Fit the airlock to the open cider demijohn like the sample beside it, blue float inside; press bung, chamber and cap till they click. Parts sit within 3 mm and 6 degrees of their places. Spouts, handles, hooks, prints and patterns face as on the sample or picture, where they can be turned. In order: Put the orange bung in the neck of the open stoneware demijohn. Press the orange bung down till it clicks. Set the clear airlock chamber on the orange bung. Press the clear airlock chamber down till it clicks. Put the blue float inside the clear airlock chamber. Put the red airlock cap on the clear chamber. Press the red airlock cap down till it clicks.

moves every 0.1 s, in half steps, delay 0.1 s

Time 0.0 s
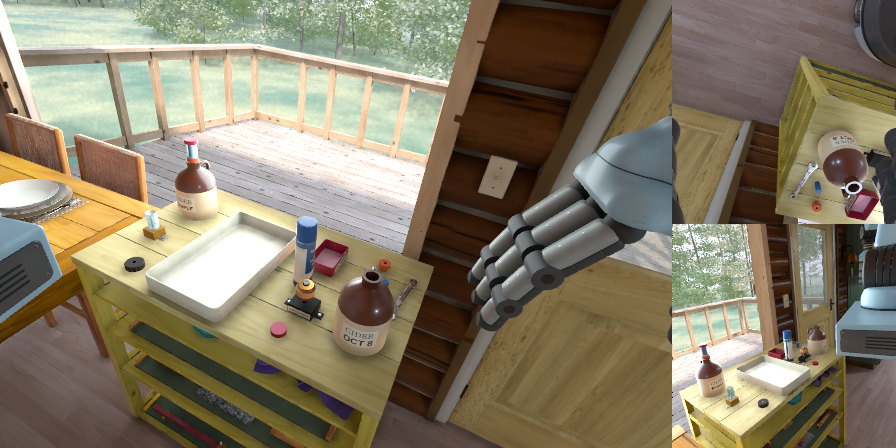C533 R565553309500600500402500519152t500408676i530590678m500590678r470590678e460439291

hold
Ri500503499r500503499
Ri500513494r500513494
Ri500520490r500520490
Ri500528483r500528483
Ri500522485r500522485
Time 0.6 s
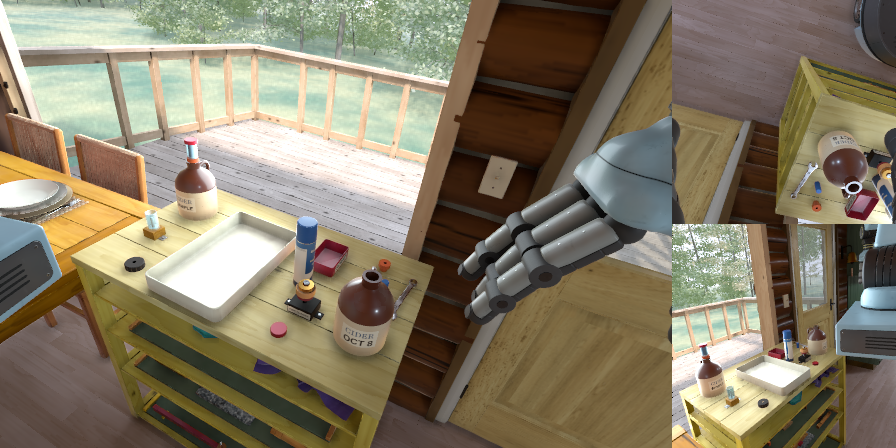C533 R565553309500600500402500519152t500408676i530606671m500590678r470606671e460439291

Ri500512491r500512491
Ri500506495r500506495
hold
hold
R499504508t500504500i500502498m500497500r500502498
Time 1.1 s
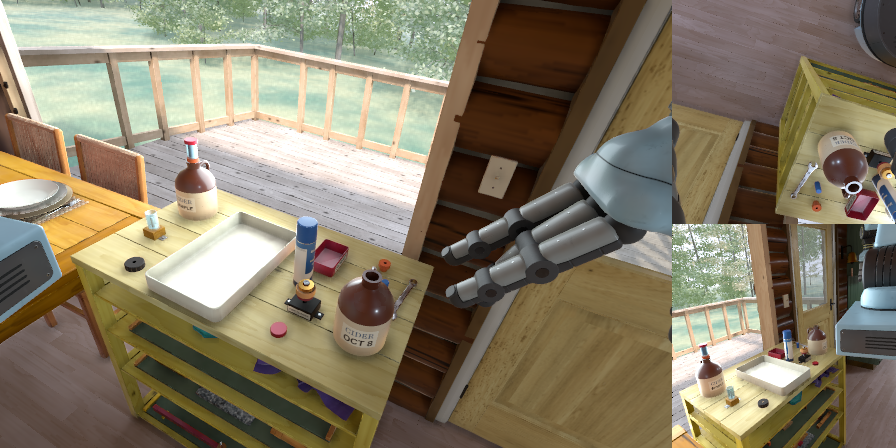C533 R565553309500600500402500519152t500407676i530623659m500590678r470623659e460439291

R498510520500502500500t500507500m500493500
R496518537502504499500t500510500m500490500
R495526551502506499500t500510500m500490500
R493536568502508499500t500510499m500490499
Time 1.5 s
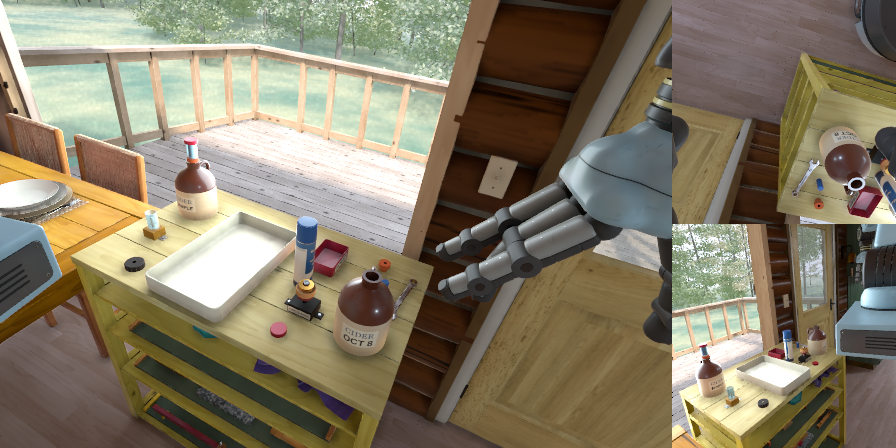C533 R565556314501600501402501521141t500416676i530622659m500581679r470622659e461439293

R493546583502510499500t500508499m500490499
R492550592504514499500t500507500m500489500
R492552594506516498500t500506500m500489500
R491552593505516496500t500507500m500489500
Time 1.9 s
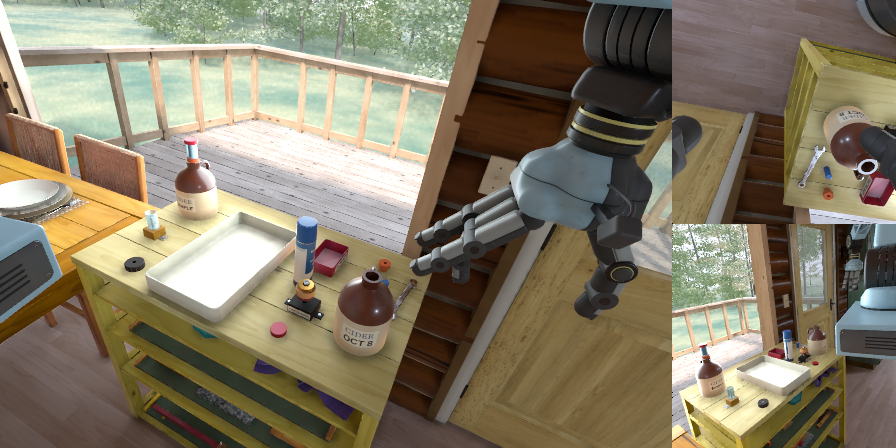C533 R564566331502600502404501529119t500425676i530622659m500568678r470622659e465441299

R492554594505516496500t500507500m500489500
R492554594506516498500t500508500m500489500
R492554592506518498500t500508500m500489500
R492556592506518498500t500509500m500488500
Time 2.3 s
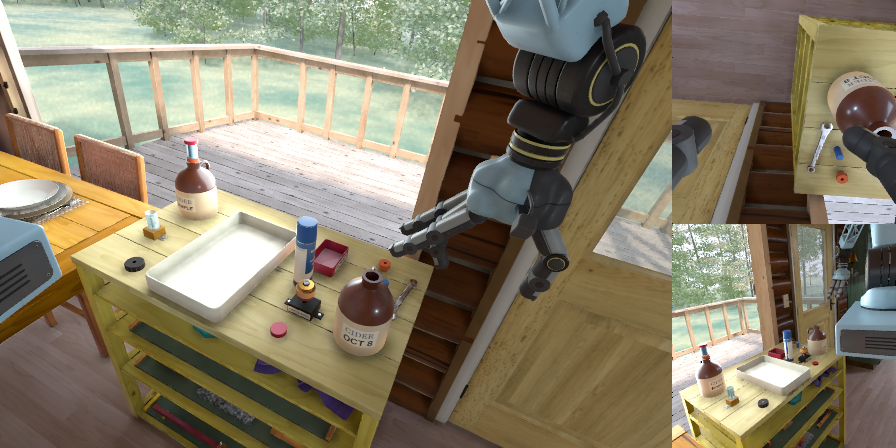C533 R562577351504600505409501541098t500433676i530622659m500555678r470622659e470444308

R492556594505516496500t500509499m500488500
R491558593505516496500t500509499m500490500
R491558590505516496500t500509500m500495500
R491558590506516498500t500509500m500496500
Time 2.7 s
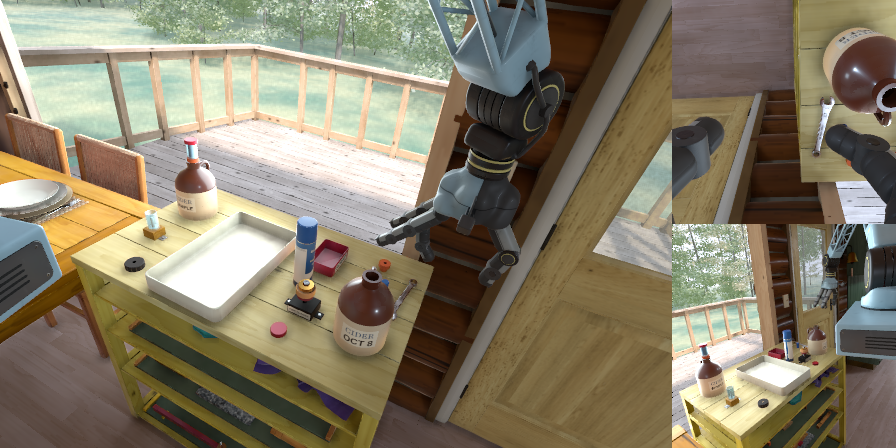C533 R561589370506599508415501552075t500443676i530622659m500542678r470622659e475449319

R493558589506516498500t500510500m500498500
R493560589505518496500t500511500
R493560589505518496500t500503500i500502498m500494499r500502498
R492560592505516496500t500512498i500499501m500479495r500499500
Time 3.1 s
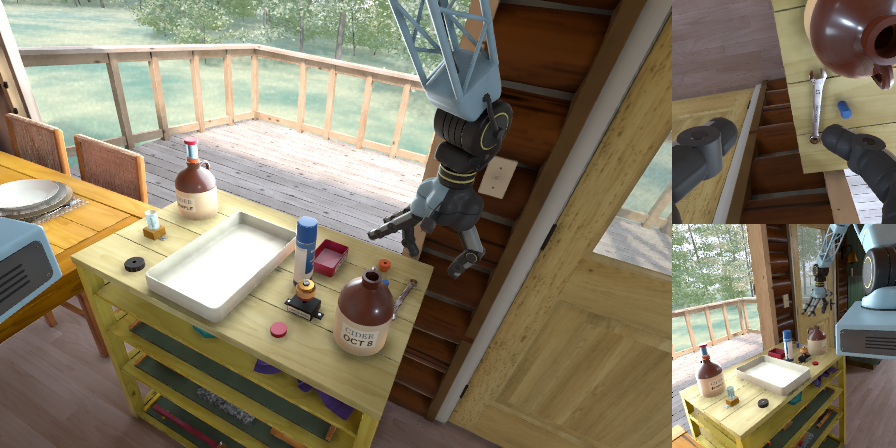C533 R560600387509599510421501561063t500452676i530622659m500540678r470622659e480456332

R493560589505516496500t500502500i500502498m500501500r500503498
R491560590505516496500i500503497m500505501
R491560590505518496500t500500501m500511503r500503497
R491560590505518496500i500504496m500505501r500504497
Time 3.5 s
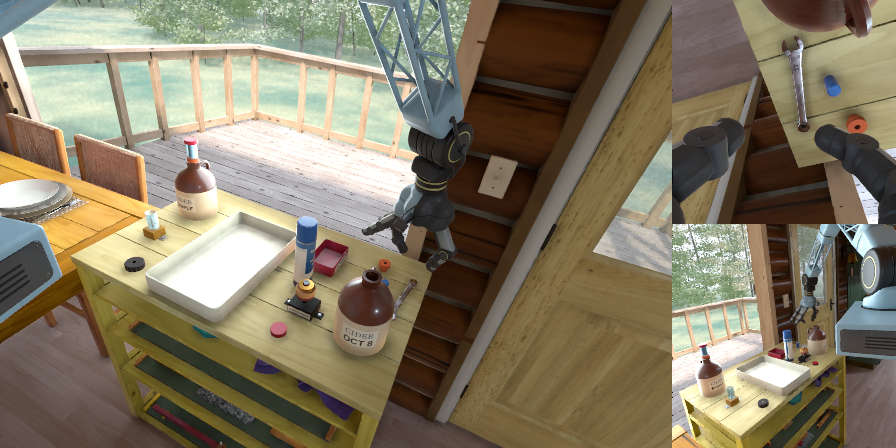C533 R558615408512599512430500572055t500457676i530621660m500536678r470622659e483465347

R492560592506516498500r500503497
R493560589506516498500
R493560589505516496500i500503497r500502498
R491562587505516496500
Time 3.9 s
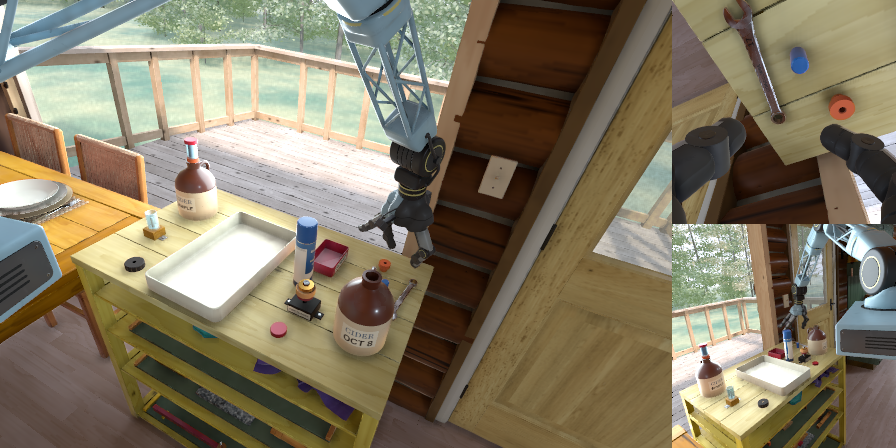C533 R557628427515598514440498580057t500458676i530621660m500539678r470625657e484476363

R491562587505514496500
R495556576505512496500i500503497
R495548566503508497500
R495538551503506497500
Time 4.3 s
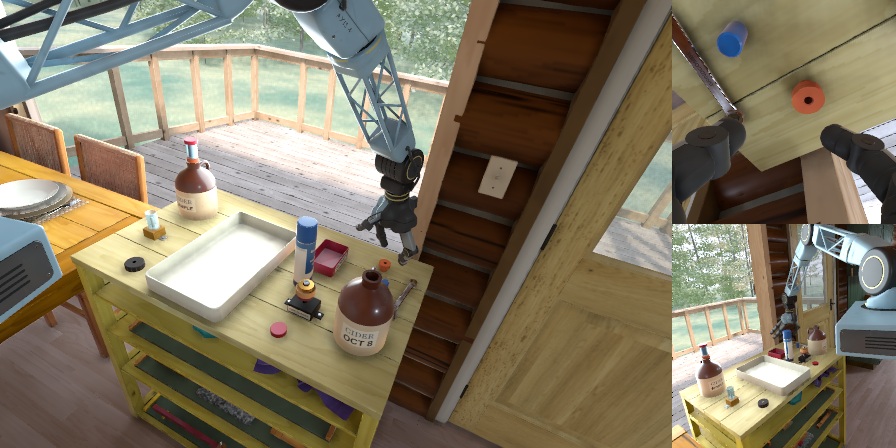C533 R556640444518597515448497585057t500459676i530620661m500539678r470625657e483489378

R496528537i500503497
R498516520502502499500
Ri500503497
R500502500i500506494
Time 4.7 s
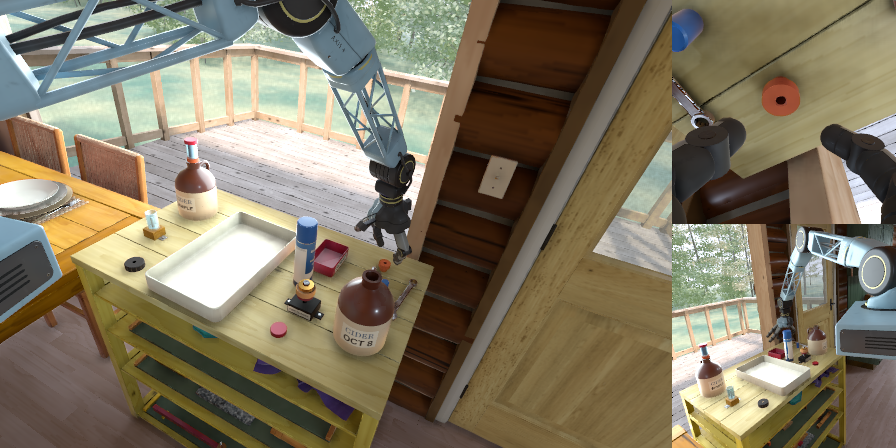C533 R555645451519597515450496587057t500459676i530618663m500539678r470625657e482496384

hold
hold
R500506497
R500516497
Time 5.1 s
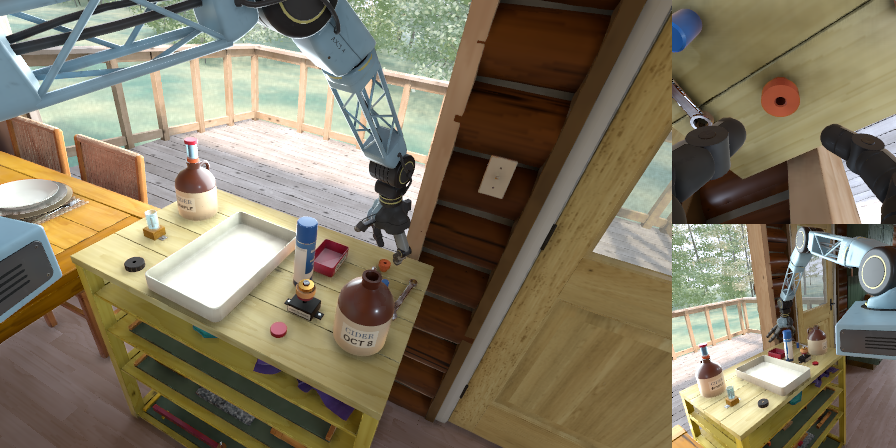C533 R555645451519597515450496587057t500459676i530619662m500539678r470625657e482497385

R500530497
R502540499
R499540498
R499534498
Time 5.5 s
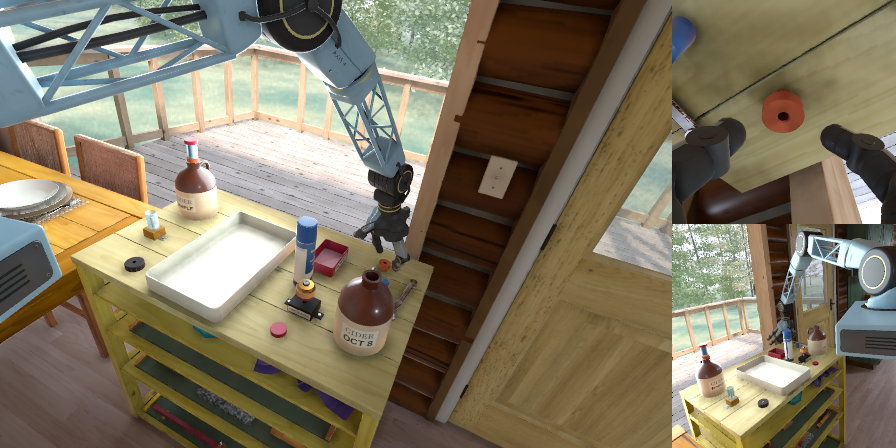C533 R555652451519597515450496587057t500459676i530619662m500539678r470625657e483501385

R500520500
R500510500
R500502500
hold
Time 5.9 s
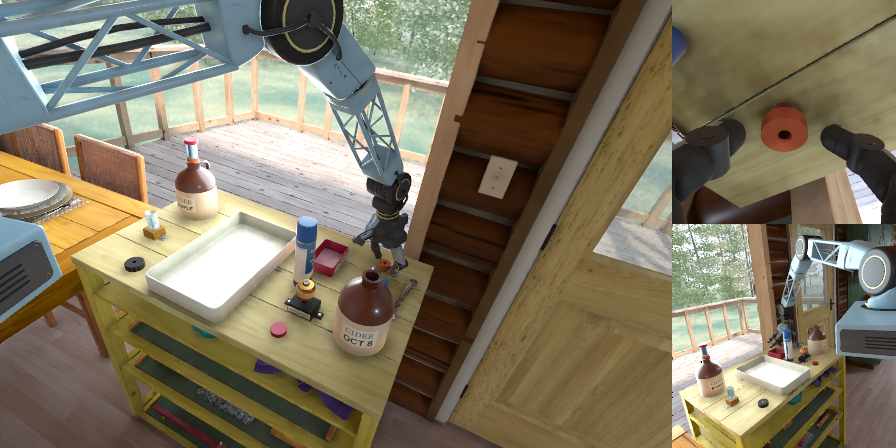C533 R555656451519597515450496587057t500459676i530619662m500539678r470625657e484505386

Rm500499500
R499500498t500504500m500496500
R496504498t500507500m500492500
R496504498t500510500m500490500
R497502500t500512500m500489500
Rt500512500m500488500
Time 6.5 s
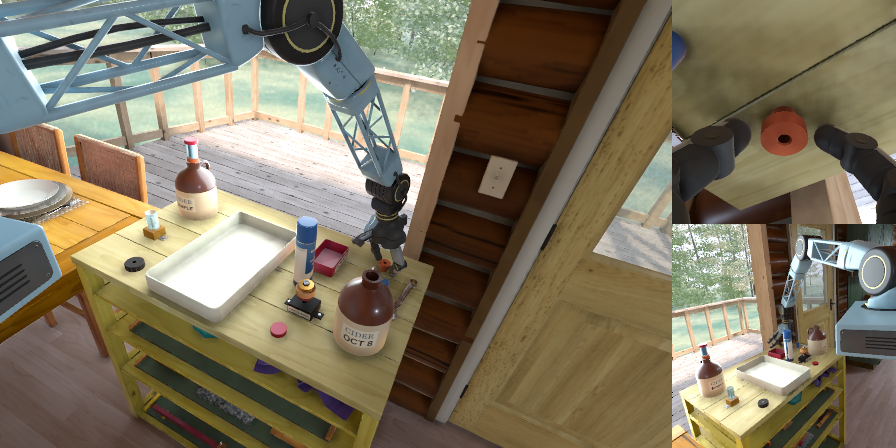C533 R555657450519597515450496587048t500462676i530619662m500534678r470625657e484505386

Rt500502499m500497499
Rt500504499i500504496m500493498r500497503
Rt500507498i500501500m500488496r500493506
Rt500510497i500496503m500485495
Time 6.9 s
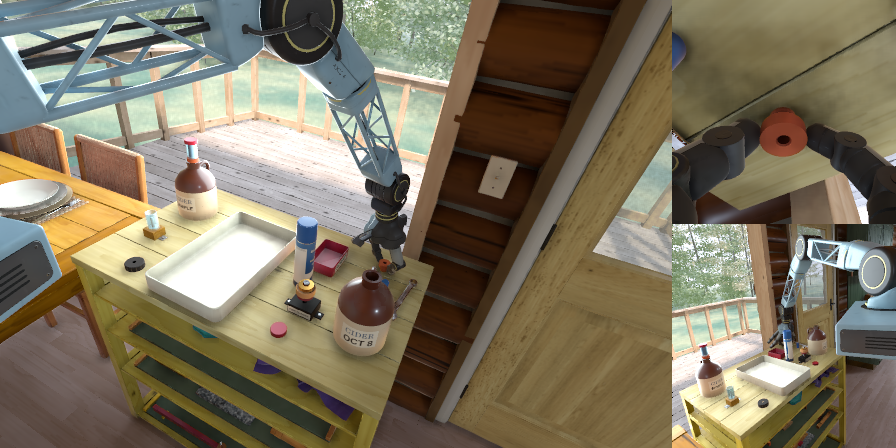C533 R555657450519597515450496587031t500471676i530619662m500525678r470625657e484505386

Ri500494505r500492506
R500490500t500510497i500492506m500486495r500492506
R500476500i500492505r500492506
R498458494i500494504r500492505
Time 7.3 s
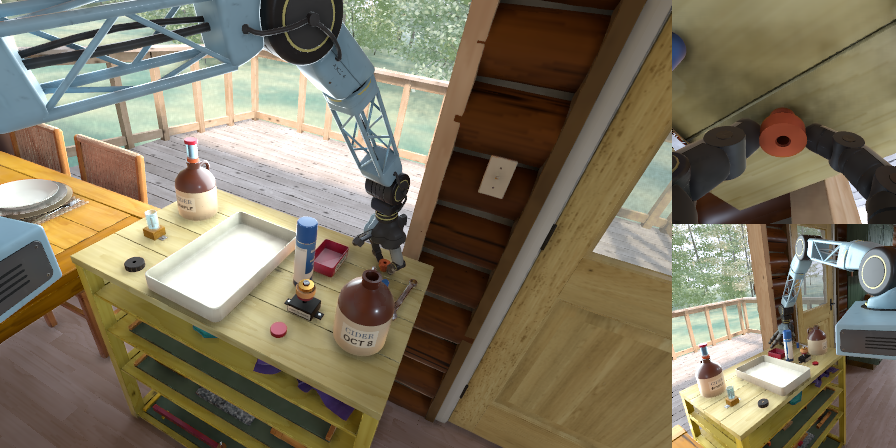C533 R555657450519597515450496587028t500472676i530615665m500524678r470617664e484504386

R493442485i500494504r500492505
R487428469i500493504r500492505
R481420448i500495503r500492505
R477416434498502501500r500492504
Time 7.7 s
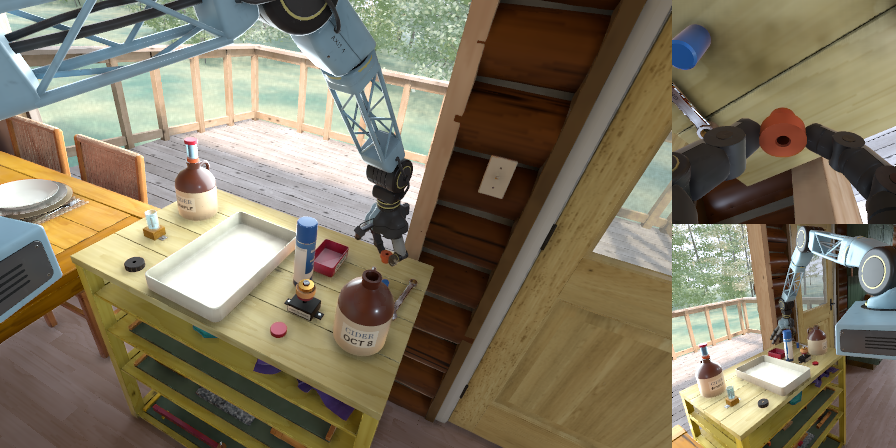C533 R553645447519597516450496587028t500472676i530605672m500524678r470606671e482494383

R476414429i500497501
R473416429
R473418429r500496501
R473420426498502501500i500496502
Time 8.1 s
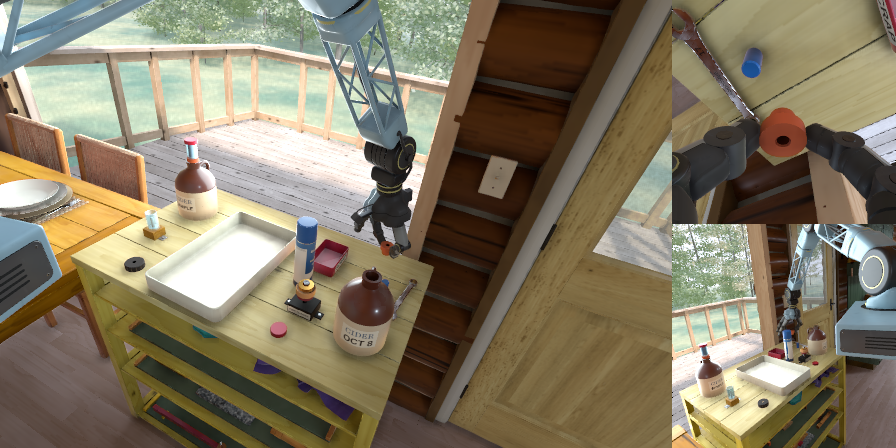C533 R549630435520597515451496587028t500472676i530601674m500524678r470598675e477474372

R472422425
R471424420
R471428418
R470436413498502501500
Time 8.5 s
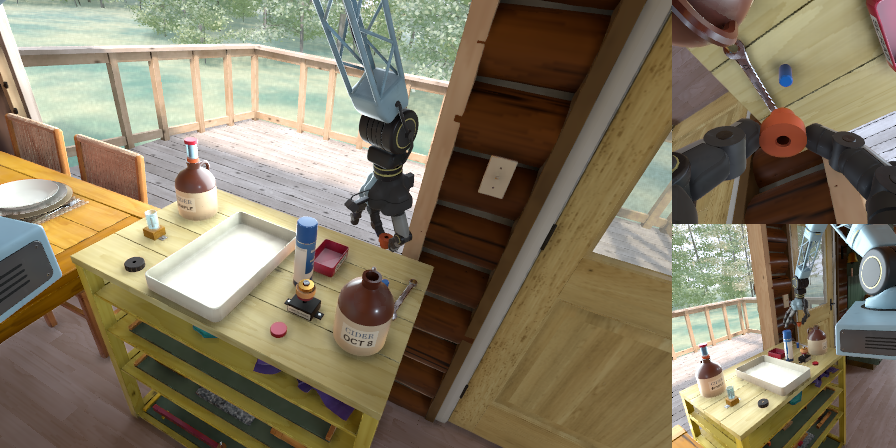C533 R543611417520597515452496588028t500472676i530597676m500524678r470594676e470456360

R468446410
R469464415
R472484422
R478500438
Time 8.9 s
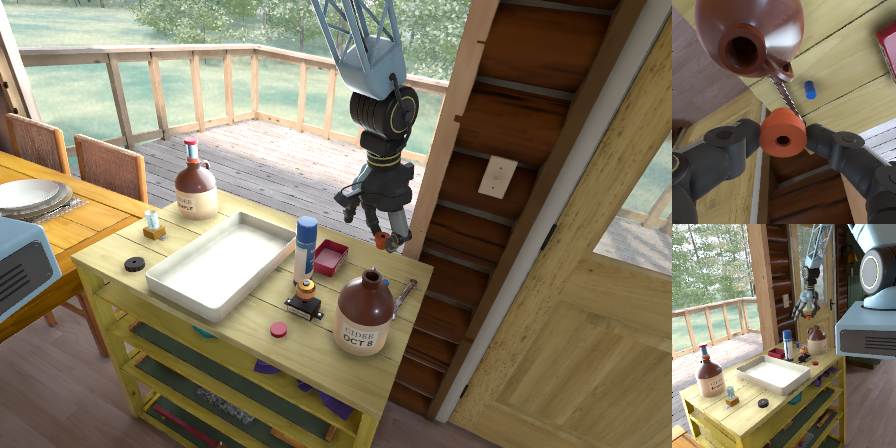C533 R536600399521597515453497588028t500472676i530596676m500524678r470594676e463443346

R484506456
R490508475
R495504488501502502500
hold
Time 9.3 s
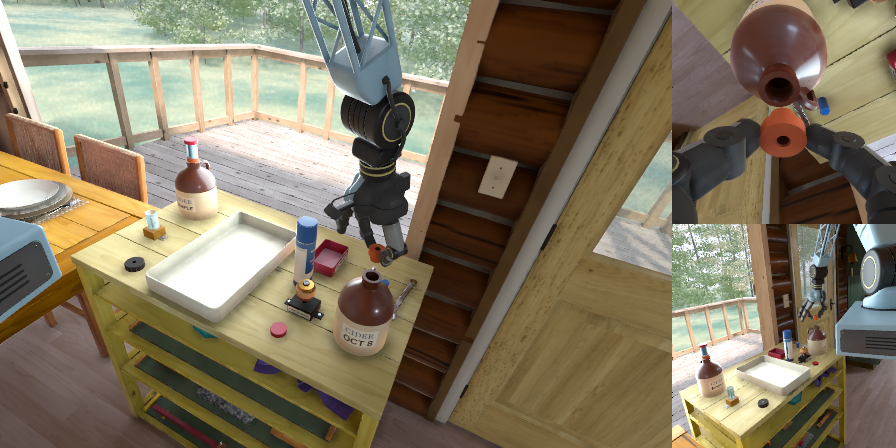C533 R533600389520597514452497588028t500472676i530596676m500524678r470594676e462441340

hold
R500502503
R501514502496500501500
R503528500
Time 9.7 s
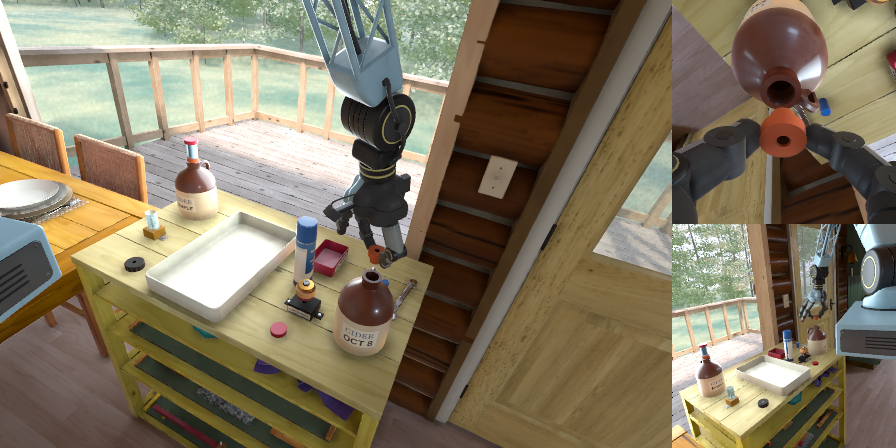C533 R532601389520597515453496588028t500472676i530596676m500524678r470594676e462441339

R503542500497500503500
R504546499
R504542499
R500532500
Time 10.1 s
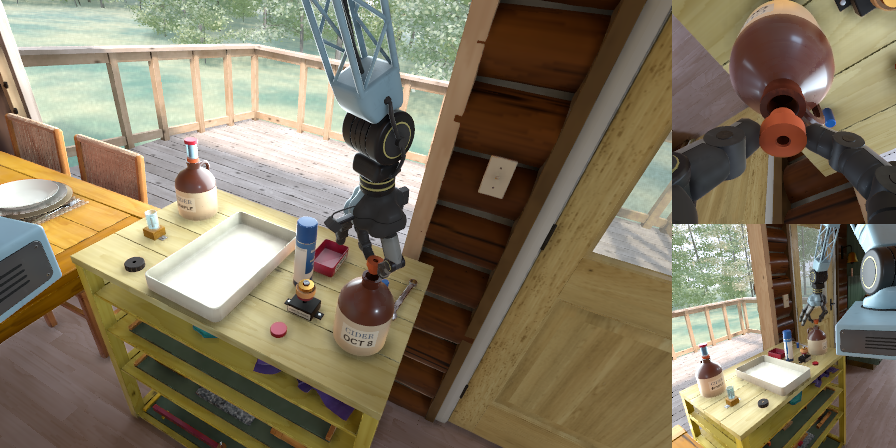C533 R533608389518598513453497588028t500472676i530596676m500524678r470594676e466445343

R497518500
hold
R500500500
hold
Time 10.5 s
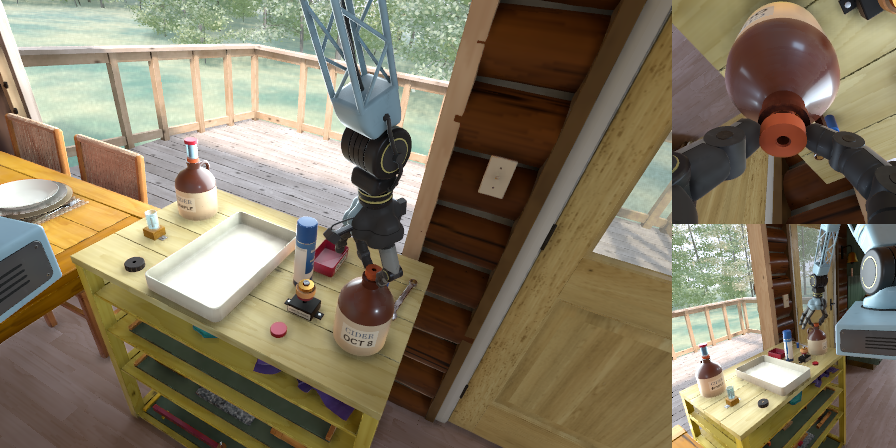C533 R533613389518598513453497588028t500472676i530596676m500524678r470594676e469448345

Rt500507498i500499500m500489497
R500500500t500503499m500496499
R500502500t500499500i500501500m500501500
Ri500501500
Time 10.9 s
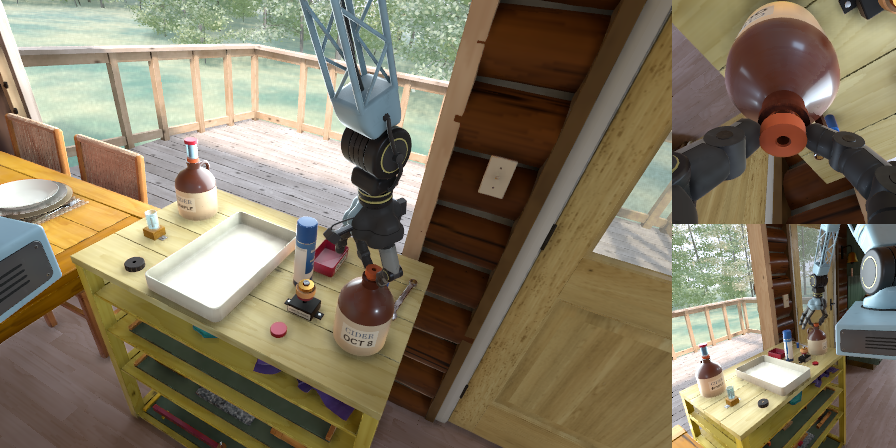C533 R533613389518597513453497588029t500472676i530595676m500524678r470594676e469448345

Rt500499500
Rt500499500m500500499
Rt500496500i500503498m500503500r500504498
Rt500493500i500511494m500507500r500512494
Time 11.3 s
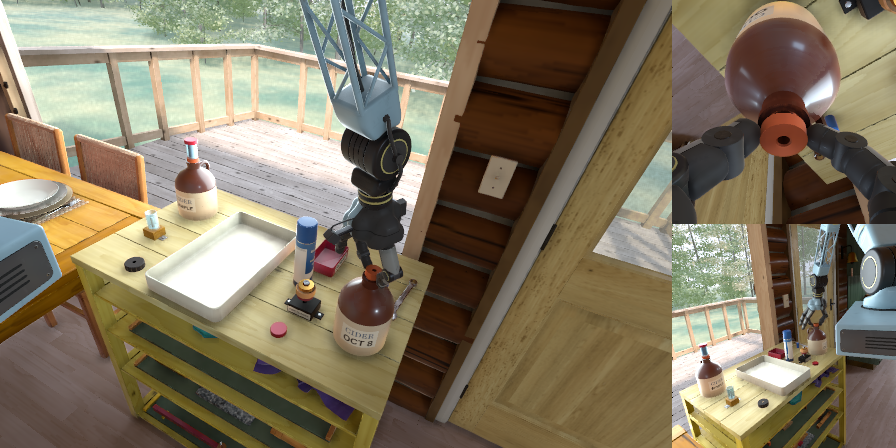C533 R533613389518597513453497588032t500471676i530597676m500526678r470594676e469448345

R500498500t500494500i500517490r500516491
R500486500497500500500t500497500i500516490m500504500r500520488
R500472500i500515490
R497466503496500498500i500512491r500510493
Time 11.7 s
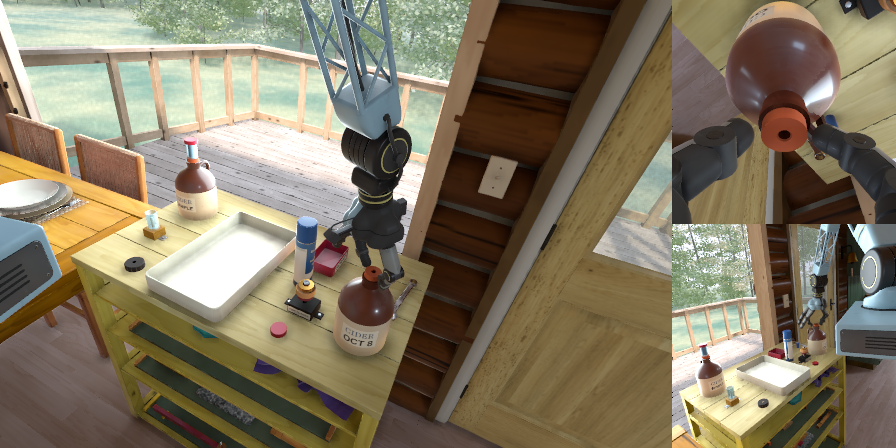C533 R533612389518598512453498588044t500465676i530611668m500532678r470610668e468448345

R494470499i500509493r500508494
R497480503r500507495
R500492500i500502498
hold
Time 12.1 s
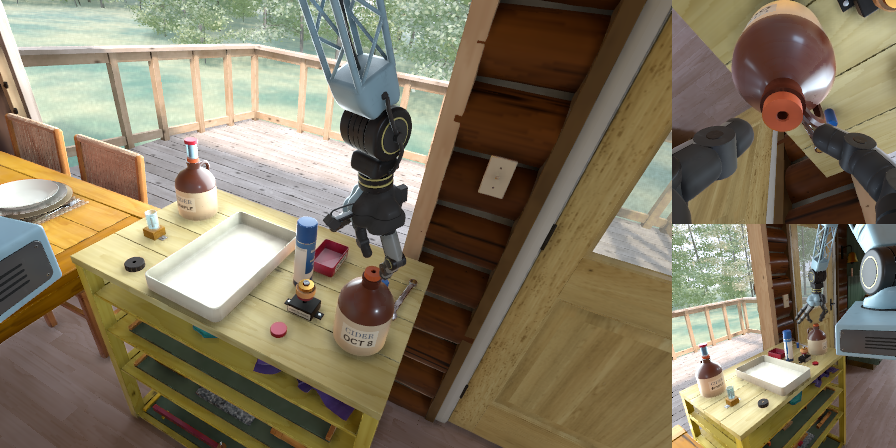C533 R533606389519598510453500588044t500465676i530624658m500533678r470623658e464444345

hold
Rt500502500m500499500r500501499
Rt500505500m500495500
Rt500508500i500503497m500492500
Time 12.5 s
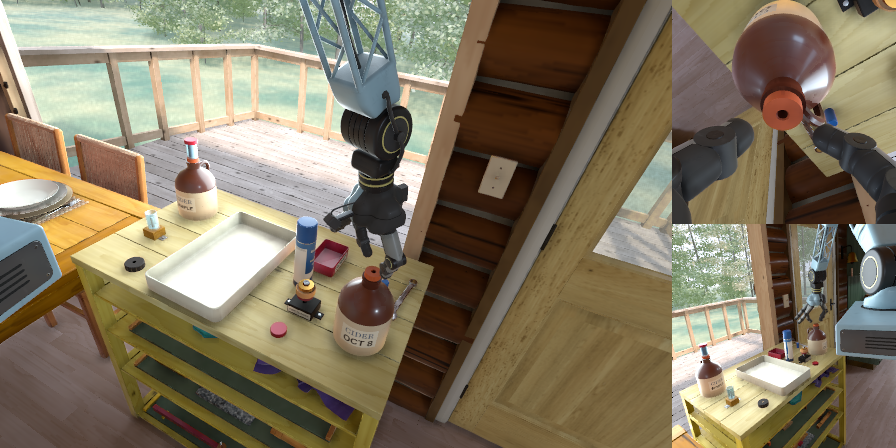C533 R533606389519598510453500588043t500465676i530622660m500532678r470623658e464444345

Rt500511500m500489500
Rt500512500m500489500
Rt500512500m500488500
Rt500503499i500503497m500495499r500501499
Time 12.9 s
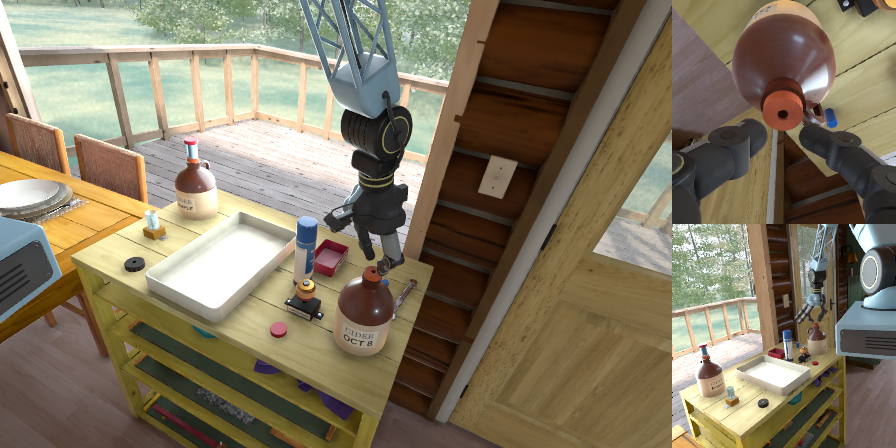C533 R533606389519598510453500588020t500477676i530621660m500520678r470623658e464444346

Rt500512496i500501499m500482493r500499501
Rt500502500i500504496m500499500r500502498
Rt500503501m500500502
Rt500502500i500504496m500498500r500501498
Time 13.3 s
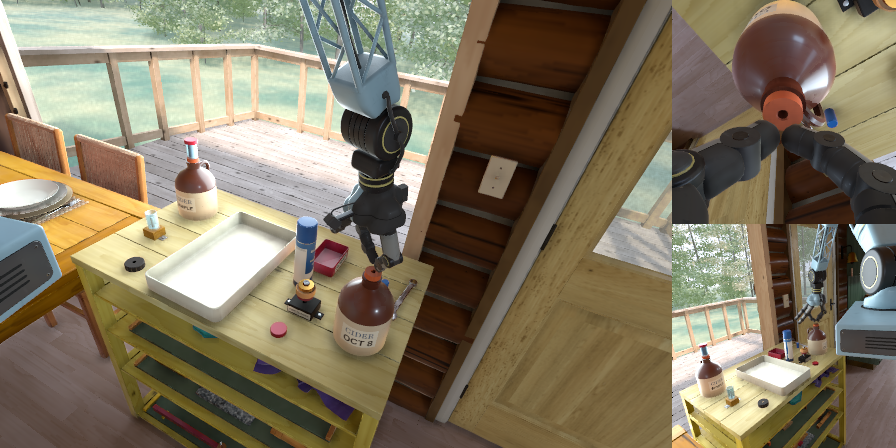C533 R533606389519598510453500588002t500484674i530620661m500510676r470623659e464444346

Rt500514494i500501499m500478490r500498502
Rt500499500i500505496m500501500r500503497
Rt500498502i500505496m500507503
hold
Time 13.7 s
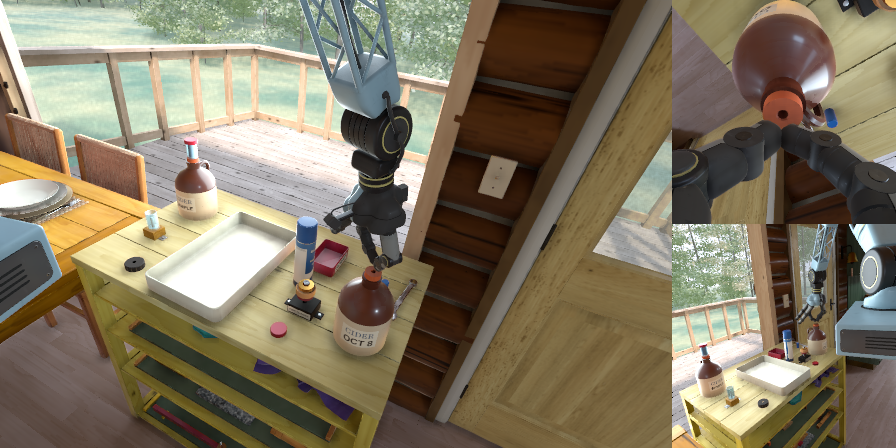C533 R533606389519598510453500588000t500486674i530620661m500508676r470620661e464444346

Ri500503497
Rr500505496
hold
R500508500i500501499
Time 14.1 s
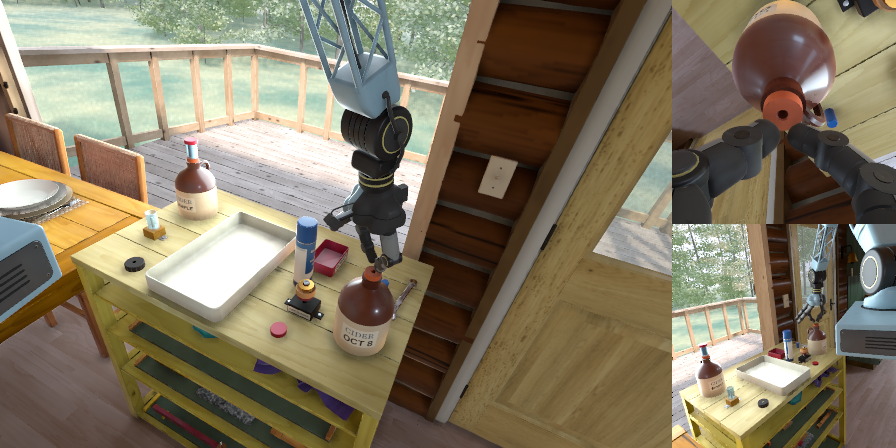C533 R533606389519598510453500588005t500485676i530624658m500513678r470622660e464444345

R500516500r500501499
R500522500
R500522500
R497522500
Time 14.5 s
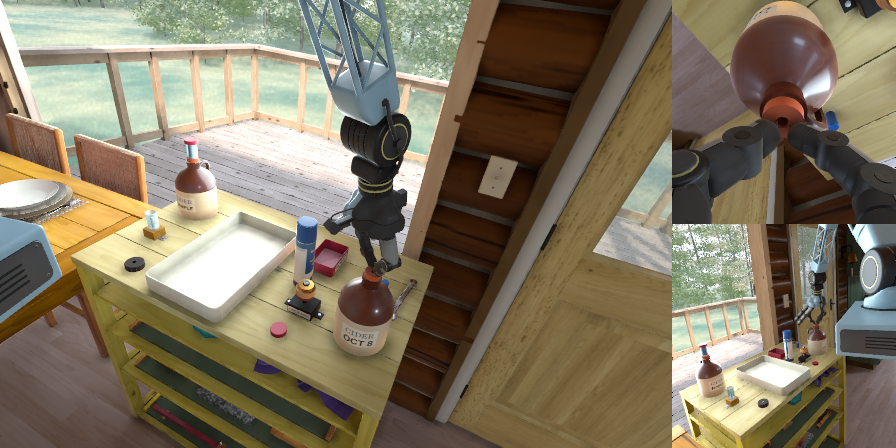C533 R533609389519598510453500588005t500485676i530624657m500513678r470625657e465446346

R498530501
R498538501t500499501m500500501
R497544503t500498501
R497544503t500502500i500497502m500493498r500497503
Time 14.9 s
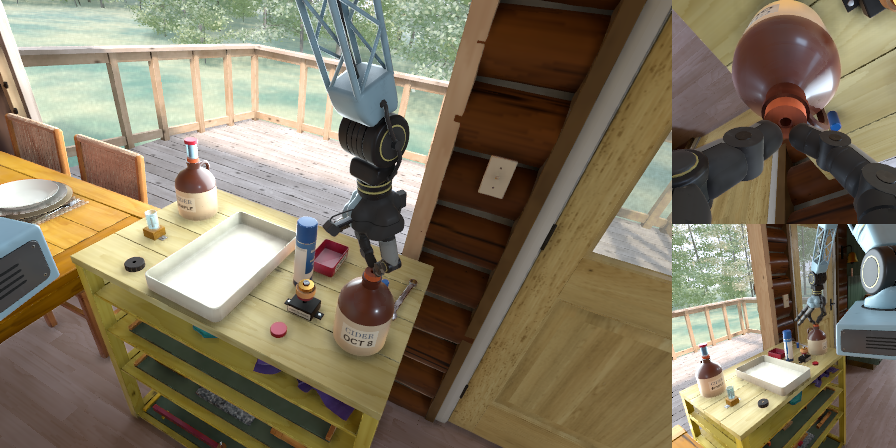C533 R533609389520597510453501588004t500486674i530624657m500514677r470625657e465446348

Rt500508498i500493506m500485495r500493506
R498534501t500514495i500493506m500476489r500493506
R495522507t500517493i500492506m500473485r500492506
R494504508t500513495i500492506m500478488r500492506
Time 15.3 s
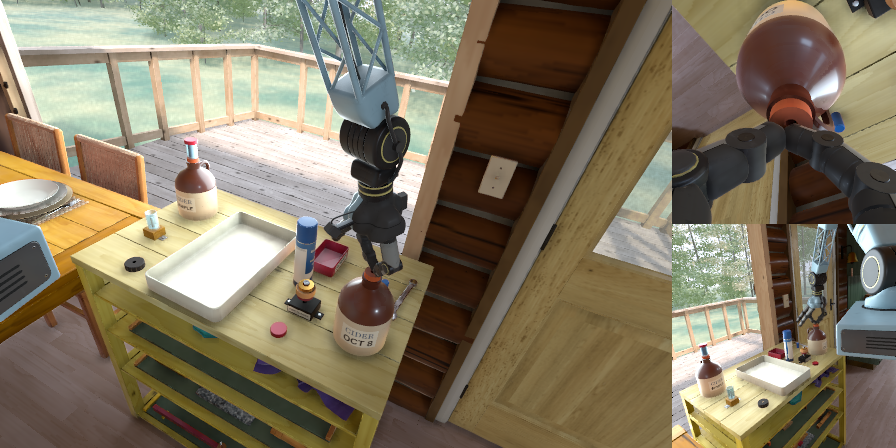C533 R534610388520598509454501589000t500490672i530618662m500507675r470619662e465446348

R494490508t500511497i500492506m500482491r500492506
R495480504t500509497i500492505m500485492r500492505
R498474501t500494504i500512490m500506503r500512490
R500482500t500494503r500513490
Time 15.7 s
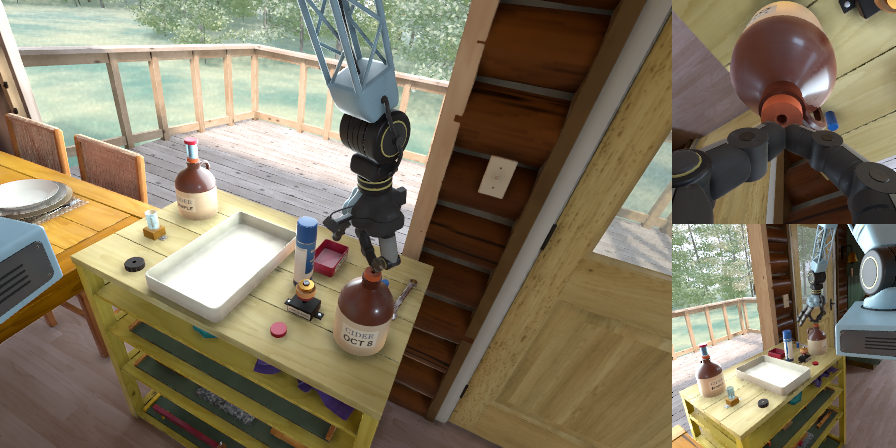C533 R533607389519598510453500588000t500490673i530609669m500508676r470609669e464445347

Ri500513490r500513489
Ri500506496
Rr500502498
R497498500t500498500m500502500
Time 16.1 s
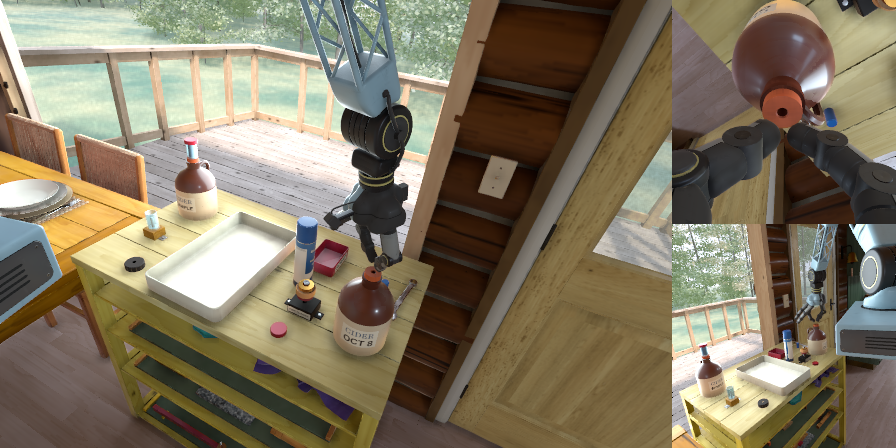C533 R533606389519598510453500588004t500485676i530624657m500513678r470623658e464444345

R488494505t500495500m500505500e486492511
R476488512500498500500t500492500m500509500e476486515
R458478521499496498500t500489500m500511500e466478512
R442470530500494500500t500488500m500512500e456472510
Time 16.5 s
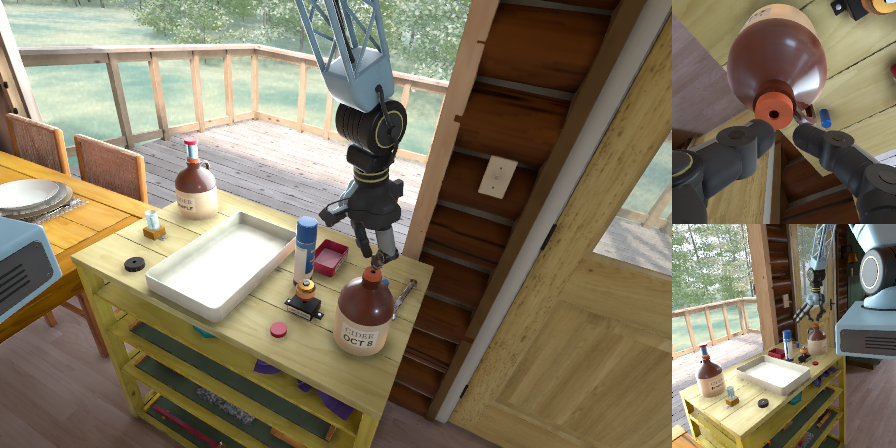C533 R529604391519598511453500588016t500480676i530625657m500519678r470625657e461442347

R425470538500494500500t500488500m500512500e447468515
R412474547500492500500t500488500m500512500e441468520
R403482552500490500500t500490500m500509500e442472524
R400492551501488502500e446478526
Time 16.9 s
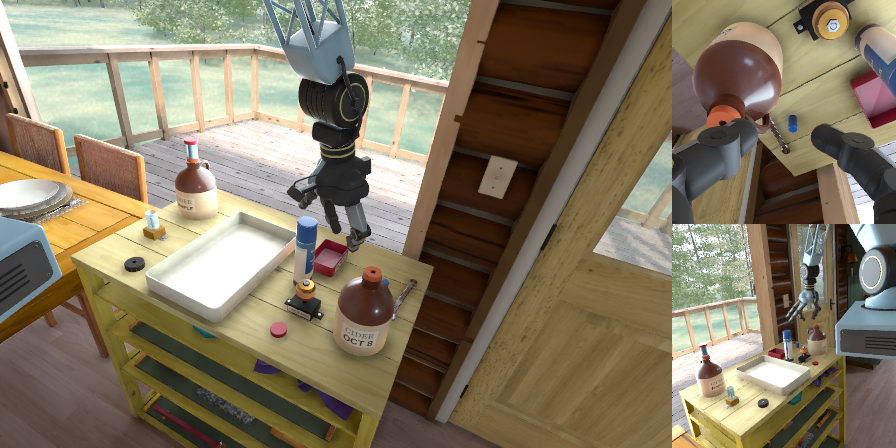C533 R516599398519598511449500586040t500468676i530625657m500531678r470625657e451436350

R401500550501488502500e452486529
R401508550501488502500
R400514551501488502500
R400518551501488502500
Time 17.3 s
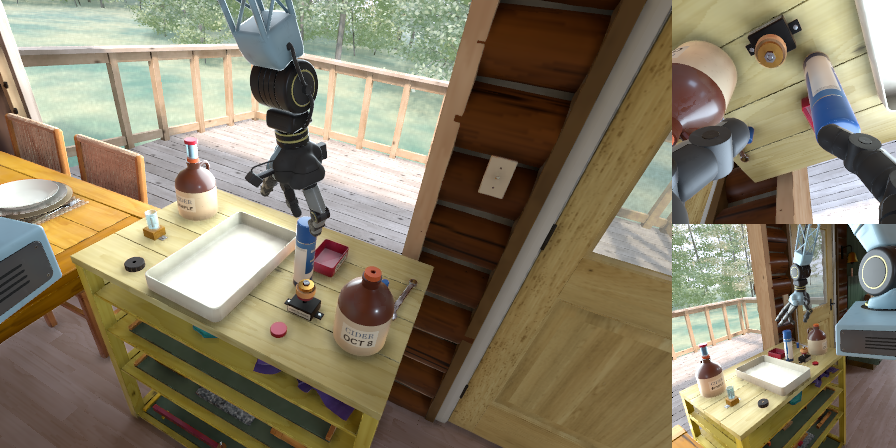C533 R492599410518597514441499581052t500461676i530625657m500536678r470625657e440432356

R403522552500488500500
R403524549500488500500
R401526550501488502500
R403526549501488502500
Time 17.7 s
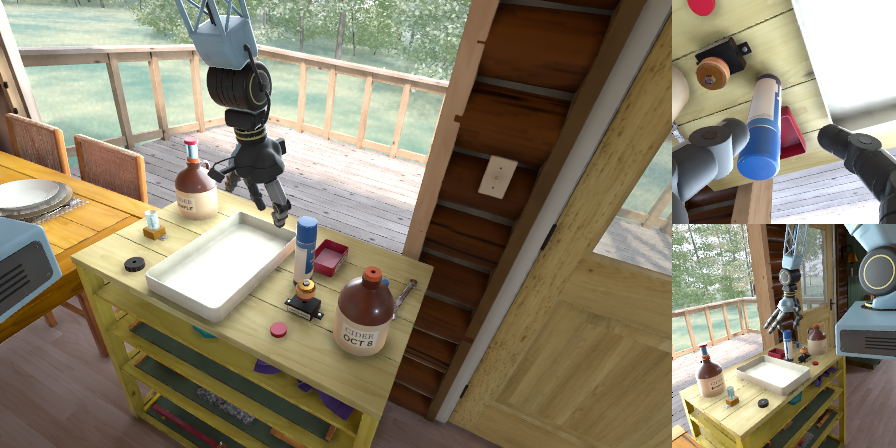C533 R472603421516597516434499575052t500461676i530625657m500537678r470625657e430433366

R403526549501488502500
R403524552500486500500
R401524550500486500500
R403524549503488500500
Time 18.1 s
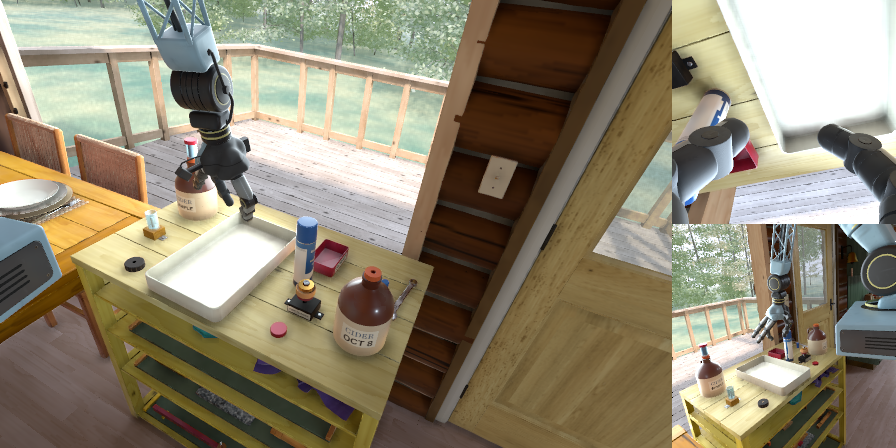C533 R451609431514597517427498569052t500461676i530625657m500537678r470625657e419435377

R403524549503488500500
R403526549501488502500
R403526552501488502500
R404526550501488502500
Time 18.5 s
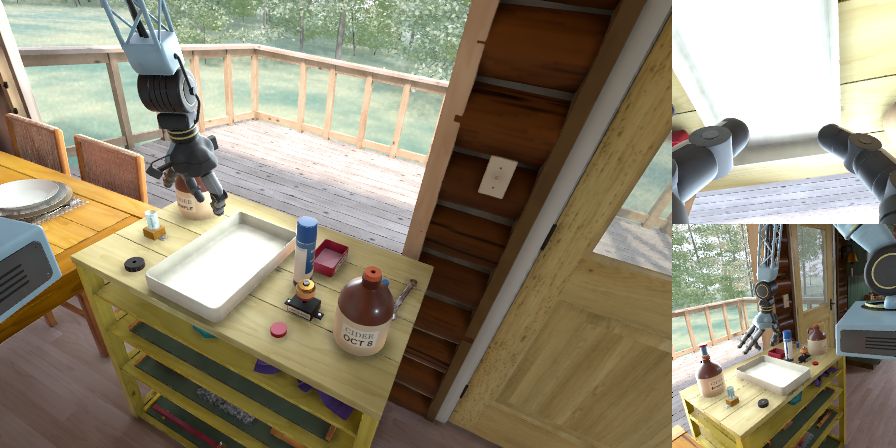C533 R431614442512597520422497562052t500461676i530625657m500537678r470625657e406439388

R403524549500488500500
R403526549502488499500
R404528550503488500500
R404530550501488502500
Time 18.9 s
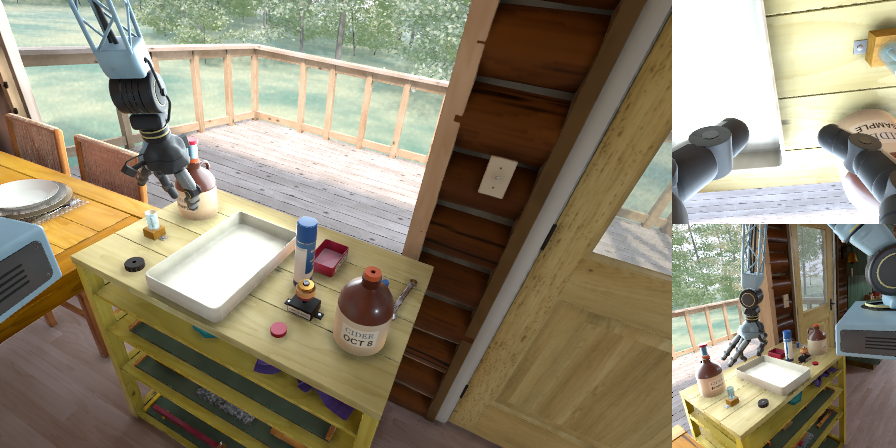C533 R410619452511597521417497555052t500461676i530625657m500537678r470625657e391444396

R406530549501488502500
R409532546501490502500
R419534540503492500500
R437534534502494499500
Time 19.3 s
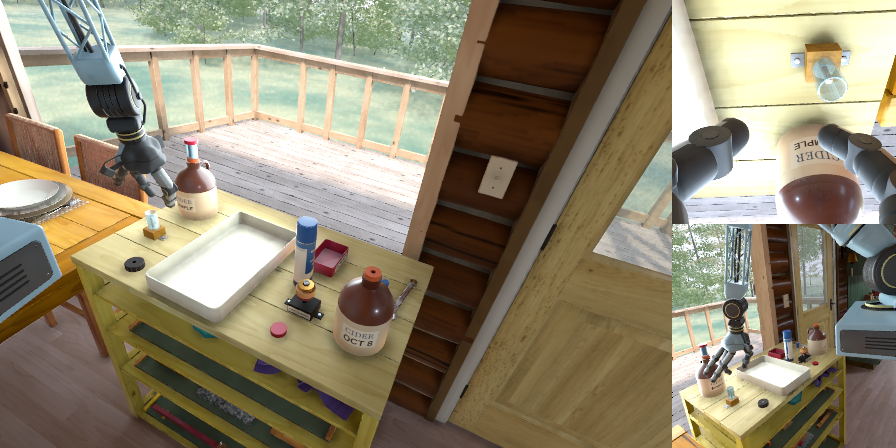C533 R391626463509597522413497549052t500461676i530625657m500537678r470625657e378451403

R455528524500496500500
R469520515501498502500
R485510507
hold
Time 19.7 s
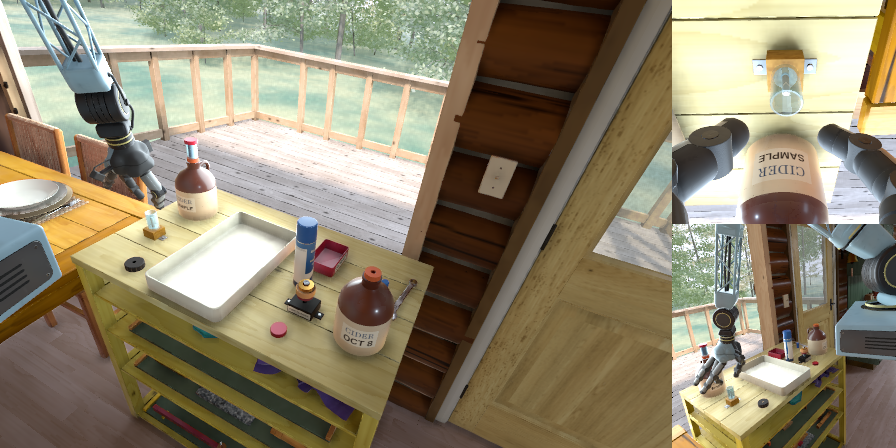C533 R382632467508597523412497547052t500461676i530625657m500537678r470625657e370457408

R500500500
hold
R502502499
R502508499
R499520498
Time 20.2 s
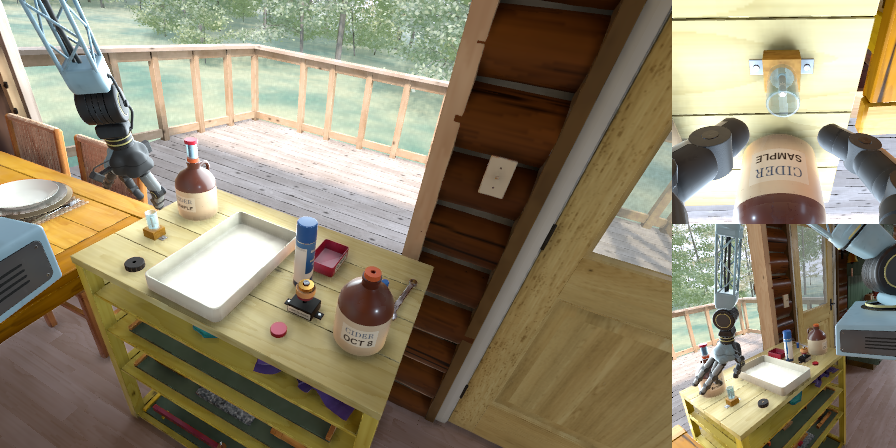C533 R382632467508597523412496547052t500461676i530625657m500537678r470625657e370458408

R497532500
R497538500
R500538500
R502538499
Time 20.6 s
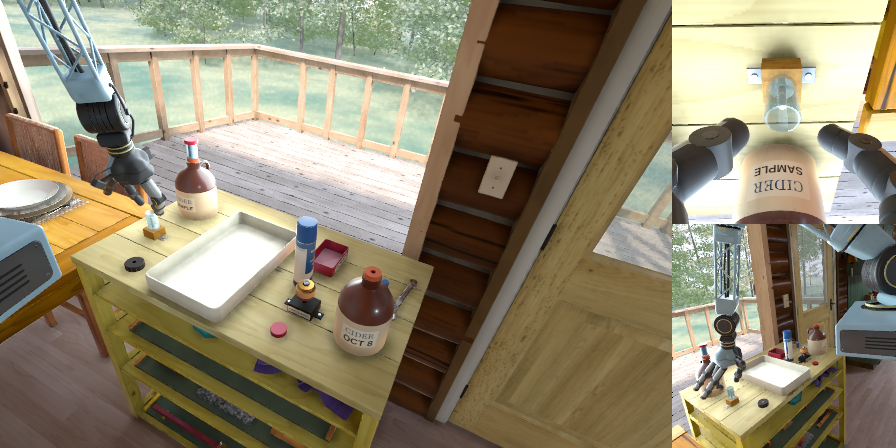C533 R381638467508597523412496547052t500461676i530625657m500537678r470625657e368462412

R500534500
R500526500
R500514500
hold
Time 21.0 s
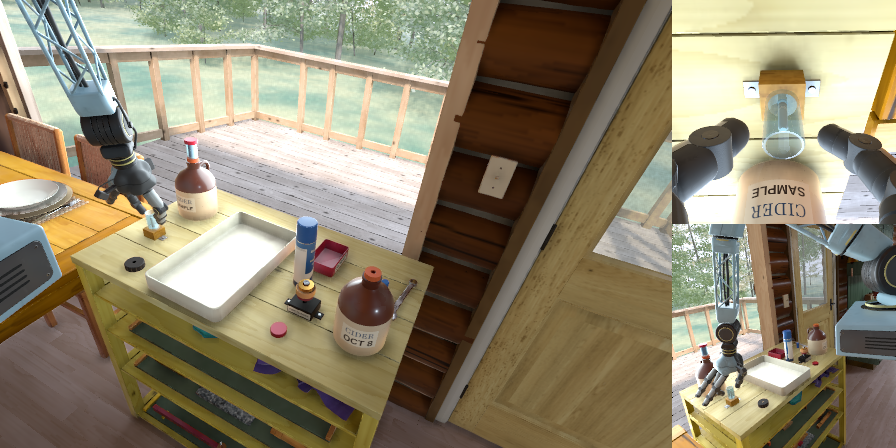C533 R381645467508597523412496547052t500461676i530625657m500537678r470625657e367468416

hold
hold
R500504500t500503500m500496500
R500508500t500507500m500493500
R500508500t500510500m500490500
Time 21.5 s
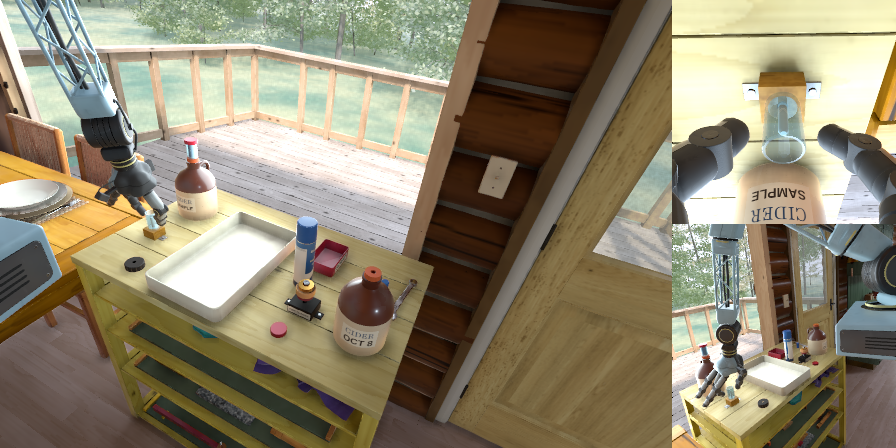C533 R381646467508597523412496547051t500461676i530625657m500536678r470625657e367469416

Rt500512500m500489500
Rt500512500m500488500
Rt500502499m500497499
Rt500504498i500497503m500492497r500497503
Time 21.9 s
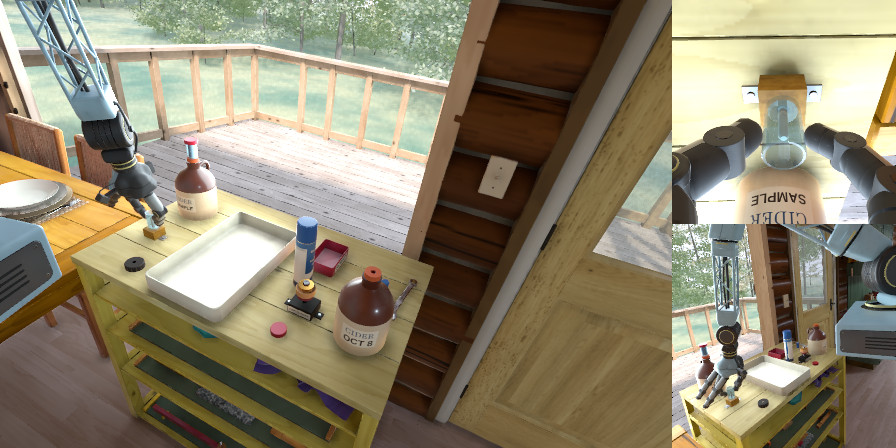C533 R381647467508597523412496547031t500471676i530625657m500526678r470625657e367469417

Rt500508497i500493506m500485494r500493506
Rt500511497i500493506m500483494r500493506
R500496500t500511497i500492506r500492506
R500484500t500512497i500492506r500492506
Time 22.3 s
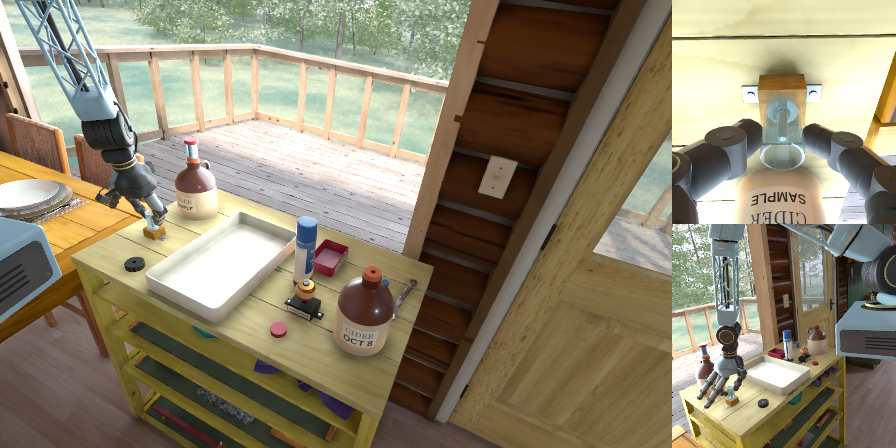C533 R381647467508597523412496547026t500473675i530619662m500523677r470619662e367469417

R500470500i500492506m500484495r500492506
R500448500i500492505r500492505
R506432498i500492505r500492505
R533430483t500510496i500493504m500483494r500492505
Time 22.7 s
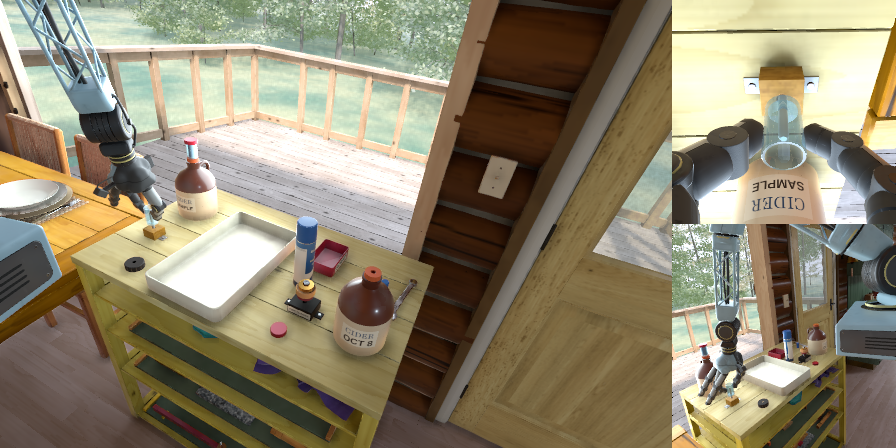C533 R381641467508597523412496547025t500474676i530610669m500523678r470610668e368464413

R566440467500502500500i500492504r500492505
R588452456500506500500r500492504
R596460453498508501500t500510497i500494503r500495502
R596466450497508500500i500494503r500497501
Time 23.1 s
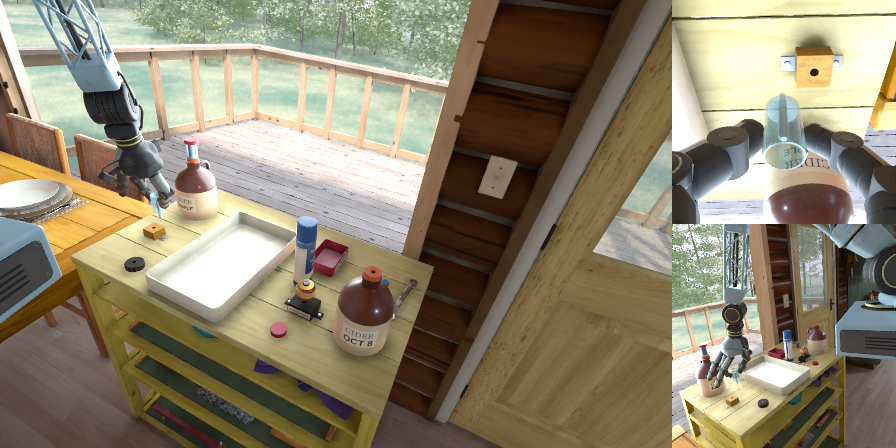C533 R393628462508597524413496548025t500474675i530601674m500523678r470600674e378453405

R597468451499510498500r500496501
R596470450500512500500
R596470450500512500500
R599470450500514500500
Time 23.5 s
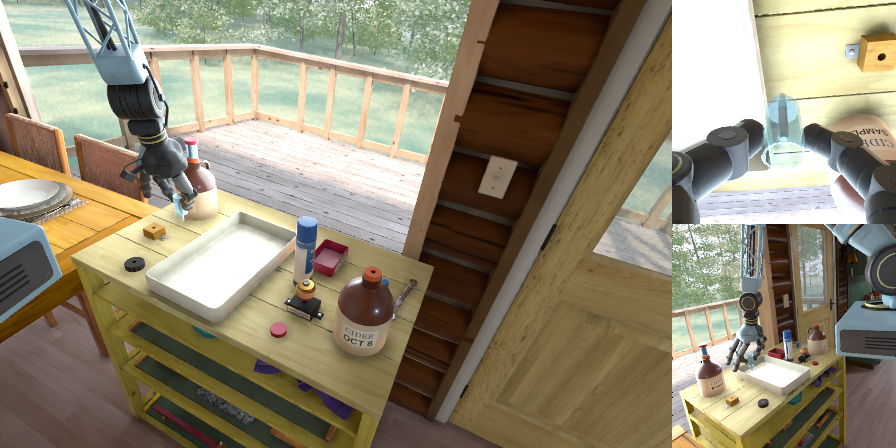C533 R412621451510597523416496554025t500474675i530595676m500523678r470595676e393445398

R599470450499514498500
R596470450499512498500
R596468450500512500500
R597470448498512501500
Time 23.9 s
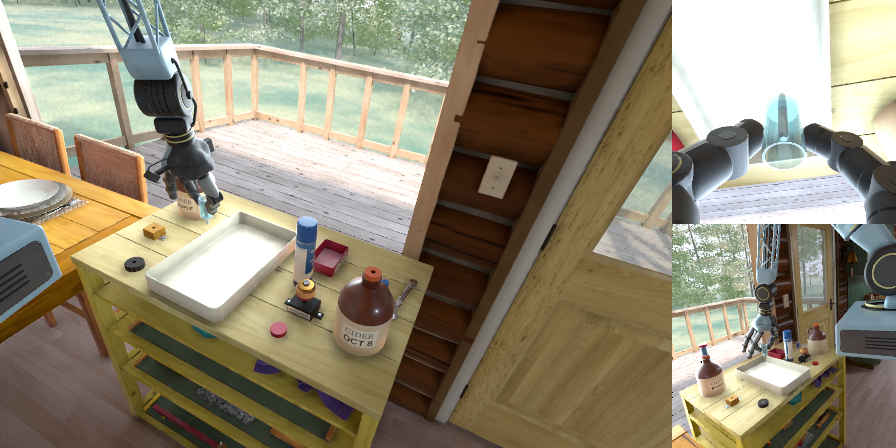C533 R433615441512597522421496562025t500474675i530595676m500523678r470594676e407439388

R599470450498514501500
R597470451500514500500
R597468451500514500500e550482444
R596470450499512498500e547484443
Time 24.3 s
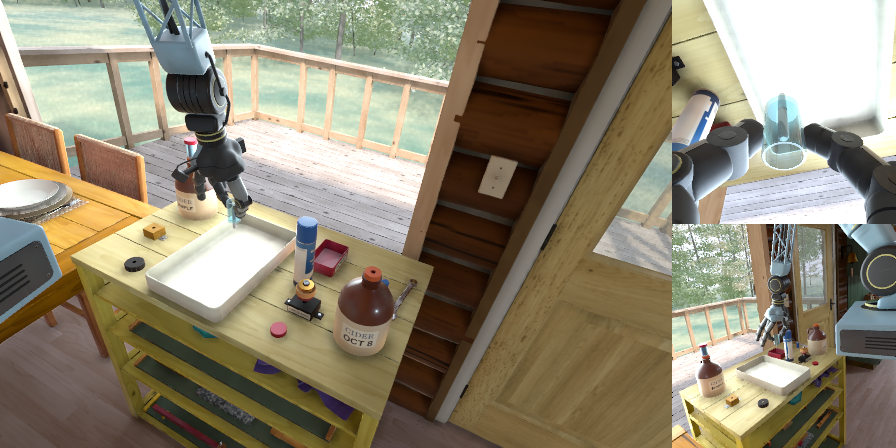C533 R454608430514597520428496569025t500474675i530595676m500523678r470594676e422435376

R596470453499512498500e548488442
R597470451500512500500e547490441
R597470448500514500500e544490440
R597470451500514500500e541494440
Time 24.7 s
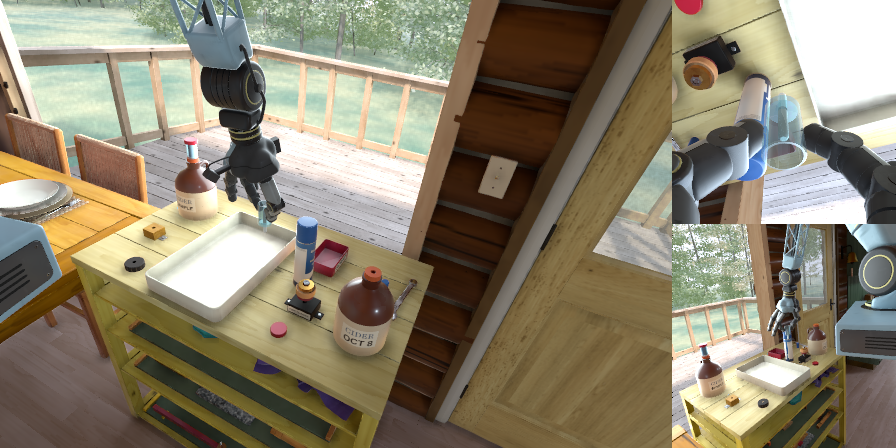C533 R474602419516597519434496575025t500474675i530595676m500523678r470594676e432432363

R597470451500514500500e538496443
R599472450500512500500
R599474450499512498500
R599478450499512498500
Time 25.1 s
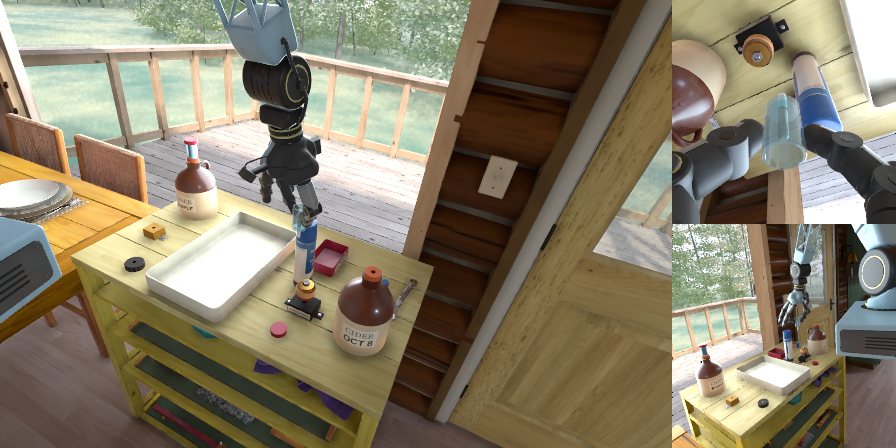C533 R492596410517597517441496580025t500474675i530595676m500523678r470594676e441431351

R599482450500512500500
R599488447502512499500
R599494450502510499500
R584500457500508500500
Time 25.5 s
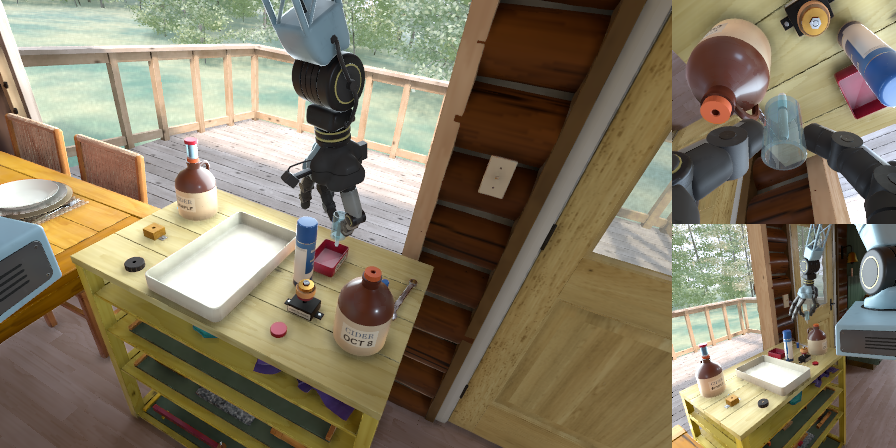C533 R515592398519597516449496586025t500474675i530595676m500523678r470594676e449433342

R572504464499508498500
R552506472
R537506482
R518502490
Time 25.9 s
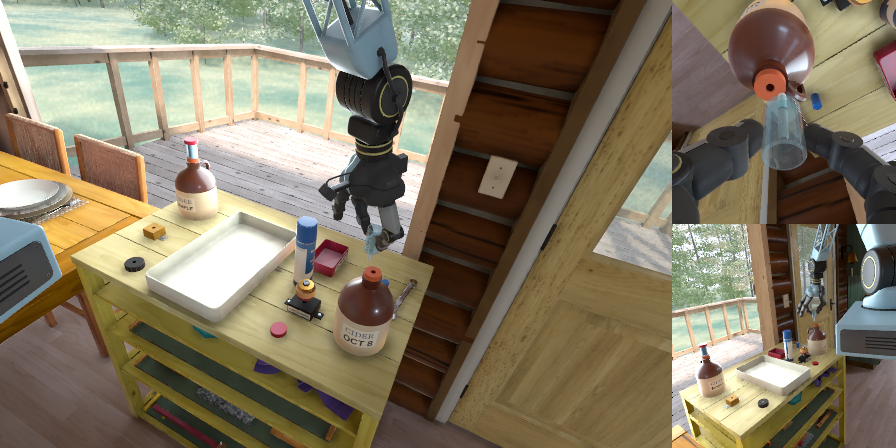C533 R531592390520597514453497588025t500474675i530595676m500523678r470594676e457436337

R506502495
hold
R498500501
hold
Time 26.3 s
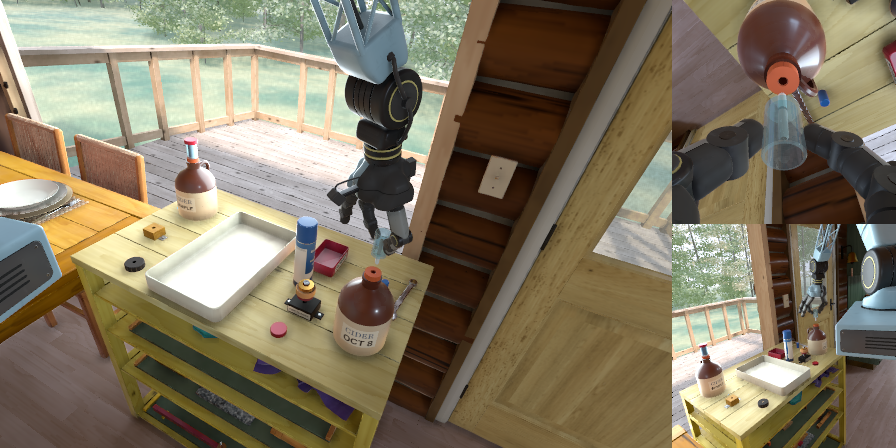C533 R533593389520597514453497588025t500474675i530595676m500523678r470594676e458437337

hold
R499508498
R496518498503502500500
R496526498
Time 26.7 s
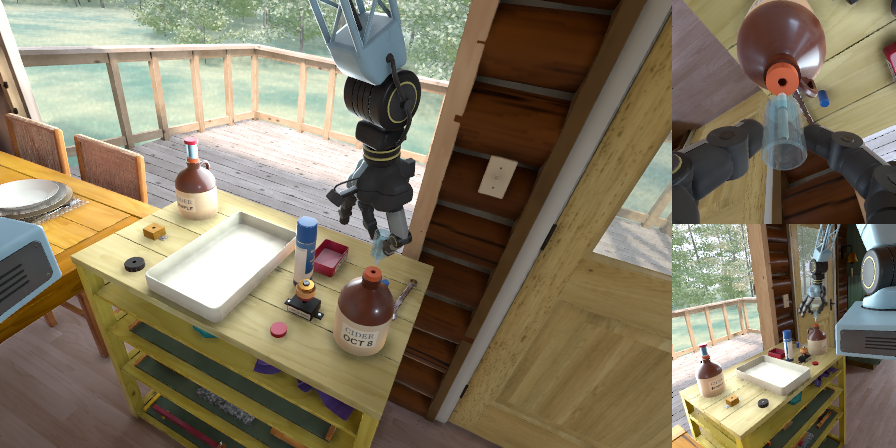C533 R533593389520597514453497588025t500474675i530595676m500523678r470594676e458437337

R497528497
R497528500
R498530501
R500526500
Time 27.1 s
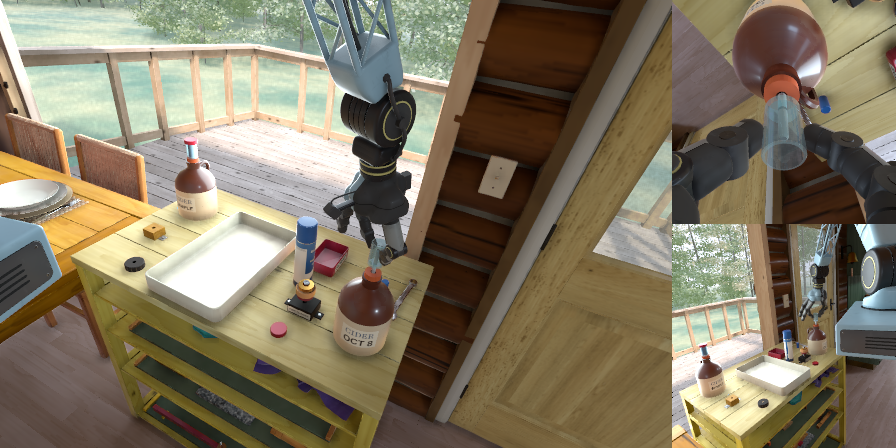C533 R533599389520597515454496589025t500474675i530595676m500523678r470594676e461440338

R500522500
hold
hold
hold
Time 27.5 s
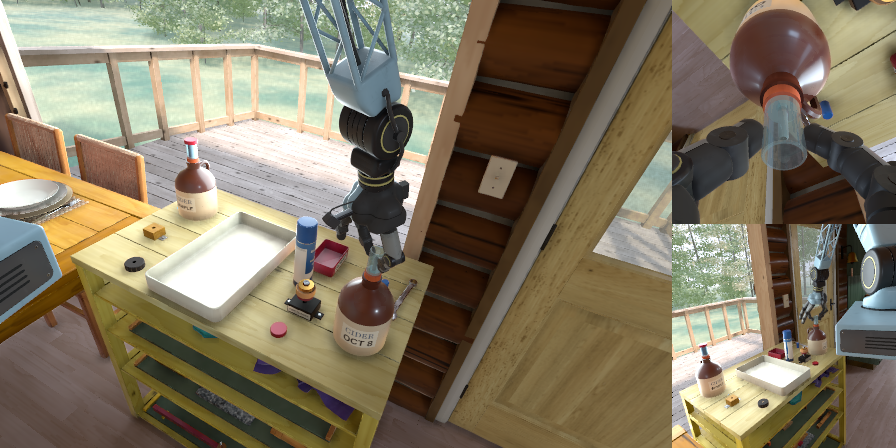C533 R533604389520597515454496589025t500474675i530595676m500523678r470594676e464442340

R499500498
Rt500508497m500488496
R500502500t500503499m500496499
R500502500t500499500m500501500
hold
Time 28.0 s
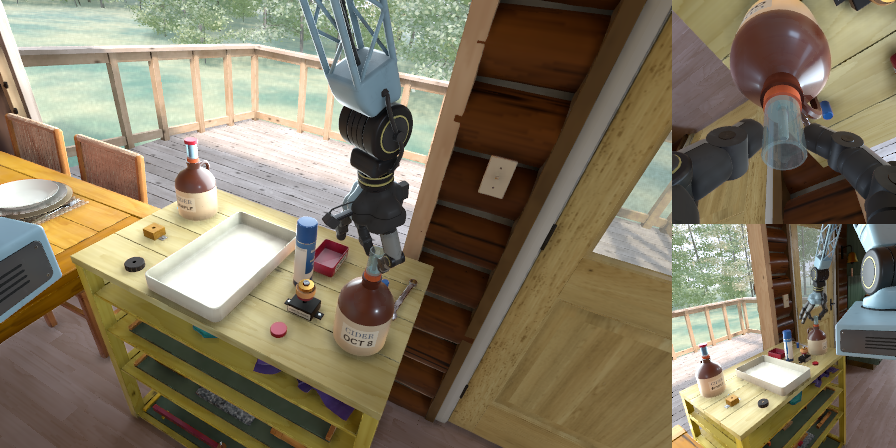C533 R532604389520597515454496589026t500474675i530595676m500524678r470594676e464442340

Rt500499500
Rt500499500m500501500
Rt500497500i500504498m500503500r500504498
Rt500493500i500512494m500507500r500512494
R500498500t500494500i500518490m500506500r500516491
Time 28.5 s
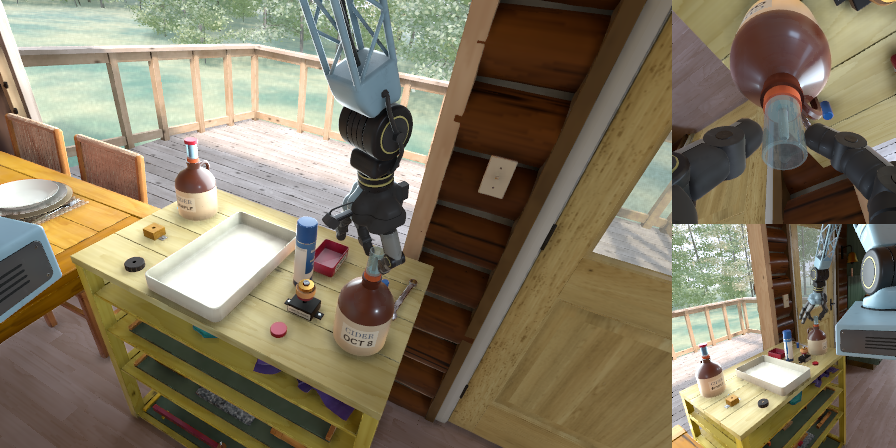C533 R533604388520597515454496589030t500472676i530595676m500526678r470595676e464443340

R498488501t500497500i500518489r500521488
R498476501499500498500i500515490m500501500r500514491
R498462501496500498500i500512491r500511492
R498456501495498497500i500508493r500507494
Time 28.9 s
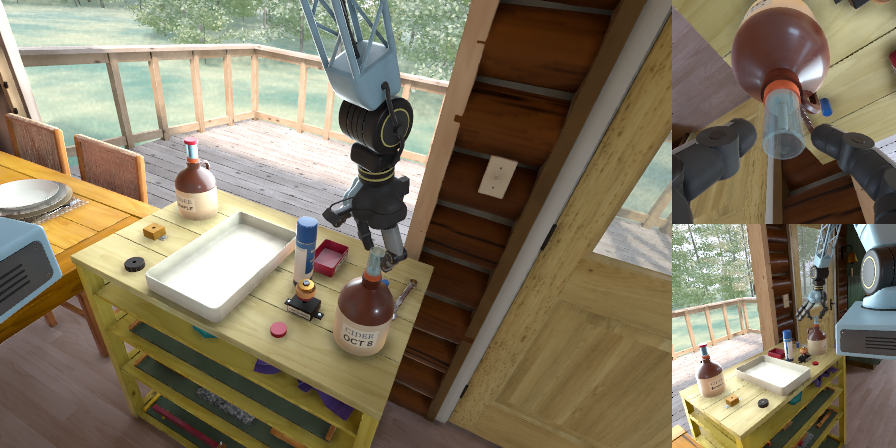C533 R532602389520597515454496589041t500467676i530616664m500531678r470616664e462441339

R503458503r500507495
R501468502496500498500
R501482502
Ri500501499
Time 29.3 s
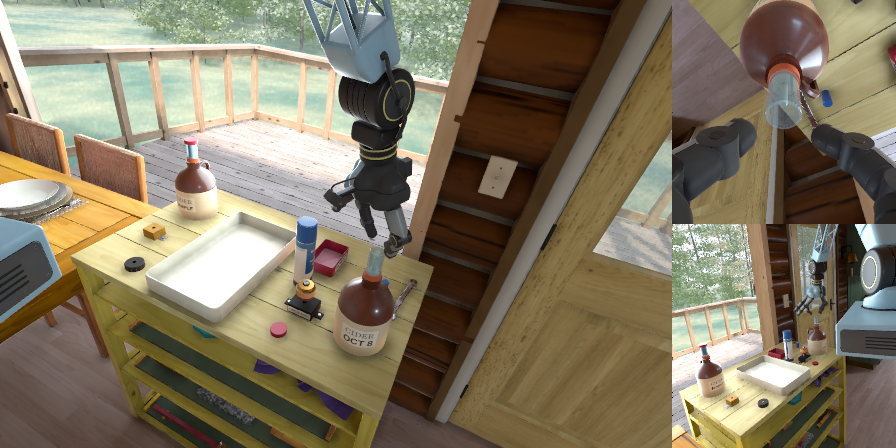C533 R533593389522597512453499588041t500467676i530624658m500531678r470625657e456437340

Rr500501499
R502500499
Rt500501500m500498500
Rt500505500m500495500
Rt500508500m500492500
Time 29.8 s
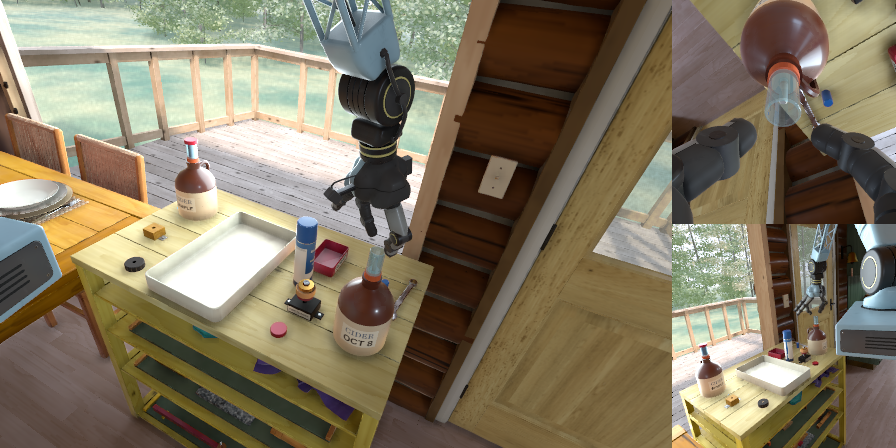C533 R533593389522597512453500588041t500467676i530625657m500531678r470623659e456437340

Rt500511500m500490500
Rt500511500m500489500
Rm500493500
Rt500507498i500497502m500489496r500500499
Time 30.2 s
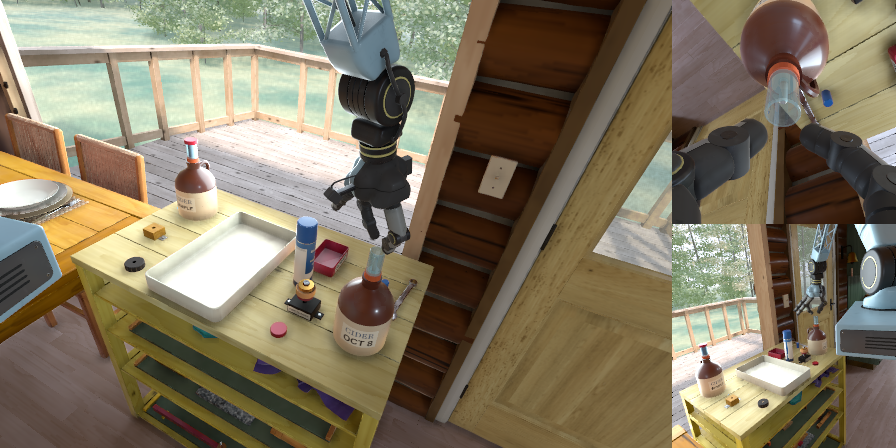C533 R533593389522597512453500588021t500477676i530625657m500521678r470623659e456437340

Rt500500501i500501500m500499500r500502498
Rt500502501i500501499m500497501
Rt500503499i500501500m500496499r500503497
Rt500516493i500495504m500477489r500499500
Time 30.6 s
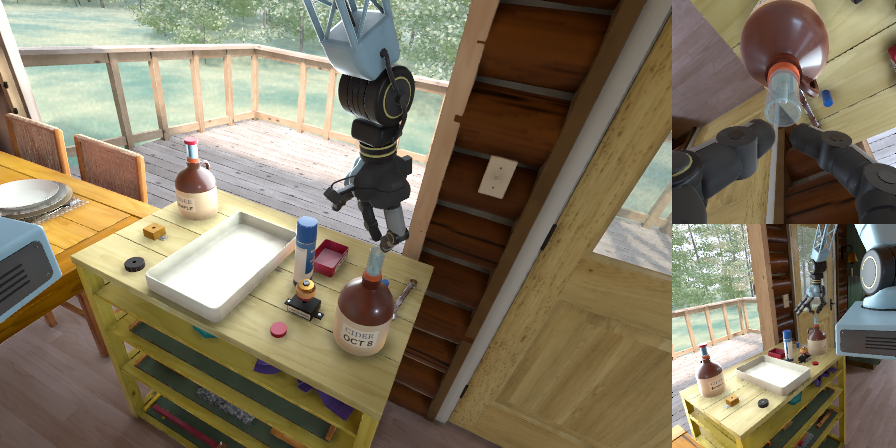C533 R533593389522597512453500588011t500481676i530624657m500515678r470621660e456437340

Rt500502500i500500501m500500501r500503497
Rt500505498i500498502m500494498r500503497
Rt500496502i500503497m500507504r500507494
Rt500498501
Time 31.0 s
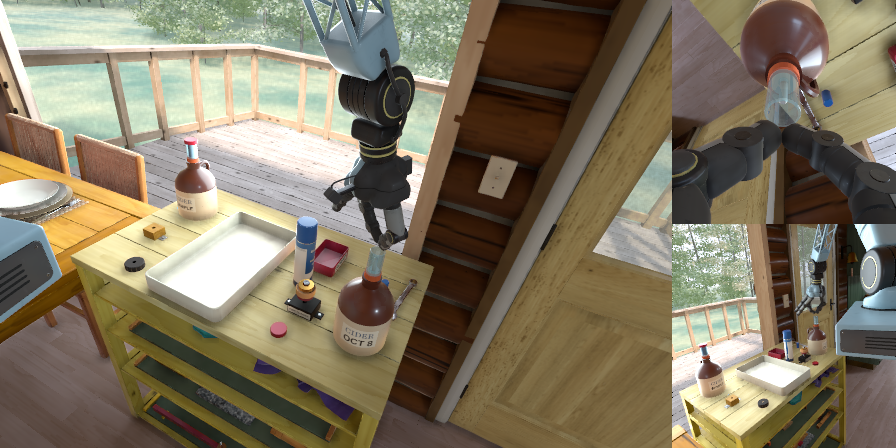C533 R533593389522597512453500588000t500486674i530623658m500508676r470619662e456437340

Rt500498502r500505496
Rr500503497
hold
hold
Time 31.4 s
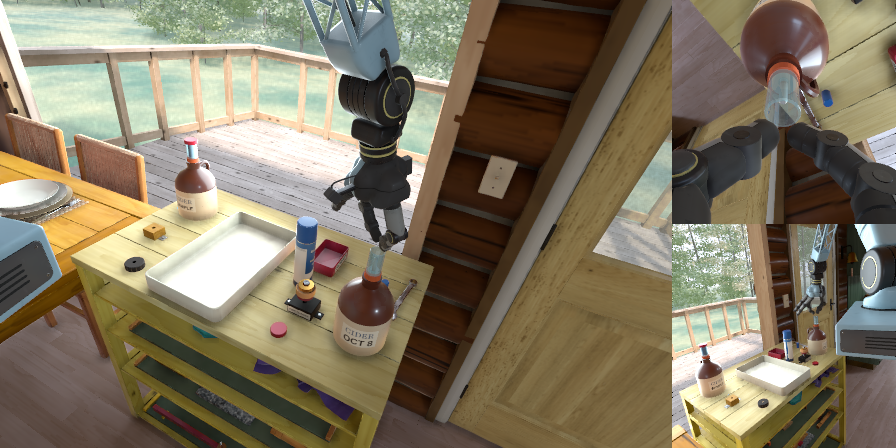C533 R533593389522597512453500588005t500484676i530624657m500513678r470624658e456437340

R500508500
R500516500
R500520500
R499520498
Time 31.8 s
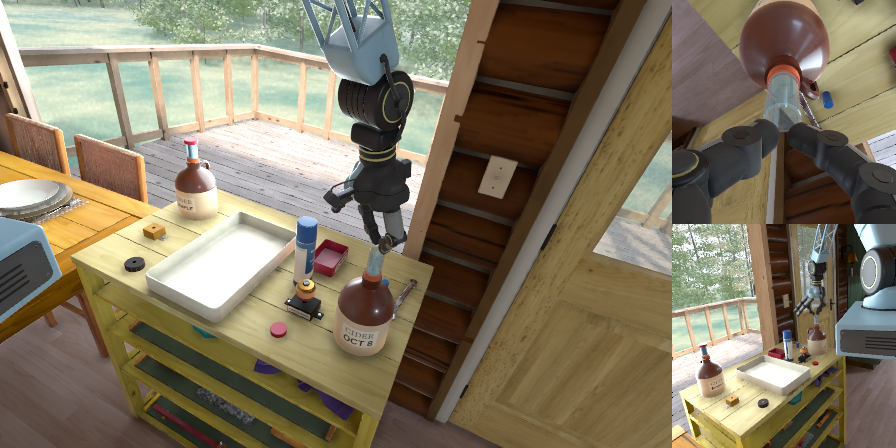C533 R533595389522597512453500588005t500484676i530624657m500513678r470625657e457437341

R499520498
R499522498m500502501
R498528501m500503501
R497532503m500504502
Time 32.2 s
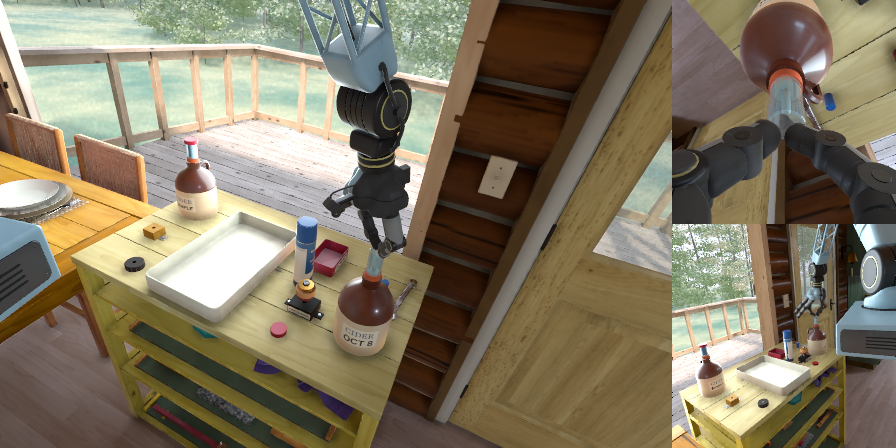C533 R533597388523597512453500588001t500485675i530624657m500510677r470625657e458439342

Rt500498501m500505502
Rm500506503
R497522505t500497502m500507503
R495512504m500505502
R495498504t500501500i500499502m500498500r500497503
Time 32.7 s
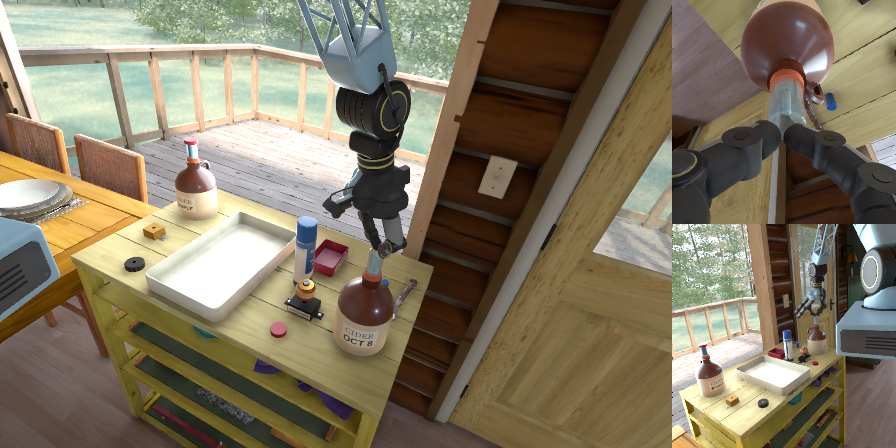C533 R533597388523597512454501589001t500486674i530624657m500510676r470625657e458439342

R497484505t500505498i500496504m500492497r500493506
R498476504t500507497i500493506m500490496r500493506
R500474500t500499501i500501499m500505502r500502498
R500484497
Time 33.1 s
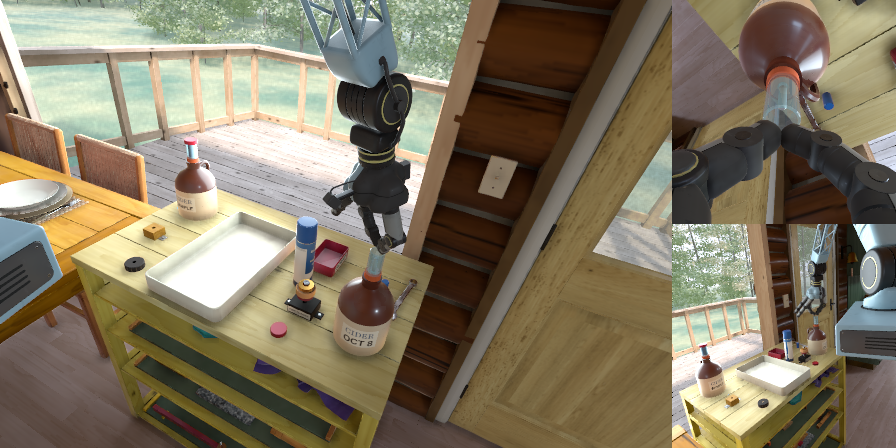C533 R533594389522597512453500588000t500487674i530621660m500506675r470619661e456437341

hold
hold
hold
R505498512t500498500m500502500
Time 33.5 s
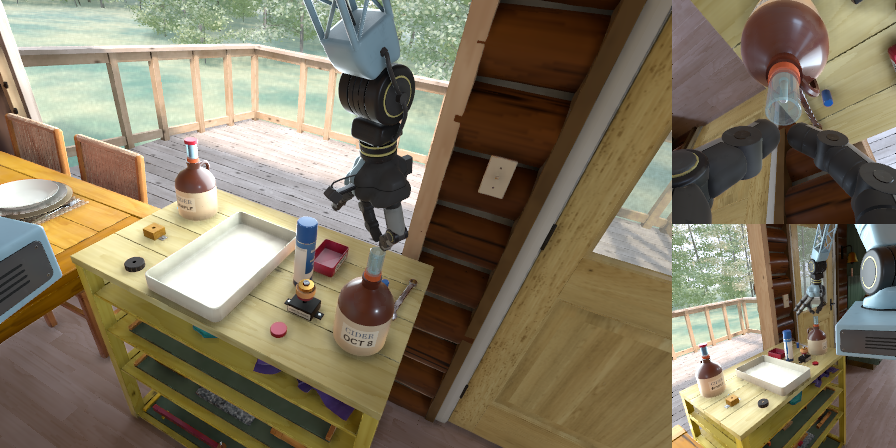C533 R533592389522597512453500588005t500485676i530624657m500513678r470624657e456436340

R512494527500502500500t500495500m500506500
R522492546500504503500t500492500m500509500
R530494561500506503500t500489500m500511500
R538506575501508502500t500488500m500511500
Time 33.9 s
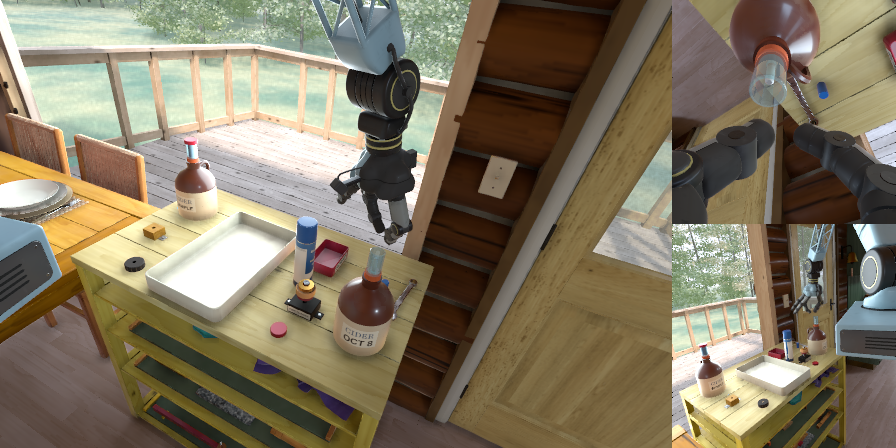C533 R536591396521597511455500589016t500479676i530624657m500519678r470624657e457438343

R543520587501508502500t500489500m500510500
R542538589501508502500
R541552585500510500500
R536570572502510499500
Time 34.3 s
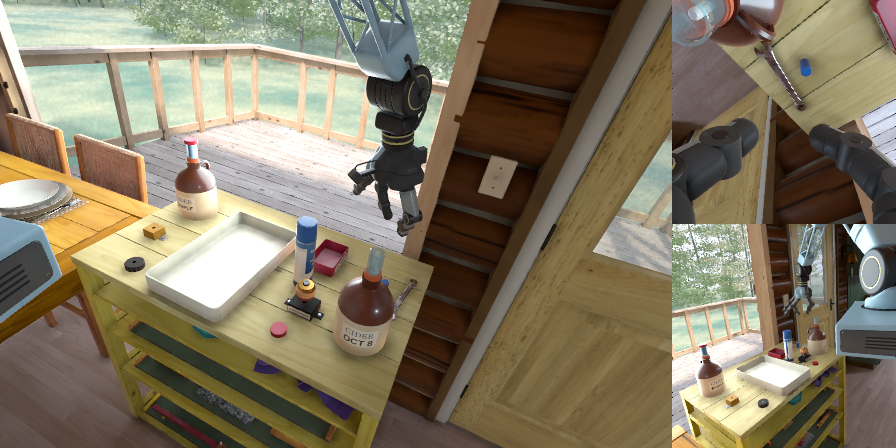C533 R543595411520597510460499592037t500468676i530624657m500530678r470624657e463447354

R530584561503508500500
R523596543503508500500
R517602530501508502500
R508606519500508500500
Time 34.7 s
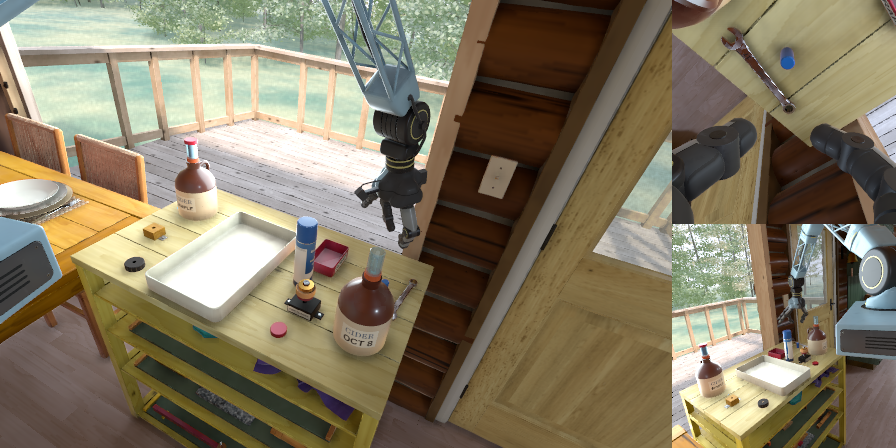C533 R550615425520598509467497594040t500467676i530624657m500531678r470624657e472463366

R505604512502508499500
R501592504503508500500
R502576499503506500500
R500556497502504499500
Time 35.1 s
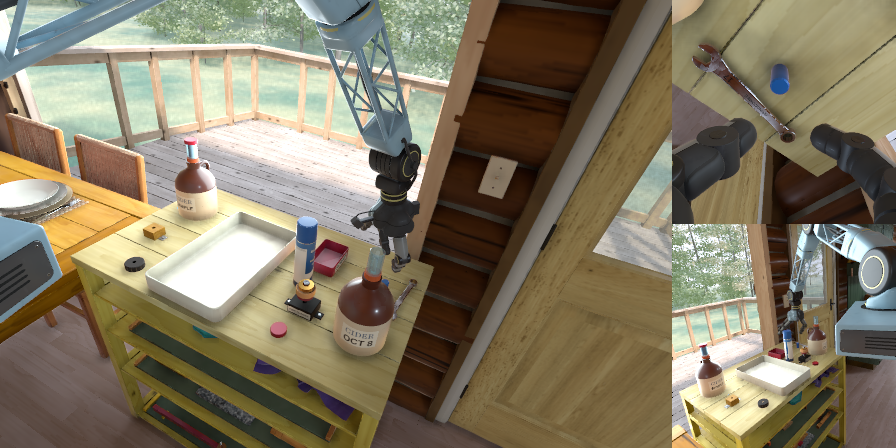C533 R551635427519598509473497596040t500467676i530624657m500531678r470624657e478478375

R499540498
R498520501500502500500
hold
hold
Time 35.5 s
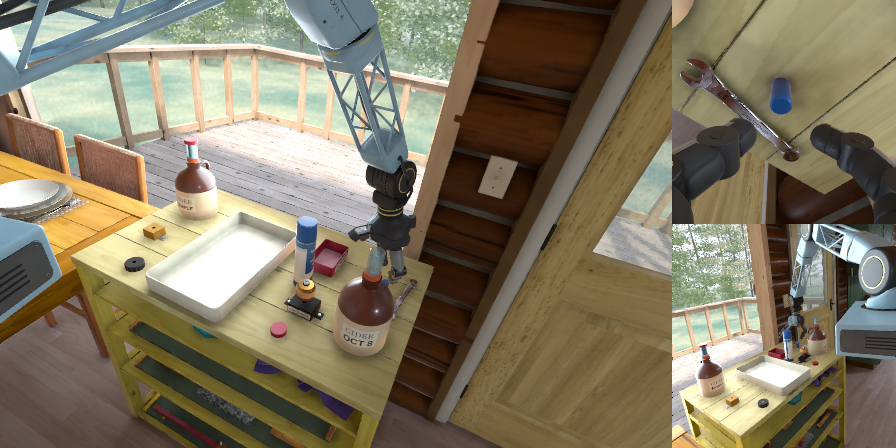C533 R551642427519598509474497597040t500467676i530624657m500531678r470624657e481484377

hold
hold
R499510498
R499522498
R499536498
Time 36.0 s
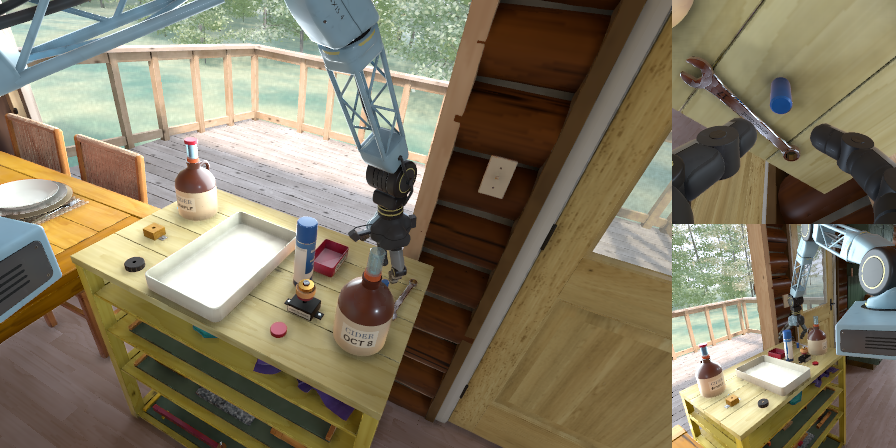C533 R551643427519598509474496597040t500467676i530624657m500531678r470624657e481484377

R499540498
R497536500
R498528501
R500516500
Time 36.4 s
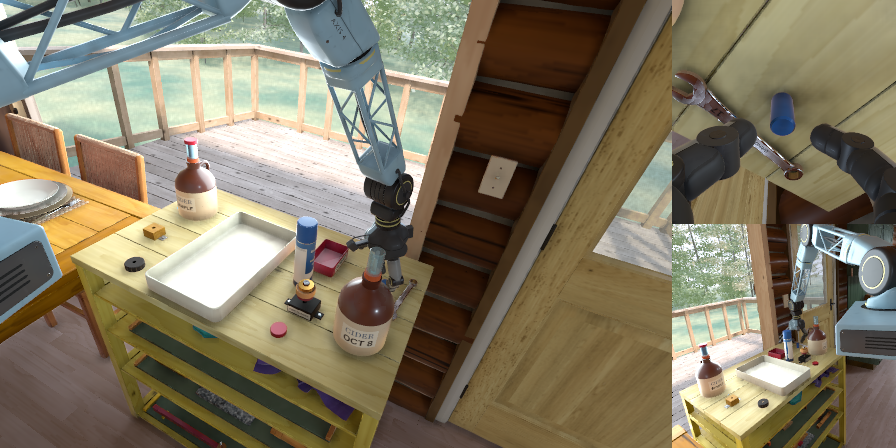C533 R551650427519598509474497597040t500467676i530624657m500531678r470624657e483490379

hold
hold
hold
R502506499t500502500m500499500
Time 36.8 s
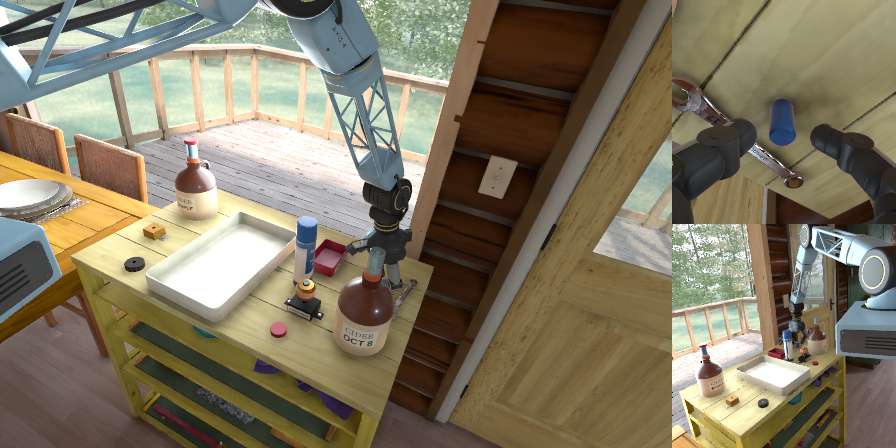C533 R551652427519598509474496597040t500467676i530624657m500531678r470624657e483492379

R502510499t500506500m500495500
R502508499t500509500m500492500
Rt500511500m500489500
Rt500502499m500497499
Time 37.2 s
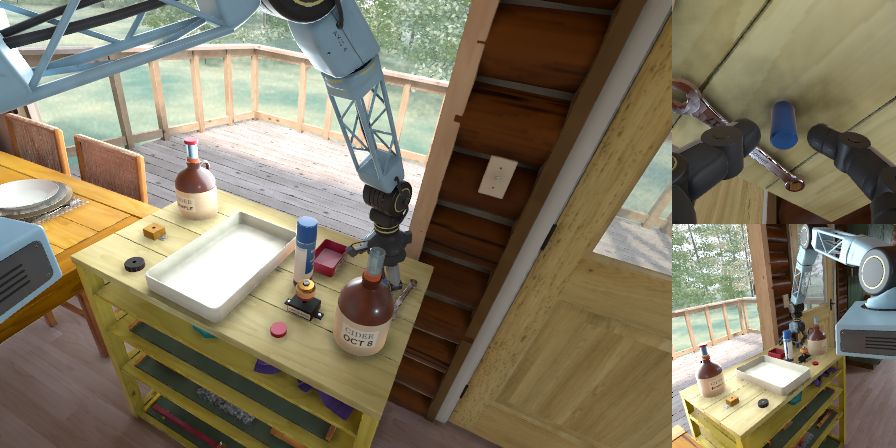C533 R551654427519598509474496597035t500470676i530624657m500528678r470624657e483493379

Rt500505499i500496504m500493498r500496504
Rt500502500i500501500m500498500r500501500
Rt500501500m500500501
Rt500503499i500499500m500497499r500500499
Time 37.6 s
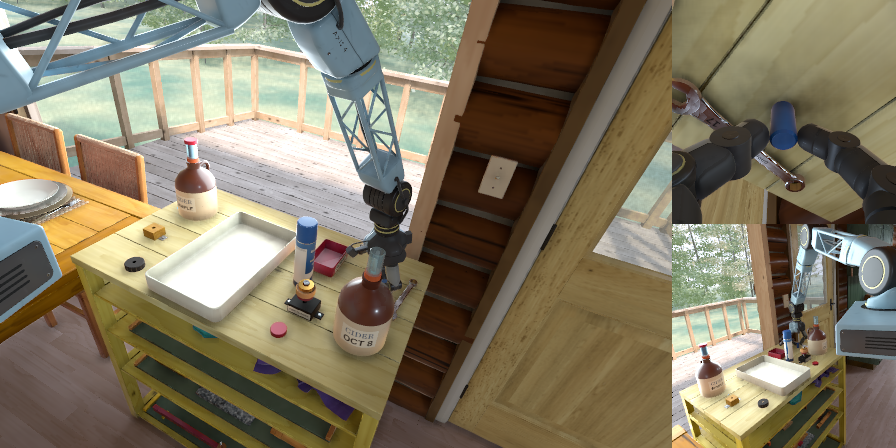C533 R552654427519598509474496597019t500477675i530623658m500520677r470623659e483493379

R500498500t500507498i500495504m500491497r500495504
R500486500t500507498i500492507m500489496r500492507
R500470500i500493506r500492506
R500450500500498500500t500506498i500494504r500494504e485462494
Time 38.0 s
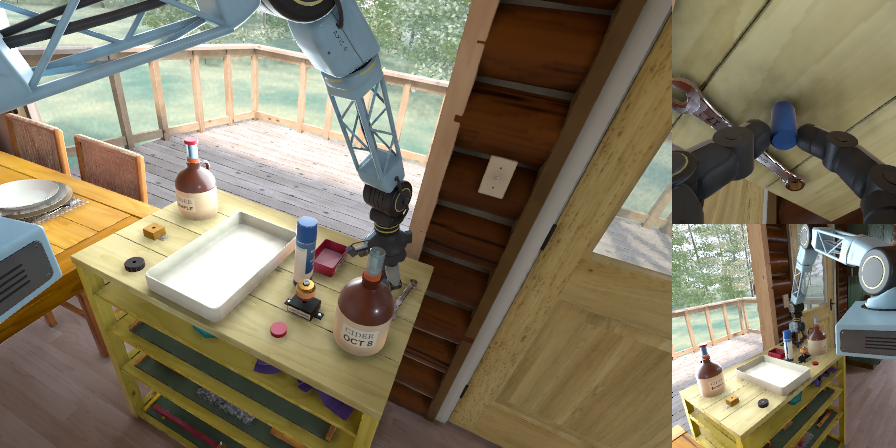C533 R552653427519598509474496597016t500479675i530616664m500518677r470616664e483492379

R499432498i500495504m500491497r500495504
R494416492500496500500i500497502r500493504
R490404482500494500500r500493504
R488396473500492500500
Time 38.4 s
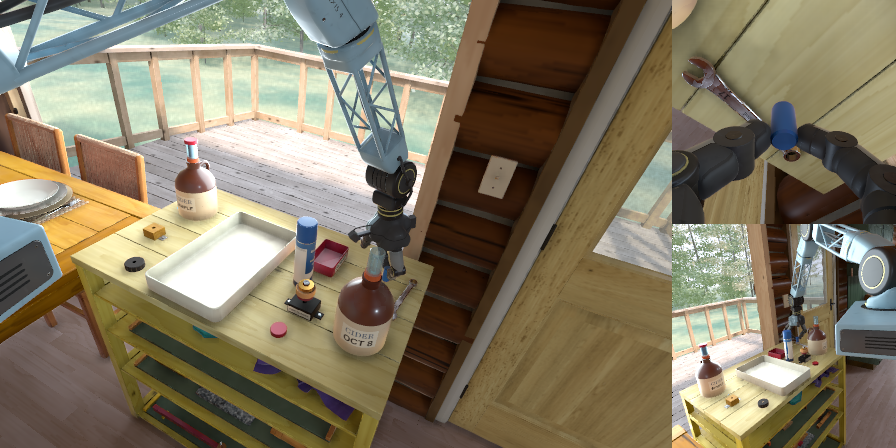C533 R551640426519598509473496596016t500479675i530608670m500518677r470609669e480482377

R487394472500492500500i500499501r500494503
R485396469500492503500i500498501r500494503
R482398466500492503500
R482400463498492501500i500500499r500495502
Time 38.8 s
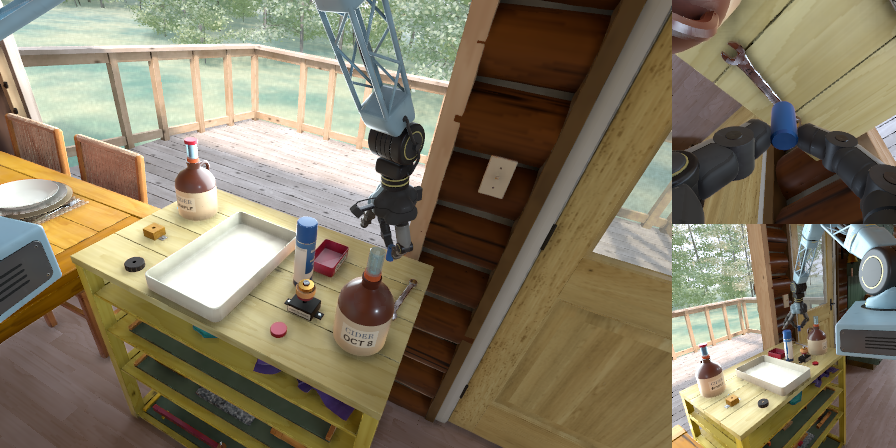C533 R548618420519598510467496594016t500479675i530608671m500518677r470601674e474464366

R480400460498492501500
R476404452500492500500r500496501
R473412442501492502500
R467426434500492503500
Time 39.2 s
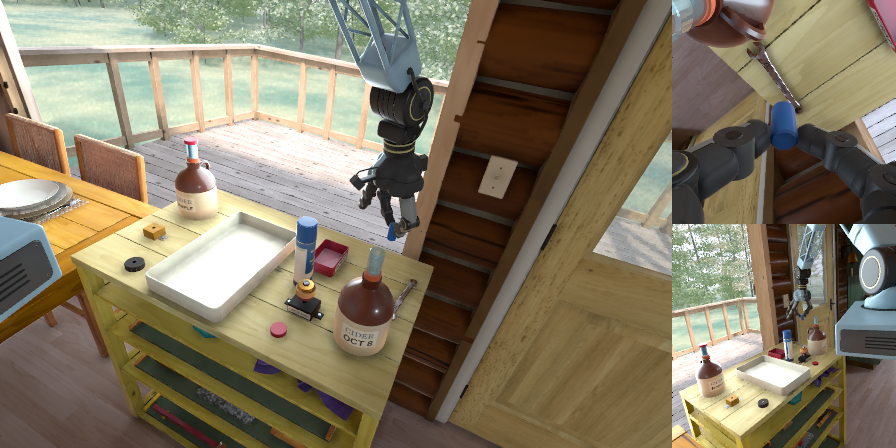C533 R545600413519598511462497592016t500479675i530602674m500518677r470596676e465449354

R465442425498492501500
R463466427498492501500
R468486433500494503500
R477500449500496503500
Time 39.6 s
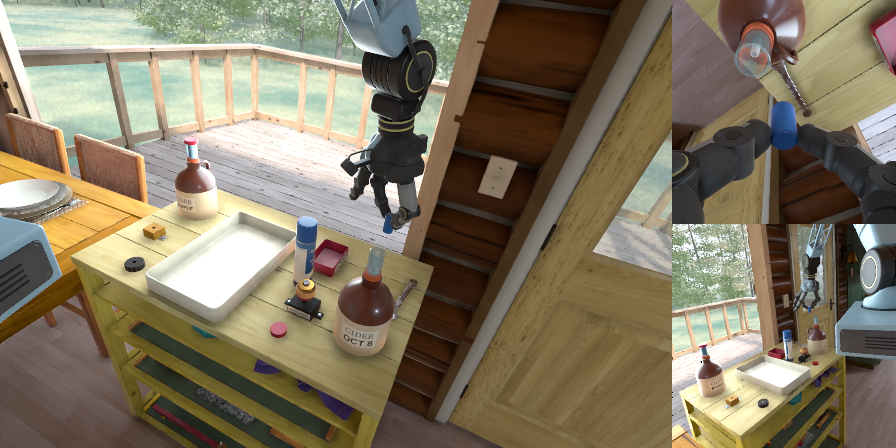C533 R537585397518598512456497590016t500479675i530602674m500518677r470594676e456437340

R484504464
R490502482500498500500
R495502494
hold
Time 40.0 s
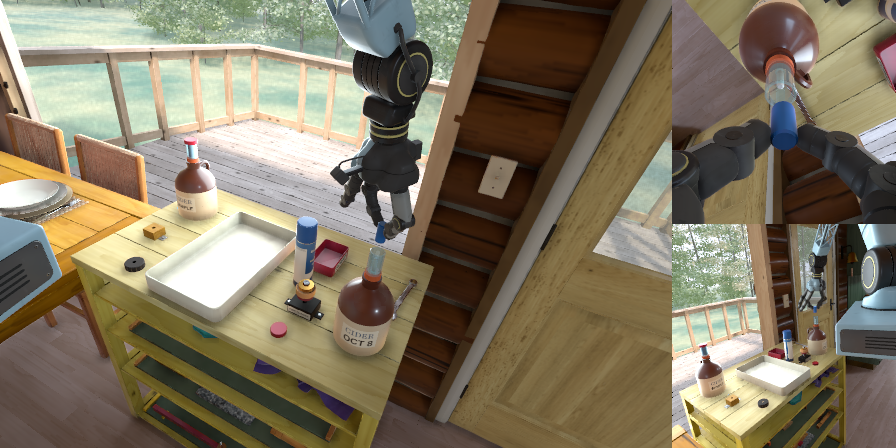C533 R533585389517598513454496589016t500479675i530602674m500518677r470594676e454434335

R501502502498500501500
hold
hold
R500508500
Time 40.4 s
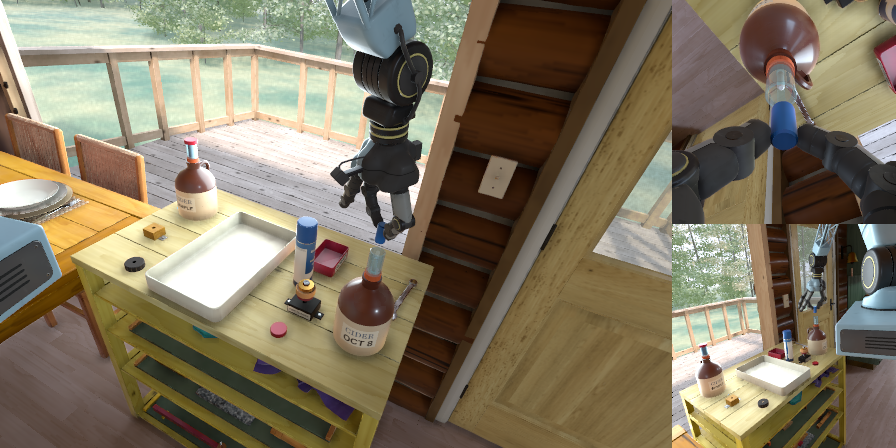C533 R533585389517598513454496588016t500479675i530602674m500518677r470594676e455434335

R500518497
R500528497499500498500
R502530499
R498530501
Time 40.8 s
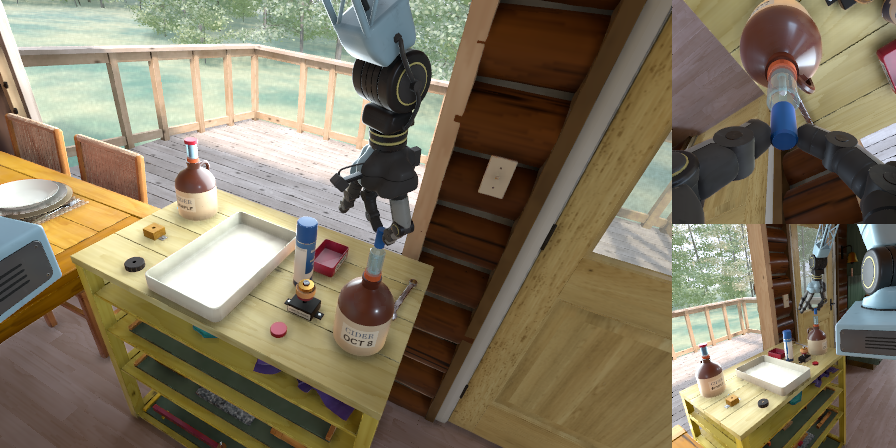C533 R533589388517598512454497589016t500479675i530602674m500518677r470594676e456436336

R499530498
R502528499502500499500
R500522500
R498512501
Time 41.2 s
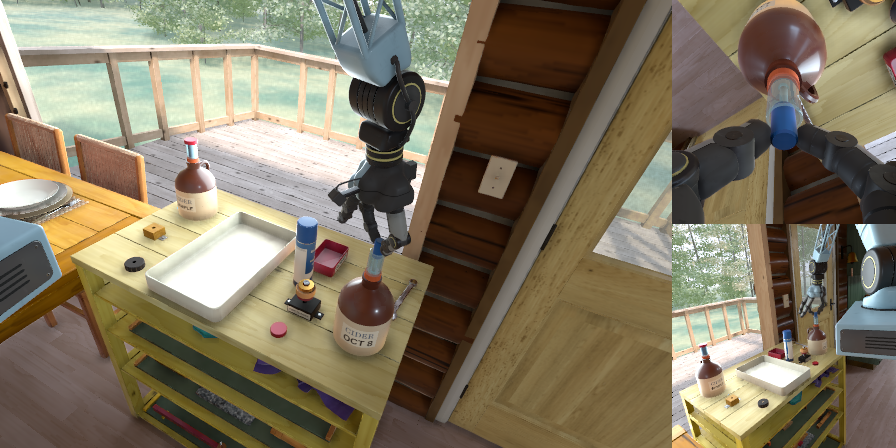C533 R533595389517598512454497589016t500479675i530602674m500518677r470594676e460439338

hold
R500500500
hold
Rt500505498i500505497m500493498
R500502500t500502499i500502499m500498499
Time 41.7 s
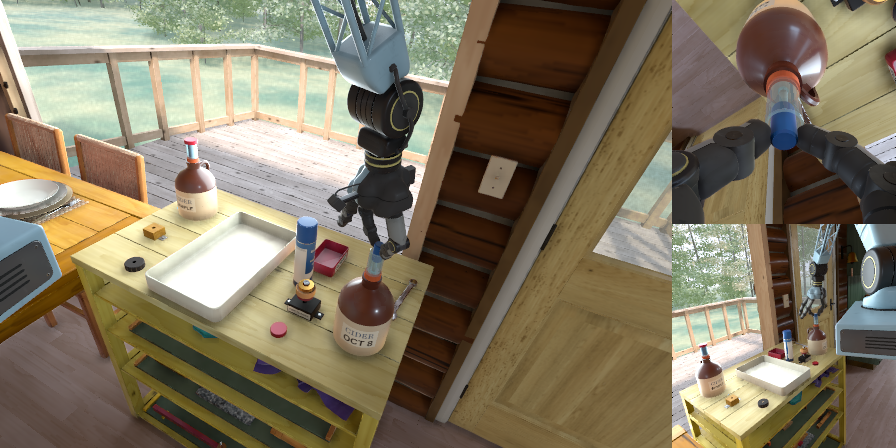C533 R533597389518598513453497588016t500479675i530602674m500518677r470594676e460439339

Rt500499500i500501500m500501500
R499502498
Rt500499500
Rt500498500i500498501m500501500
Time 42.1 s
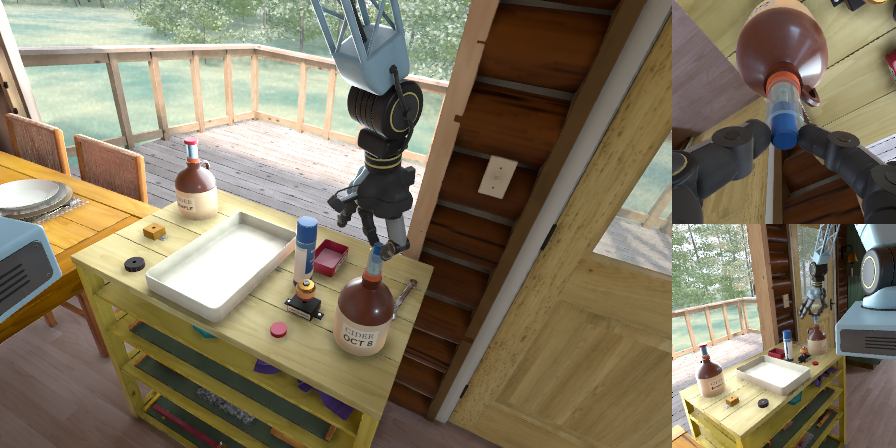C533 R533597388518598513453497588018t500478675i530602674m500520677r470594676e461440339

Rt500496500i500503499m500503500r500506498
Rt500496500m500504500
R498498501i500510494r500512494
R498492501497500500500i500513491r500516490
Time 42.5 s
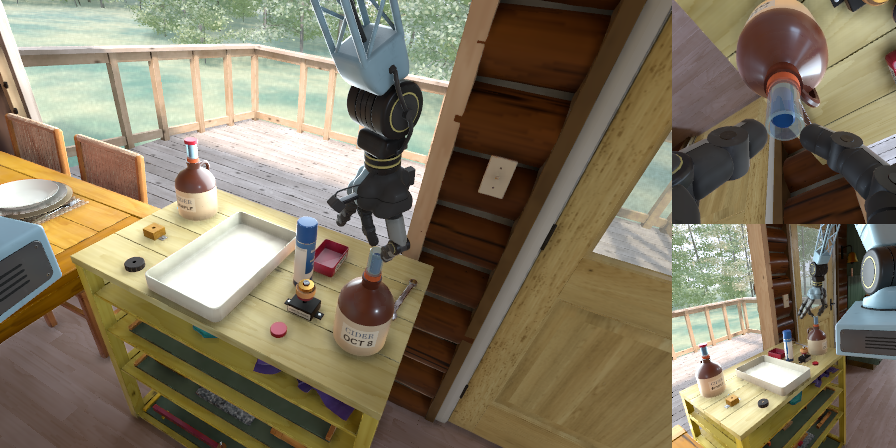C533 R533597388518598513453497588025t500475675i530605672m500523677r470600674e461439339

R498484501t500499501i500510493m500501501r500516490
R500480503496500498500t500499501i500513490m500501501r500515490
R498480501r500511492
R498486501i500508493r500507494
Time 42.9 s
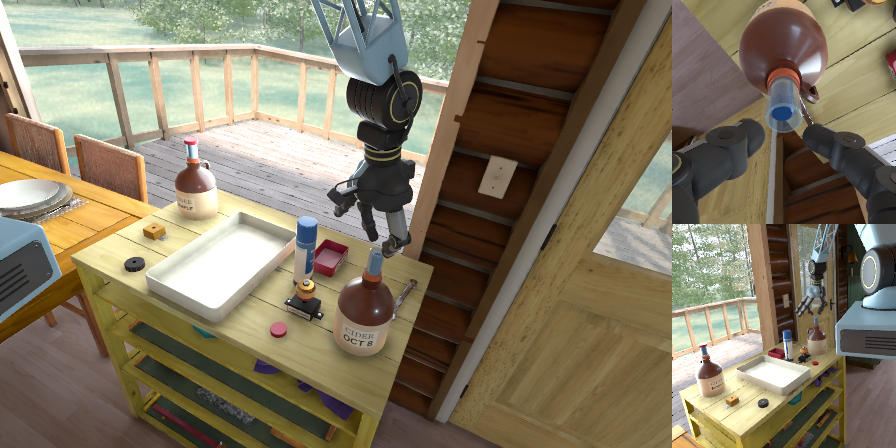C533 R533594389518598511453499588028t500473676i530618663m500525678r470619662e458438340

R500494500499500498500i500505495
R500500500r500502498
Ri500505496r500504496
R496500501t500499500i500503497m500501500
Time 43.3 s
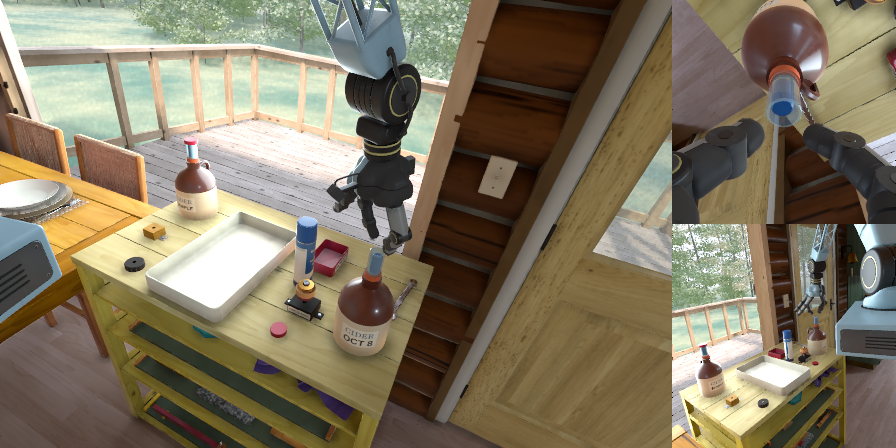C533 R533593389519598510453500588029t500473676i530620661m500525678r470621660e457437340

R486498499t500495500i500504496m500505500
R470494499t500492500m500508500r500503497
R448492499t500489500m500511500
R428496497t500489500m500511500
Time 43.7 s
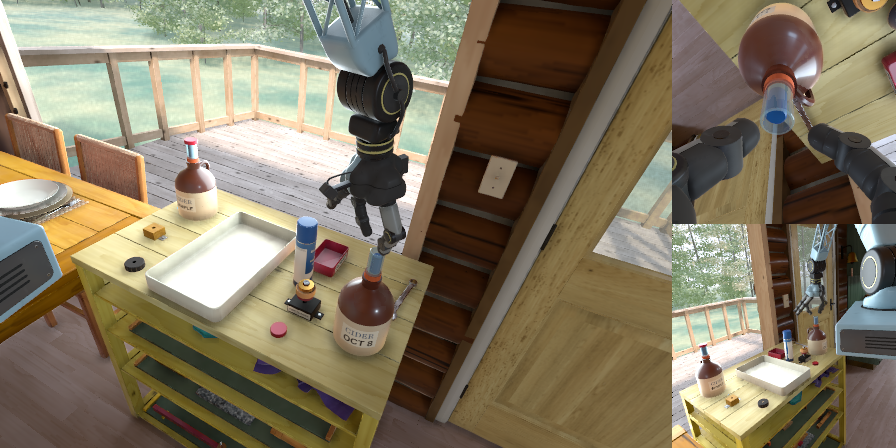C533 R528592389519598510453500588039t500468676i530624657m500530678r470621660e455436340

R414516496
R405538495m500504500r500503497
R408560495498502501500
R416574499498504501500
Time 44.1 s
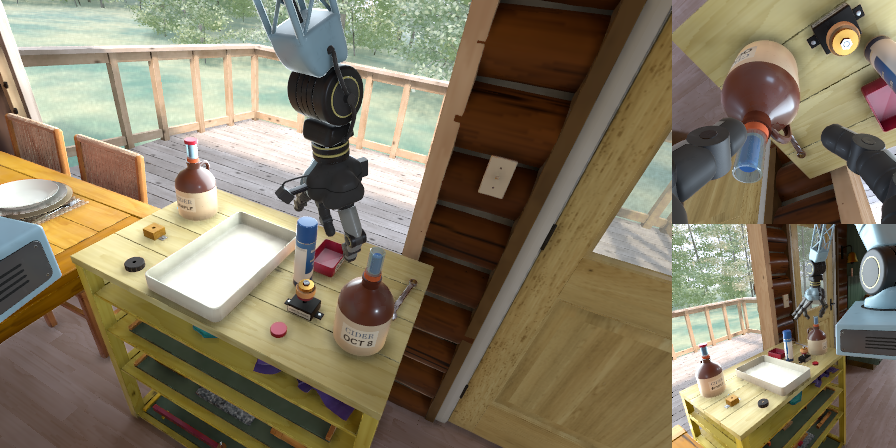C533 R510597388519598510453500588057t500459676i530625657m500539678r470620661e447432343

R426586498498508504500r500503497
R433592498498510504500
R442598496498512504500r500503497
R449602498498512504500r500506495
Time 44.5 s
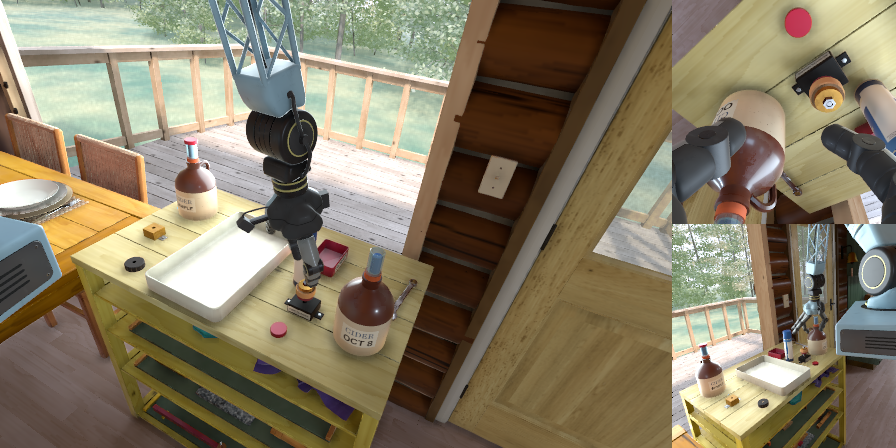C533 R495615388518598508459500591057t500458676i530625657m500539678r470618662e448438358

R457604499498514504500
R467602498498514504500r500505496
R476594499498512504500r500503497
R484580500498512504500
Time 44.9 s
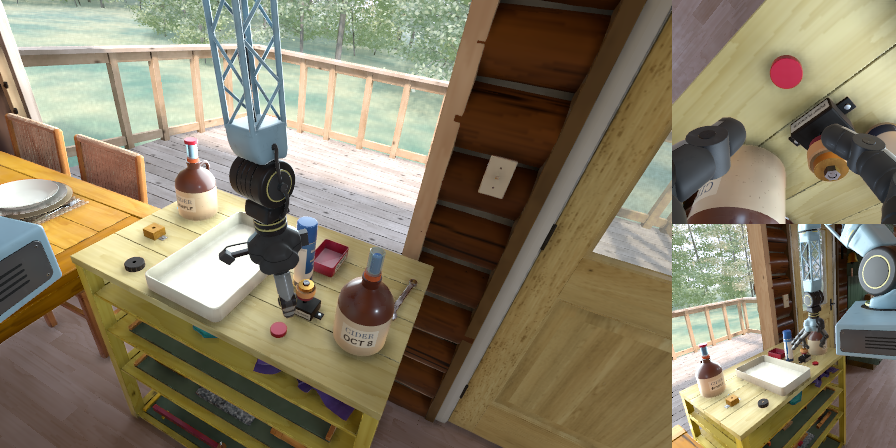C533 R487637387515599505468500595057t500458676i530625657m500539678r470623658e455453376

R492560499500510503500
R494540499500506503500
R497520500
hold
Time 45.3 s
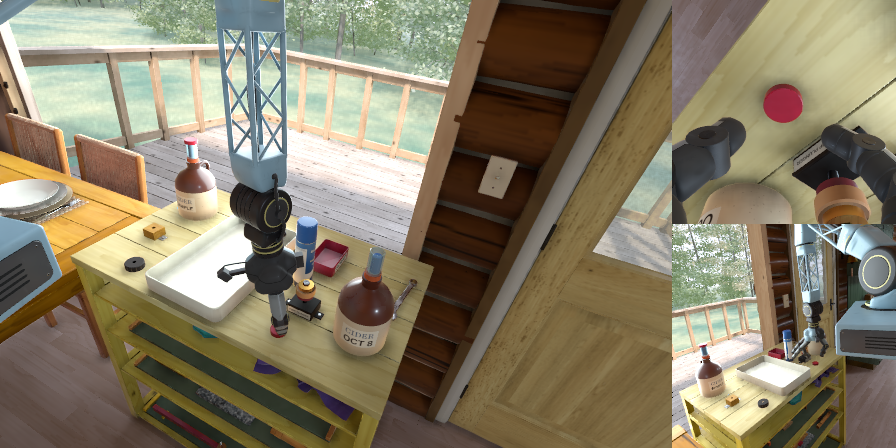C533 R485649387513599503474500597057t500458676i530625657m500539678r470624657e461465384

hold
hold
R500500500
R500502500
R500510500
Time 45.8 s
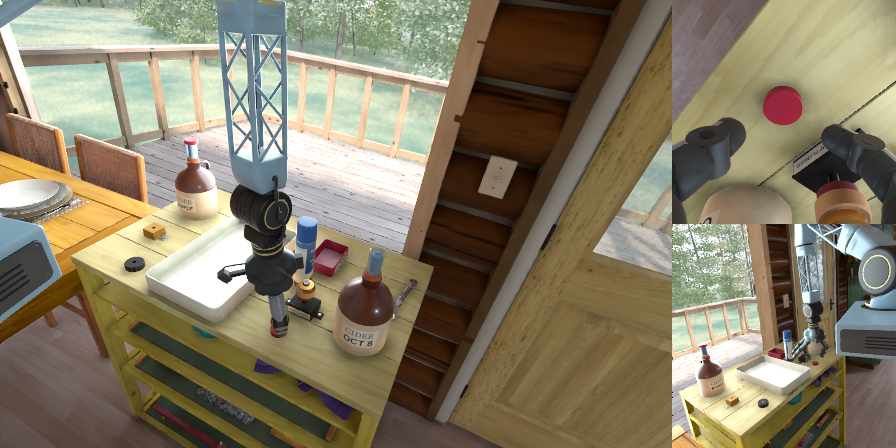C533 R485649387513599504474500597057t500458676i530625657m500539678r470625657e461465384

R500520500
R500530500
R500536500
R500534500
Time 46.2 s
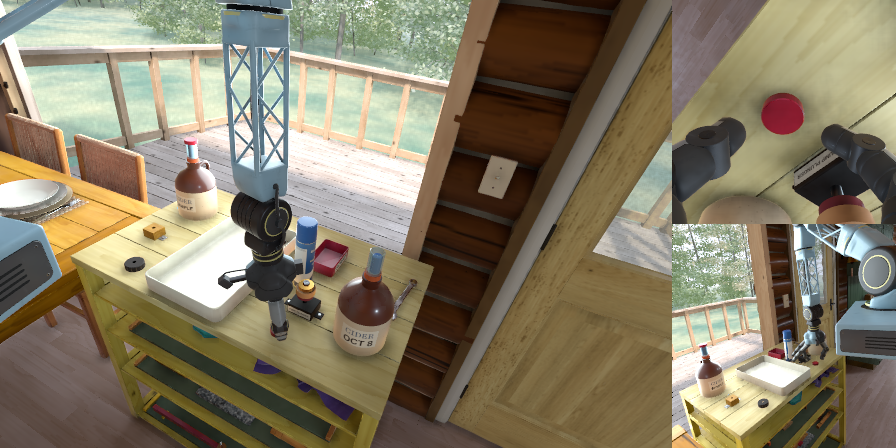C533 R485654387513599503474500597057t500458676i530625657m500539678r470625657e463469386

R500526500
R500514500
hold
hold
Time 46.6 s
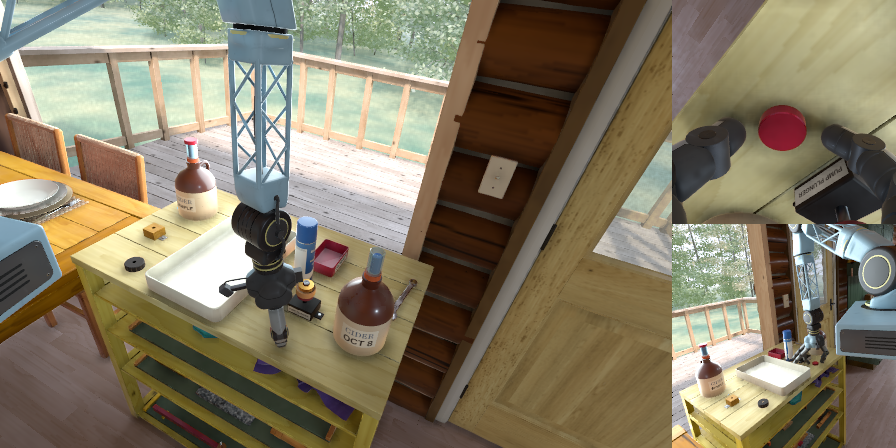C533 R485658387513599504474500597057t500458676i530625657m500539678r470625657e465475388

R499500498
Rt500502500m500498500
R499502498t500506500m500494500
R500504500t500509500m500491500
R500504500t500511500m500489500
Rt500513500m500488500
Rt500506500m500496500
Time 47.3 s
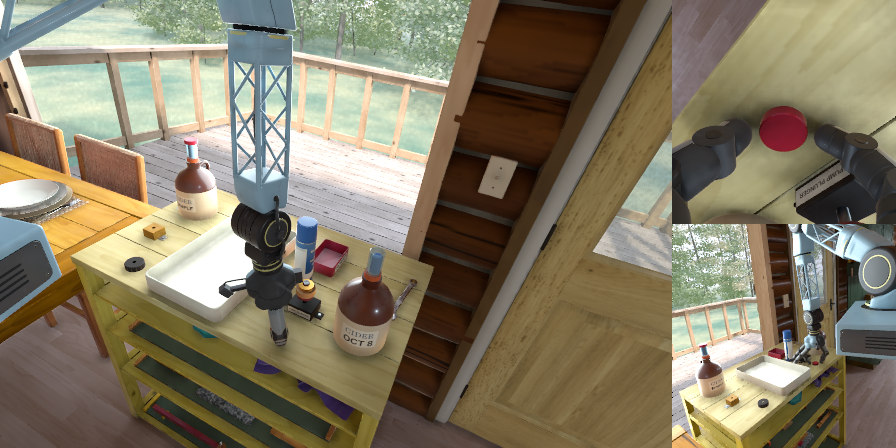C533 R485658387513599504474500597044t500464676i530625657m500532678r470625657e465475389

Rt500506498i500498502m500494498r500498502
Rt500508497i500494505m500489496r500493506
Rt500510497i500493506m500486496
Ri500492506r500492506
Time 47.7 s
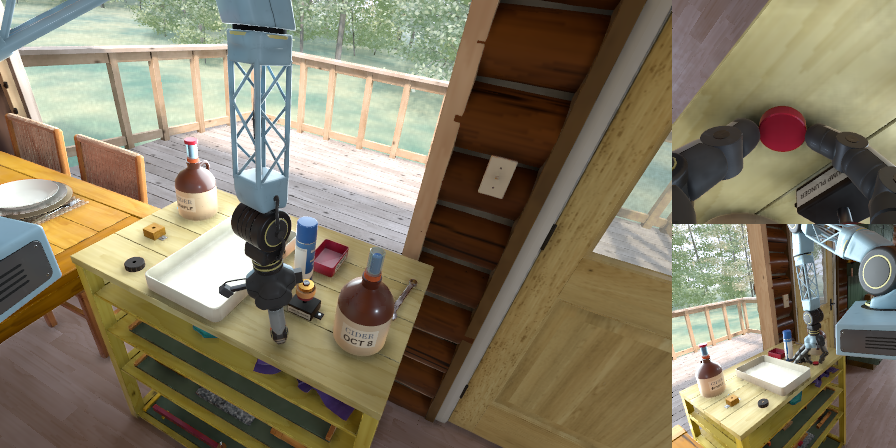C533 R485659387513599503474501597033t500470676i530623658m500526677r470623659e465475389

R498500501i500492506m500488497r500492506
R498490501i500492506r500492506
R500476500i500492505r500492505
R500454500500498500500i500492505r500492505
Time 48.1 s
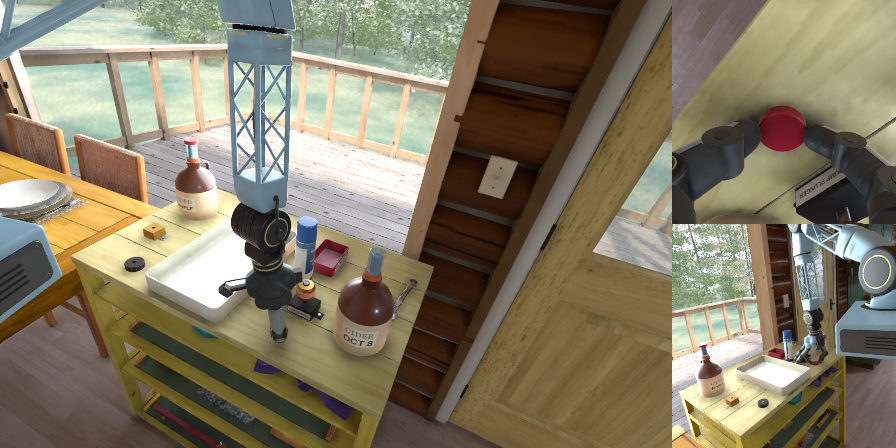C533 R485658387513599503474500597031t500470676i530614665m500525678r470614666e465474389

R500436500500496500500i500492505m500488496r500492505
R503420500500494500500i500492505r500492505
R507408499500492500500i500492505r500492504
R521402501500490500500i500492504
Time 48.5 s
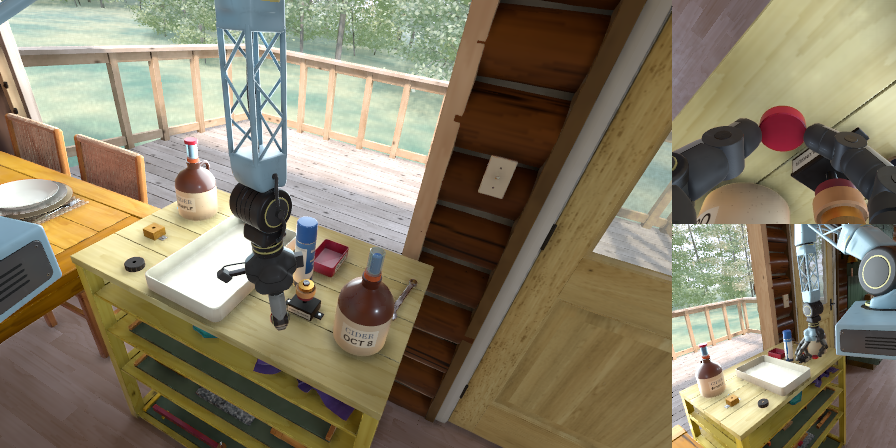C533 R485648387513599504472500596031t500471676i530605671m500525678r470604672e460463382

R533402502500488500500
R543406501500488500500r500496501
R550408501500490500500e483440416
R554410502501490502500e484448417
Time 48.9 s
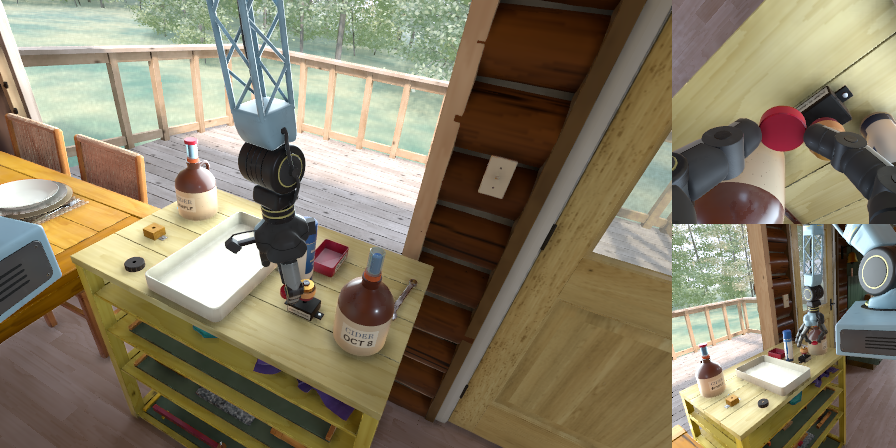C533 R491625387514599505464500593031t500471676i530596676m500525678r470597675e454446367

R557412503500490503500e486456421
R559414503498490501500e489464426
R562416503500492500500i500499501e491470435
R565418504500494500500
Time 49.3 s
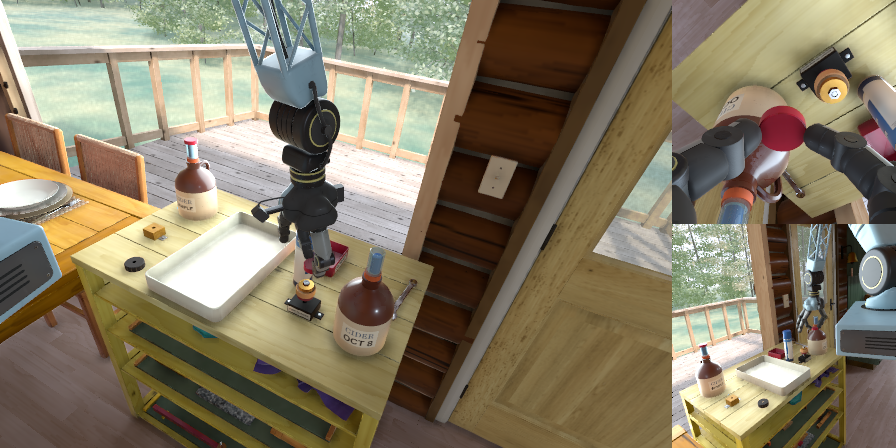C533 R503606388513599506457500590031t500471676i530596676m500525678r470594676e450436350

R569422503
R575430503
R578442503
R573462504
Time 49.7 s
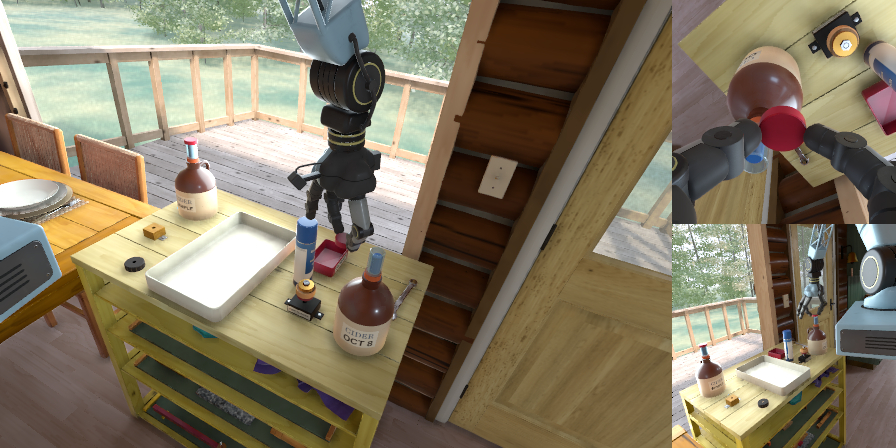C533 R517590388512599506454500589031t500471676i530595677m500525678r470594676e449432341

R565484504
R551500502
R534508500502500499500
R516506500
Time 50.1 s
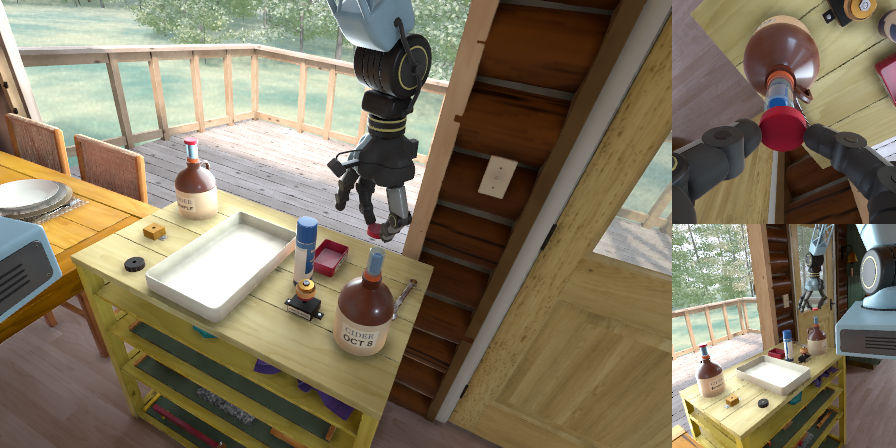C533 R531585389512599506455500589031t500471676i530595677m500525678r470594676e454435339

R506502501
hold
hold
R497512500499500498500
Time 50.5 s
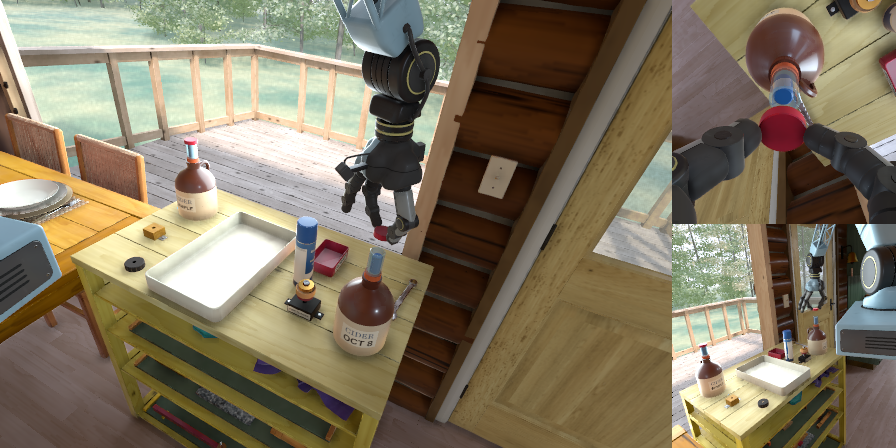C533 R533586389512599506454500589031t500471676i530595677m500525678r470594676e456436339

R497526500
R497540503499500498500
R500544503499500498500
R498538501
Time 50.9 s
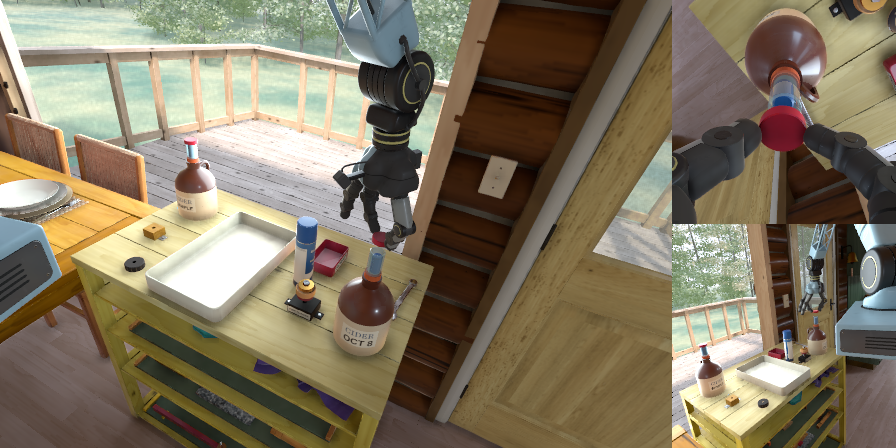C533 R533591389513599506454501589031t500471676i530595677m500525678r470594676e458438341

R500528500
R499516498
R500506500
hold
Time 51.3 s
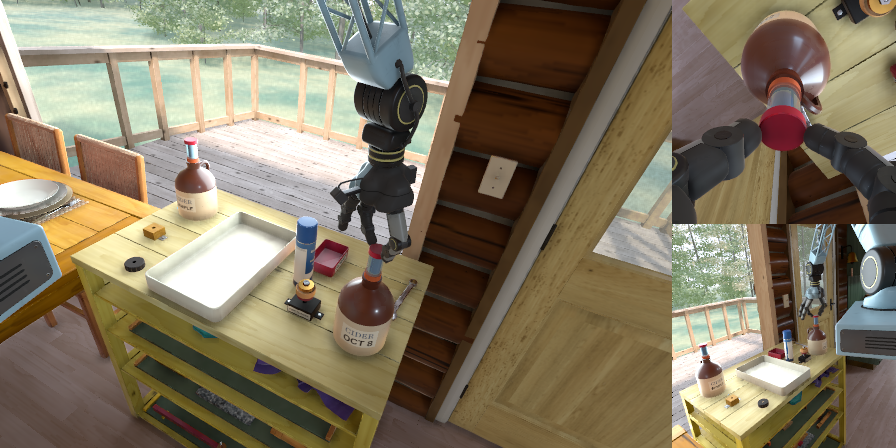C533 R533597389513599505454501589031t500471676i530595677m500525678r470594676e461441344

hold
Rt500504499m500494498
R501502502t500501500m500499500
Rt500499500m500501500
R500502500
R500502500t500499500m500501500
Rt500499500i500502499m500501500r500502499
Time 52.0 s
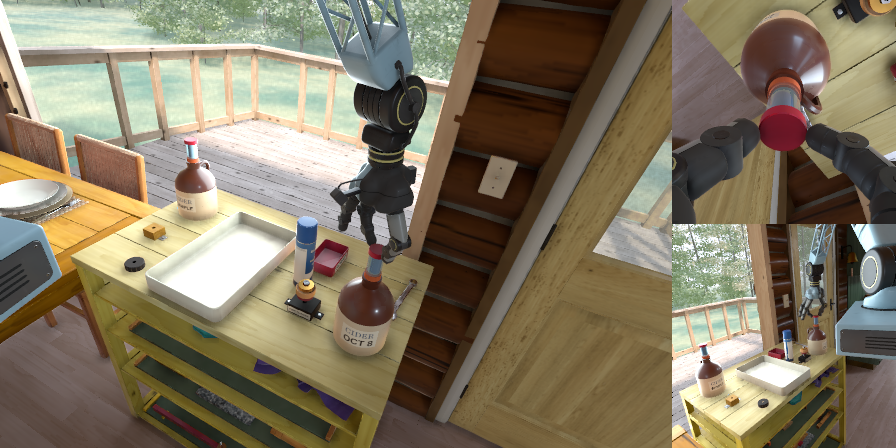C533 R533597389514599505454501589034t500469676i530595677m500527678r470594676e461441344

Rt500495500i500505497m500506500r500506498
R500498500t500493500i500516491m500508500r500517491
R500488500i500520488m500505500r500520489
R500478500t500498500i500518488r500519488
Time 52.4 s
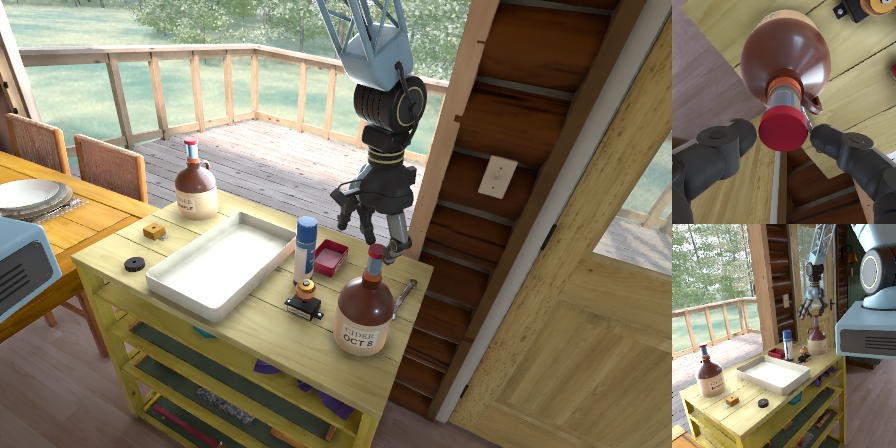C533 R533597389514599505454501589043t500465676i530601674m500532678r470601673e461441344

R500472500501500502500i500514490r500514490
R500474500i500509492r500509493
R500484500501500502500i500506495r500505495
R500494500
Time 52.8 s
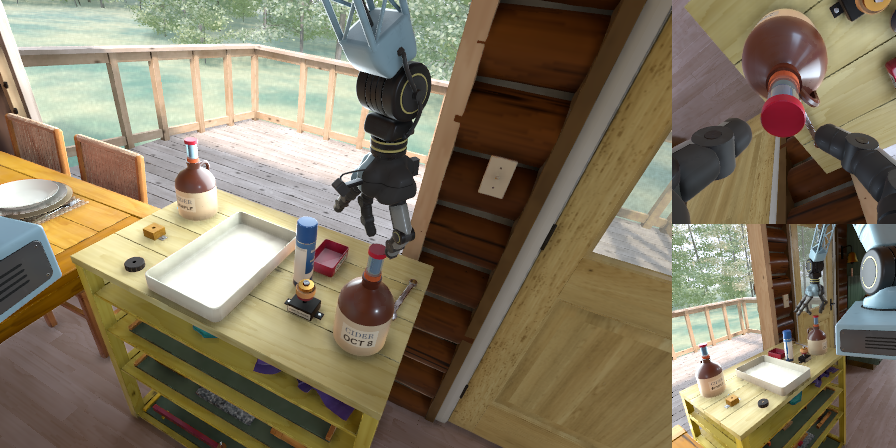C533 R533593389513599506454501589048t500463676i530620661m500534678r470621661e459439342

Ri500502498r500503497
hold
Rt500502500m500499500r500505496
Rt500505500m500495500
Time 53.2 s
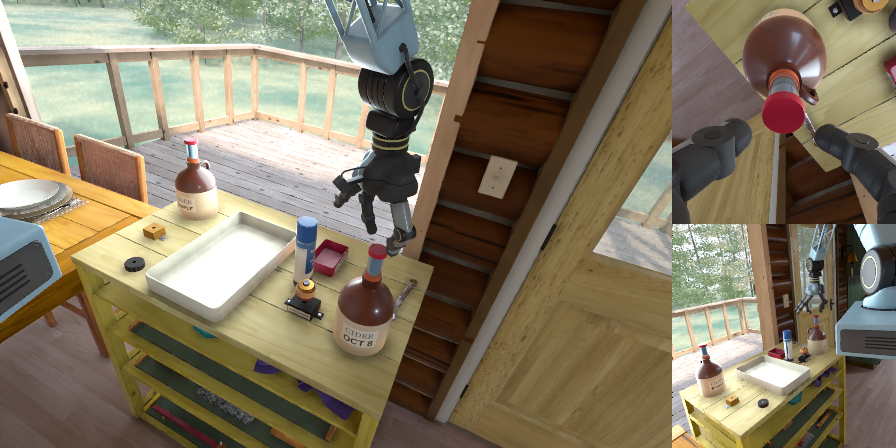C533 R533592389513599506454500589047t500463676i530624657m500534678r470621660e458439341

Rt500509500m500492500
Rt500511500m500489500
Rt500512500m500489500
Rt500512500m500488500
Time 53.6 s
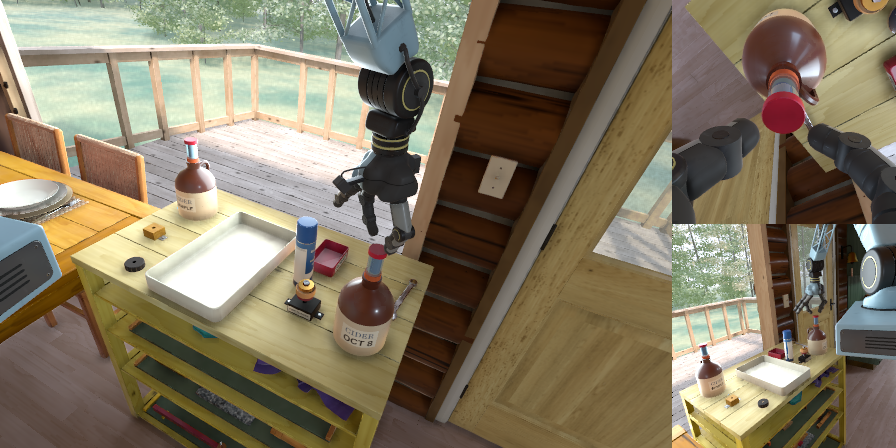C533 R533592389513599506454500589036t500469676i530624657m500529678r470624657e458439341

Rt500503499m500496499
Rt500512496i500497503m500482493r500497502
Rt500502500i500501500m500498500r500500499
Rt500503501m500499502r500501499
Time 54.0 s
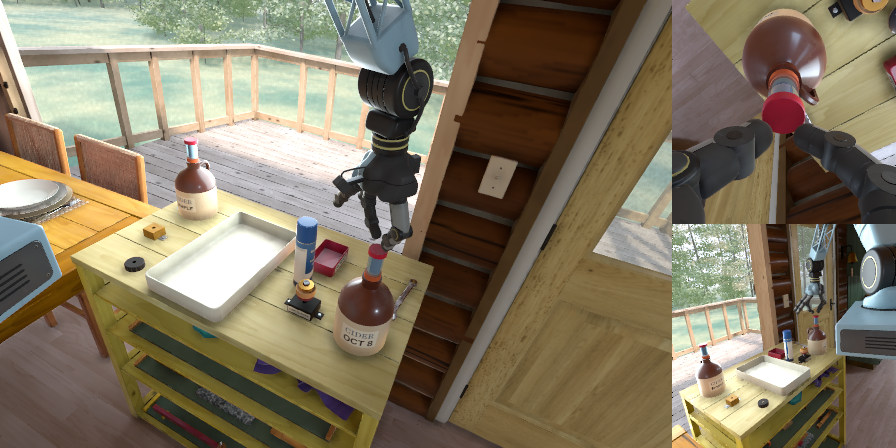C533 R533592389513599506454500589015t500479676i530624657m500518677r470625657e458439341

Rt500498501i500501499m500504502
Rt500511496i500496503m500484493r500497503
Rt500500501i500499500m500500501r500500501
Rt500502500i500501500m500498500r500499501
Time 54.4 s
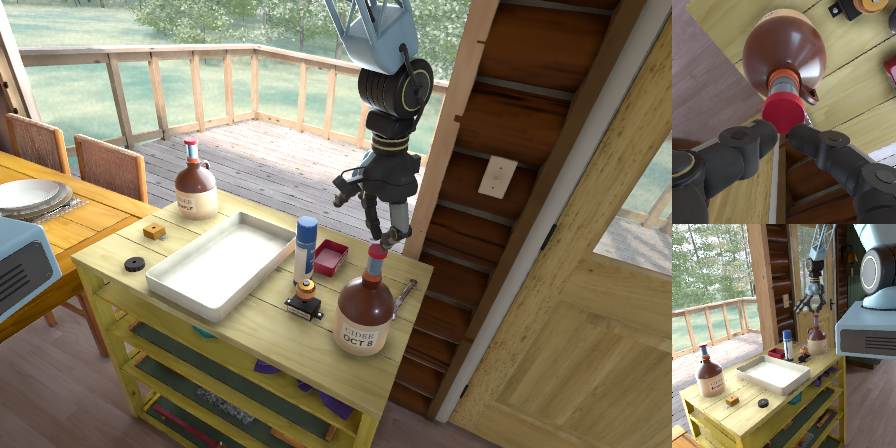C533 R533592389513599506454500589007t500483675i530624657m500513677r470625657e458439341

Rt500504499i500494505m500495499r500493506
Rt500499501i500502499m500504502r500500499
Rm500505502r500505496
Rr500505496
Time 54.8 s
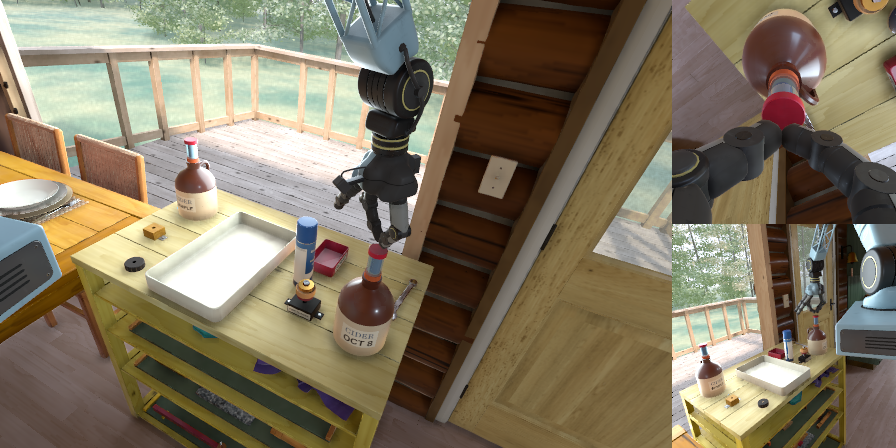C533 R533592389513599506454500589000t500486675i530621660m500508676r470618663e458439341

Rr500505496
Rr500502498
R497508500
R497516500r500502498
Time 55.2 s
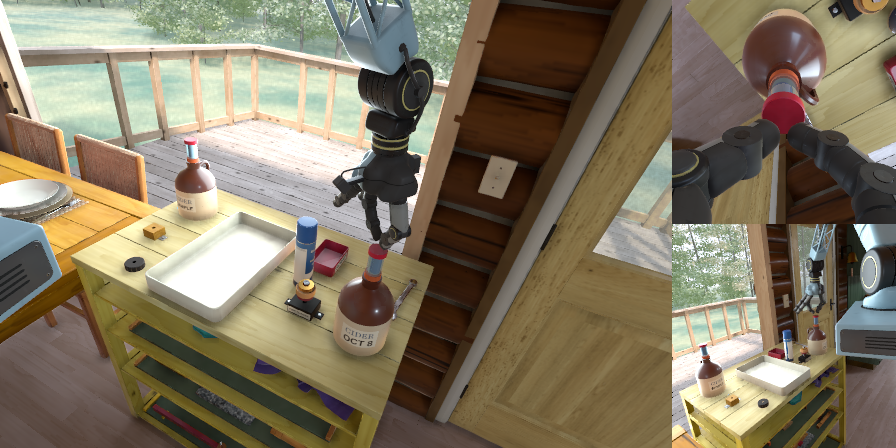C533 R533592389513599506454500589005t500485676i530625657m500513678r470624658e458439341

R500520500
R500520500
R500518500
R500526500
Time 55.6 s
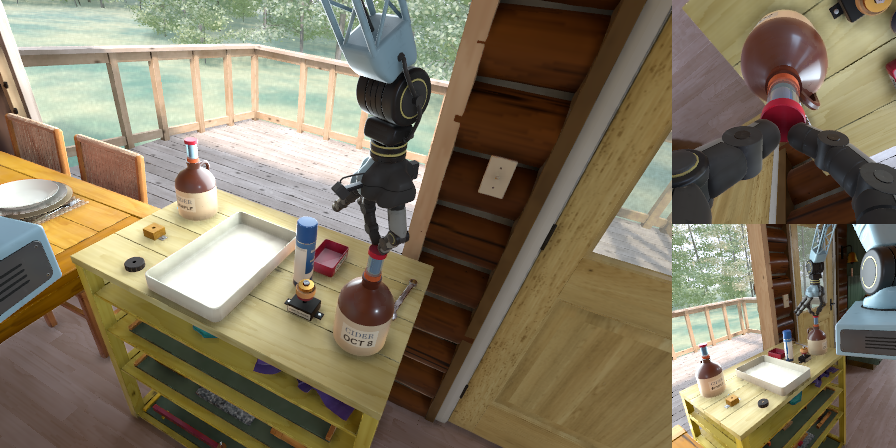C533 R533595389513599506454500589005t500485676i530625657m500513678r470622659e460440342

R498532501
R498538501
R498538501t500501500i500499501m500496499r500502498
Rt500506498i500496503m500489496r500499501
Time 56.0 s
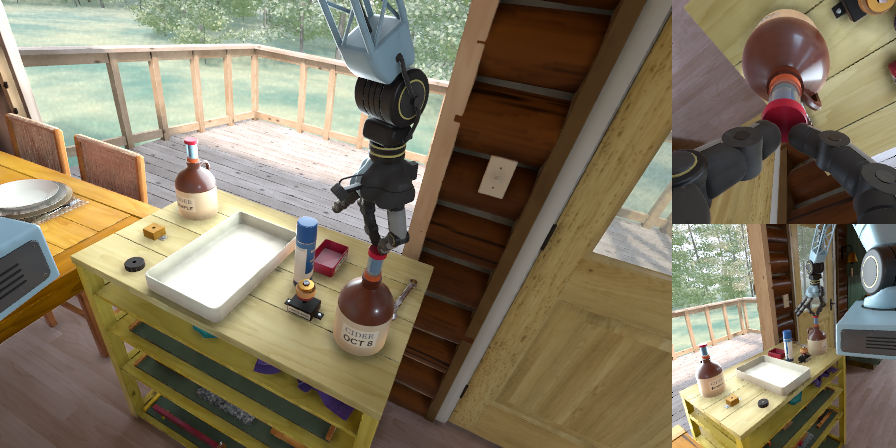C533 R533595389514599506454501589004t500485674i530625657m500513677r470623659e460440343

R498530501t500512496i500493506m500479492r500495504
R497518503t500518493i500492506m500472486r500493506
R495500507t500515494i500492506r500492507
R495486507t500513495i500492506m500480489r500492506
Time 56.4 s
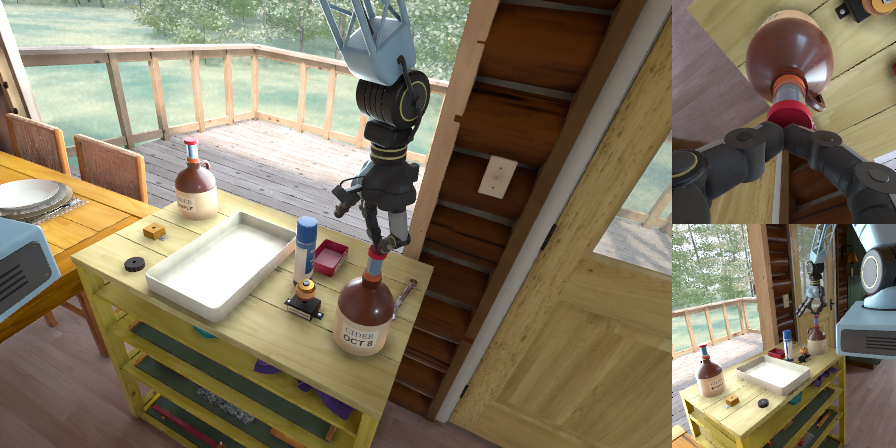C533 R533595388514599505455502589000t500489672i530619662m500506675r470618663e460440343

R498478504t500495503i500509493m500507503r500506495
R499474498m500507503r500512490
hold
Rr500505496
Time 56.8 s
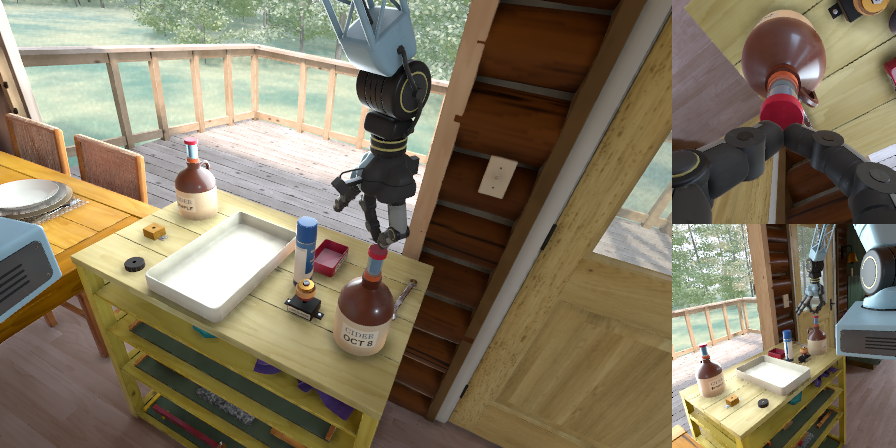C533 R532592389513599506454501589000t500487674i530621660m500510677r470618663e458439341

R501500502r500502498
hold
hold
Rr500501499
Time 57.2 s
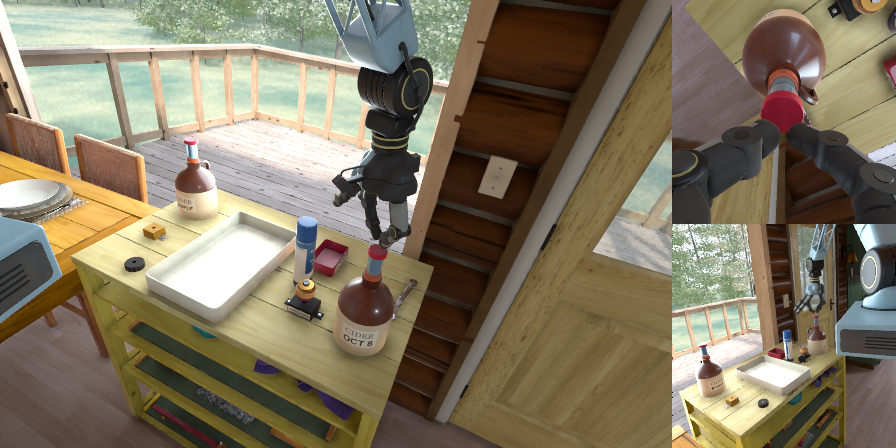C533 R533591389513599506454500589005t500485675i530625657m500513678r470624658e458438341

R500494500t500496500m500504500
R499482498t500492500m500508500
R496464498t500490500m500511500
R492450496t500488500m500512500
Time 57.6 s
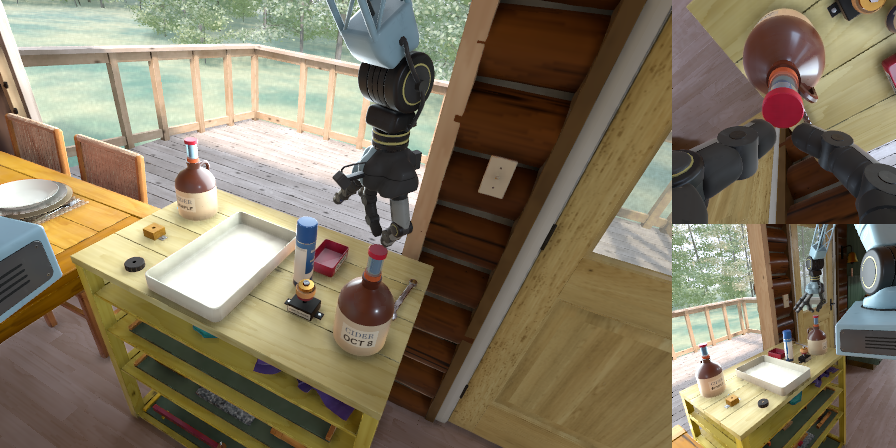C533 R533589389513599506454500589014t500480675i530625657m500518678r470624657e457438340

R478440489t500488500m500512500
R459432479t500488500m500511500
R445432470t500488500m500511500
R432440465t500488500m500512500
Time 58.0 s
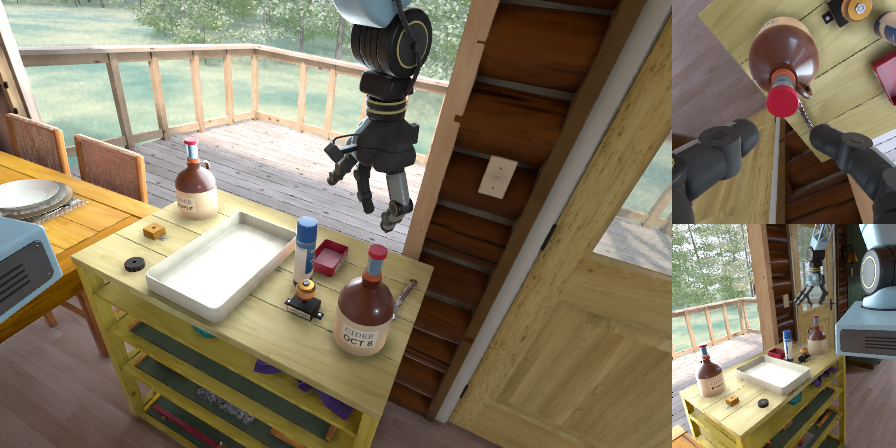C533 R528578387513599506454500589038t500469676i530625657m500530678r470624657e448431336

R434452467t500487500m500512500
R442462470
R457470476
R468480483
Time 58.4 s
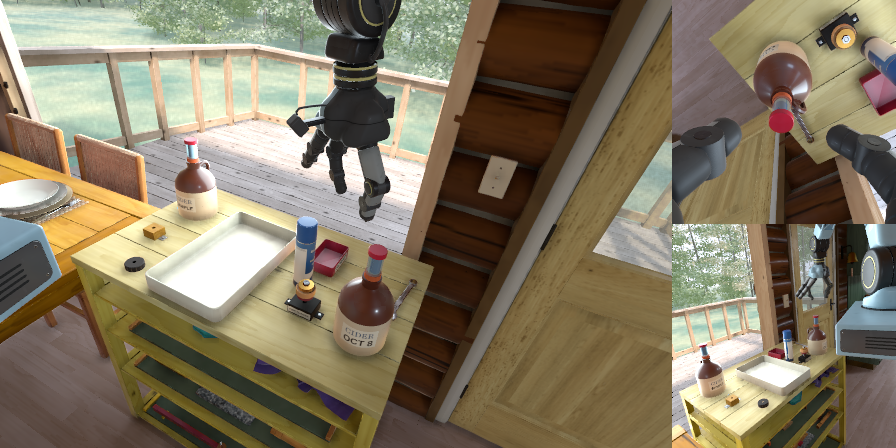C533 R515567380514599507454500589065t500455676i530625657m500543678r470624657e432422329

R480488491
hold
hold
hold
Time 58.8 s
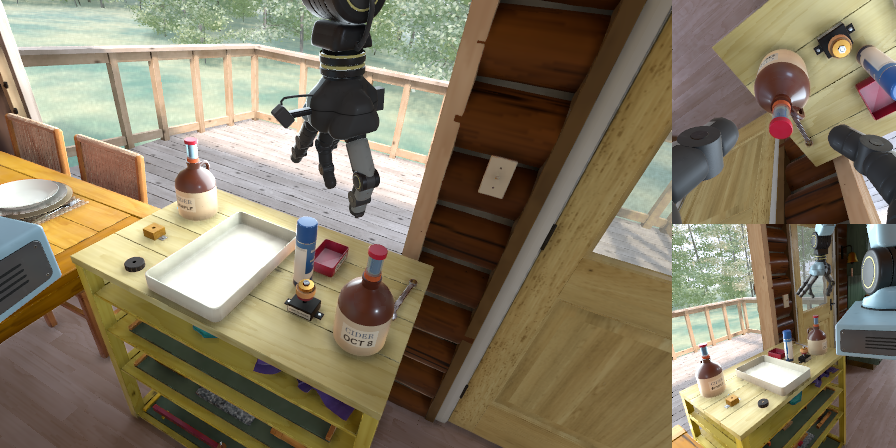C533 R510564378513599506454500589069t500453676i530625657m500545678r470624657e427420327

hold
hold
hold
hold
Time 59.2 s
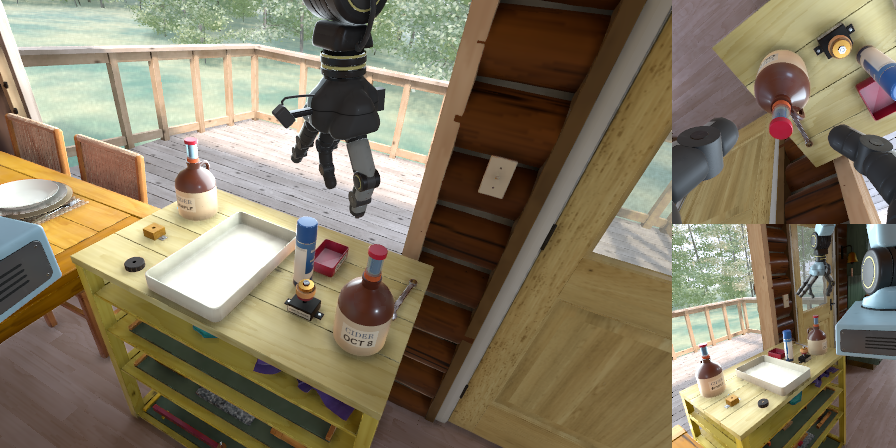C533 R510564378513599506454500589069t500453676i530625657m500545678r470624657e427420327

hold
hold
hold
hold
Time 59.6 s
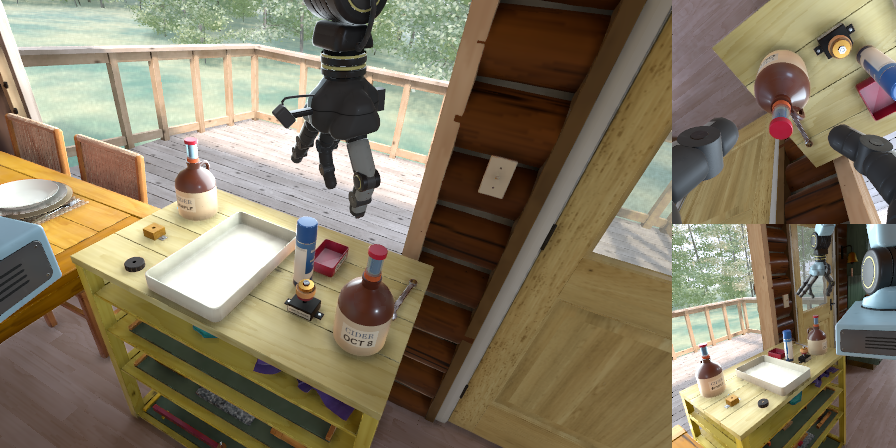C533 R510564378513599506454500589069t500453676i530625657m500545678r470624657e427420327

done
